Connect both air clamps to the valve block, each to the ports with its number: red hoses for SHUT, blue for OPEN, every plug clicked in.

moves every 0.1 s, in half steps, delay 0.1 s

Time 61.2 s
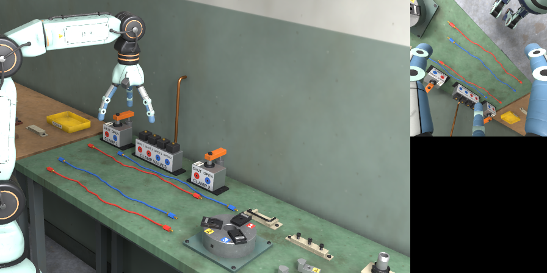C522 R458633614501600500411500545142t500418647i571541647m429541647e383586572

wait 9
R500500500500502500500t500501500i499500500m501500500
R500500500500518500500t500512500i490494500m510494500
R500500500500538500500
R500500500500558500500t500510499i491495499m509495499
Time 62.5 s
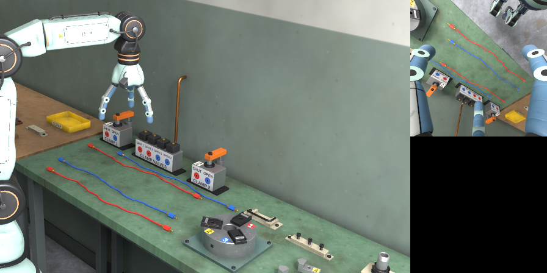C522 R458633614501600500416500554133t500426647i564537647m436537647e383586572

R500500500500574500500t500507499i491495499m509495499
R500500500500584500500t500506500i490495500m510495500
R500500500500586500500t500505500i490494500m510494500
R500500500500584500500t500506500i489494500m511494500
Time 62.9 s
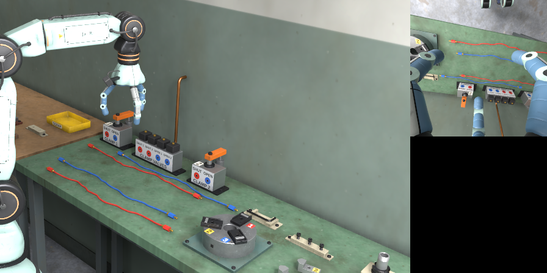C522 R458633614501600500457500590109t500435647i553531647m447531647e383586572

R500500500500582500500t500507500i490494500m510494500
R500500500500566500500t500508500i490494500m510494500
R500500500500548500500t500509500i490494495m510494495
R500500500500526500500t500509500i490494492m510494492
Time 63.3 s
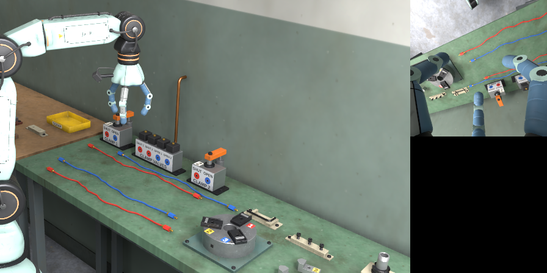C522 R458633614501600500510500599084t500444647i541524646m459524646e383586572

Rt500509500i488493487m512493487
Rt500511495i490494490m510494490
Rt500512492i491494494m509494494
Rt500512489i491495498m509495498
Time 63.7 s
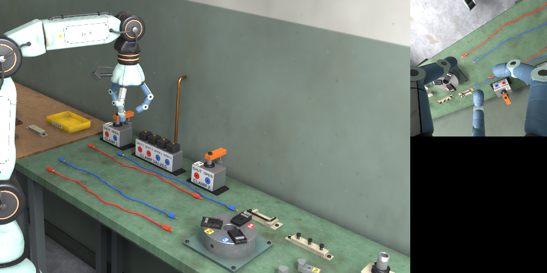C522 R458633614501600500518500598053t500458644i526515633m474515633e383586572

Rt500513491i490494500m510495500 B503497500
Ri496498500m504498500 B507493500
Rt500507497i496498500m504498500 B509491500
Rt500505499
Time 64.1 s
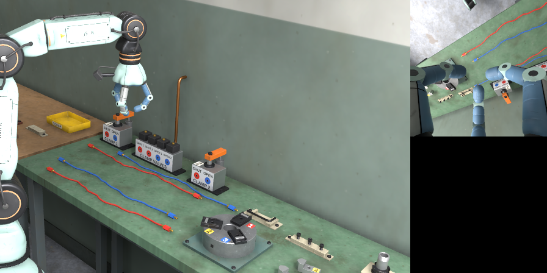C522 R460632614501600500518500598030t500472633i518510633m482511633e385586572

Rt500505500
Rt500505500m501499500
Rt500504499i498499499m502498499
Rt500507497i492495495m508495495
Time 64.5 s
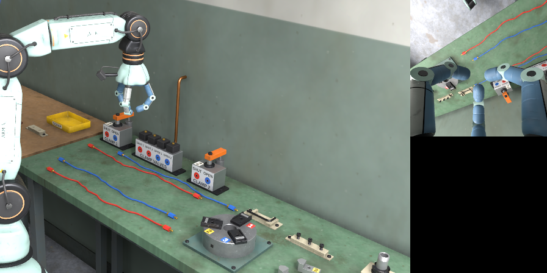C522 R461632615501600500518500598023t500478633i516509633m484509633e387586573

Rt500501499i498499499m502499499
Rt500505498i494497497m506497497
Rt500500502i504502503m496503503
hold
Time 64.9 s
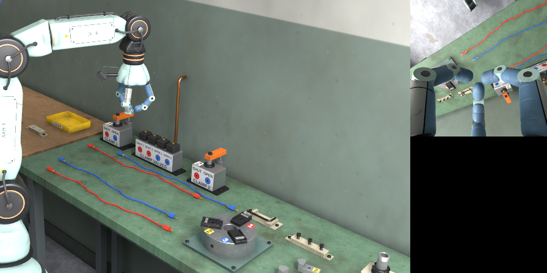C522 R461633615501600500517500598012t500483631i511506630m489506630e387586573

hold
hold
R500506500i501501500m499500500
R500518500e500516500
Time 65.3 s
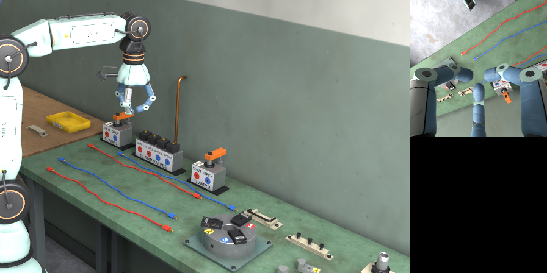C522 R461633615501600500517500598019t500482633i515508633m485509633e387586573

R500530500e501532502
R499538498e500540503
R500548500e498540501
R501552502e498540501
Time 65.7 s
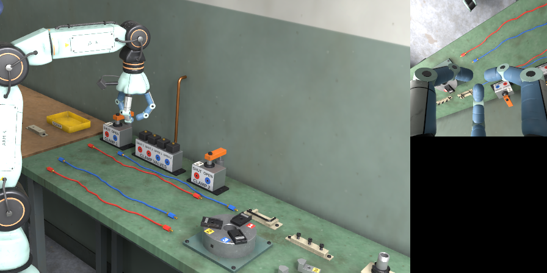C522 R461640615501600500517500598020t500482633i515509633m485509633e386591573

R501546502e500540503
R500540500e498540504
R500540500e498540504
R500542500e500542506
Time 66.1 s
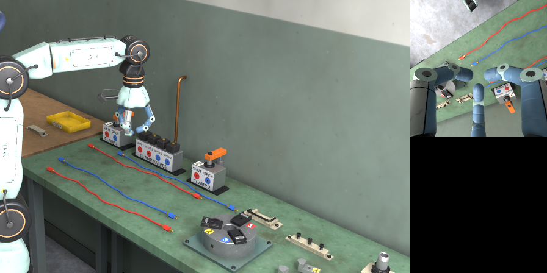C522 R461650615501600500518500598020t500482633i515509633m485509633e386600574

R501542502e500544506
R501546502e498544507
R500544500e498544507
R500540500e496544508
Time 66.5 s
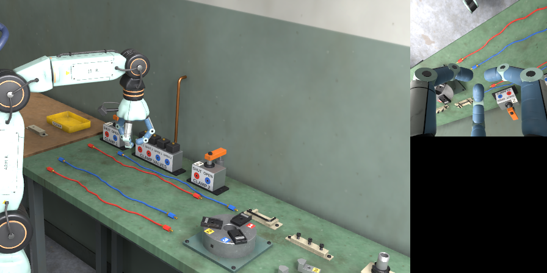C522 R462660615501600500517500598020t500482633i515509633m485509633e386609575

R500538500e498546510
R500540500e496546511
R500538500e496546511
R499532498e496546511
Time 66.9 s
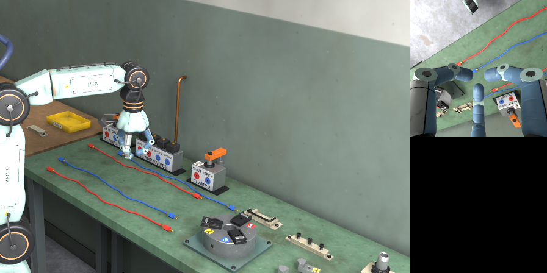C522 R461669615501600500517500598020t500482633i515509633m485509633e385619577

R499520498e496538511
R499508498
hold
hold
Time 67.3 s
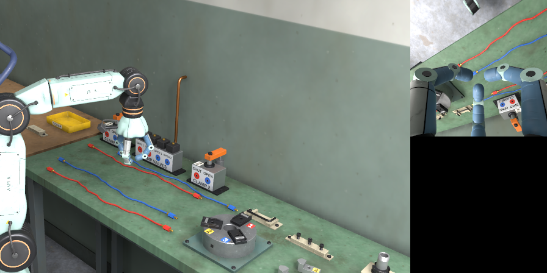C522 R461672615501600500517500598020t500482633i515509633m485509633e384627579

R500502500
hold
R503502500500502500500
R512506505501512502500
R524512513503524503500
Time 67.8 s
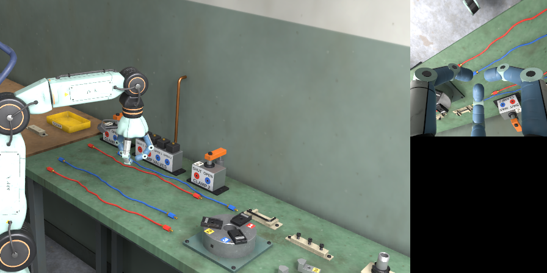C522 R461672615501600500518500598020t500482633i515509633m485509633e384626579

R537518519504538505500
R545520522507548505500
R548522522508552504500
R547522521508554504500
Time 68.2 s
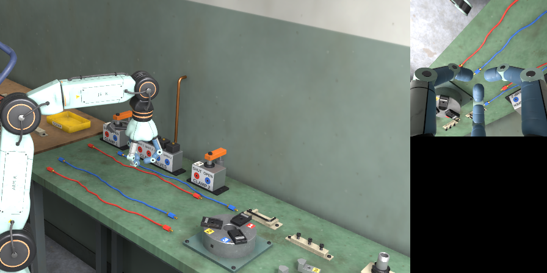C522 R469676619498600503543498590020t500482633i515509633m485509633e392627582

R547520521508554504500
R549520521510554502500
R548522520508552501500
R548522520510554499500
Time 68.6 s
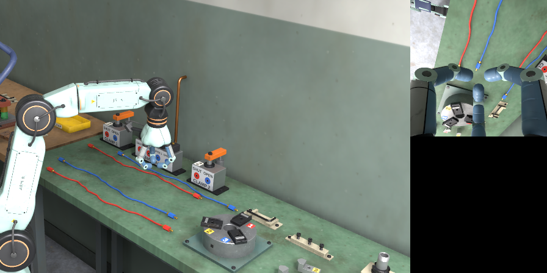C522 R479680624498599511576495565020t500482633i515509633m485509633e401629585

R547520521510554499500
R547520521509554498500
R548522520509554495500
R547522518509554495500
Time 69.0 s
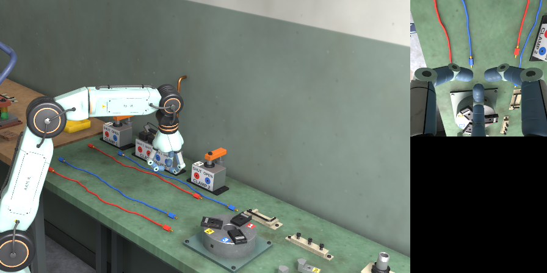C522 R490684628504599517595491530020t500482633i515509633m485509633e407631587

R547522518509554495500
R545520519509554495500
R545520519508554494500
R547522518506554492500
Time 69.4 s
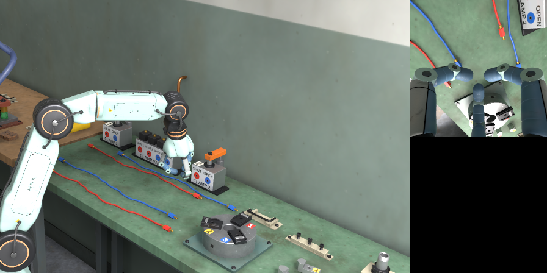C522 R500689633514597520599488488020t500482633i515509633m485509633e411632589

R545522517506554492500
R544520518505554490500
R544522518505554490500
R544522518505554490500
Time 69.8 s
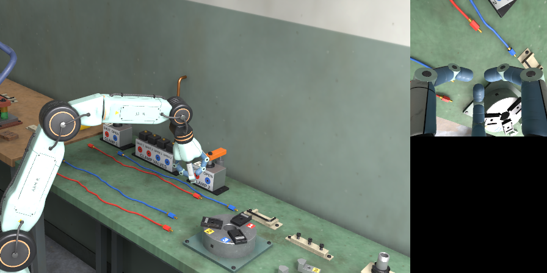C522 R511694636527595516585484450020t500482633i515509633m485509633e415634591

R543524516502554490500
R541526518501554489500
R541528518501554489500
R540528516499554490500
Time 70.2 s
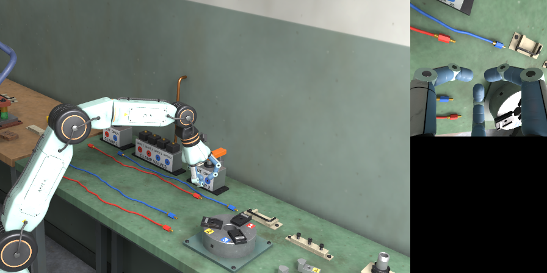C522 R520699640538593504557481420020t500482633i515509633m485509633e421638596

R539530515499554490500
R536534514499554490500
R534534516497554490500
R534536516495554491500
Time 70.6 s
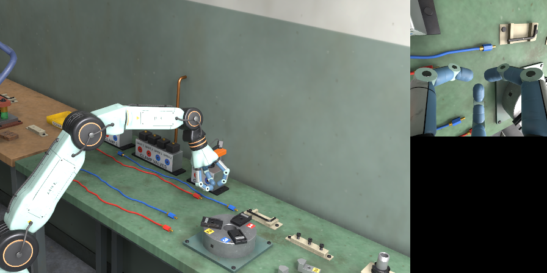C522 R529705643542590488519478404020t500482633i515509633m485509633e430646603

R533536514495550491500
R529536512495544491500
R525532511498532494500
R522528510497520497500
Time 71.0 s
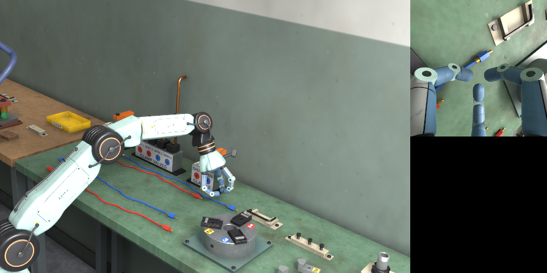C522 R536713645540587469481475405020t500482633i515509633m485509633e441661613

R512516505
hold
hold
R500500500500500500500
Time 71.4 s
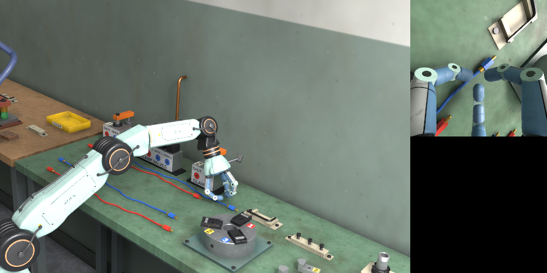C522 R539716646538586465473474407020t500482633i515509633m485509633e446670616

hold
hold
R503504495
R509508489500498500500
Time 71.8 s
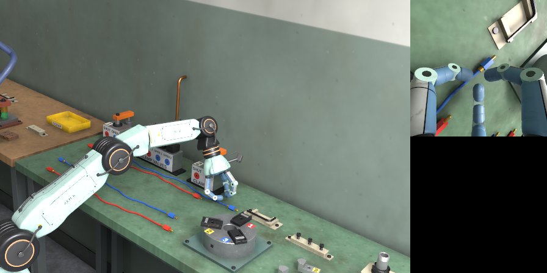C522 R539716646538586465472474407020t500482633i515509633m485509633e446670616

R514512483500494500500
R514514480500494500500
R511516483500494500500
R509520489502494499500
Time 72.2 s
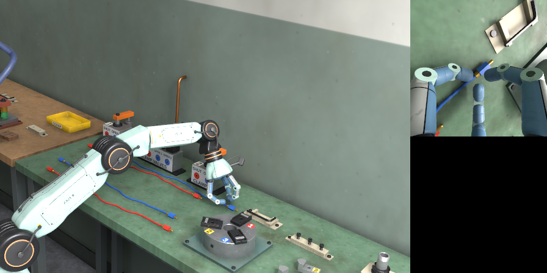C522 R541719643539586466475474407020t500482633i515509633m485509633e446668614

R505516496
R502512499500498500500
R500508500
R500506500
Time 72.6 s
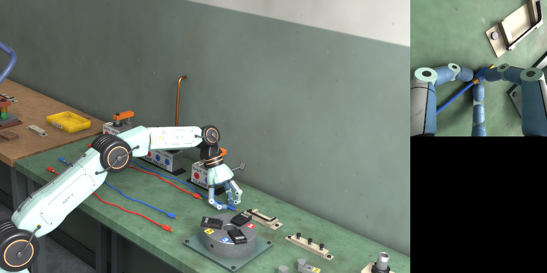C522 R543722642540586467478474406020t500482633i515509632m485509633e446667613

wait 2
Rt500505500m504498500
hold
Rt500505500m504498500
Rt500504500i500500501m504497500
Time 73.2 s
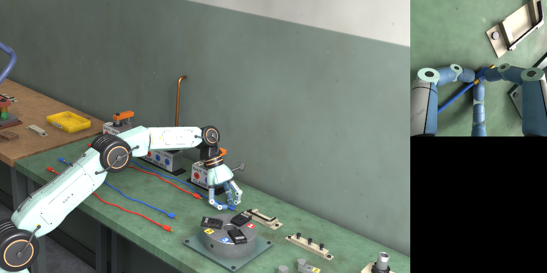C522 R543722642540586467478475406015t500486633i516509632m487508633e446666613

Rt500504500m502499500
Rt500500499i498499499m502499498
Rt500502497i495497497m504497496
hold
Ri496498499
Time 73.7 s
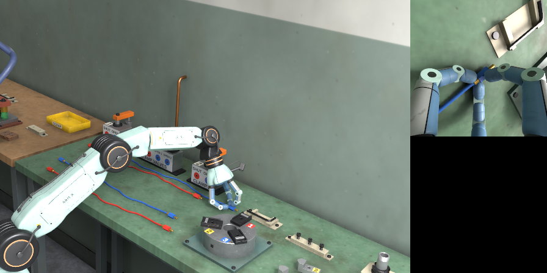C522 R542723642540586467478474406013t500488632i515509631m489507632e446667613

Ri498499500
Rt500503498m505497497
Ri499499501
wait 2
R495494497500496500500
R489484493500492500500
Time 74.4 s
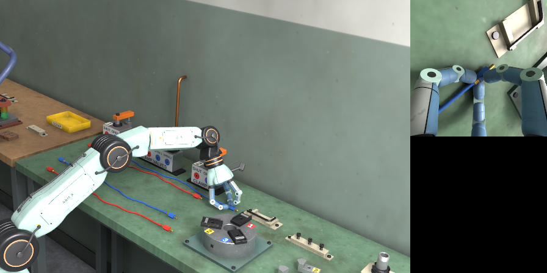C522 R542722642540586467478474406012t500488632i514508630m489507633e446667613

R485474492499482498500t500504497m505496496
R484472493497470497500m504496496
R474470494499458496500
R463468497499450496500m505495496
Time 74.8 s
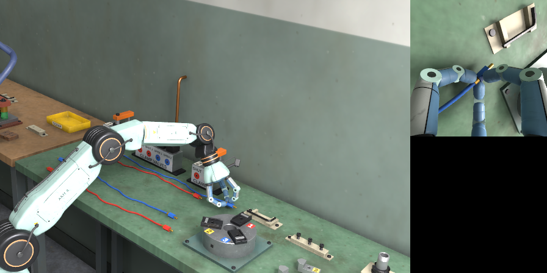C522 R540718640545585472491473404011t500488632i514508631m489507633e440657610

R456472501498446494500i498499500m505495495
R453480506499446493500t500505496i497499499m506494494
R451486510500446494500
R451492513500446494500
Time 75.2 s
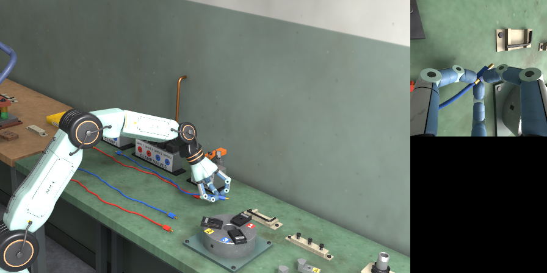C522 R531712641557582491527471408011t500488632i514508631m489507633e424642601

R452498514502446496500
R449500517502446496500
R451502520503446495500
R454504523503446495500
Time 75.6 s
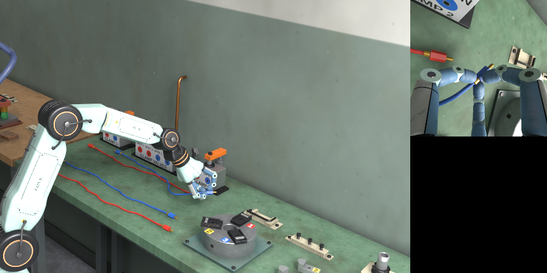C522 R520711645559579516560470426011t500488632i513508630m489507632e412634594

R459506529503444495500i499499500m506493494
R469506537505446496500
R486504543505452496500
R503506544505458496500t500506497i496497498m508496495
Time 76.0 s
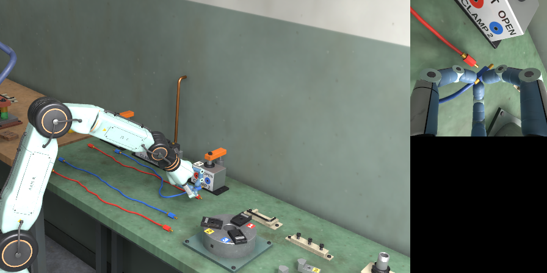C522 R511712652551576540583468454011t500488632i513507630m489506632e408632590

R516506541503474497500t500505498i497498499m506496496
R521506534m506497496
R514504520t500504497i499499500
Rt500505497i499499500m506496496
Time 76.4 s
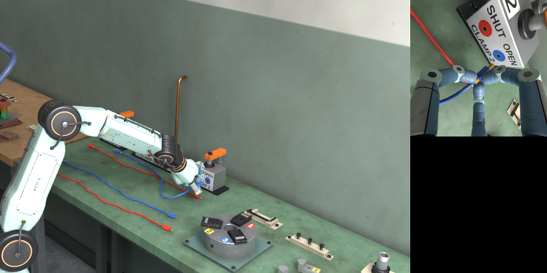C522 R514714661544574551590467471009t500488633i511507630m489507633e414635593

R500500500
hold
hold
hold
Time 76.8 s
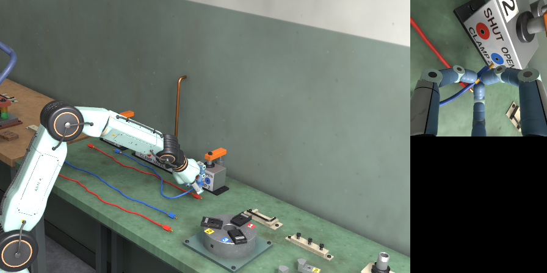C522 R514714661544574551590467471009t500488633i511507630m489507633e415635594

hold
hold
R503498503498498501500
R506498508497498503500
R509498511495500504500
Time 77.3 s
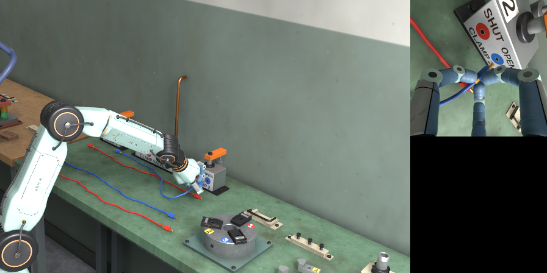C522 R514714662543574551590467471009t500488633i511507630m489507633e415635594

R506500510495500504500
R506500508
R507502505
R505502503
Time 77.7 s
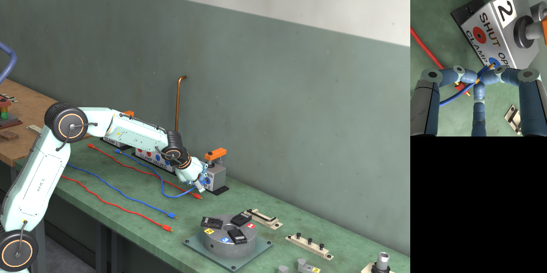C522 R516714664541577549591469472009t500488633i511507630m489507633e418637595

R505504503
R505502503
R507500505
R505496506
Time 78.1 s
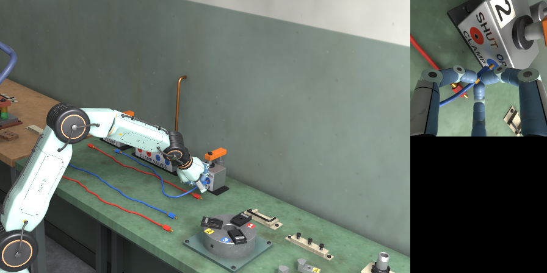C522 R517714664541577549591469472009t500488633i511507630m489507633e419637596

R506496508
Rt500506496i498498499m508495494
R504500505i497498499m509494494
hold
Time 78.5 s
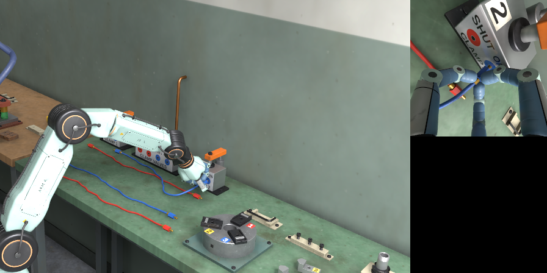C522 R518714665541577549591469472009t500488633i511506629m489507633e420638596

hold
R502500506506498495500t500508495i495498498m511493492
R505498509512498490500t500512491i490495493m516490487
R509498511515500487500t500515489i488493491m519489484
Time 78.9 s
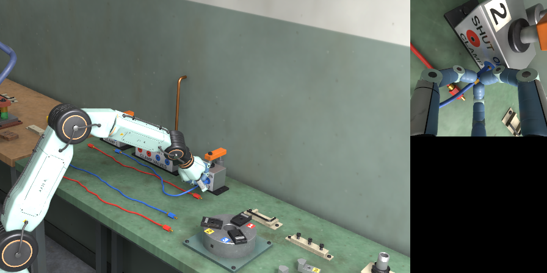C522 R518714666542576550591468472008t500488634i510505629m489507634e420638596

R512498511515500487500i490494493
R513500515515500487500i495497497m520488483
R514500517514500488500t500515490i499499501m520488484
R514500514
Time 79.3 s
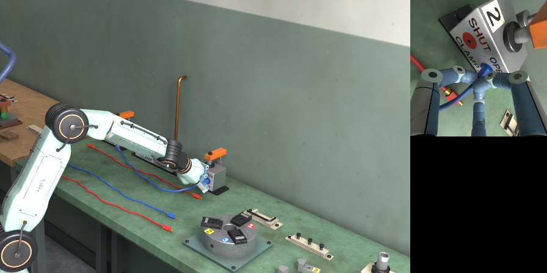C522 R519713667548566558588463469001t500489633i499500622m489507633e418637595

R514500517503502495500
R515500518
R515500518502500499500
hold
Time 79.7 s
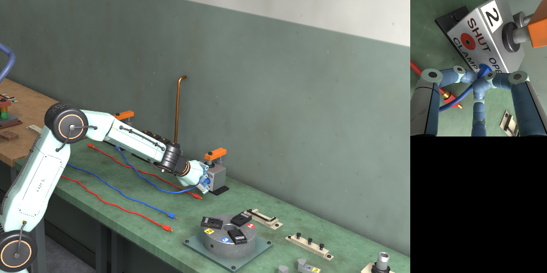C522 R519714667551562560586461467001t500489633i499500622m489507633e418637595

hold
R509498511i501500502m519488485
R504496505t500512492i503501504m517490488
R499494498t500511493i504502505m515491489
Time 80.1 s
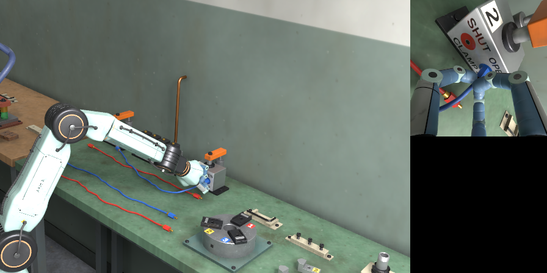C522 R519714667550562560586462467001t500489633i499500622m489507633e418637595

R495494494t500510493m514491490
R495494494t500506495i507503506m510493492
R494494492t500498498i511506508m501497496
R492494491t500493499i514507508m495500497
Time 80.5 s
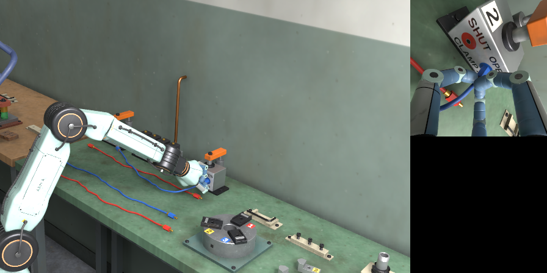C522 R519713666551562560586462467001t500490634i501502624m490508635e417636595

R491496489t500493499i512506506m494501498
Rt500494500m494503500
Rt500498500m497502501
hold
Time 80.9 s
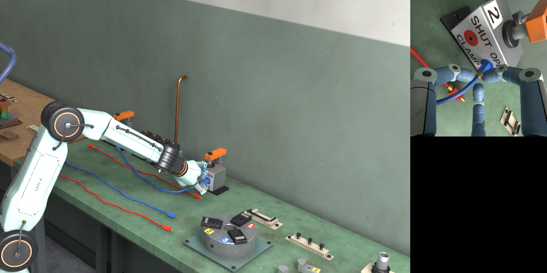C522 R517712664551562560586461467018t500482632i514508632m485508632e416635594

hold
R487484485498500501500t500495500i505503500m496502500
R468466472498498501500
R440448469495492504500
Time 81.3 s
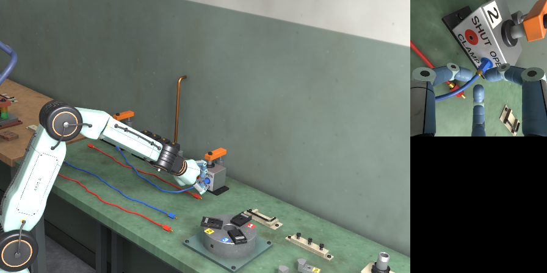C522 R516710662550562560586462467025t500479632i518510632m482510632e414634593

R420444483492486506500
R412458520491484508500
R410478558490484506500
R414492581490482506500
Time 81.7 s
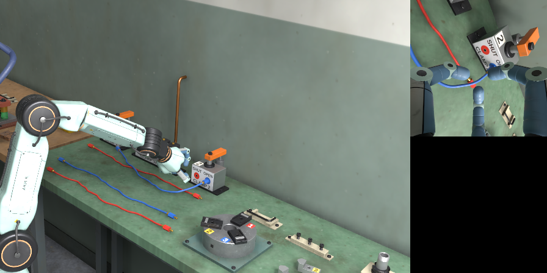C522 R498701663542567561590464478030t500477632i520512632m480511632e401629587

R417496588491482508500
R420498588491484508500
R420500588490484506500
R420500588491482505500
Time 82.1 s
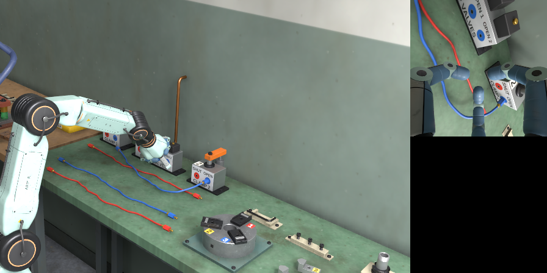C522 R480700682532573560594466492030t500477632i520512632m480511632e399629587

R420498588491482505500
R420498588491482505500
R419500590491484505500
R420502591490484503500
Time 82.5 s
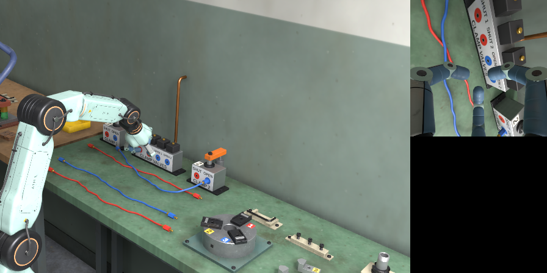C522 R462700701522579558595469506030t500477632i520512632m480511632e402631593

R422504590490482503500
R426518592490482503500
R434534590491484505500
R449552582493486504500
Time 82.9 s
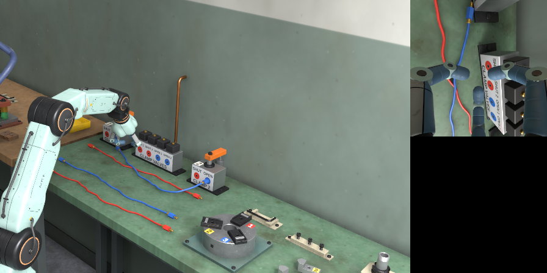C522 R445703721513584553594473520030t500477632i520512632m480511632e405637606

R466560568496490501500
R480552548498494501500
R489538530
R496520514
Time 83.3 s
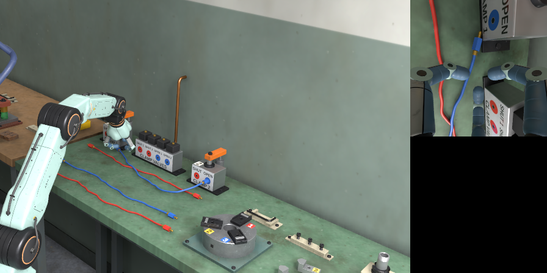C522 R438714734509586550593475527030t500477632i520512632m480511632e407647620

hold
R502500499
hold
hold
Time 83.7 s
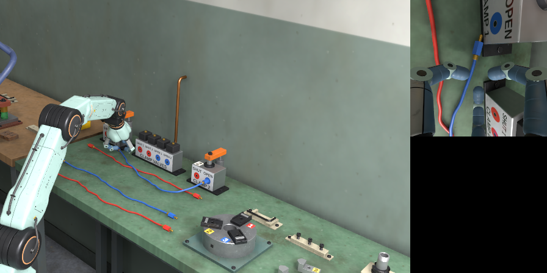C522 R438716735509586550593475527030t500477632i520512632m480511632e407648622

R504508502
R507516502
R507524505
R505528503
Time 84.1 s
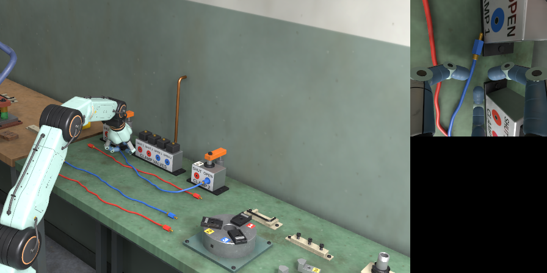C522 R439718735509586551593475527030t500477632i520512632m480511632e407649622

R503524500502500499500
R499514498
R494506492
R490504488
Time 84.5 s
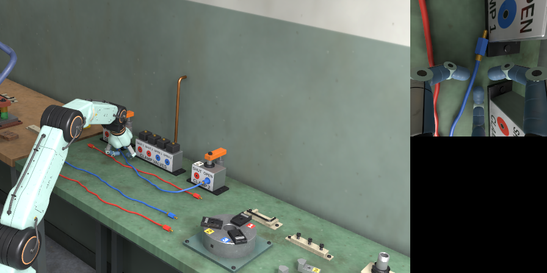C522 R439722735509585551593474527030t500477632i520512632m481511632e408649623

R483502480m499500501
R477500475t500499501
R480490480
R488476486t500499501
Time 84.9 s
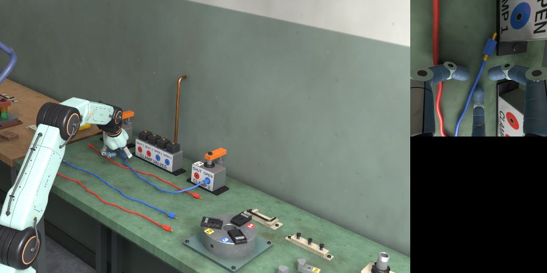C522 R435722731509585551593474527030t500477632i520512632m480512633e406646620

R496472493
R499476498
hold
R500496500
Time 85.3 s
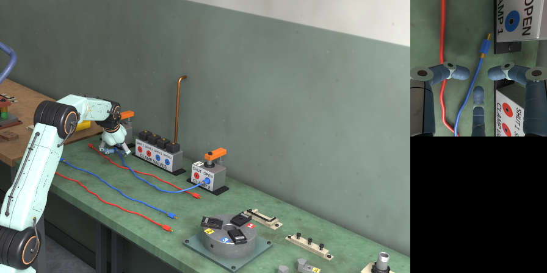C522 R434717730509585551593474527031t500477633i520512632m480511633e405644617

hold
hold
R501498504500492500500
R499498508500482500500
R501498510500474500500
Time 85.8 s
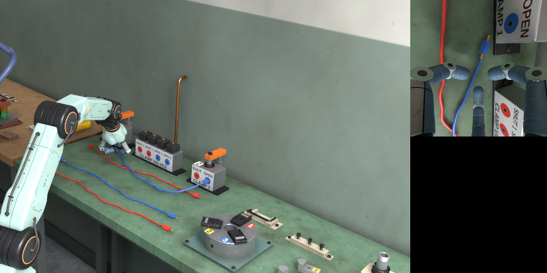C522 R434716730507585551591474531031t500477633i520512632m480511633e405644617

R501498510498470501500
R501498510498474501500
R501500507500484500500
R500498503500492500500
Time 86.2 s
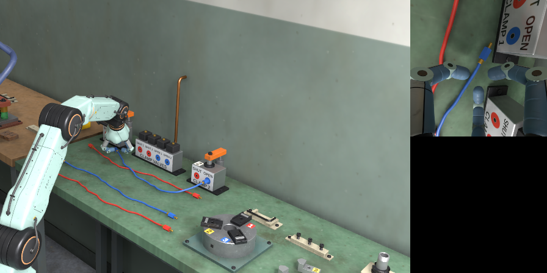C522 R434716732497586551584475548031t500477633i520512632m480511633e408647620

hold
hold
hold
R504510502
R507520502
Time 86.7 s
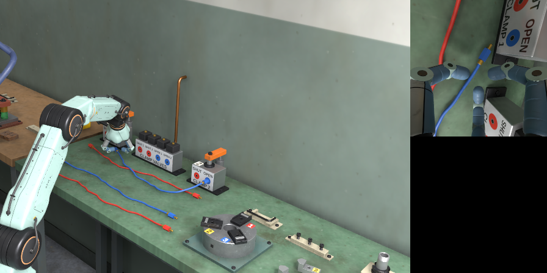C522 R434716733496586551583475550031t500477633i520512632m480511633e408647620

R507526502502500499500
R504526502
R503522500
R500514500
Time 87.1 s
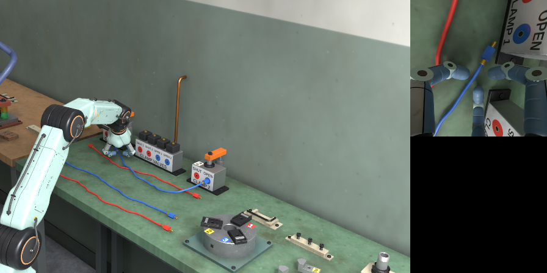C522 R435721733496586551583474550031t500477633i520512632m480511633e409648621

R495506494
R488506486
R482506479t500499500
R477502475500498500500m499499500
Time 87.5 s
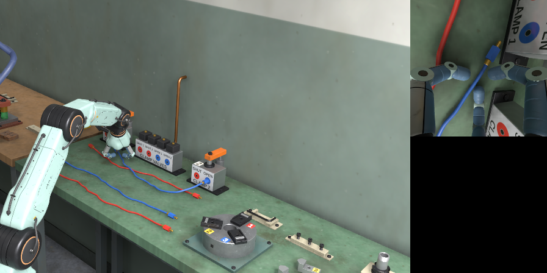C522 R434722731496586552583474549029t500478632i520512632m481512633e408646619

R480490480
R488478486t500498501
R495472494
R499476498t500500501
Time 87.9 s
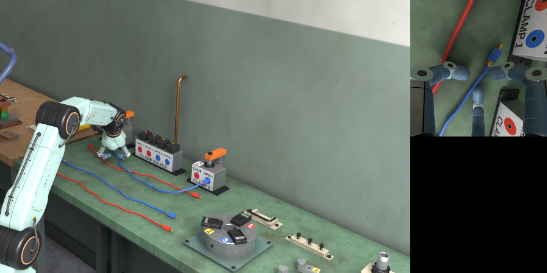C522 R431720728496586552582474550030t500477632i520512632m480511633e406644616

R500488500t500501500
R500496500
hold
hold
R502500506500492500500t500505500i496498500m504498500
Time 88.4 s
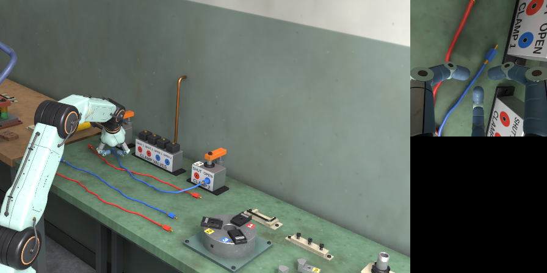C522 R431717727496586552582474550030t500477633i520512632m480511633e406643615

R505500509500482500500
R506500513498474501500i496498500
R506498513500470503500t500501499i498499499m503499499
R506500513501474502500t500499500i501500500m501500500
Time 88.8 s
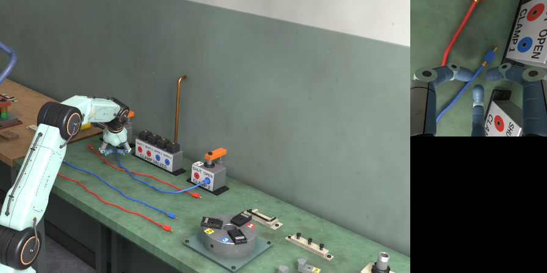C522 R431716729490586550576474560022t500482633i517510632m483509633e408645618

R505500509500482500500t500501499i498498499m503499499
R501500504t500499500i501500500m500500501
R501500502500498500500t500502499i497499499m503498499
R500500500t500500501i500500501m499500501
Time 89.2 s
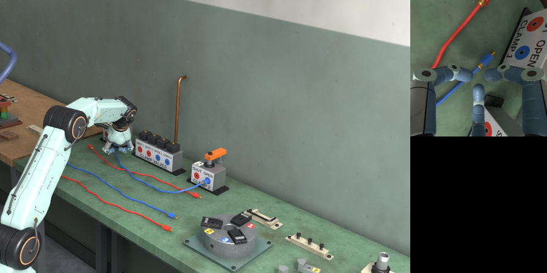C522 R432716731483586548567475570019t500482632i516509632m485509632e410649621

hold
R498500501
R498502507m499501500
R496506514500502500500
R492512522500506500500
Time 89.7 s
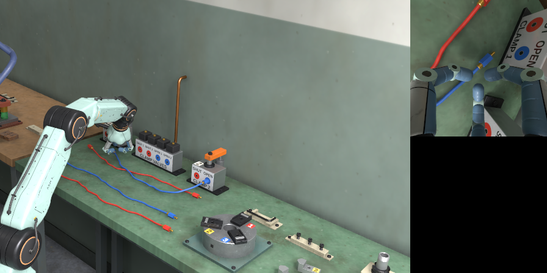C522 R432717731482586548567475570020t500482633i516509633m485509633e411649622

R489516525502506499500
R490520522502506499500
R494520515500506500500
R498516510
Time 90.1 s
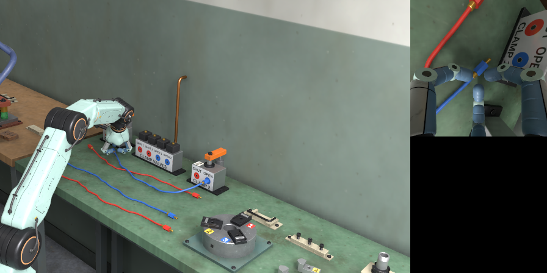C522 R430720736485586549570474567020t500482633i516509633m484509633e410652625

R500512503500502500500t500505500i496498500m504497500
R500508500
R500506500t500500499i499500500m505497500
Rt500499499m505498500
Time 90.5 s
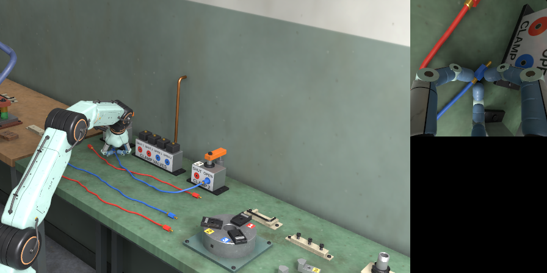C522 R430722737486586550571474565016t500485633i515509633m487507633e410653626

Ri501500500m505498500
R500506500m505497500
Rm501499499
Rt500502499i497499499m503498497
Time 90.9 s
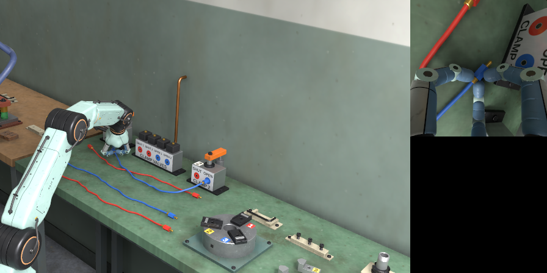C522 R430722737486586550571474565013t500484632i516508632m492505633e410653626

Rt500503498i495498498m504497496
R499504498500500500500
R498492494500502500500
R498478486500504500500i497499500
R501458473503514500500t500504498m505497496
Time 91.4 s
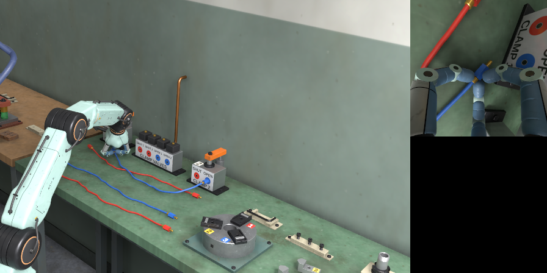C522 R430722737486586550572474565011t500484632i513507630m492505633e410652625

R508442457504528502500
R524440430507540502500t500504498i499499500m504496496
R546450409508546501500i497498499m504496497
R565470400507550499500t500504498i496498498m505495496
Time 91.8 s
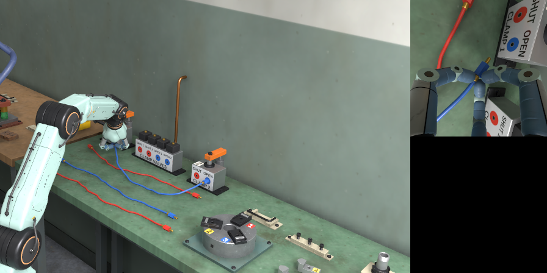C522 R432711727495584555583473549008t500486632i512507630m494506632e406642613

R575492403507550499500t500505498i496498498m506495496
R580506403509550498500m506494495
R580508403507550496500t500505498i498499499m506494495
R584510408506552495500t500505497i497499499
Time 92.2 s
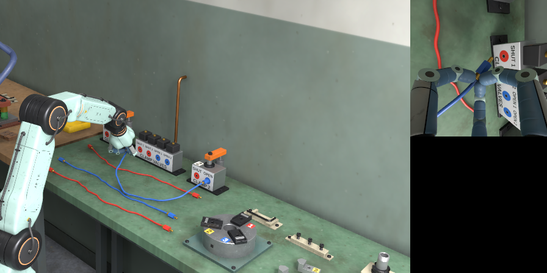C522 R448708706517579559595470513005t500486632i509505629m495506632e401632595

R589512419506550495500
R588516452505544496500
R582520488503534495500
R562518518502520496500
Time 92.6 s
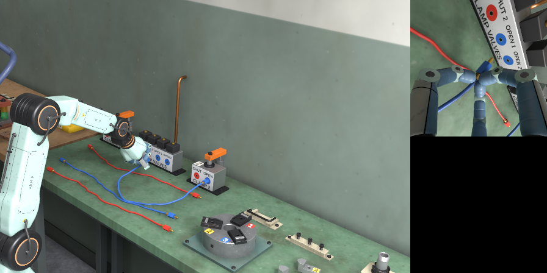C522 R467710690538576553592469478004t500487632i508505629m494506633e399630589

R542514528
R521508519499502498500t500505498i499499499m506494495
Rt500503499i501500501m504495497
Ri501501501m503496497
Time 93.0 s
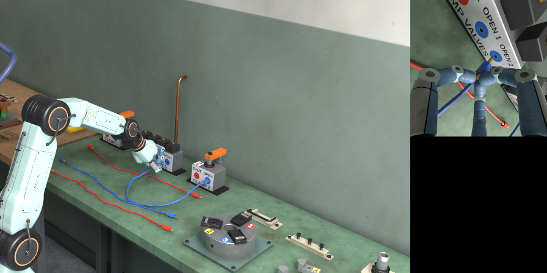C522 R477713693544575550589467470004t500487632i508505629m494506633e404633596

hold
hold
hold
Ri499500500m504495496
Rt500504498i499499500m505495496
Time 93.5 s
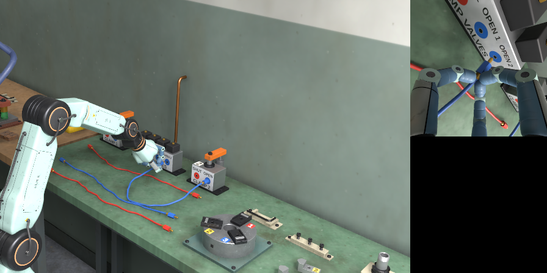C522 R477713693545574550589467470005t500487632i509505630m494506633e404633596

hold
hold
R503500500i498499499m505494495
R504500502
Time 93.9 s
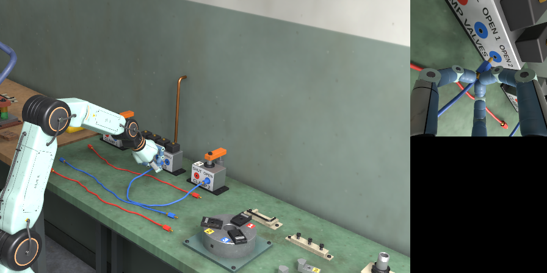C522 R477713693545574550589467470005t500487633i509505630m495506633e404633596

R507500502
R507500502i500501501m504495497
R507502502
R505504503t500503498
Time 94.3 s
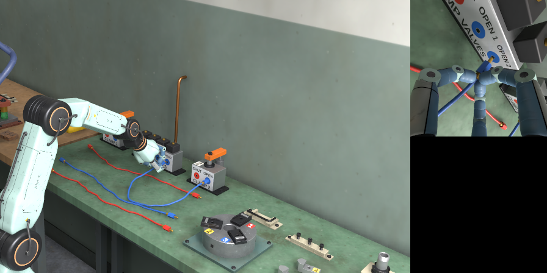C522 R478713694545574550589467469004t500487633i508505630m495506633e405633597

R505504503t500504498i499500499m505495496
R505502503t500505498i498499499m506494495
R505500506
R505500506t500504498i499500500m504495496
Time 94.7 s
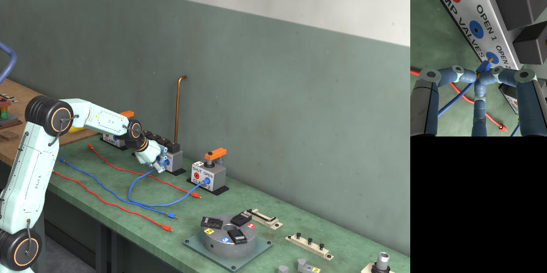C522 R479714695545574550589467470004t500487633i509505631m495506634e405634598

R504500507m505494496
R505500509i499499499m506494495
R505500509t500505497i498499498
Rt500506497i497499498m507493494
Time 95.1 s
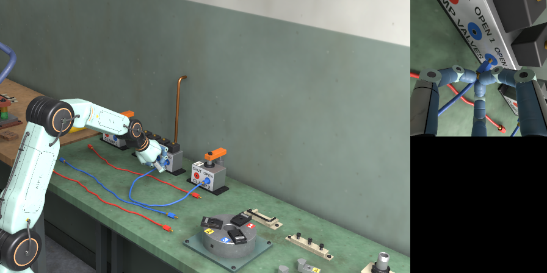C522 R480714695545575550589467470004t500487633i508505631m494506634e406634599

Ri497498498m508493493
Rt500507496i496498497
R505500506502500499500t500508495i494497496m511492491
R508500509506502495500t500512492i489494492m516489486
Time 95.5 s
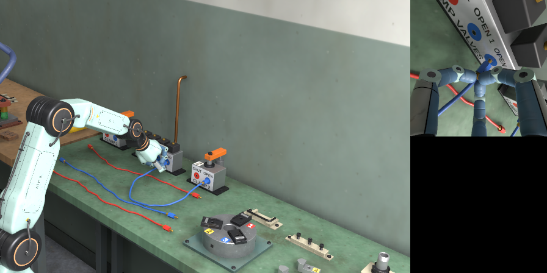C522 R480714695545575550589467470004t500487633i508504630m494506634e406634599

R506502510509502492500t500514490i487493489m518487482
R509502514512500490500
R511502517514500488500i488495491
R514500517514500488500
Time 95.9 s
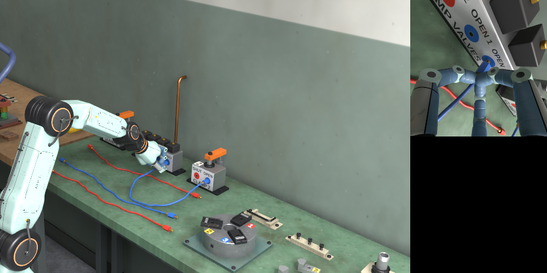C522 R481714696549568554587464467001t500488632i505501627m494506634e406634598

R512502521512500490500
R512504524509498495500
R512504524i492497496
R514504522
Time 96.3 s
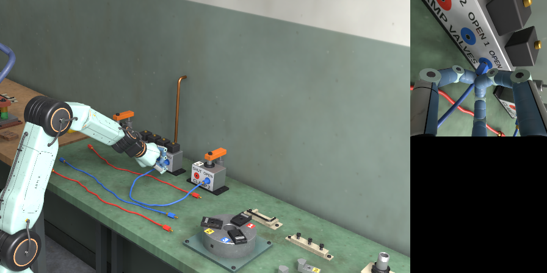C522 R481713697552562559585462464000t500488631i503501625m494507633e405634598

hold
hold
R515504524
R516502525
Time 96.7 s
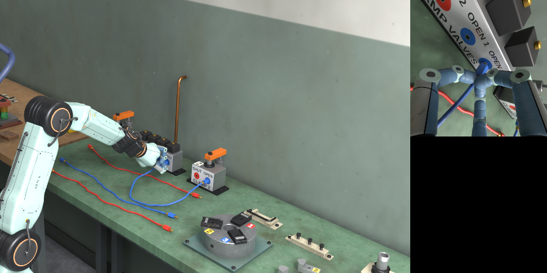C522 R481713697552562559585462464000t500488631i503500625m494507633e406634598

R516502528
R515504524
R515504524
hold
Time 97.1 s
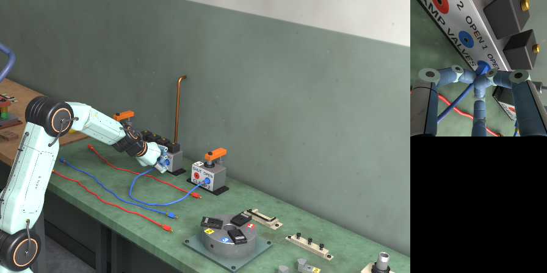C522 R482713698552562559585462464000t500487632i502500625m493506633e406634599

hold
R509502514t500513493i496499499m517488487
R502502506t500512494i498500500m515489489
R497500500t500510495i499501501m513490490
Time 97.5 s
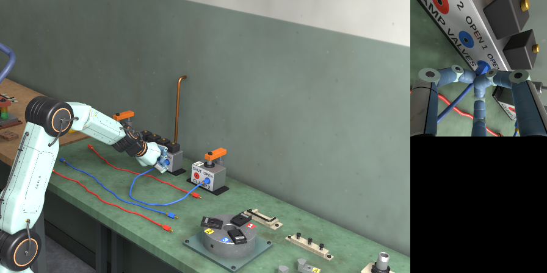C522 R482713698552562559585462464000t500487632i502500625m493506633e406634599

R493500495i500501501m512490490
R493498495t500506497i502503502m507493493
R494498492t500499499i507506504m498498496
R492498491t500495500i511508505m491502498
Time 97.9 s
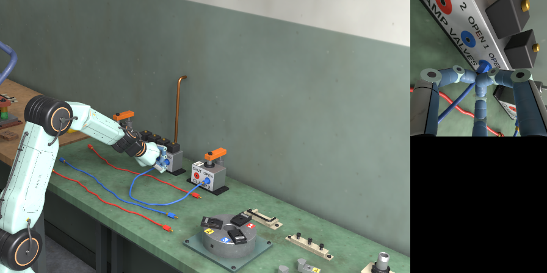C522 R481713698552561559585462464002t500488633i505501627m495508634e405633598

R492498491t500494500m490502499
hold
R499500498m496501501
hold
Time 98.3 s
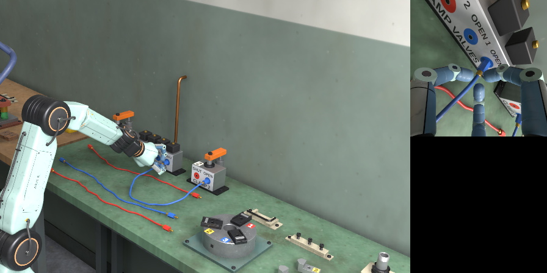C522 R479713696552561559585462465019t500482633i515509632m485509633e404633596

hold
R488484486500498500500
R475468474498494501500
R469468476497490503500
R471478490497486503500
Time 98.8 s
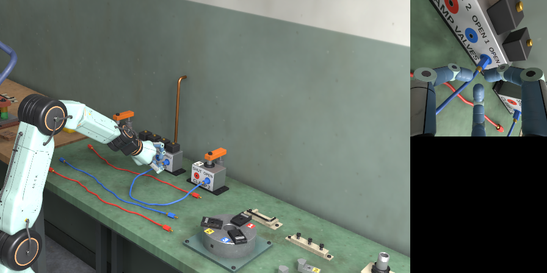C522 R477709693551562560586462466020t500482633i515509632m484509633e401631592

R470482499494484502500
R470480499494484502500
R467478499497482503500
R467480502497482503500
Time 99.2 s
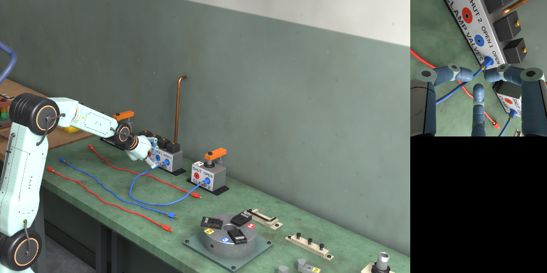C522 R470704692544564563590462477020t500482633i515509632m484509633e398629587

R448482523494472505500
R424484549490458506500
R412490569488452505500
R410496576487450503500
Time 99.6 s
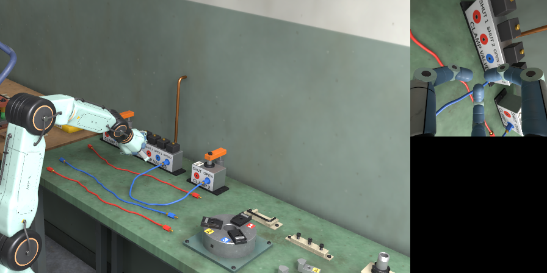C522 R458701697528569567593464498020t500482633i515509632m484509633e397628586

R411498578487448503500
R411498581486448502500
R411504581486448502500
R410510579487448500500
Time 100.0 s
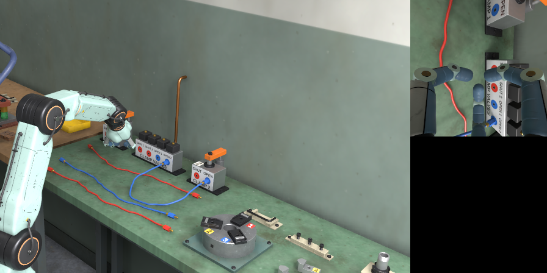C522 R438700713502576565587467536020t500482633i515509632m484509633e401632596

R414522575487448498500
R417536573488448495500
R426552565489452496500
R437562556489456496500
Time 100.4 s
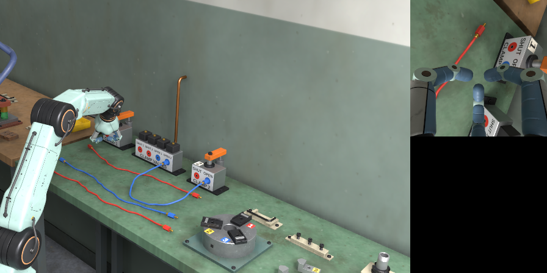C522 R419704729480582553566471569020t500482633i515509632m484509633e405642614

R454554539493470498500
R471540525499484498500
R485520513
R495508504
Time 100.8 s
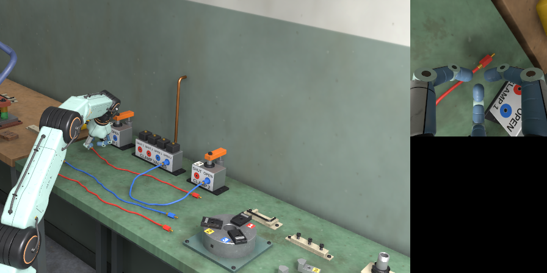C522 R408716738471586542547474584020t500482633i515509632m484509633e405653628

hold
R502500499500500500500
hold
hold
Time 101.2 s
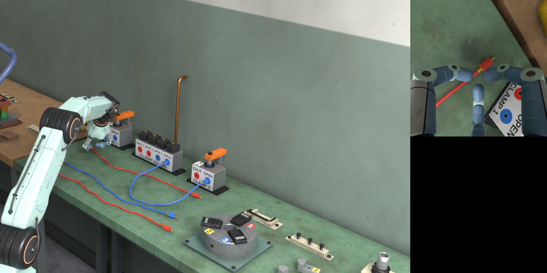C522 R407717738471586542546474585020t500482633i515509632m484509633e405653628

R500502506
R496504511
R493510516
R491514521
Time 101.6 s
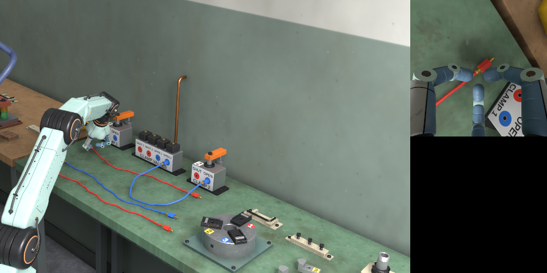C522 R407718740471586542547474585020t500482633i515509632m484509633e405654629

R493518519
R493520514
R497518505
R500512503t500504500i498498501m503498500
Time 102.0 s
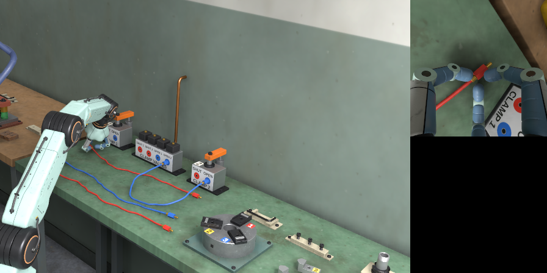C522 R405722743471586542547474585020t500482633i515509632m484509633e405658633

R500506500t500506500i496498501m505497500
R500506500i500500501
R500508500498498501500t500499500i501500500m505497500
Rm505497500
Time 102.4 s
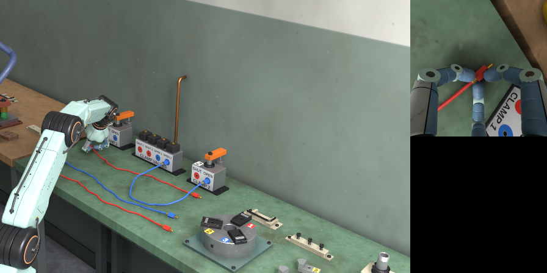C522 R405722743471586543547474585014t500486633i515509633m489506633e405658633

hold
Rt500502499i498499500m501499499
Rt500505498i495498498m503498497
Rm503498496
Rm504498497
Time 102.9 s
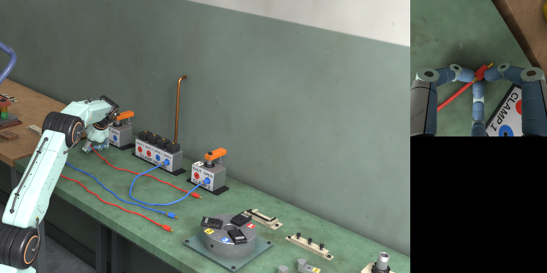C522 R405722744470586542546474585013t500485633i516509632m491505633e405659633

R496496498500502500500
R493484495500506500500
R490478495501516502500t500504498i497498499m505496496
R490478498503528500500
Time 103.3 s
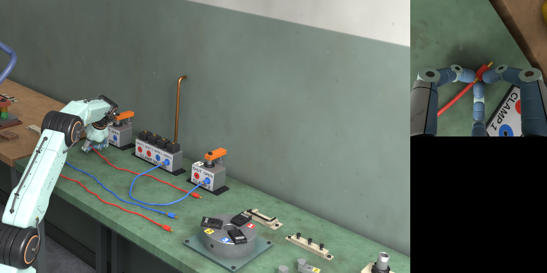C522 R405721743471586543548474584011t500486633i513508631m491506633e405657632

R486480499504540502500
R479482500507552502500
R476482499507556502500t500504497i498499499m505496495
R474484501507556502500t500505497i497498499m506495495
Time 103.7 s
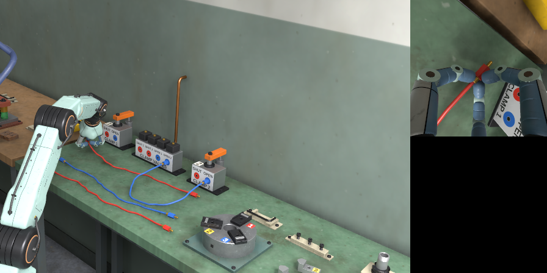C522 R402717743484584552570473566010t500486633i512507630m491506633e400650626

R473488502507556499500t500505496i496498498m507495494
R473490505507558499500i498499499m506495495
R485490510509558498500t500505497i498499500m506495496
R501492517509558498500i499499501m505496497
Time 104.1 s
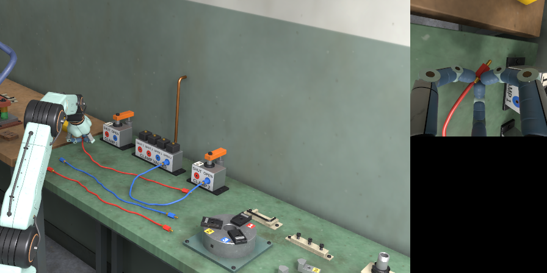C522 R396713744510580559592470524008t500486633i510506629m492506632e392646622

R515494518509558498500m505495496
R526498515507558496500i498499500m506495496
R532500513506554495500t500506496m506495495
R532502513506544495500t500507496i497498499m507494495
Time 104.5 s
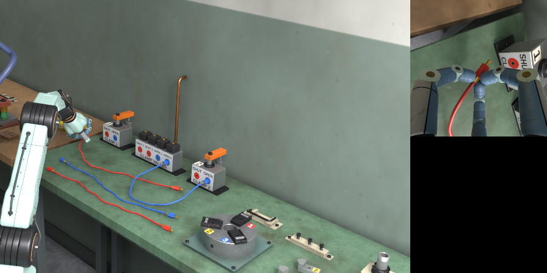C522 R400712747533577555594469487008t500486633i510506630m492506633e389650628

R537502513505528496500t500506496
R540504513t500506497i498499500m506495496
R529502510500502500500
hold
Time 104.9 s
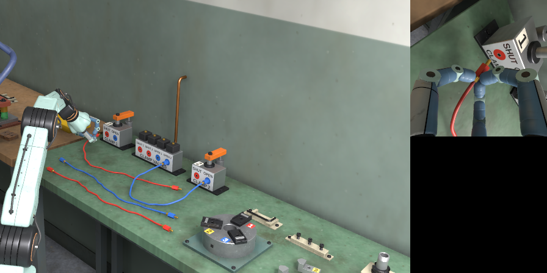C522 R408713750546574549588467467007t500486634i509505629m492506633e388656633

R500500500t500506496
hold
hold
hold
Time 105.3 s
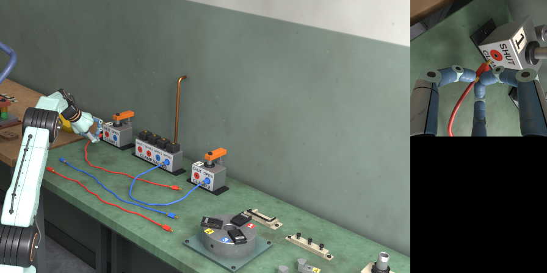C522 R409713750546574549589467467007t500487634i509505630m492507634e388656634

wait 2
R505502503
R512504505
R515504506
R512502505
hold
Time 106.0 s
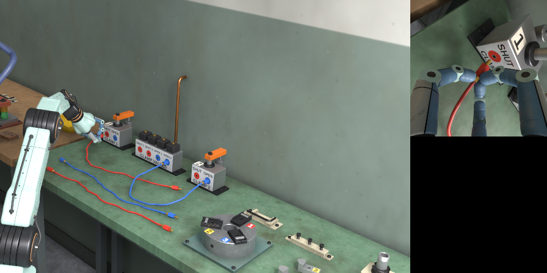C522 R412714751546574549588467467007t500487634i509505630m492507634e389657635

R501500502
R500500500
hold
hold
R500498503
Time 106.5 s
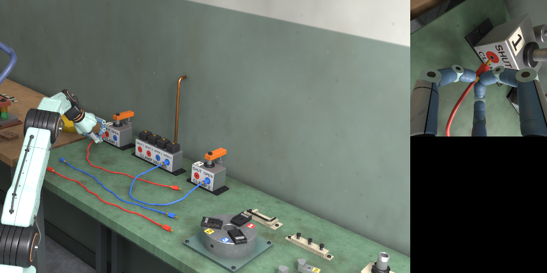C522 R412714751546574549588467467007t500487634i509505630m492507634e389658635

R501498504
R504500505
R505502503
R505502503
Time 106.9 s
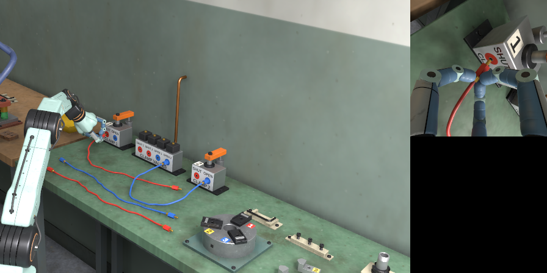C522 R413713752546574549589467467007t500487634i509505630m492507634e389658636

R505502503
R505502506
R504500507
R504498507
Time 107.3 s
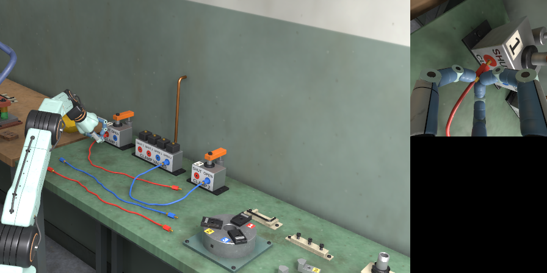C522 R414714753546575549589467467007t500487634i509505629m492507634e390659636

R505498509t500507495i498499499m507494494
Ri497498499m508494494
R504500507t500508495m509493493
hold
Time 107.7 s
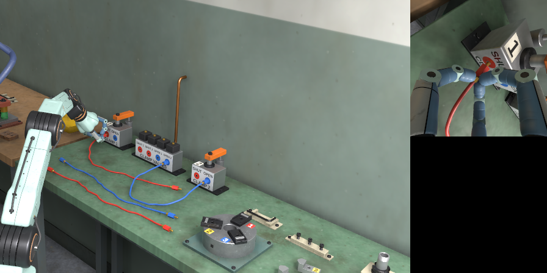C522 R414713754546575549589467467007t500486634i508505629m491506634e389660637

hold
R506502508506500495500t500510494i496498498m511493492
R509502511511500491500t500514490i491495494m517490486
R509502514512500490500t500516488i489494492m519488483
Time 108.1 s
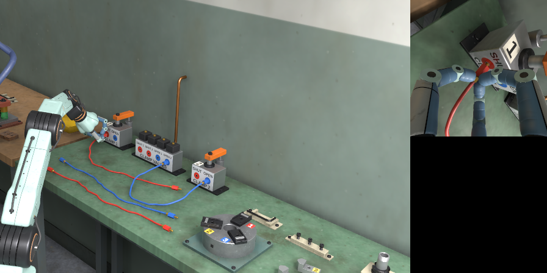C522 R414714754547572550588466466006t500486634i507504629m491506634e389660637

R510502515512500490500
R513502518512500490500
R514502520512500490500i494497496
R515502521
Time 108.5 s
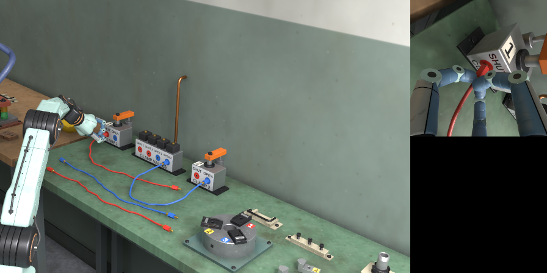C522 R414713755553564556585463463000t500488634i499499623m492508632e389659636

R517506520503500497500
hold
hold
R509502511t500514490i499500501m517487487
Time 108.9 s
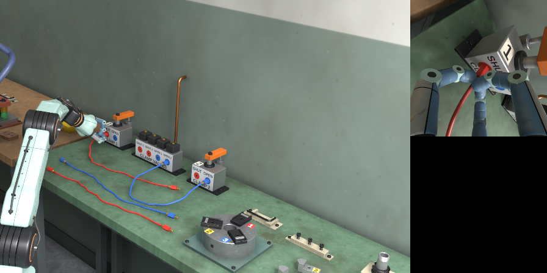C522 R415713756554562557584462461001t500488633i499499622m492508631e388659636

R504500505t500513492i501501503m515488490
R502500499t500511492i502502503m513489491
R499498496t500511493i503503504m512490492
R498498494t500507494i505504505m507492494
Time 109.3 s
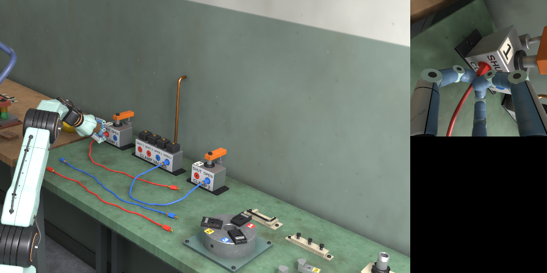C522 R415713756554562557584462461000t500488634i500499624m493507633e388658635

R498498494t500500496i511507507m498498497
R495498494t500495498i514509508m492501499
R492496491t500494499m491502500
Ri507505504m493502502
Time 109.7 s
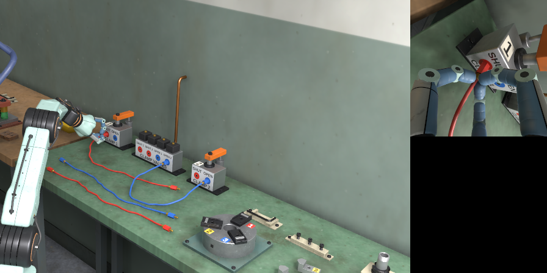C522 R414713754554562557584462461011t500485632i511506630m489507631e388657634

R499500498m496501501
Rt500499500m499500500
Rt500501500
R497498497t500501500
R487482485500502500500
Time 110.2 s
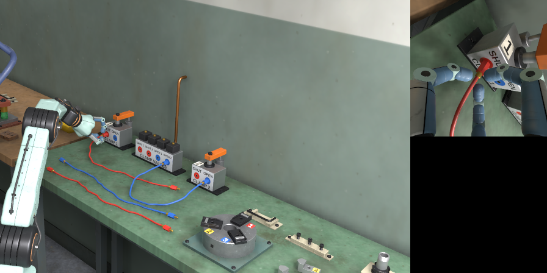C522 R413713754554562557584462461020t500481633i515509633m485509633e388656634

R479464466497508503500
R484448435494526508500
R501444408489544512500
R528460397488550513500
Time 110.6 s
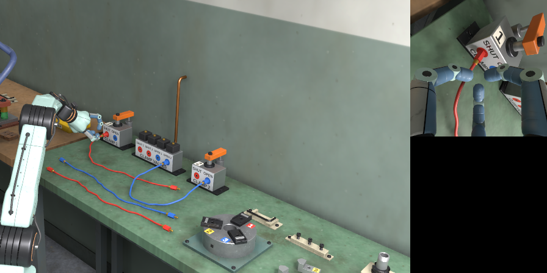C522 R410706746557564551582464455019t500482633i515509633m485509633e387651629

R557482397489552515500
R574496398490552516500
R579504399491554518500
R579518402493554519500
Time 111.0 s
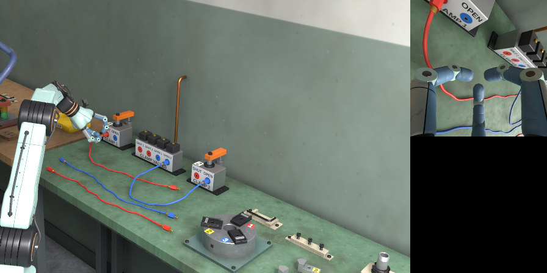C522 R421701723563574524564468430019t500482633i515509633m485509633e390646622

R577534406496552519500
R568552416497548518500
R557558428497544515500
R541552450499530511500
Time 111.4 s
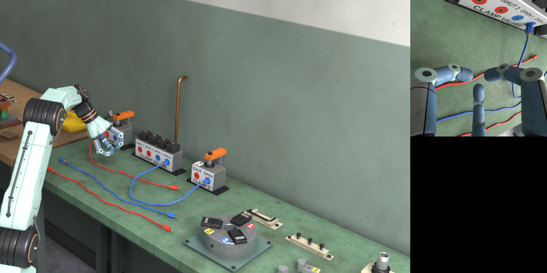C522 R436708702556583499538473412019t500482633i515509633m485509633e396643618

R525538468500516506500
R511518485500508503500
hold
R500500500
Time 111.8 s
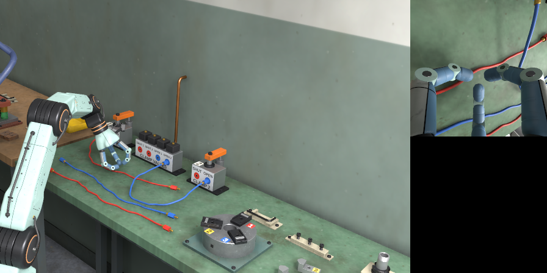C522 R442716694550586491526475407019t500482633i515509633m485509633e399643617

hold
R502502499
R506508498
R510514497
R513520497499500498500
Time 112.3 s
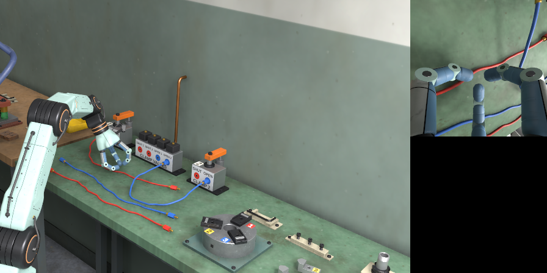C522 R443717694550586490525475407019t500482633i515509633m485509633e400643617

R512524498
R507522499
R503514500t500505500i496497500m504497500
R502508499
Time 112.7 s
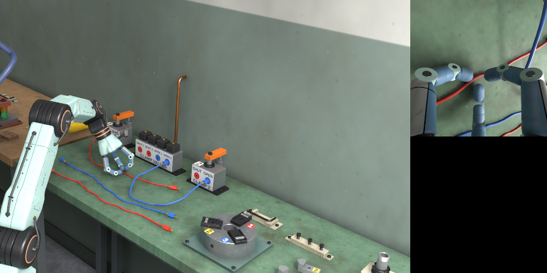C522 R445722694551585490525474407019t500482633i515509633m485509633e400644618

Rt500505500i495497500m504498500
R500504500t500504500i495498500m504498500
R500504500t500504500i495498500m504498500
Rt500504500i495497500m504497500
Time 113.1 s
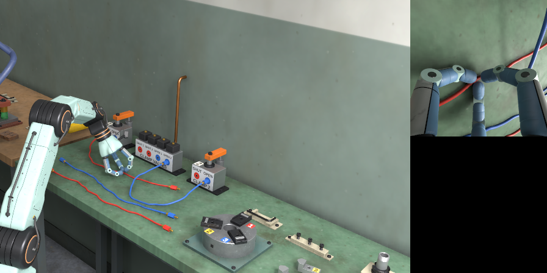C522 R445723694551586490525474407008t500489632i510506633m489506633e401644618

Rt500504500i495497499m504497500
Rt500505500i495497500m504497500
Rt500506499i495497499m501499499
Rt500501499i494497499
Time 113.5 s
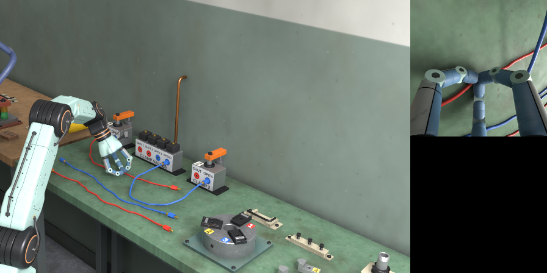C522 R445723694551586490525474407000t500492634i505503634m492506634e400644618

R493504501t500504497i496497496m505496496
R484504503t500506496i493495494m508494495
R477504507t500508495i491494492m510493494
R471504509
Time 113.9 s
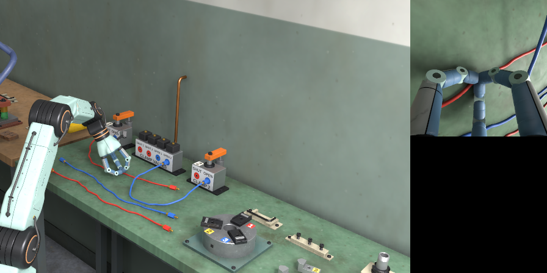C522 R443723694551585490525474407000t500493634i505503634m493506633e400644618

R471504509
R475504508m509493493
R484504506
hold
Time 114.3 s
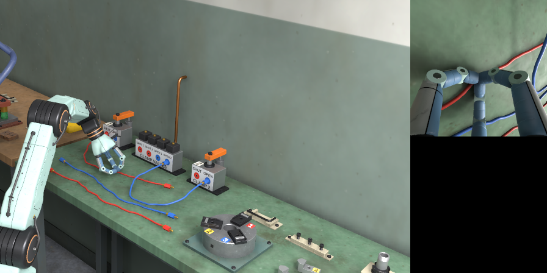C522 R438723695551585490525474407000t500493634i505503634m493506633e398644619

hold
hold
R487504506500498500500
R475504513500494500500
R458504522500490500500
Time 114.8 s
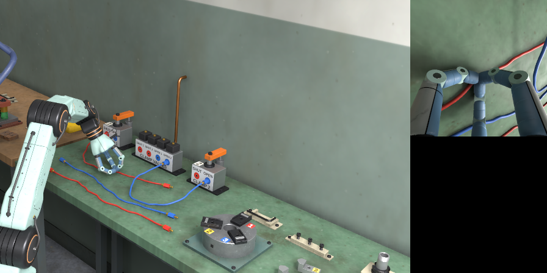C522 R437723696551585490526474407000t500493634i505503634m493506633e398644620

R448502525500488500500
R444502529500486500500
R445502531500486500500
R445502531500486503500
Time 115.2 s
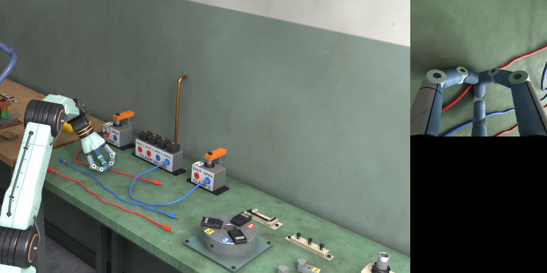C522 R427723701552585494533474409000t500493634i504503634m493506633e395645621

R445502531500486503500
R446502530500486500500
R446502532500486500500
R446504532500486500500
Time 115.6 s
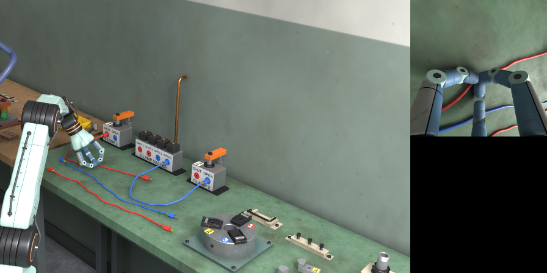C522 R416723708552585500542474413000t500493634i504503634m493506633e391647624

R449502533501488502500
R458502528501490502500
R470504520500492500500
R483502511
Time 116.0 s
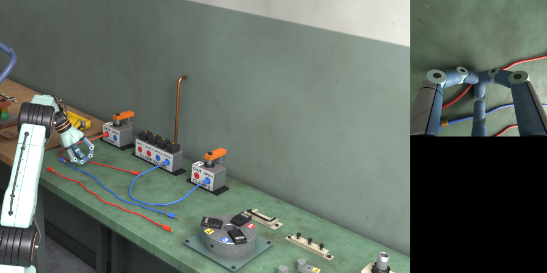C522 R406723714552585504550474417000t500493634i504503634m493506633e387650628

hold
hold
hold
R498500501t500505495i493495493m508494494
R498498501t500499497i500499496m501497497
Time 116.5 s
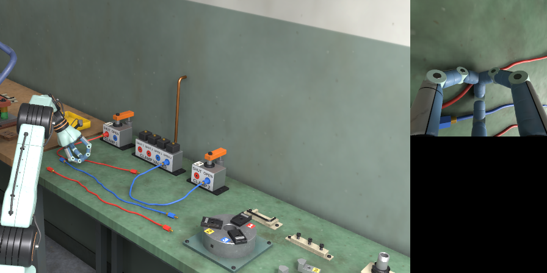C522 R404723715552585505551474418000t500493634i504503634m493506633e386651629

R500494500t500492499i508504498m494502499
R500486500t500490500i511506499m492504500
R502476499t500492500
R506468498t500496500
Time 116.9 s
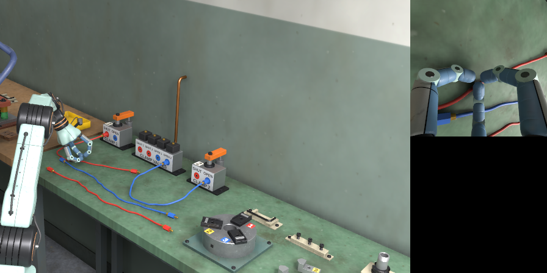C522 R403720715552585505551474418014t500484633i512507632m487508632e386651629

R515466496
R520470493
R513480494
hold
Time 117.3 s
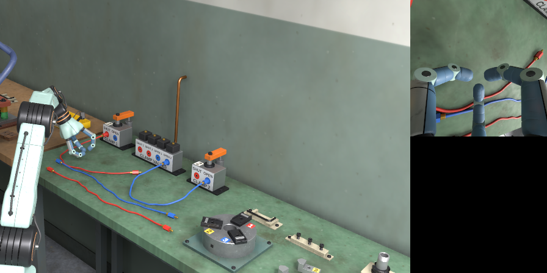C522 R407714714552585505551474418020t500482633i516509633m485509633e387649626

R500500500
hold
R504500499
R522494489500498500500
R545486475500496500500
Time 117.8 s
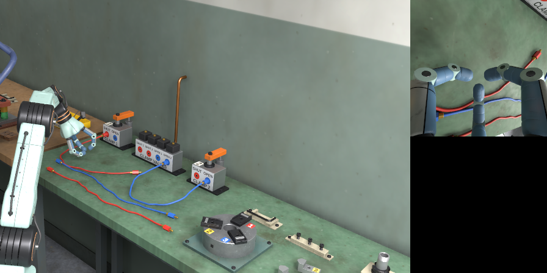C522 R407713714552585505551474418020t500482633i516509633m485509633e387648626

R571476461501494502500
R592474451501492502500
R601484446500490500500
R603500445500490500500
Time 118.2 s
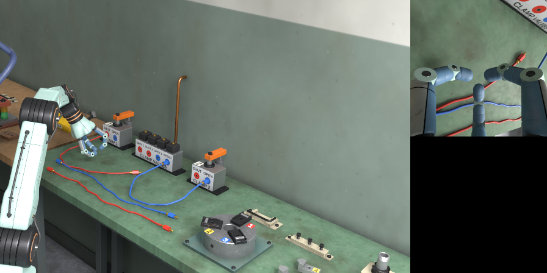C522 R421709707551586508555475420020t500482633i516509633m485509633e393641616

R592520448500492500500
R580536456500494500500
R555536469500496500500
R536526480
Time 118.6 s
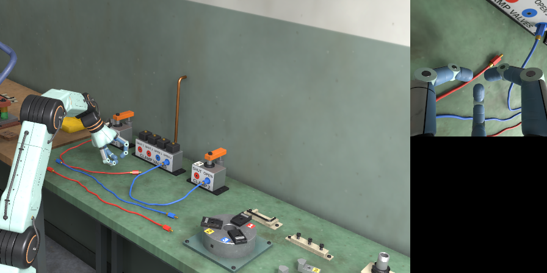C522 R442713696550586511560475424020t500482633i516509633m485509633e398636606

R516514491
hold
R500502500
hold
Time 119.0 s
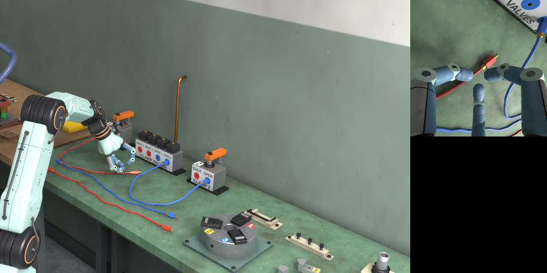C522 R446717693550586512561475425020t500482633i516509633m485509633e399636605

R502500499
R508502501
R517506501
R525510502
R528514502
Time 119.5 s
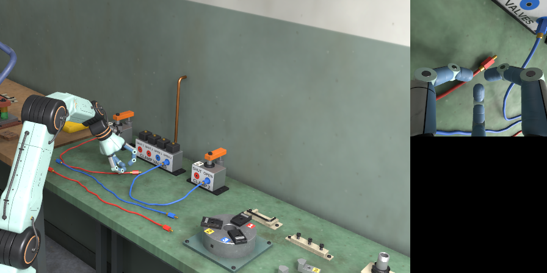C522 R448717693550586512561475425020t500482633i516509633m485509633e400636606

R525518502497502500500
R520520502
R510518502
R503512500t500506500i495497500m505497500
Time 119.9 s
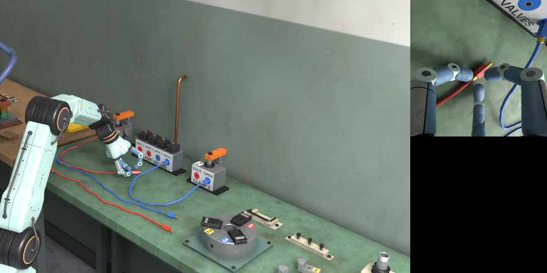C522 R454721694550586510560474424020t500482633i516509633m485509633e402638608

R500508500
R500506500t500505500i499500500
R500508500t500500499i500500499m505497499
Rt500501499i498498499m502499499
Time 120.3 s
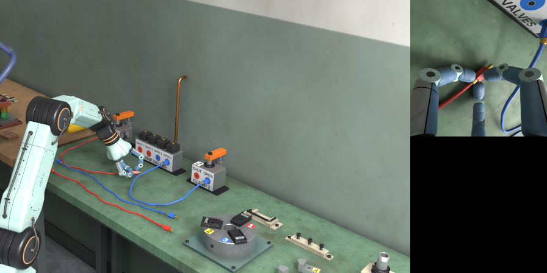C522 R454722694551586510560474424014t500486633i515509633m488507633e402638609

Rt500503498i494496497m504497497
Rt500504498i493496497
Rm504497497
Ri495498499
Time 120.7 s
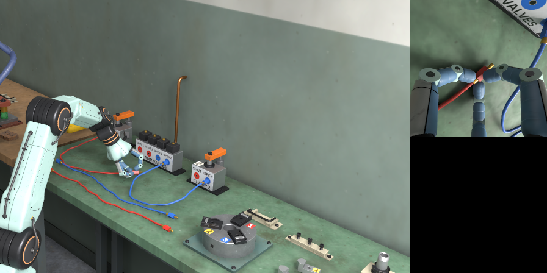C522 R454722694551586510560474424012t500486633i513507631m489507633e402638609

R500504500i497499500m504497496
R501494502500498500500i498500501
R498482504502494499500
R495466510502484496500t500504497i499499501m505496496
R487458516502474493500
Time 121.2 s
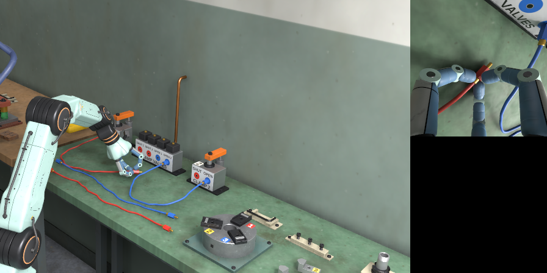C522 R454721694551585512561474425010t500487633i511507631m490507633e402638608

R471462527504462489500t500504497i499499500m504496497
R454470542505454488500i496498498
R453486553508452488500t500504498m505496497
R464498559509452489500i496497497m506496496
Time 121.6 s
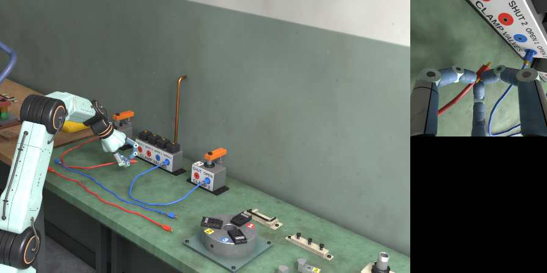C522 R448713700552581527577470443008t500488632i511506631m490506632e399635603

R487504558509456492500t500505497i496497497
R510504555508464494500m507495495
R525504545505478496500
R527502532t500505497
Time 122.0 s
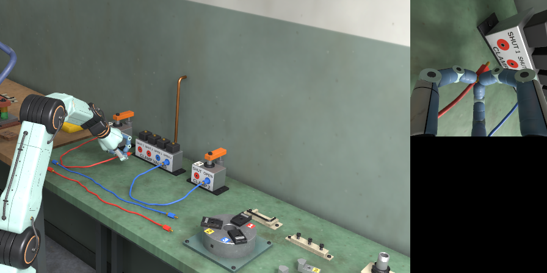C522 R444713714545575548589467468005t500488632i507504629m491507632e400635604

R515500518502498499500t500504498i500500501m506495496
Ri501501502m505495497
hold
Ri500501501m505495496
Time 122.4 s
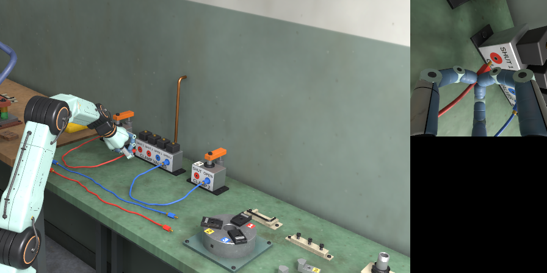C522 R448713718544574550590466471004t500489632i506503628m492507633e401637607

Rt500504498
hold
hold
hold
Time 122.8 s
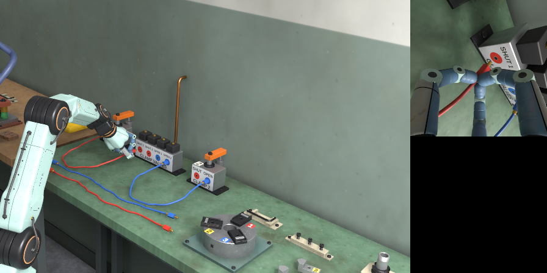C522 R448713718544574550590466471004t500489632i506504629m492507633e401637607

R504500502
R508500506
R509500508
R511500507
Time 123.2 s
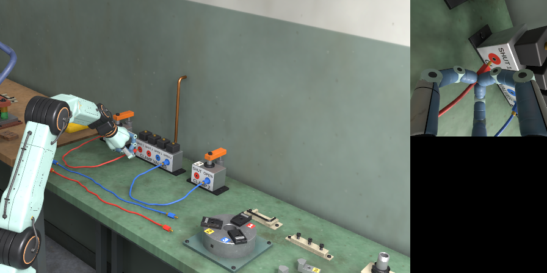C522 R449713719544574550590466471004t500489632i506504629m492507633e401638608

R510500505
R507502505
R505504503
R505504503
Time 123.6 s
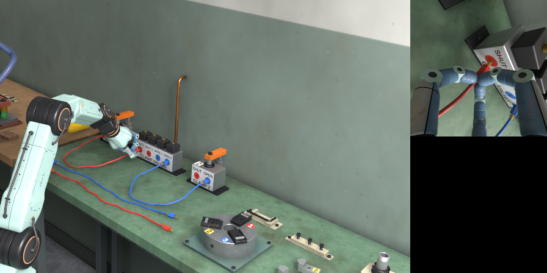C522 R451713720544574550590466471004t500489632i506504629m492507633e402638609

R505502503
R505500506
R505498506
R506498508t500505497i499499500m506494495
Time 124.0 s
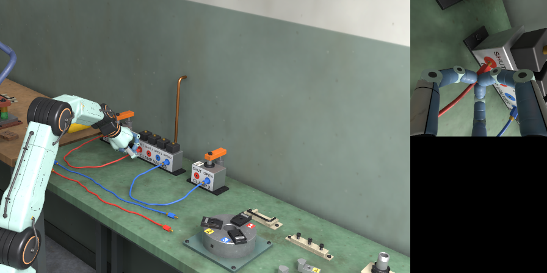C522 R451713721544574550590466471004t500489632i506504629m492507633e402639610

Rm507494495
Rt500506497i498499499m508493494
hold
hold
R505502506505500496500t500510494i494497496m512491490
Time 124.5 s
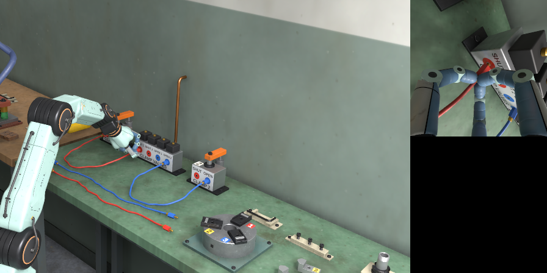C522 R452713721544574550590466471003t500489633i506503629m492507633e403639611

R508504509511500491500t500514490i489494491m517488484
R510502512512500490500
R510502515514500491500
R511504517514500491500
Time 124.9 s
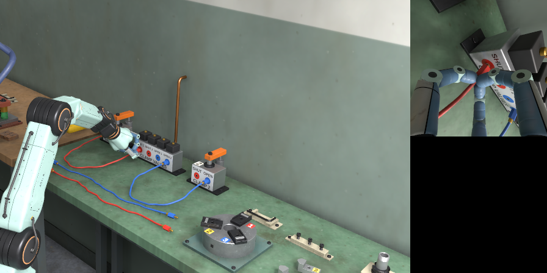C522 R452713722548569554588463469002t500489632i504502627m491507633e402639610

R511504517512500490500
R513504515
R515504518503500497500
R515506518
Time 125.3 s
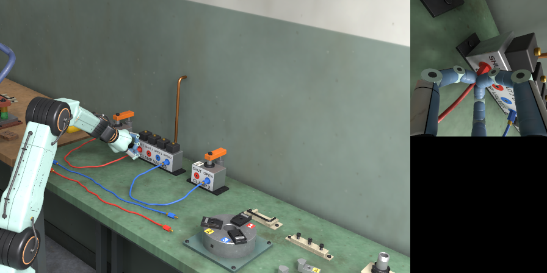C522 R453713723552562559586461466002t500489632i504502627m491507633e402639610

hold
hold
R509504511t500512493i493497497m516490488
R504502505t500511494i495498498m514491490
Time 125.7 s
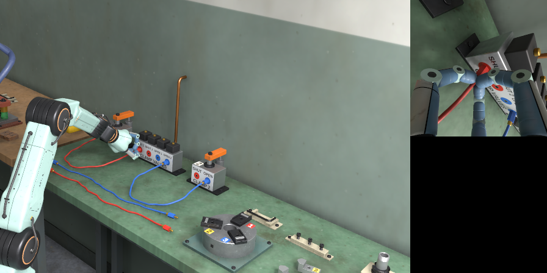C522 R453713723552562559585461466002t500488632i504502627m490506632e402639610

R500502500t500510495i496498499m513492491
R496500495t500509495i497499499m512492492
R496500493t500505496i500500501m508494494
R496500493t500498498i506504503m499498497
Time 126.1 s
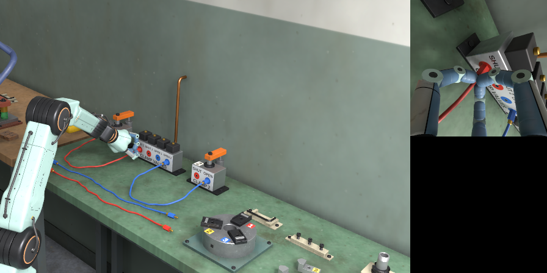C522 R452713723552562559585461466002t500489633i505503628m492507634e402638609

R494500492t500493500i510506504m493501499
R492498491t500493500i510506503m492502499
Rm493503500
Ri503502501m497502500
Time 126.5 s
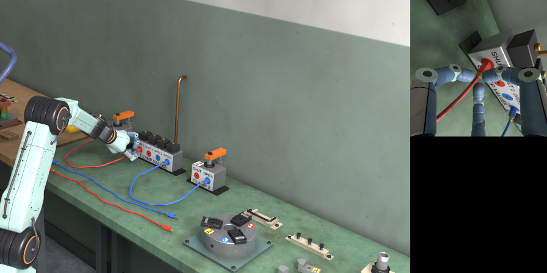C522 R451713721552562559585461466017t500483633i514508632m486508632e401637608

hold
hold
R488484486500496500500
R475468474498488501500
R469464469495476504500
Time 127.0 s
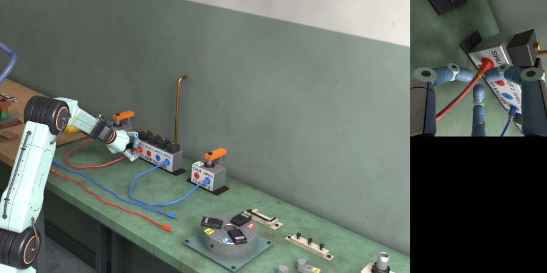C522 R450712720551562560586461467021t500482633i516509633m484509632e401636606

R468470472494466505500
R465474474494462505500
R463478478493464504500
R462482483493464504500
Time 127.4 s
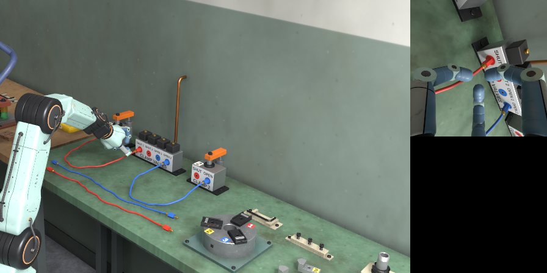C522 R443705714535565567592462488021t500482633i516509633m484509632e399631595

R455486483493460504500
R446486483491454502500
R437488485490450503500
R432492487488448502500
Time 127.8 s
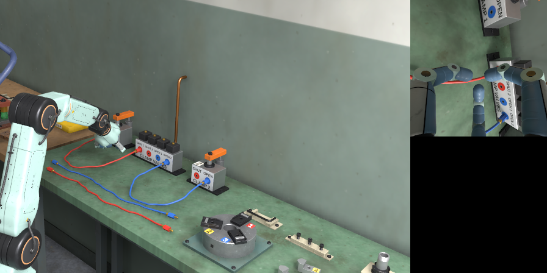C522 R432702710514570570592464518021t500482633i516509633m484509632e397629589

R430496488490446501500
R430498488490446501500
R430502488489446499500
R430508488489446499500
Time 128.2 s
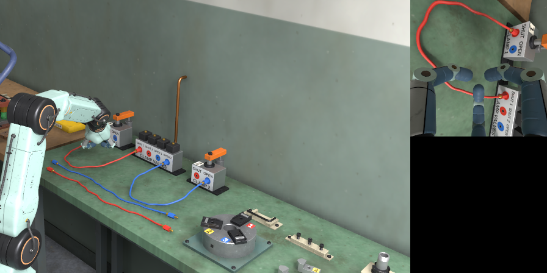C522 R417700707488575565578466553021t500482633i516509633m484509632e397629588

R433514489490448498500
R434522487490448495500
R436528489490446495500
R438534489490448495500
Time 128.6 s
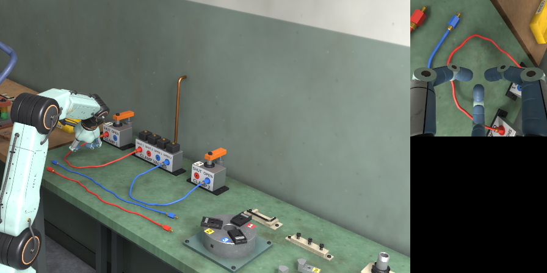C522 R402703704467580551550469581021t500482633i516509633m484509632e398630592

R444538490492450494500
R453538490494452492500
R460538490495460494500
R468532493497476497500
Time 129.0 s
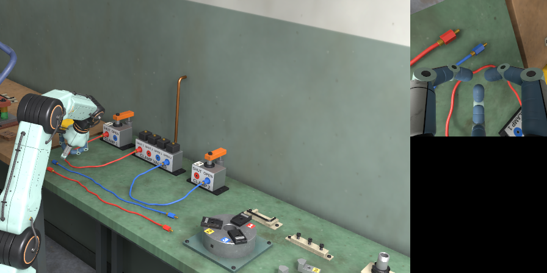C522 R389711701456584531514473595021t500482633i516509633m484509632e399634601

R478524495499486498500
R490510498
hold
hold
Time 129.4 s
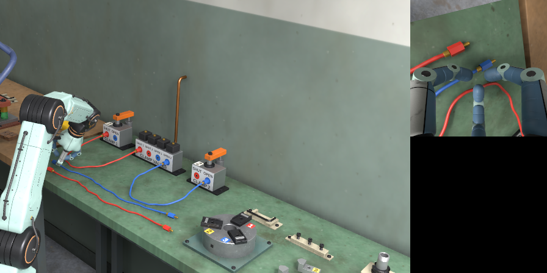C522 R384716700454586524502474597021t500482633i516509633m484509632e399635604

R495504504
R491508508
R485512510
R483516511
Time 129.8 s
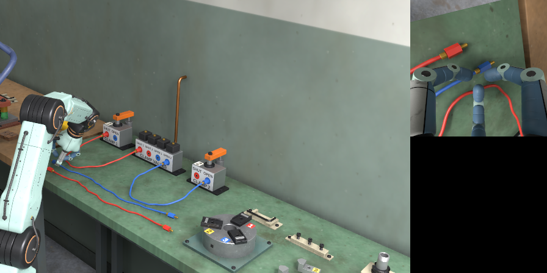C522 R383717701454586524502474597021t500482633i516509633m484509632e399635605

R486520509
R491520508500502500500
R495516504
R498510501t500506500i496497500m504498500
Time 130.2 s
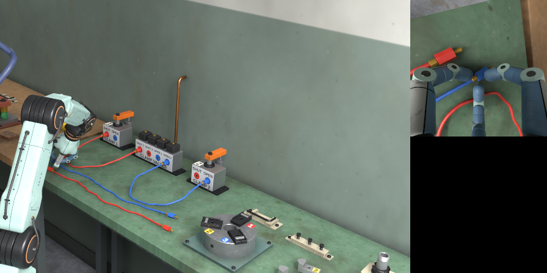C522 R380721703454586524502474597021t500482633i516509633m484509632e398637607

R499508498
R497510500t500505500i495497500
Rt500504500i495498500m503497501
Rt500499500i499500500m503497501
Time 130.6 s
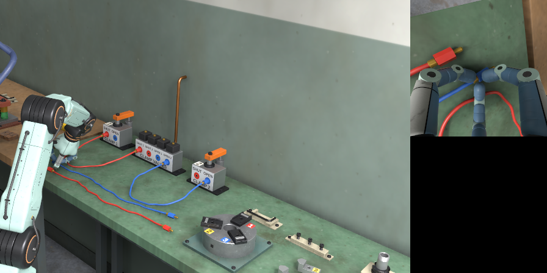C522 R380722703455586525503473596012t500487633i512507633m488509632e398637607

Rm503496501
Rt500502498i497498498m501497498
Rt500505498i494497497m503496497
hold
R499506498
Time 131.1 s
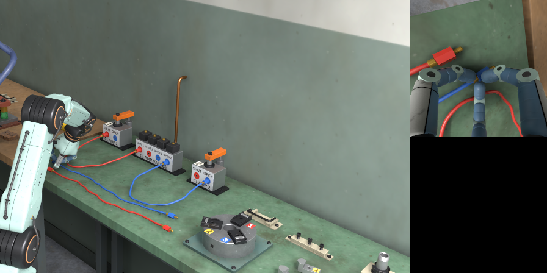C522 R380722703455586525503473596009t500487633i511506632m490508632e398637607

R501496502498502501500
R502484506498508501500t500504497
R505472509500520503500t500505497i498498499m504496497
R510466512500532503500
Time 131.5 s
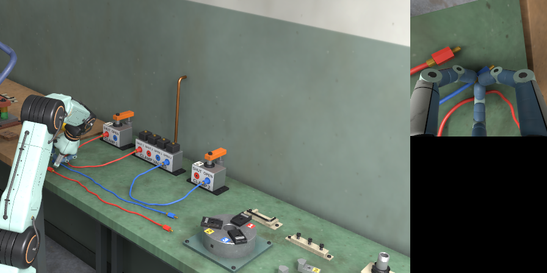C522 R381720703455586526505474596006t500488633i507504630m490508632e398636607

R517462523503544503500t500506496i497498498m505495496
R520464533503552503500t500507496m506494496
R524470540505556503500
R526480546505558503500t500506496i499499500m503494497
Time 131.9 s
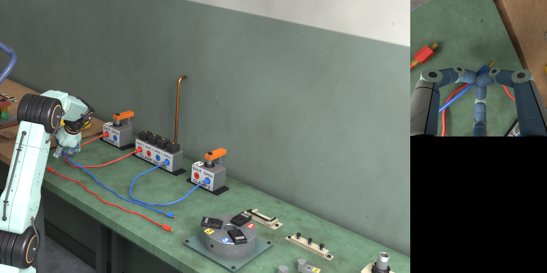C522 R384713708463584539535474590003t500489633i505503629m492509631e398634602

R529488549504558502500t500505496m502494498
R528494552506558500500t500506496
R528500552506558500500i498499499m503493497
R529504549506558500500t500507495m504492496
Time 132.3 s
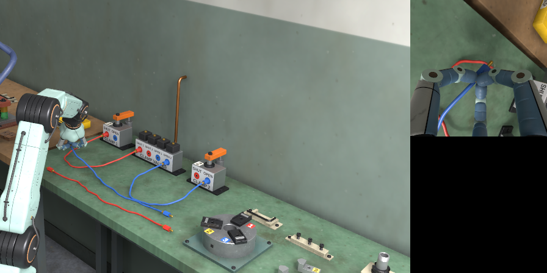C522 R391709720482582554570472566003t500489633i505503629m492509632e397634602

R530506548507558499500
R532506547506556498500m503492496
R535506544506558498500
R541508542507558496500
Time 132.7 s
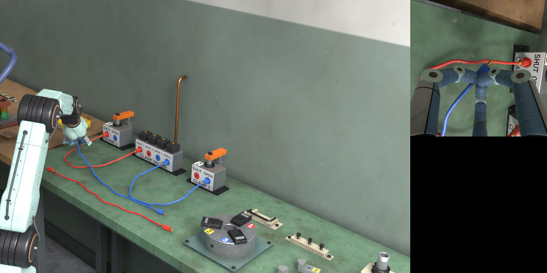C522 R399710731510579560592470525003t500489633i505502629m492509632e394639612

R545508538506558495500
R547510531506558495500
R546510524505552496500
R547508518503542495500
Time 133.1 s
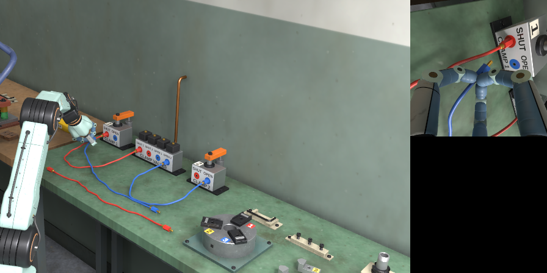C522 R408712738533577555594468488003t500489633i505502629m492509632e392644620

R546508514502528496500
R540508510502512499500
R526504506502504499500t500505496i500501500m500493498
Rt500504497i502501501m498494499
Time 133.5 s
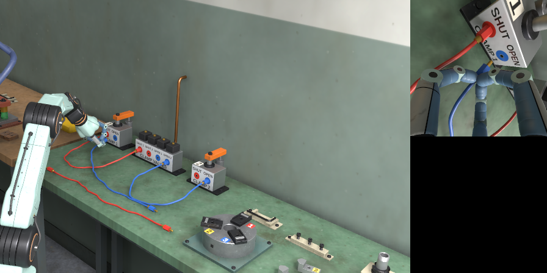C522 R417714741545575548589467468003t500489633i505502629m492509632e392649626

hold
hold
Rm501494498
hold
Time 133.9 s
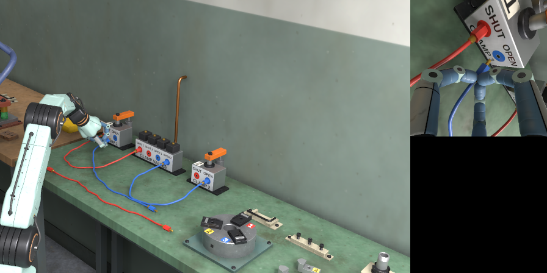C522 R419714742546575548589467467005t500489633i506503630m489508633e393650627

hold
R507500502498502501500
R514502504t500503498m503495497
R516502507498502501500
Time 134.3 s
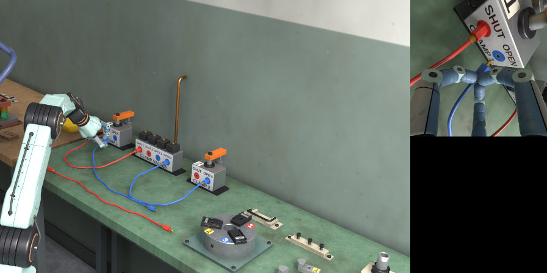C522 R419714742546575548588467467005t500489633i506503630m489508633e393650627

R514500507498502501500
R508500504
Rm504495496
hold
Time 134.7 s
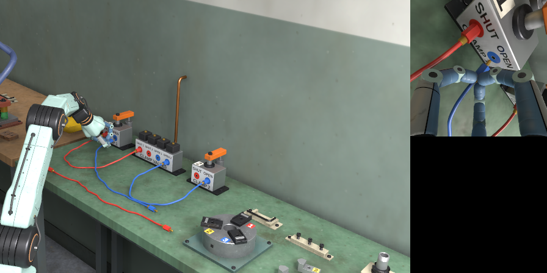C522 R422714743546576546588467466005t500489633i506503630m489508633e394651629

hold
R500496503
R500494503
R500494503
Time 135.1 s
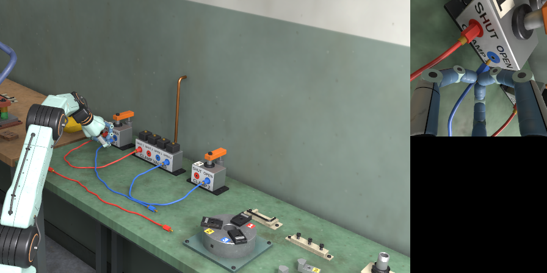C522 R422714743546576546588467466005t500489633i506503630m490508633e394652629

R501496504
R501498504
R504502505
R505504503
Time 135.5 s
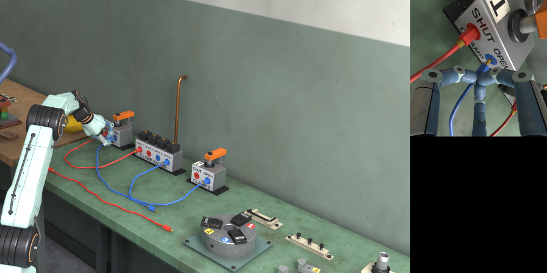C522 R422713744546576546588467466005t500489633i506503630m490508633e394652629

R505504503
R505500503
R505500506
R506498508m504496497
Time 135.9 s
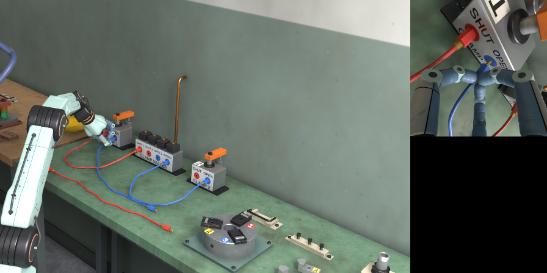C522 R423713745546576546588467467005t500489633i506503630m490508632e394653630

R506498508t500504498i499500500
R504500505m502499500
Rt500503498i498499499m502499499
Rt500504501i498499502m502498502
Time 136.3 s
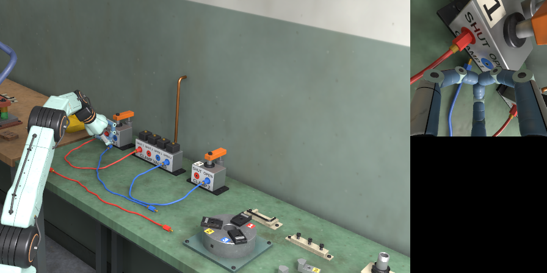C522 R424713746546576546588467466001t500491632i506504630m492505631e394654631

hold
Rt500504500i497498501m503498501
R497496497t500491499i508504500m493504500
R488484486498496501500t500489499i509505499m492504499
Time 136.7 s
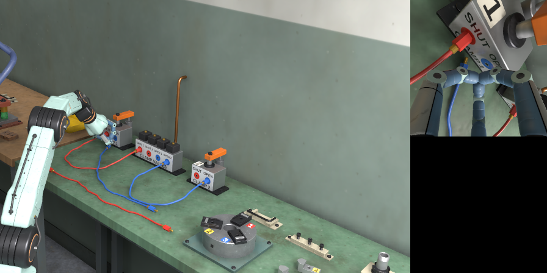C522 R424713746546576546588467466000t500493634i506504633m493505634e394654631

R481474477498486501500t500491499
R478470474495470504500m496502500
R481476474492458506500
R487488475492452506500
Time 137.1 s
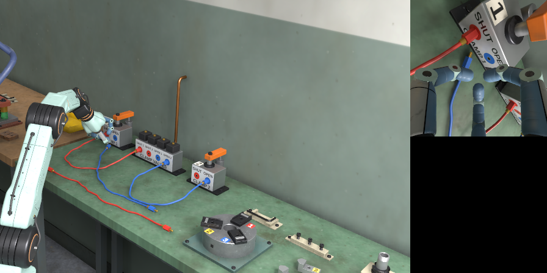C522 R420709742539577550592468478018t500482633i515509632m485508633e394648625

R491500477491450505500
R501518486490450506500
R509530498488452505500
R512534505491454502500
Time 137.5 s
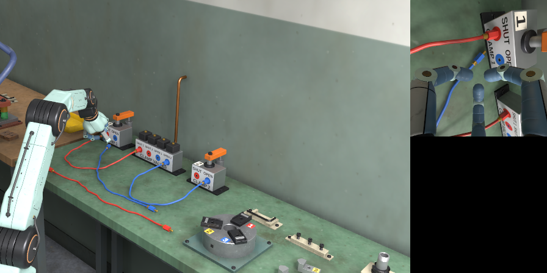C522 R418709738517582555595471514019t500482633i515509632m485509633e398644618

R512530505493458501500
R510526502494470502500
R507518502496482501500
hold
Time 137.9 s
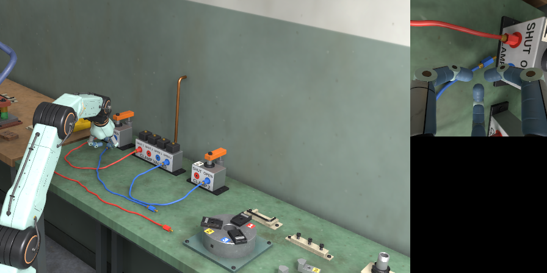C522 R420715739500585552587474542019t500482633i515509632m485509633e403647622

R501502502500496500500
hold
hold
R499502508
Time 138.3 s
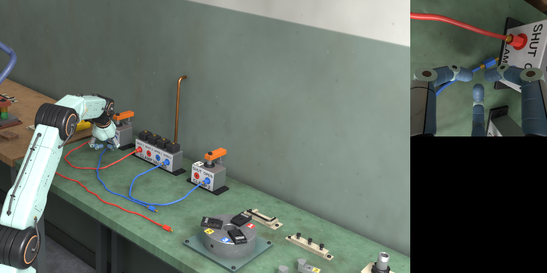C522 R420716739498586552585474546019t500482633i515509632m485509633e403648623

R500506516
R501512523
R502516527
R501520526500498500500
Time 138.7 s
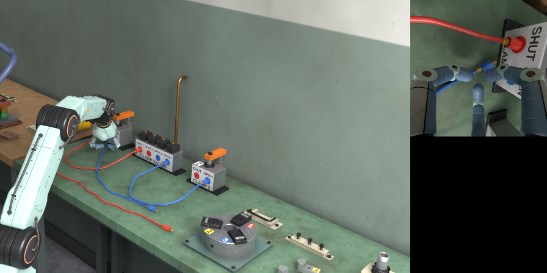C522 R421718742498586552585474546019t500482633i515509632m485509633e404651626

R500522518
R501518510
R500510503t500506500i496498500m505498500
R500508500
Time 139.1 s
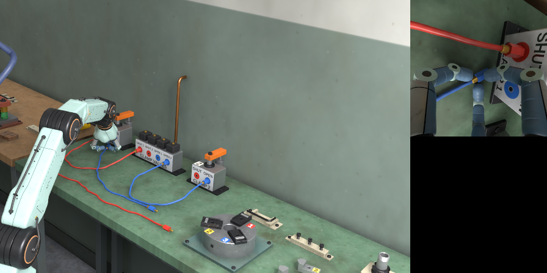C522 R421722746497586551585474547020t500482633i515509632m485509633e404655630

Rt500505500i500500501m505497500
R500508500t500500499i498499499m502499499
Rt500503497i494496497m505496496
Rt500504497m505496496
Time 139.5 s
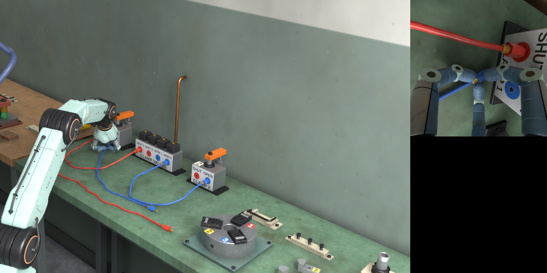C522 R421722746498585552585474547015t500486633i515509633m488508633e404655630

hold
Rm505497497
hold
hold
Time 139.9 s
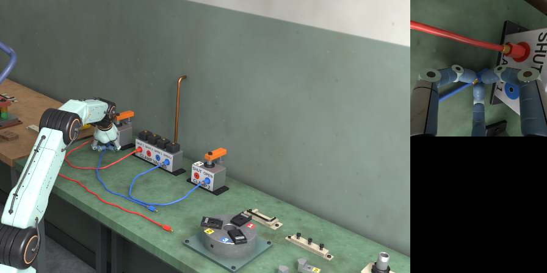C522 R421722746498585552585474546011t500487633i512507630m488508632e404655630

R497498497
R495488494500504500500
R494480492503514500500
R492478491506526500500t500503498i498499499
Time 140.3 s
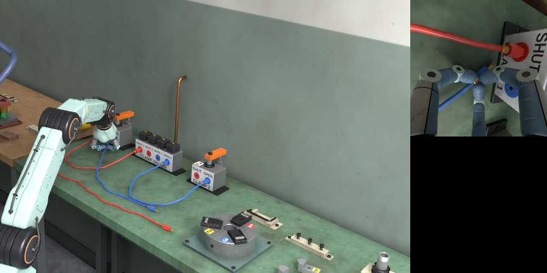C522 R420721745499585552586474544008t500488632i510505630m489507632e404654629

R488480486507536499500t500503498i498499499m505496497
R486478483509544498500
R482480479510548497500t500504498i497499499m506496496
R481484477510548494500t500505497m506495495
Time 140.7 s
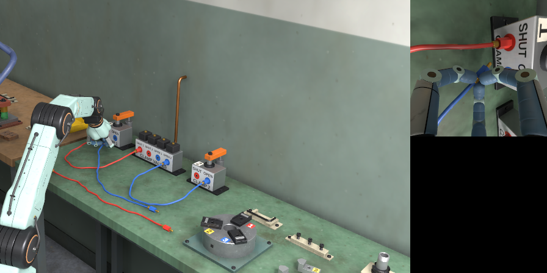C522 R418716742515582555594472517007t500488632i509505630m490507632e400648624

R479484478510548494500i497498499m507495495
R483486483509546495500i498498499
R500490497509542495500m507495494
R517496514508534494500t500504497i500500501m506495495
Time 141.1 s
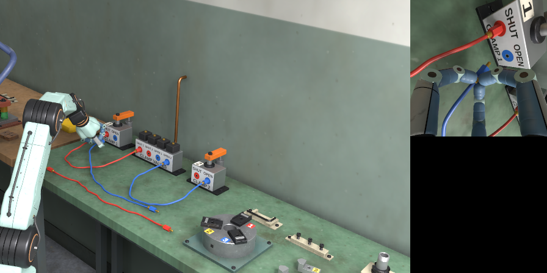C522 R415713738537577552593468482006t500489632i508504629m490507633e394644620

R525502523505520496500t500504498i500500501m504495496
R523506525
R516502516500502500500
hold
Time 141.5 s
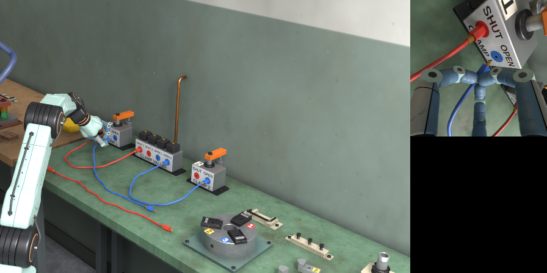C522 R420713742545575549589467469004t500489632i507504629m491508632e393649626

hold
R500500500
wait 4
R503500503
R505498506
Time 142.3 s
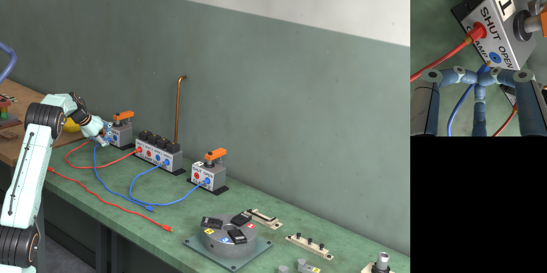C522 R420713743545575549589467469004t500489632i507504629m491508632e393649627

R506498508
R508498506
R507500505
R507500505
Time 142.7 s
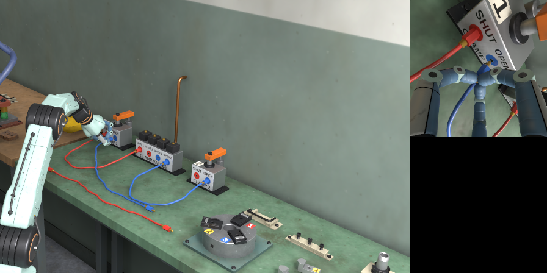C522 R422713744545575549589467469004t500489632i507504629m491508632e394651628

R505502503
R505502503
R504502505
R505502506
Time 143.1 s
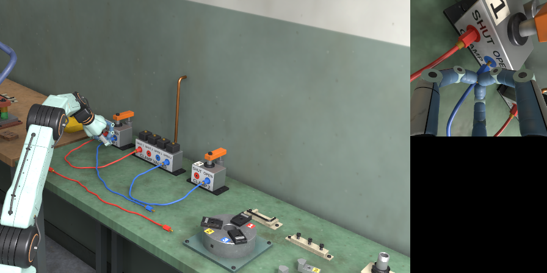C522 R423713745545575549589467469004t500489632i507504629m491508633e394651629

R505502506
R505502509t500504498i499500500m506494496
Rt500505497m506494495
R505502506i498499499m507494494
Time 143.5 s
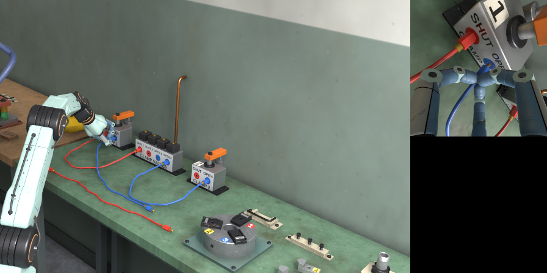C522 R423713746545575549589467469004t500489632i506503629m490507633e394652629

hold
hold
Rm507494495
R507502505505500496500t500509495i495497497m512491491
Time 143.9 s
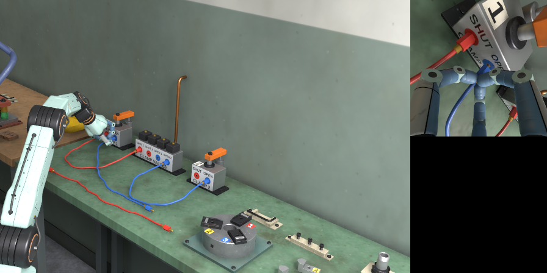C522 R423713746545575549589467469003t500489632i505503628m490508633e394653630

R508504509511500491500t500513491i490494492m517488485
R509504511512500490500
R512506514512500490500
R513506515514500488500
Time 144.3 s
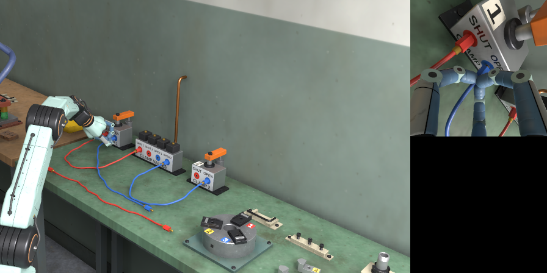C522 R424713747549569554587464467002t500489632i504502627m490507633e394652629

R514504517512500490500
R517504520508500494500
R514506517
R515506518
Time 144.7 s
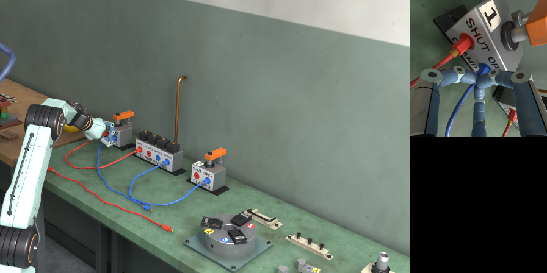C522 R424713748553562559585461464003t500489632i503503627m490507632e393651628

hold
hold
R509506511t500513492i493495495m517489487
R504504505t500511494i495497497m514490490
R500504500t500510495i497497498m513491491
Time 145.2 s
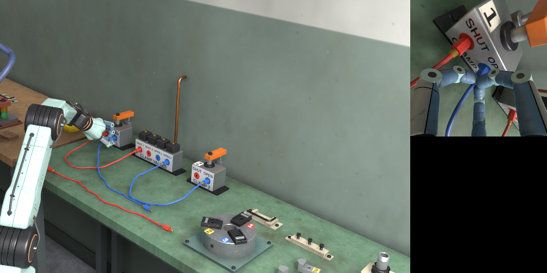C522 R424713748553562559585461464003t500489632i503503627m490507632e393651628

R498502494t500509495i497498499m512492492
R496502493t500505496i501500500m508494494
R496500493t500498498i506503503m500498497
R494500492t500493500i510506504m494501499
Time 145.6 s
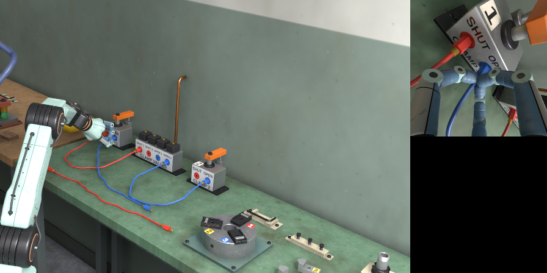C522 R424713747553561559585461464002t500490633i505503628m491508633e393650627

R492498491t500492501i510505504m492501500
Rt500494501m493502501
R499500498t500498500m497501500
hold
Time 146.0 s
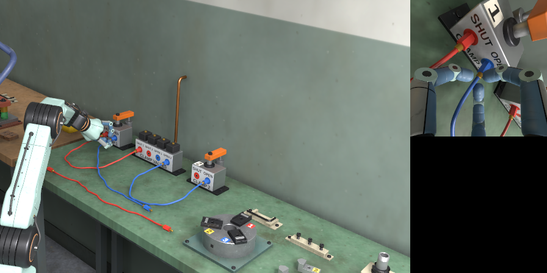C522 R423713746553561559585461464019t500482633i514508632m485508633e393649626

hold
R487482485500502500500
R476462465498508501500
R477448436495520504500
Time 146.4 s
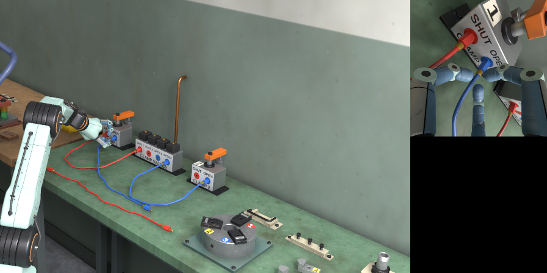C522 R421710743553562558584461463020t500482632i516508632m484509632e392648625

R489446413494532508500
R510458397494538508500
R535476392492540509500
R549490391492542509500
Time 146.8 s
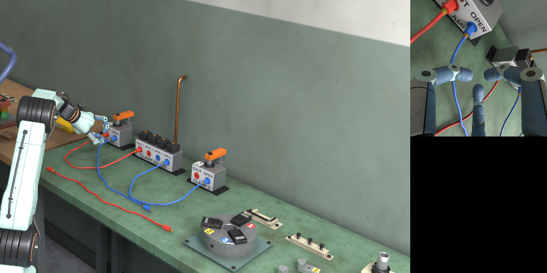C522 R421701724562566542576464446020t500482632i516508632m484509632e391640615

R557496391492542509500
R559498393495542510500
R560498392495542510500
R560500392495542510500
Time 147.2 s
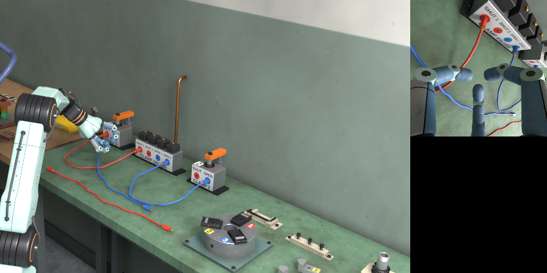C522 R433700700566572521559467427020t500482632i516508632m484509632e394635604

R559500393496542511500
R560498392496542511500
R560498392498542513500
R559502390499542511500
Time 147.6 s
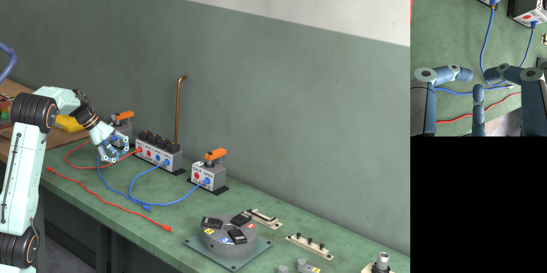C522 R446700676563578500538469413020t500482632i516508632m484509632e396631594

R559508390501542510500
R557522394501542510500
R554538399501542510500
R547552413502538509500
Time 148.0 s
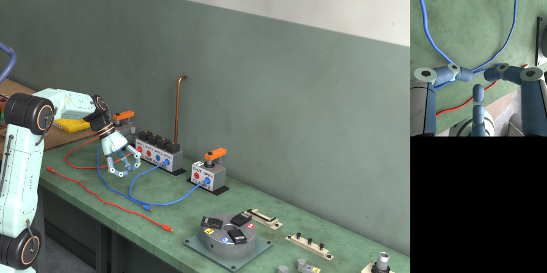C522 R458703652553583483512473405020t500482632i516508632m484509632e396628585

R540560427502532509500
R527552448501522504500
R517538467
R507518484500504500500
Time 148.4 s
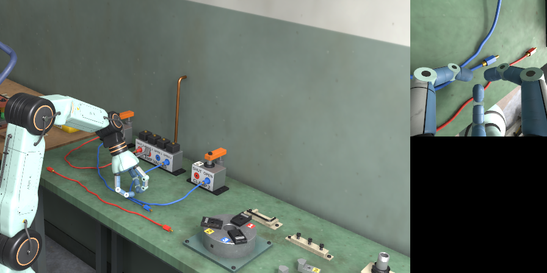C522 R465715638545586474494474404020t500482632i516508632m484509632e396628585

hold
R500500500
hold
R502500499
R507504496
R515508493
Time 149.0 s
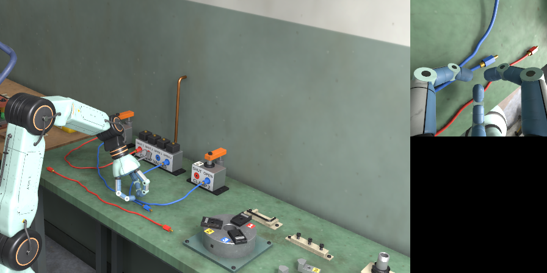C522 R465716637544586474493474404020t500482632i516508632m484509632e396628585

R522512489500502500500
R527514488500504500500
R522518489500504500500
R516520491
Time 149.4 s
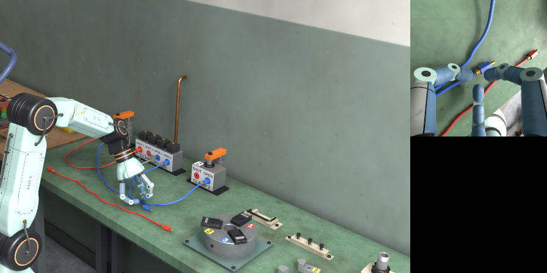C522 R470719635544586473492474404020t500482632i516508632m484509632e398629587

R509518495500502500500
R503514497t500506500i496498500m504498500
R502508499t500505500
R502508499t500504501i495498500m504498500
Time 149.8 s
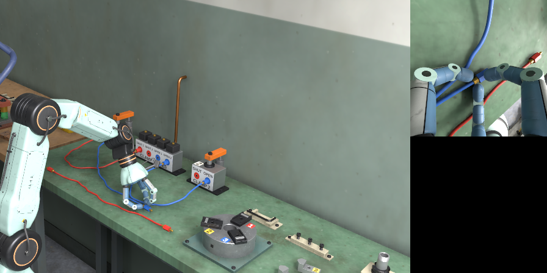C522 R472722634543586473490474404018t500484632i515508633m485508632e399629589

Rt500503501i500501500m500501500
Rt500503501i500501500
Rt500504500
Rt500499501m501499500
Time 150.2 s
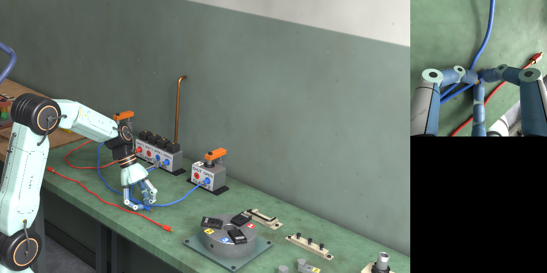C522 R472722634544586473490474404012t500490632i513508632m486509633e399630589

Rt500500499i497498499m504497498
Rt500502499i496497498m506496497
R499504498t500502499
R500494503500498500500i495497498m506496496
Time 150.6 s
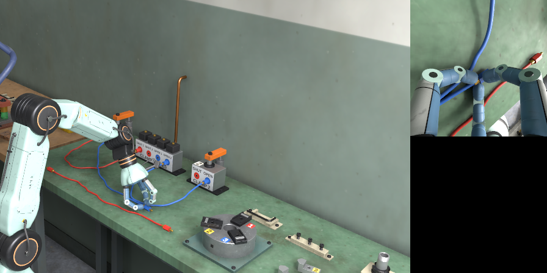C522 R472722634543586473490474404011t500490632i513507631m486508633e399630589

R498480507499494498500t500503498i495497498m507496495
R497464515499484498500t500504497m507495495
R497452524497474497500t500503498i498499500m505497497
R492446541499462496500
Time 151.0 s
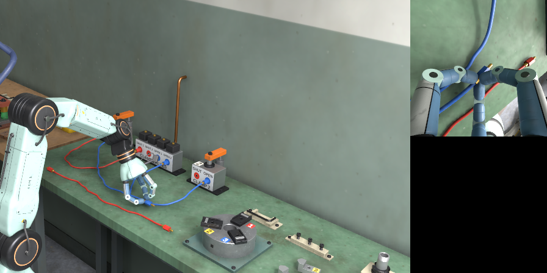C522 R472717636546585476498474404007t500490632i509505629m488508632e398629587

R488448557498452494500
R483462572498450494500t500504498
R480480582500450494500t500504497i499499499m505496496
R477496585500448494500i499500499
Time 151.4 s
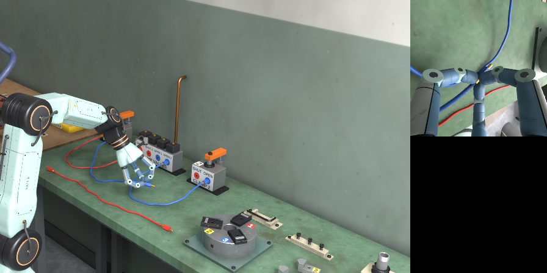C522 R469707650556583492530471409007t500490633i509505630m488508632e395628583

R478504582502450493500
R476506583502450493500t500504497i498499499m506495495
R477508585503448495500t500506497i497498499m507495495
R477508585503448495500
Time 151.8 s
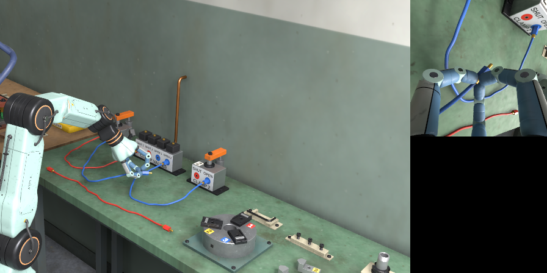C522 R464708669559580515560469426006t500490632i508505629m488508632e396628584

R482508584503450495500m507494495
R489512586506450495500
R499514585506450495500
R511516575505456496500
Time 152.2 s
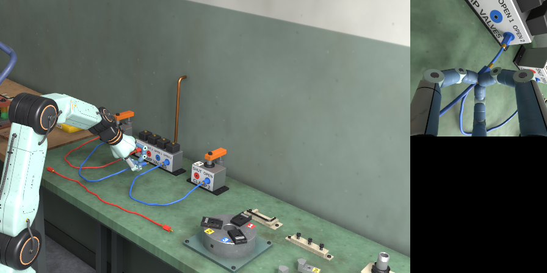C522 R461709688552577538582468452004t500491633i506504629m489509633e398629589

R523516564504464499500
R527514548504478499500
R527512532
R514506517i499499500m506494496
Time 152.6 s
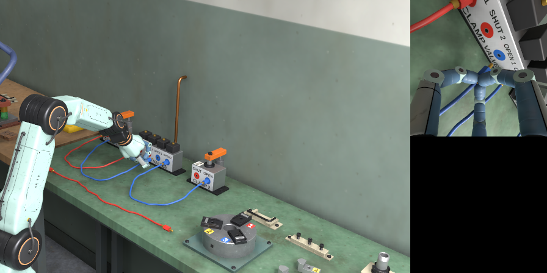C522 R465712701544575550590467471004t500491633i506504629m489509633e402633597

Rt500504497i500500501m505495496
hold
R502500499t500505497
hold
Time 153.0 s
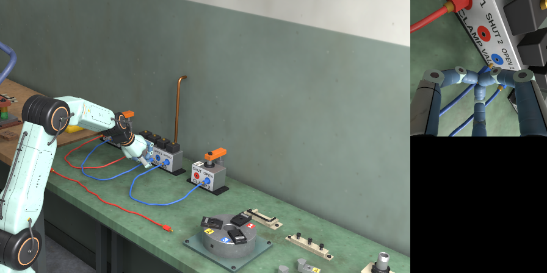C522 R466713702544574550590467471004t500491633i506504629m489509633e403634599

hold
hold
hold
R503498503
R505498506
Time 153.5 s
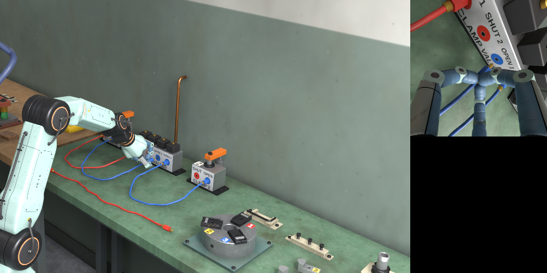C522 R466713702544574550590467470004t500491633i506504629m489509633e403634599

R506498510500498500500
R506498510
R506500508
R507502505
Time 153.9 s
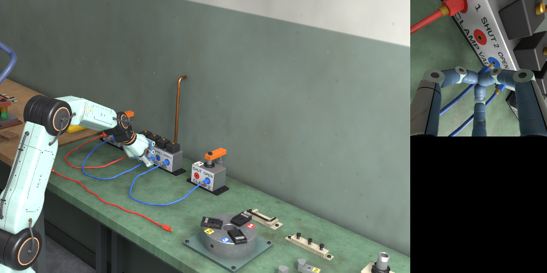C522 R467712704544574550590467471004t500491633i506504629m489509633e404634600

R507504502
R505504503
R504502505
R504500505
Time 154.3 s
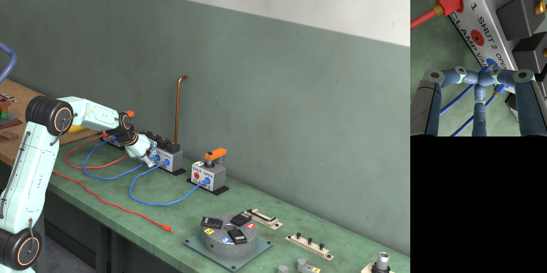C522 R469713705544574550590467471004t500491633i506504629m489509633e405635602

R505498506
R505498509i499499500m506494496
R505500509t500506496i498499499m507494495
Ri498498499m508494495
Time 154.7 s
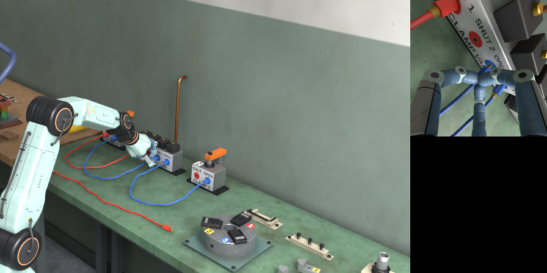C522 R469713706544575550590467471004t500491633i506504629m488508633e405636602

hold
hold
R508502506505500496500t500510493i494496496m513491491
R511504509511500491500t500514489i489494490m518488485
R511504509512500490500
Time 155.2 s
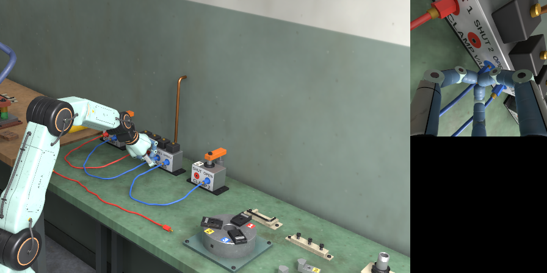C522 R470713706545573551589466470004t500491633i505503629m489508633e405636602

R512502511512500490500i490493491m518488485
R516502516514500488500t500514490i491493492
R514504520512500490500
R515504521508500494500
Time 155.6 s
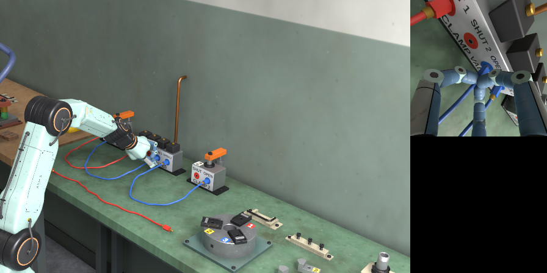C522 R471713707550565557586462467003t500490632i503503628m489508633e404635602

R515506521
hold
hold
R509504511t500514491i493494494m517489487
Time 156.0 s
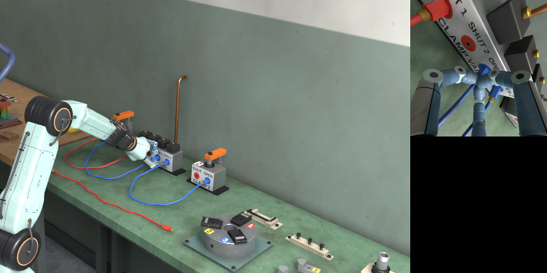C522 R471713708552562559585461466003t500490632i503503627m488508632e405635602

R504502505t500512493i495496496m515490489
R500502500t500511494i497496497m513491491
R496500495t500510494i497497497m512492491
R495500494t500505495i501499499m508493493
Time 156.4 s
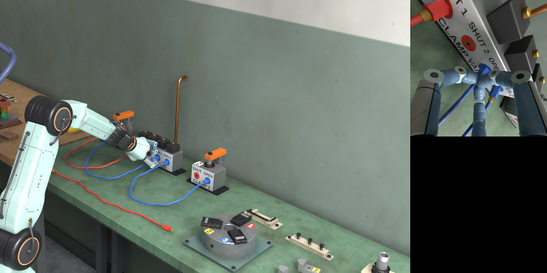C522 R471713707552562559585461466003t500491633i503504628m489508633e404635601

R495498494t500497498i507502502m500497497
R492498491t500491500i511504504m495500499
R492496491t500491500i510505504m494501500
Rm494502501
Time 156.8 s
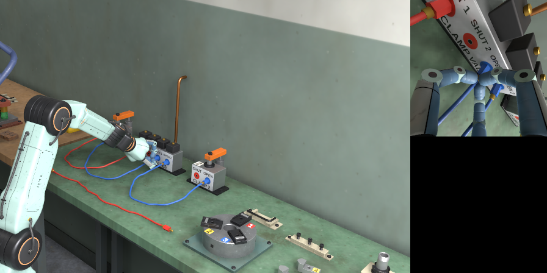C522 R470713706552561559585461466008t500488632i509505630m489508632e404634600

R499500498t500498500m497501501
Rm499500500
hold
R499498498
R488484486500502500500
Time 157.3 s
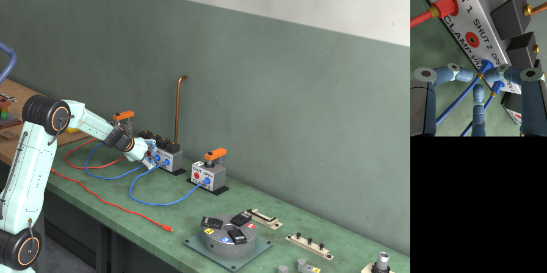C522 R469713705552562559585461466020t500482633i515509632m484509633e403634599

R479466468498508501500
R474452441497524505500
R476450418494540508500
R490460401492548509500
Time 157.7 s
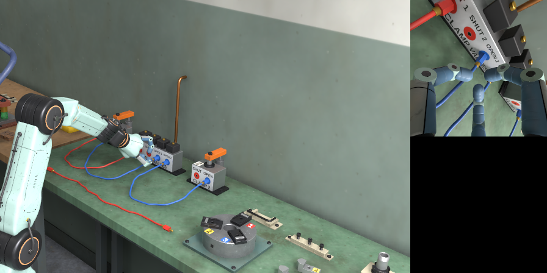C522 R466706698556563554583462459020t500482633i515509632m484509632e399631592

R507476394491550511500
R522488393492550512500
R530494390495550512500
R532498389495552512500
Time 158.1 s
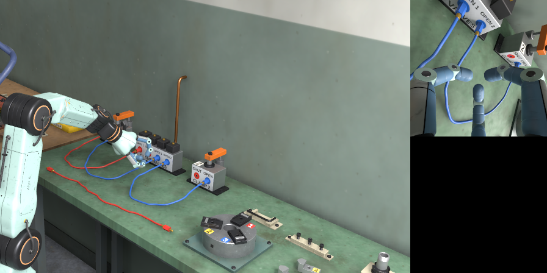C522 R467700675565570529567465434020t500482633i515509632m484509632e395627582

R532500389495552512500
R532500389496550511500
R532500389498550513500
R533502391499550511500
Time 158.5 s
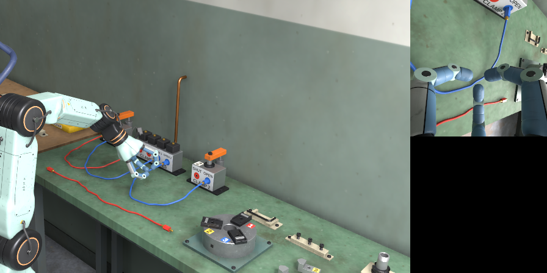C522 R473700651565576503542469415020t500482633i515509632m484509632e392626577

R533510391499552511500
R532526395502552512500
R530540399502550512500
R526552410503546510500
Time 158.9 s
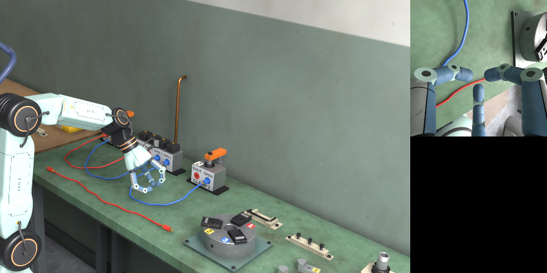C522 R481704624553583480507473404020t500482633i515509632m484509632e390626578

R521560422502542509500
R514550446501528504500
R508534467501514502500
R504516483
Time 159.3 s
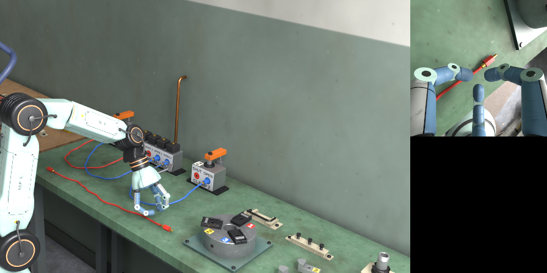C522 R484715610542586470485474405020t500482633i515509632m484509632e393627582

hold
hold
hold
R506504498
R512508492
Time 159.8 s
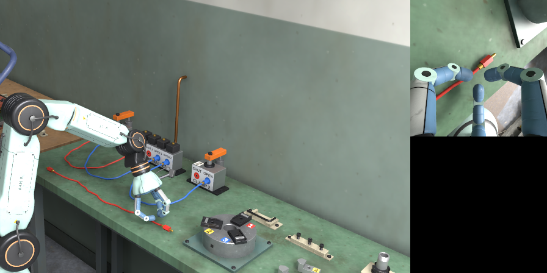C522 R485717608541586470483475405020t500482633i515509632m484509632e394627582

R518510487
R520514486
R518518487
R514520491
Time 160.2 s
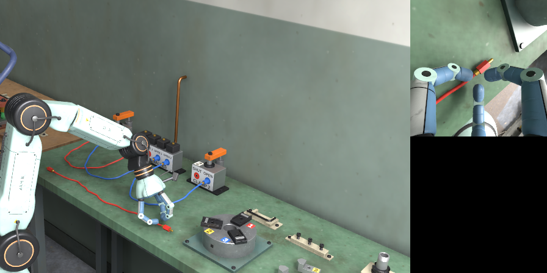C522 R488719606541586470483475405020t500482633i515509632m484509632e396628584

R507516496
R503512497t500505500i496497500m504498500
R502508499
R500504500t500505500i500499500m504498500
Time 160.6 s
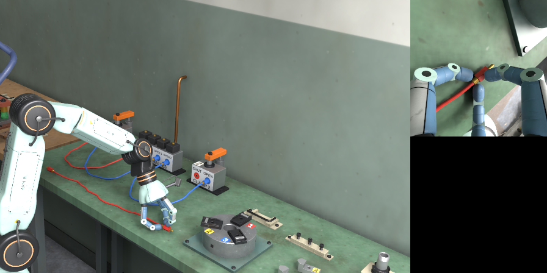C522 R490722604541586470483475405019t500483633i515509632m485509633e398628585

R498506501498500501500t500504500i501500500m504498500
Rt500504500m504497500
R500504500t500500499i498499499m501499499
Rt500501498i495497498m503497497
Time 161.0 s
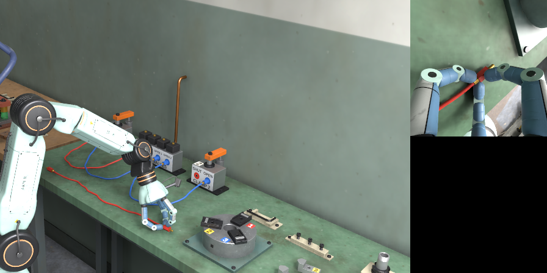C522 R490723605541586469483474405013t500488633i516509632m489507633e398628585

Rt500502497i494496497m504497496
Ri494497498
R500502500i496498499
R501490504500496500500i498499501
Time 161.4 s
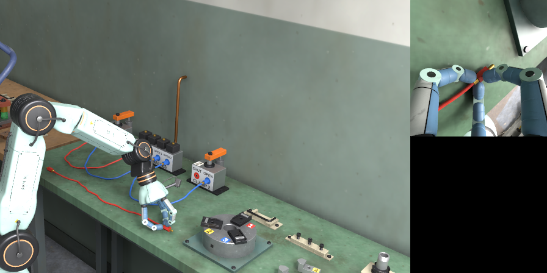C522 R490723604541586469483474405011t500487632i513507630m489507633e398628585

R502478509500492500500t500503498
R503464513499482498500t500504498m505497496
R504454520497472497500
R507450536498460494500
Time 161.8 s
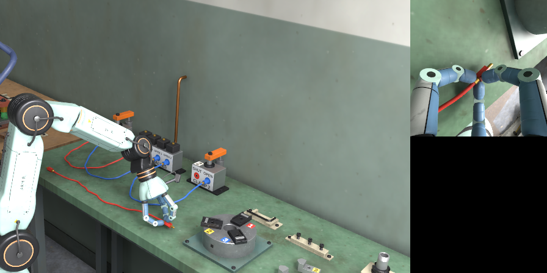C522 R491718606544585472490473404010t500487632i512507631m489507633e396628584

R511452553498450494500m504496496
R513462568499446493500i497498498
R514478575500448494500t500504497i495497497m506496496
R513492578500448494500t500504498i497498498m505496497
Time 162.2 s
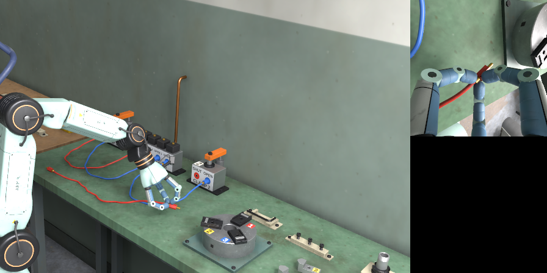C522 R493708617555583487521471407009t500489632i512507631m490507632e391627580

R512502579502446493500i497498499
R512504579502446493500t500505498i497498499m507495496
R512506579502448493500t500505497i497498499m507495495
R513510581503446495500t500506497i497498499
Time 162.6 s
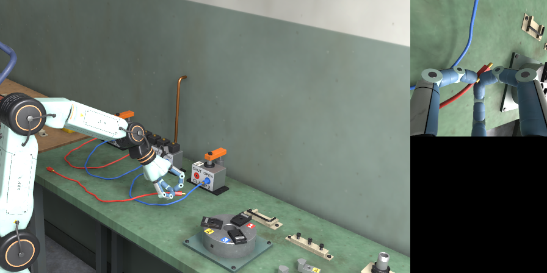C522 R496707637559580513558469425006t500489633i509505629m490507633e394627582

R515510579505446496500t500506496i497499499m508494494
R519512578506446495500
R522512576506448495500
R523512567506454495500
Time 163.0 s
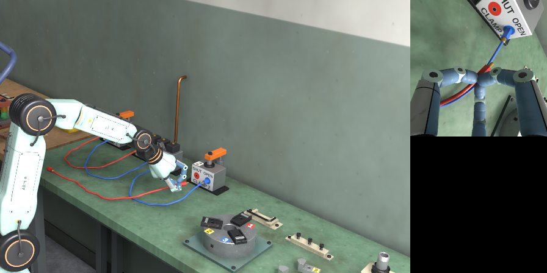C522 R499709653553577534580468449003t500490632i506504628m491508633e399629586

R523512562506460495500
R521512550503476497500
R518512540503490500500
R508508522t500505497i500500501m507494495
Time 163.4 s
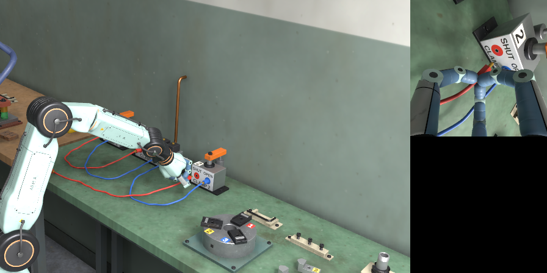C522 R503712667544575550590466471003t500490632i506504628m491508633e408632592

R502502506i501500501m505494496
hold
R500500500m506494496
hold
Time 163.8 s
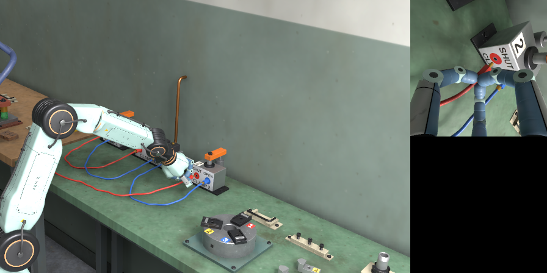C522 R504713670544574551590466472003t500490633i506504629m491508633e410633594

hold
hold
hold
R503500503
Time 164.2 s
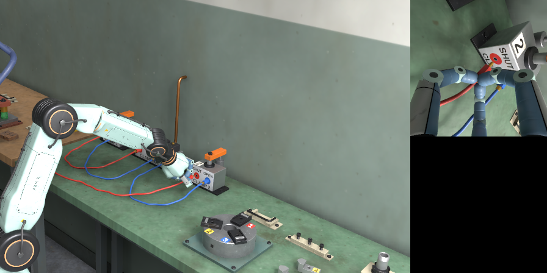C522 R505713670544574551590467472003t500490633i507504629m491508633e410633594

R504502505
R505502506
R508502506
R508502506
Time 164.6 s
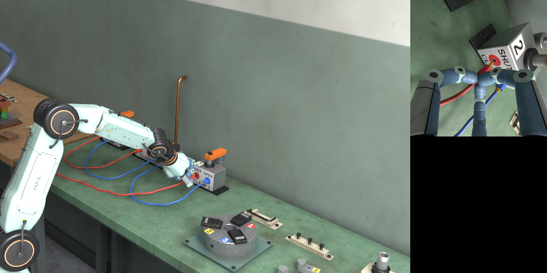C522 R505713671543574551590467472003t500490633i507504629m491508633e411634594

R507504505
R505504503
R505502503
R504500505
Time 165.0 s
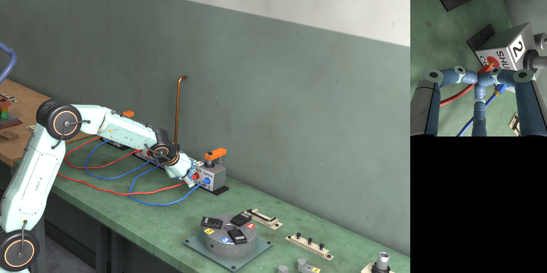C522 R507714672543574551590467472003t500490633i507504629m491508633e413635595

R505500506
R505500506
R506500508
Rt500506497i499500500m507494495
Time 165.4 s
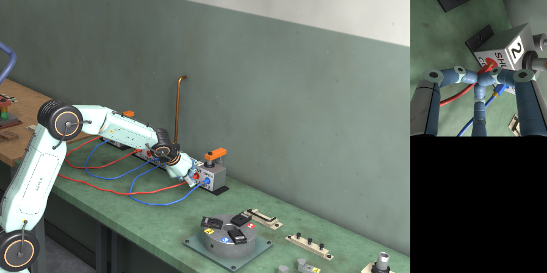C522 R508714672543574551590467472004t500490633i507504629m491507633e413635596

Rt500506496i498499499m508494494
Rt500507496m508493494
hold
R505500506t500508495i497498498m510492492
R506500510503498495500t500512492i492496494m515489487
R508500512509498489500t500514490i490494492m518488484
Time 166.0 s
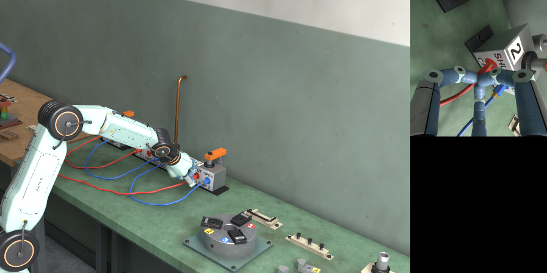C522 R508714673543574551590467472003t500490633i506503628m491507633e414635596

R508500512512500490500i490494492
R510500515512500490500t500515489
R511500517512500490500
R514502517512500490500
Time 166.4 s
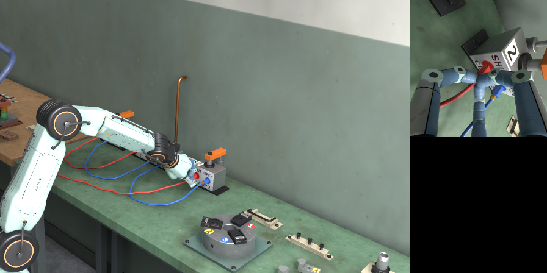C522 R508713674548567557588463470002t500490633i504503628m490507633e413635596

R517504520
R514504517
hold
hold
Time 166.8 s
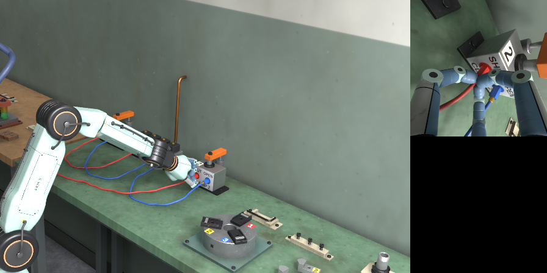C522 R509713675551562560586461468002t500490633i504503627m490507633e413635596

R509504511t500513492i494496495m517490487
R504502505t500511493i495497497m515491489
R500500500t500510494i497498498m513491490
R496500495i497498498m512492491
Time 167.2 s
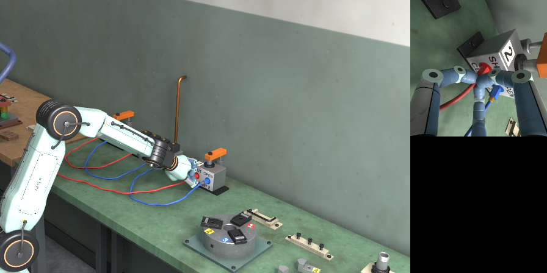C522 R509713675551562560586461468002t500490633i504503628m490507633e413635595

R495500494t500506495i501500500m508494493
R495498494t500498498i506503503m500498497
R494498492t500492500i510505504m494501499
R492496491t500492500i510505504m492501499
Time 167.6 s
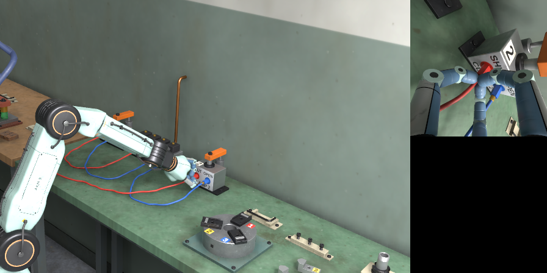C522 R508713674551562560586461468003t500490632i506504629m492508633e412634595

R495498494i506503502m493502500
Rm497501501
hold
hold
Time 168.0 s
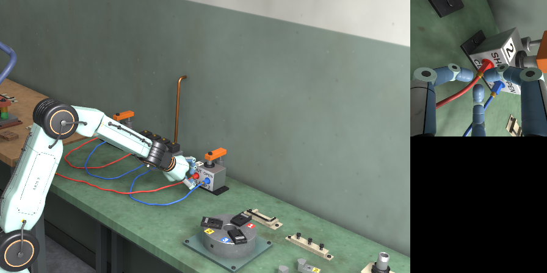C522 R507713673551562560586461468020t500482632i515509632m484509633e411634594

R487482485500498500500
R470464471498490501500
R439448462497474503500
R413448466494458505500
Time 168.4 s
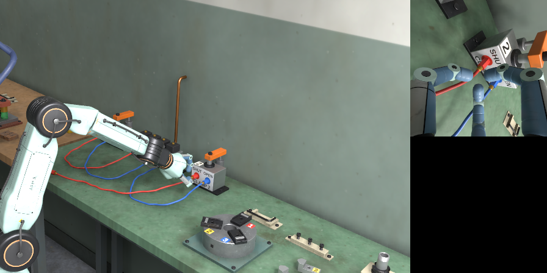C522 R503708669547562562588461473020t500482632i515509632m484509633e407632591

R395460481491448505500
R385478500488446505500
R382490516488448505500
R379496521488446505500
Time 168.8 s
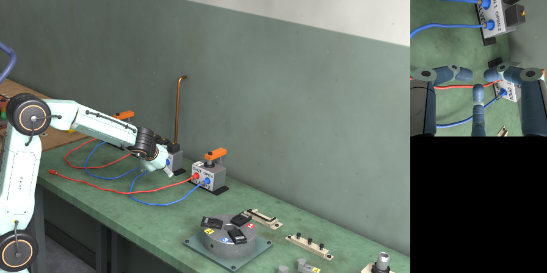C522 R479700666521568570592462509020t500482632i515509632m484509633e396628584

R379498524488446502500
R379498524488446502500
R379498524488446502500
R379498524490446501500
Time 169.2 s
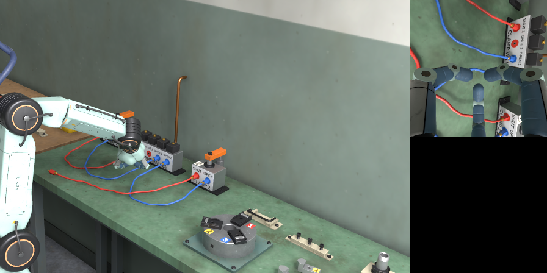C522 R452700671494574567582465546020t500482632i515509632m484509633e391627580

R376498524490444498500
R376500524490444498500
R376502524490446498500
R377506522490446495500
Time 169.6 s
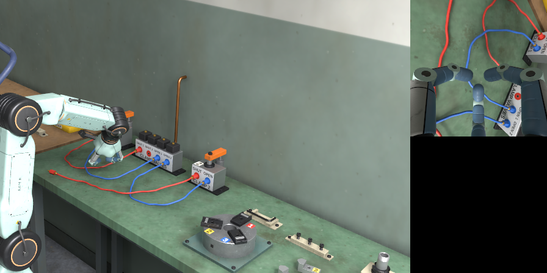C522 R425700675471579554556469577020t500482632i515509632m484509633e390626577

R379522521492444494500
R386538520492446494500
R398554518493450495500
R414562515495456497500
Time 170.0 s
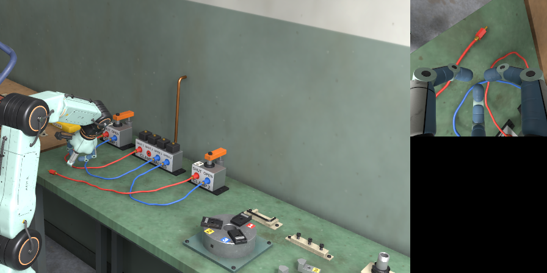C522 R400706679458584534521472594020t500482632i515509632m484509633e394627580

R438554510497470497500
R464536507499486498500
R481518503
hold
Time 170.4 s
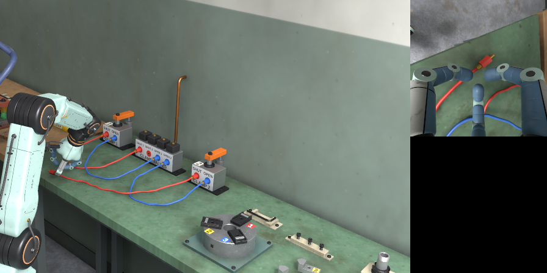C522 R388717680455586524503474597020t500482632i515509632m484509633e397629588

hold
hold
R493506504
R485512510500502500500
R482520513
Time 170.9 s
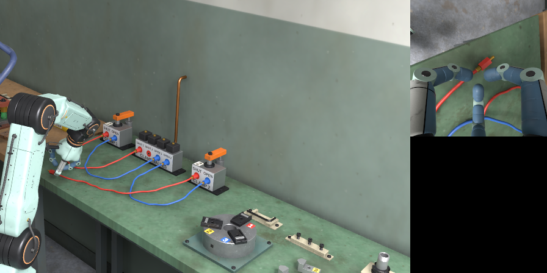C522 R387717681455586524503474597020t500482632i515509632m484509633e397629588

R481524511500502500500
R488520508
R494514502501502502500t500505500i496498500m505497499
R500510500
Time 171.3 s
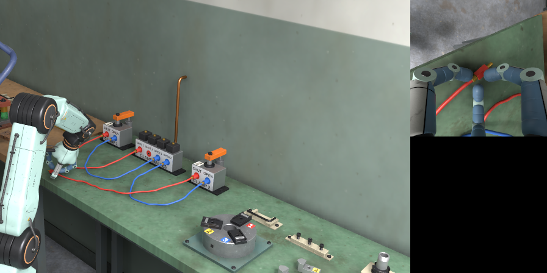C522 R384722683455586525504474597020t500482632i515509632m484509633e397630591

R500506500t500505500i496498500m505498500
Rt500504500i499500500m504498500
Rt500499500m504498500
Rt500501498i497498498m502498497
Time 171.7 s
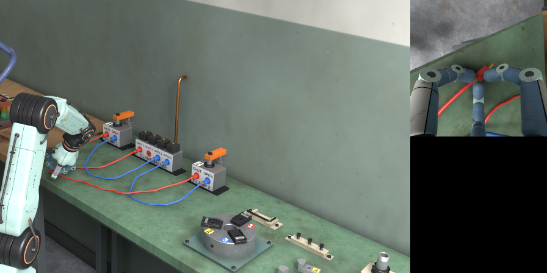C522 R384722683455585526505474596013t500487633i515509633m489506633e397630591

Rt500503497i494496497m504497496
Ri494497497m504498496
Ri495497498
R501502502i497498500
R504490502499504498500i498499501m504497496
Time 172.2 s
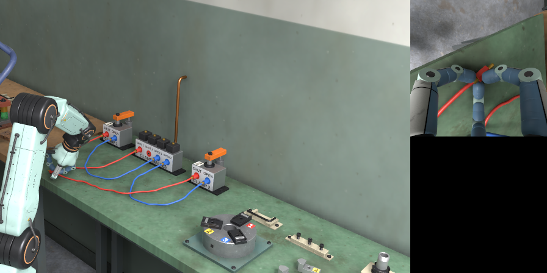C522 R384723683455585526505474596011t500487632i512507630m489506633e397630591

R508478504500508500500m505497496
R512462505501518502500t500504497i496498498m505496496
R522450508503530503500t500503498i497498498m504497497
R536444512503544503500
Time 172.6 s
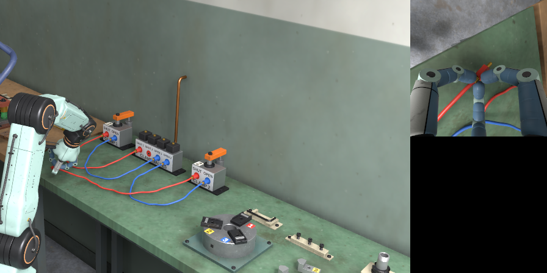C522 R386717684457585530515474595008t500487632i510506630m490506632e397629589

R553446516504552502500
R568458518504556502500m505497497
R575474520505556503500t500504498i497499499m506496496
R581488521505556503500i498499500m505497497
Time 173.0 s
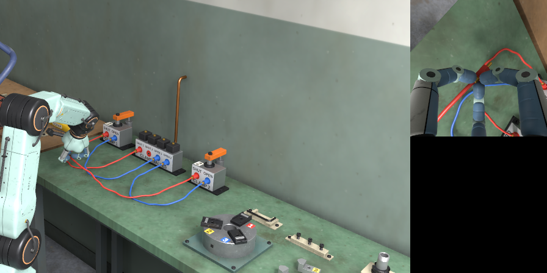C522 R399706688470583547551472582007t500487632i509505629m490506632e394627580

R582500520506556500500i497499499m506496496
R584504518506556500500t500505497i497498499m507495495
R584506518506556500500
R584508518506556498500t500506497i497498499
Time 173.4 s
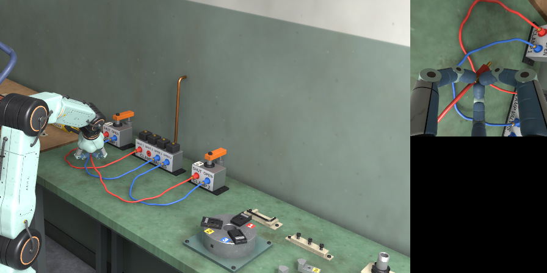C522 R417706693491580559580471553006t500488632i508505629m491506633e394627579

R583508521506558498500
R582508522506558498500i498499500m507494495
R582508522506556498500
R579512528506556495500
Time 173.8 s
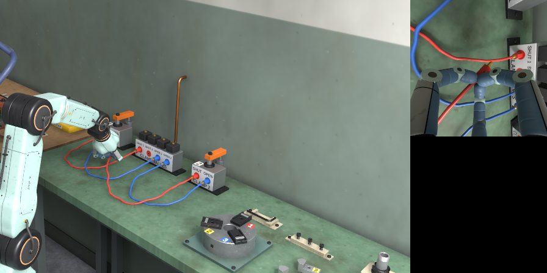C522 R436707697517578561594469514003t500489632i506503628m491507633e395628583

R577512535506556495500
R566514538505550496500
R556516539503542495500
R542516538502524496500
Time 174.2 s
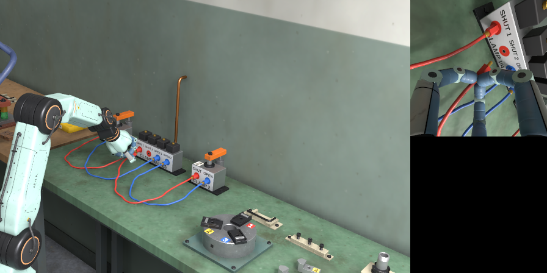C522 R452710704540575552592468476003t500489632i506503629m491507633e399631594

R530516532500510497500
R517510517
Rt500504498i500500501m506495496
R500498500502500499500
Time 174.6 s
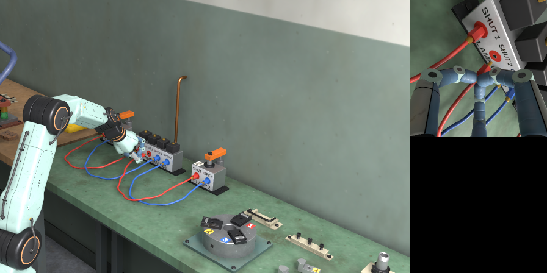C522 R458713710545575549589467469003t500489632i506503629m491507633e402635602

hold
Rt500505497m506494495
hold
hold
hold
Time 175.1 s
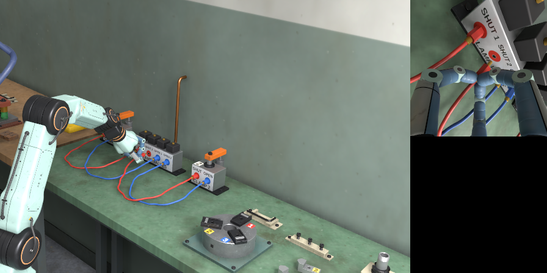C522 R458712709545574550589466469003t500489633i506503629m492507634e402635602

hold
R504502505
R506502508
R506502510
R506502510
R506504508
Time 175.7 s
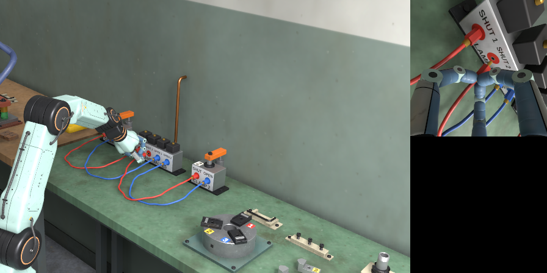C522 R459713711545574550589466469003t500489633i506503629m492507634e403636604

R507504505
R507504502
R505504503
R507502505
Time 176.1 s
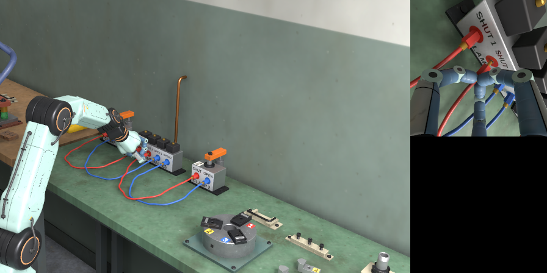C522 R460714712545574550589466469003t500489633i506503629m492507634e403637605

R505500506
R506500508
R506500508t500506496i499500499m507494494
R506500508i498499499m508493493
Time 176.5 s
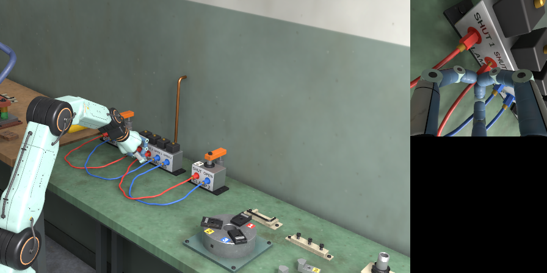C522 R461714713545574550589466469003t500489633i506503629m491507634e404637606

Rt500507496
hold
hold
R509502508505500496500t500510494i494497496m513491490
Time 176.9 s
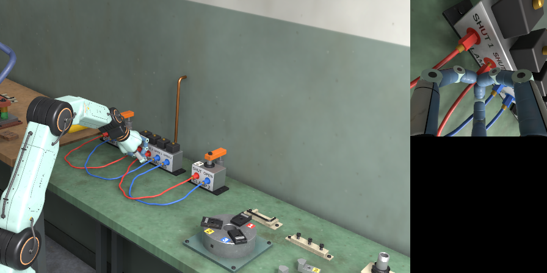C522 R461713713545574549589466469003t500489633i505503629m491507633e404637606

R510502512511500491500t500514490i489494491m518488484
R510504512512500490500
R512502514512500490500
R514502517512500490500m519488483
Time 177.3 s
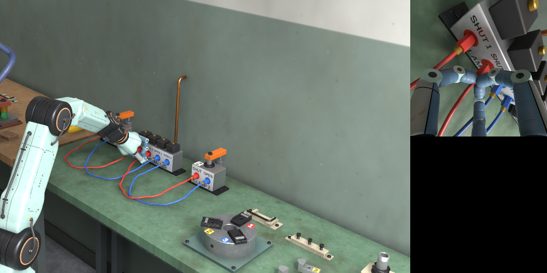C522 R461713714549568554587463467002t500489632i504502627m491507633e404637606

R514504520511500491500
R517504523508500494500
R515508521
R515506518
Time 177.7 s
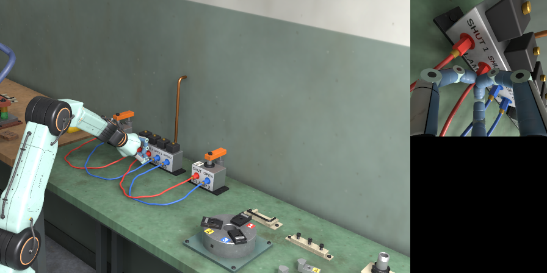C522 R462713715553562558585461464002t500488632i503502627m490507633e403637606

hold
hold
R509506511t500513492i493497496m517490487
R504504505t500512494i495498498m515491490
R500502500t500510495i496498499m513491491
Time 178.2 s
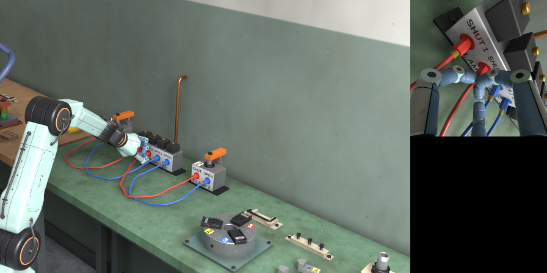C522 R462713715553562558585461464002t500488632i504502627m490506633e403637606

R496502495i497499499m512492491
R496502493t500505496i501500500m508494493
R496500493t500498498i506504503m499498497
R494500492t500493500i510506504m493501499
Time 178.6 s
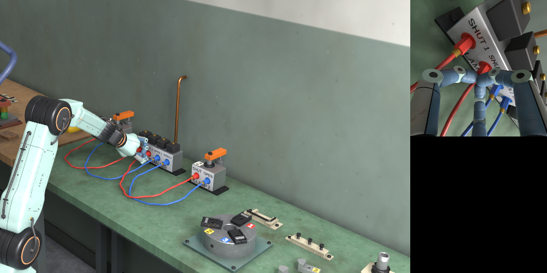C522 R462713715553561558585461464002t500489633i505503629m492508634e403636605

R492498491t500493500i510506504m492502499
R495498494t500494500
Rt500496500
Rt500497500m499501500
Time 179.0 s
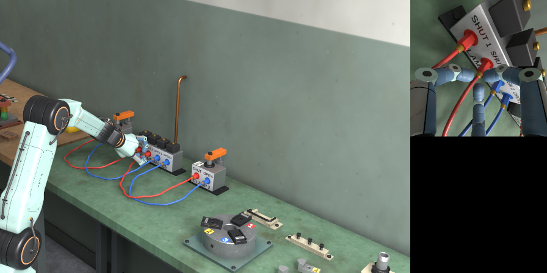C522 R461713713553561558585461464018t500482633i514508632m485509632e402635603

hold
R497498497m500500501
R488486486
R478470474498500501500t500500501
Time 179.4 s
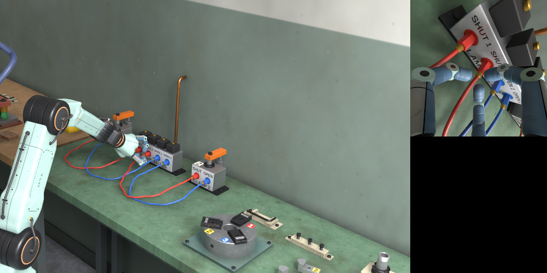C522 R460713713553562558585461464021t500480632i516509633m484509632e402635603

R466450460492500506500t500502500
R459436451485498513500t500495500i506503500m494503500
R454428445483498517500t500487501i513507501m487507501
R452428446481498518500i512507501
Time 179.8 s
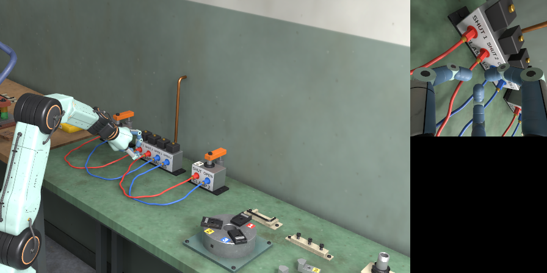C522 R454703705550567555587463467023t500480633i517510633m483510633e398631593

R452426446479496518500
R453426448480496517500m497502500
R456430451482498515500
R461436457483498514500
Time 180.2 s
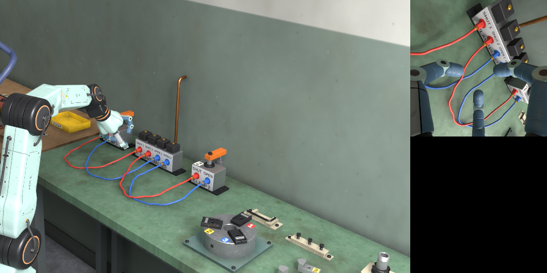C522 R443688693540579546591470473049t500467634i528516634m472516634e395627581

R473452468486498512500
R482468479491500508500
R491484489
hold
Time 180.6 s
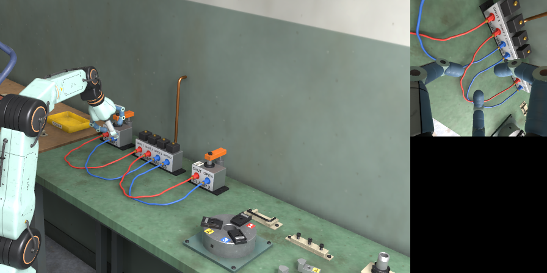C522 R436677685533586539594475477050t500467634i529516634m472516634e394626577

R500500500
hold
hold
hold
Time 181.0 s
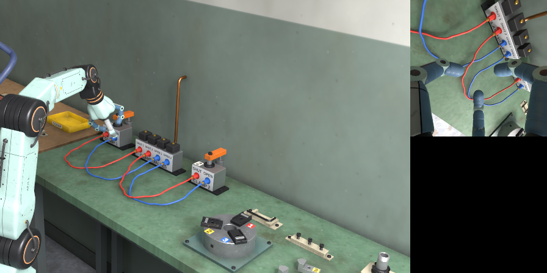C522 R436676684532587538594475477050t500467634i529516634m472516634e394626577

hold
hold
hold
hold
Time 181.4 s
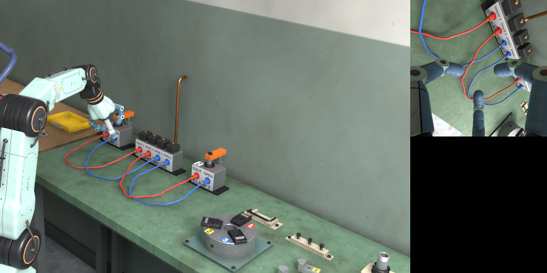C522 R436676684532587538594475477050t500467634i529516634m472516634e394626577

done
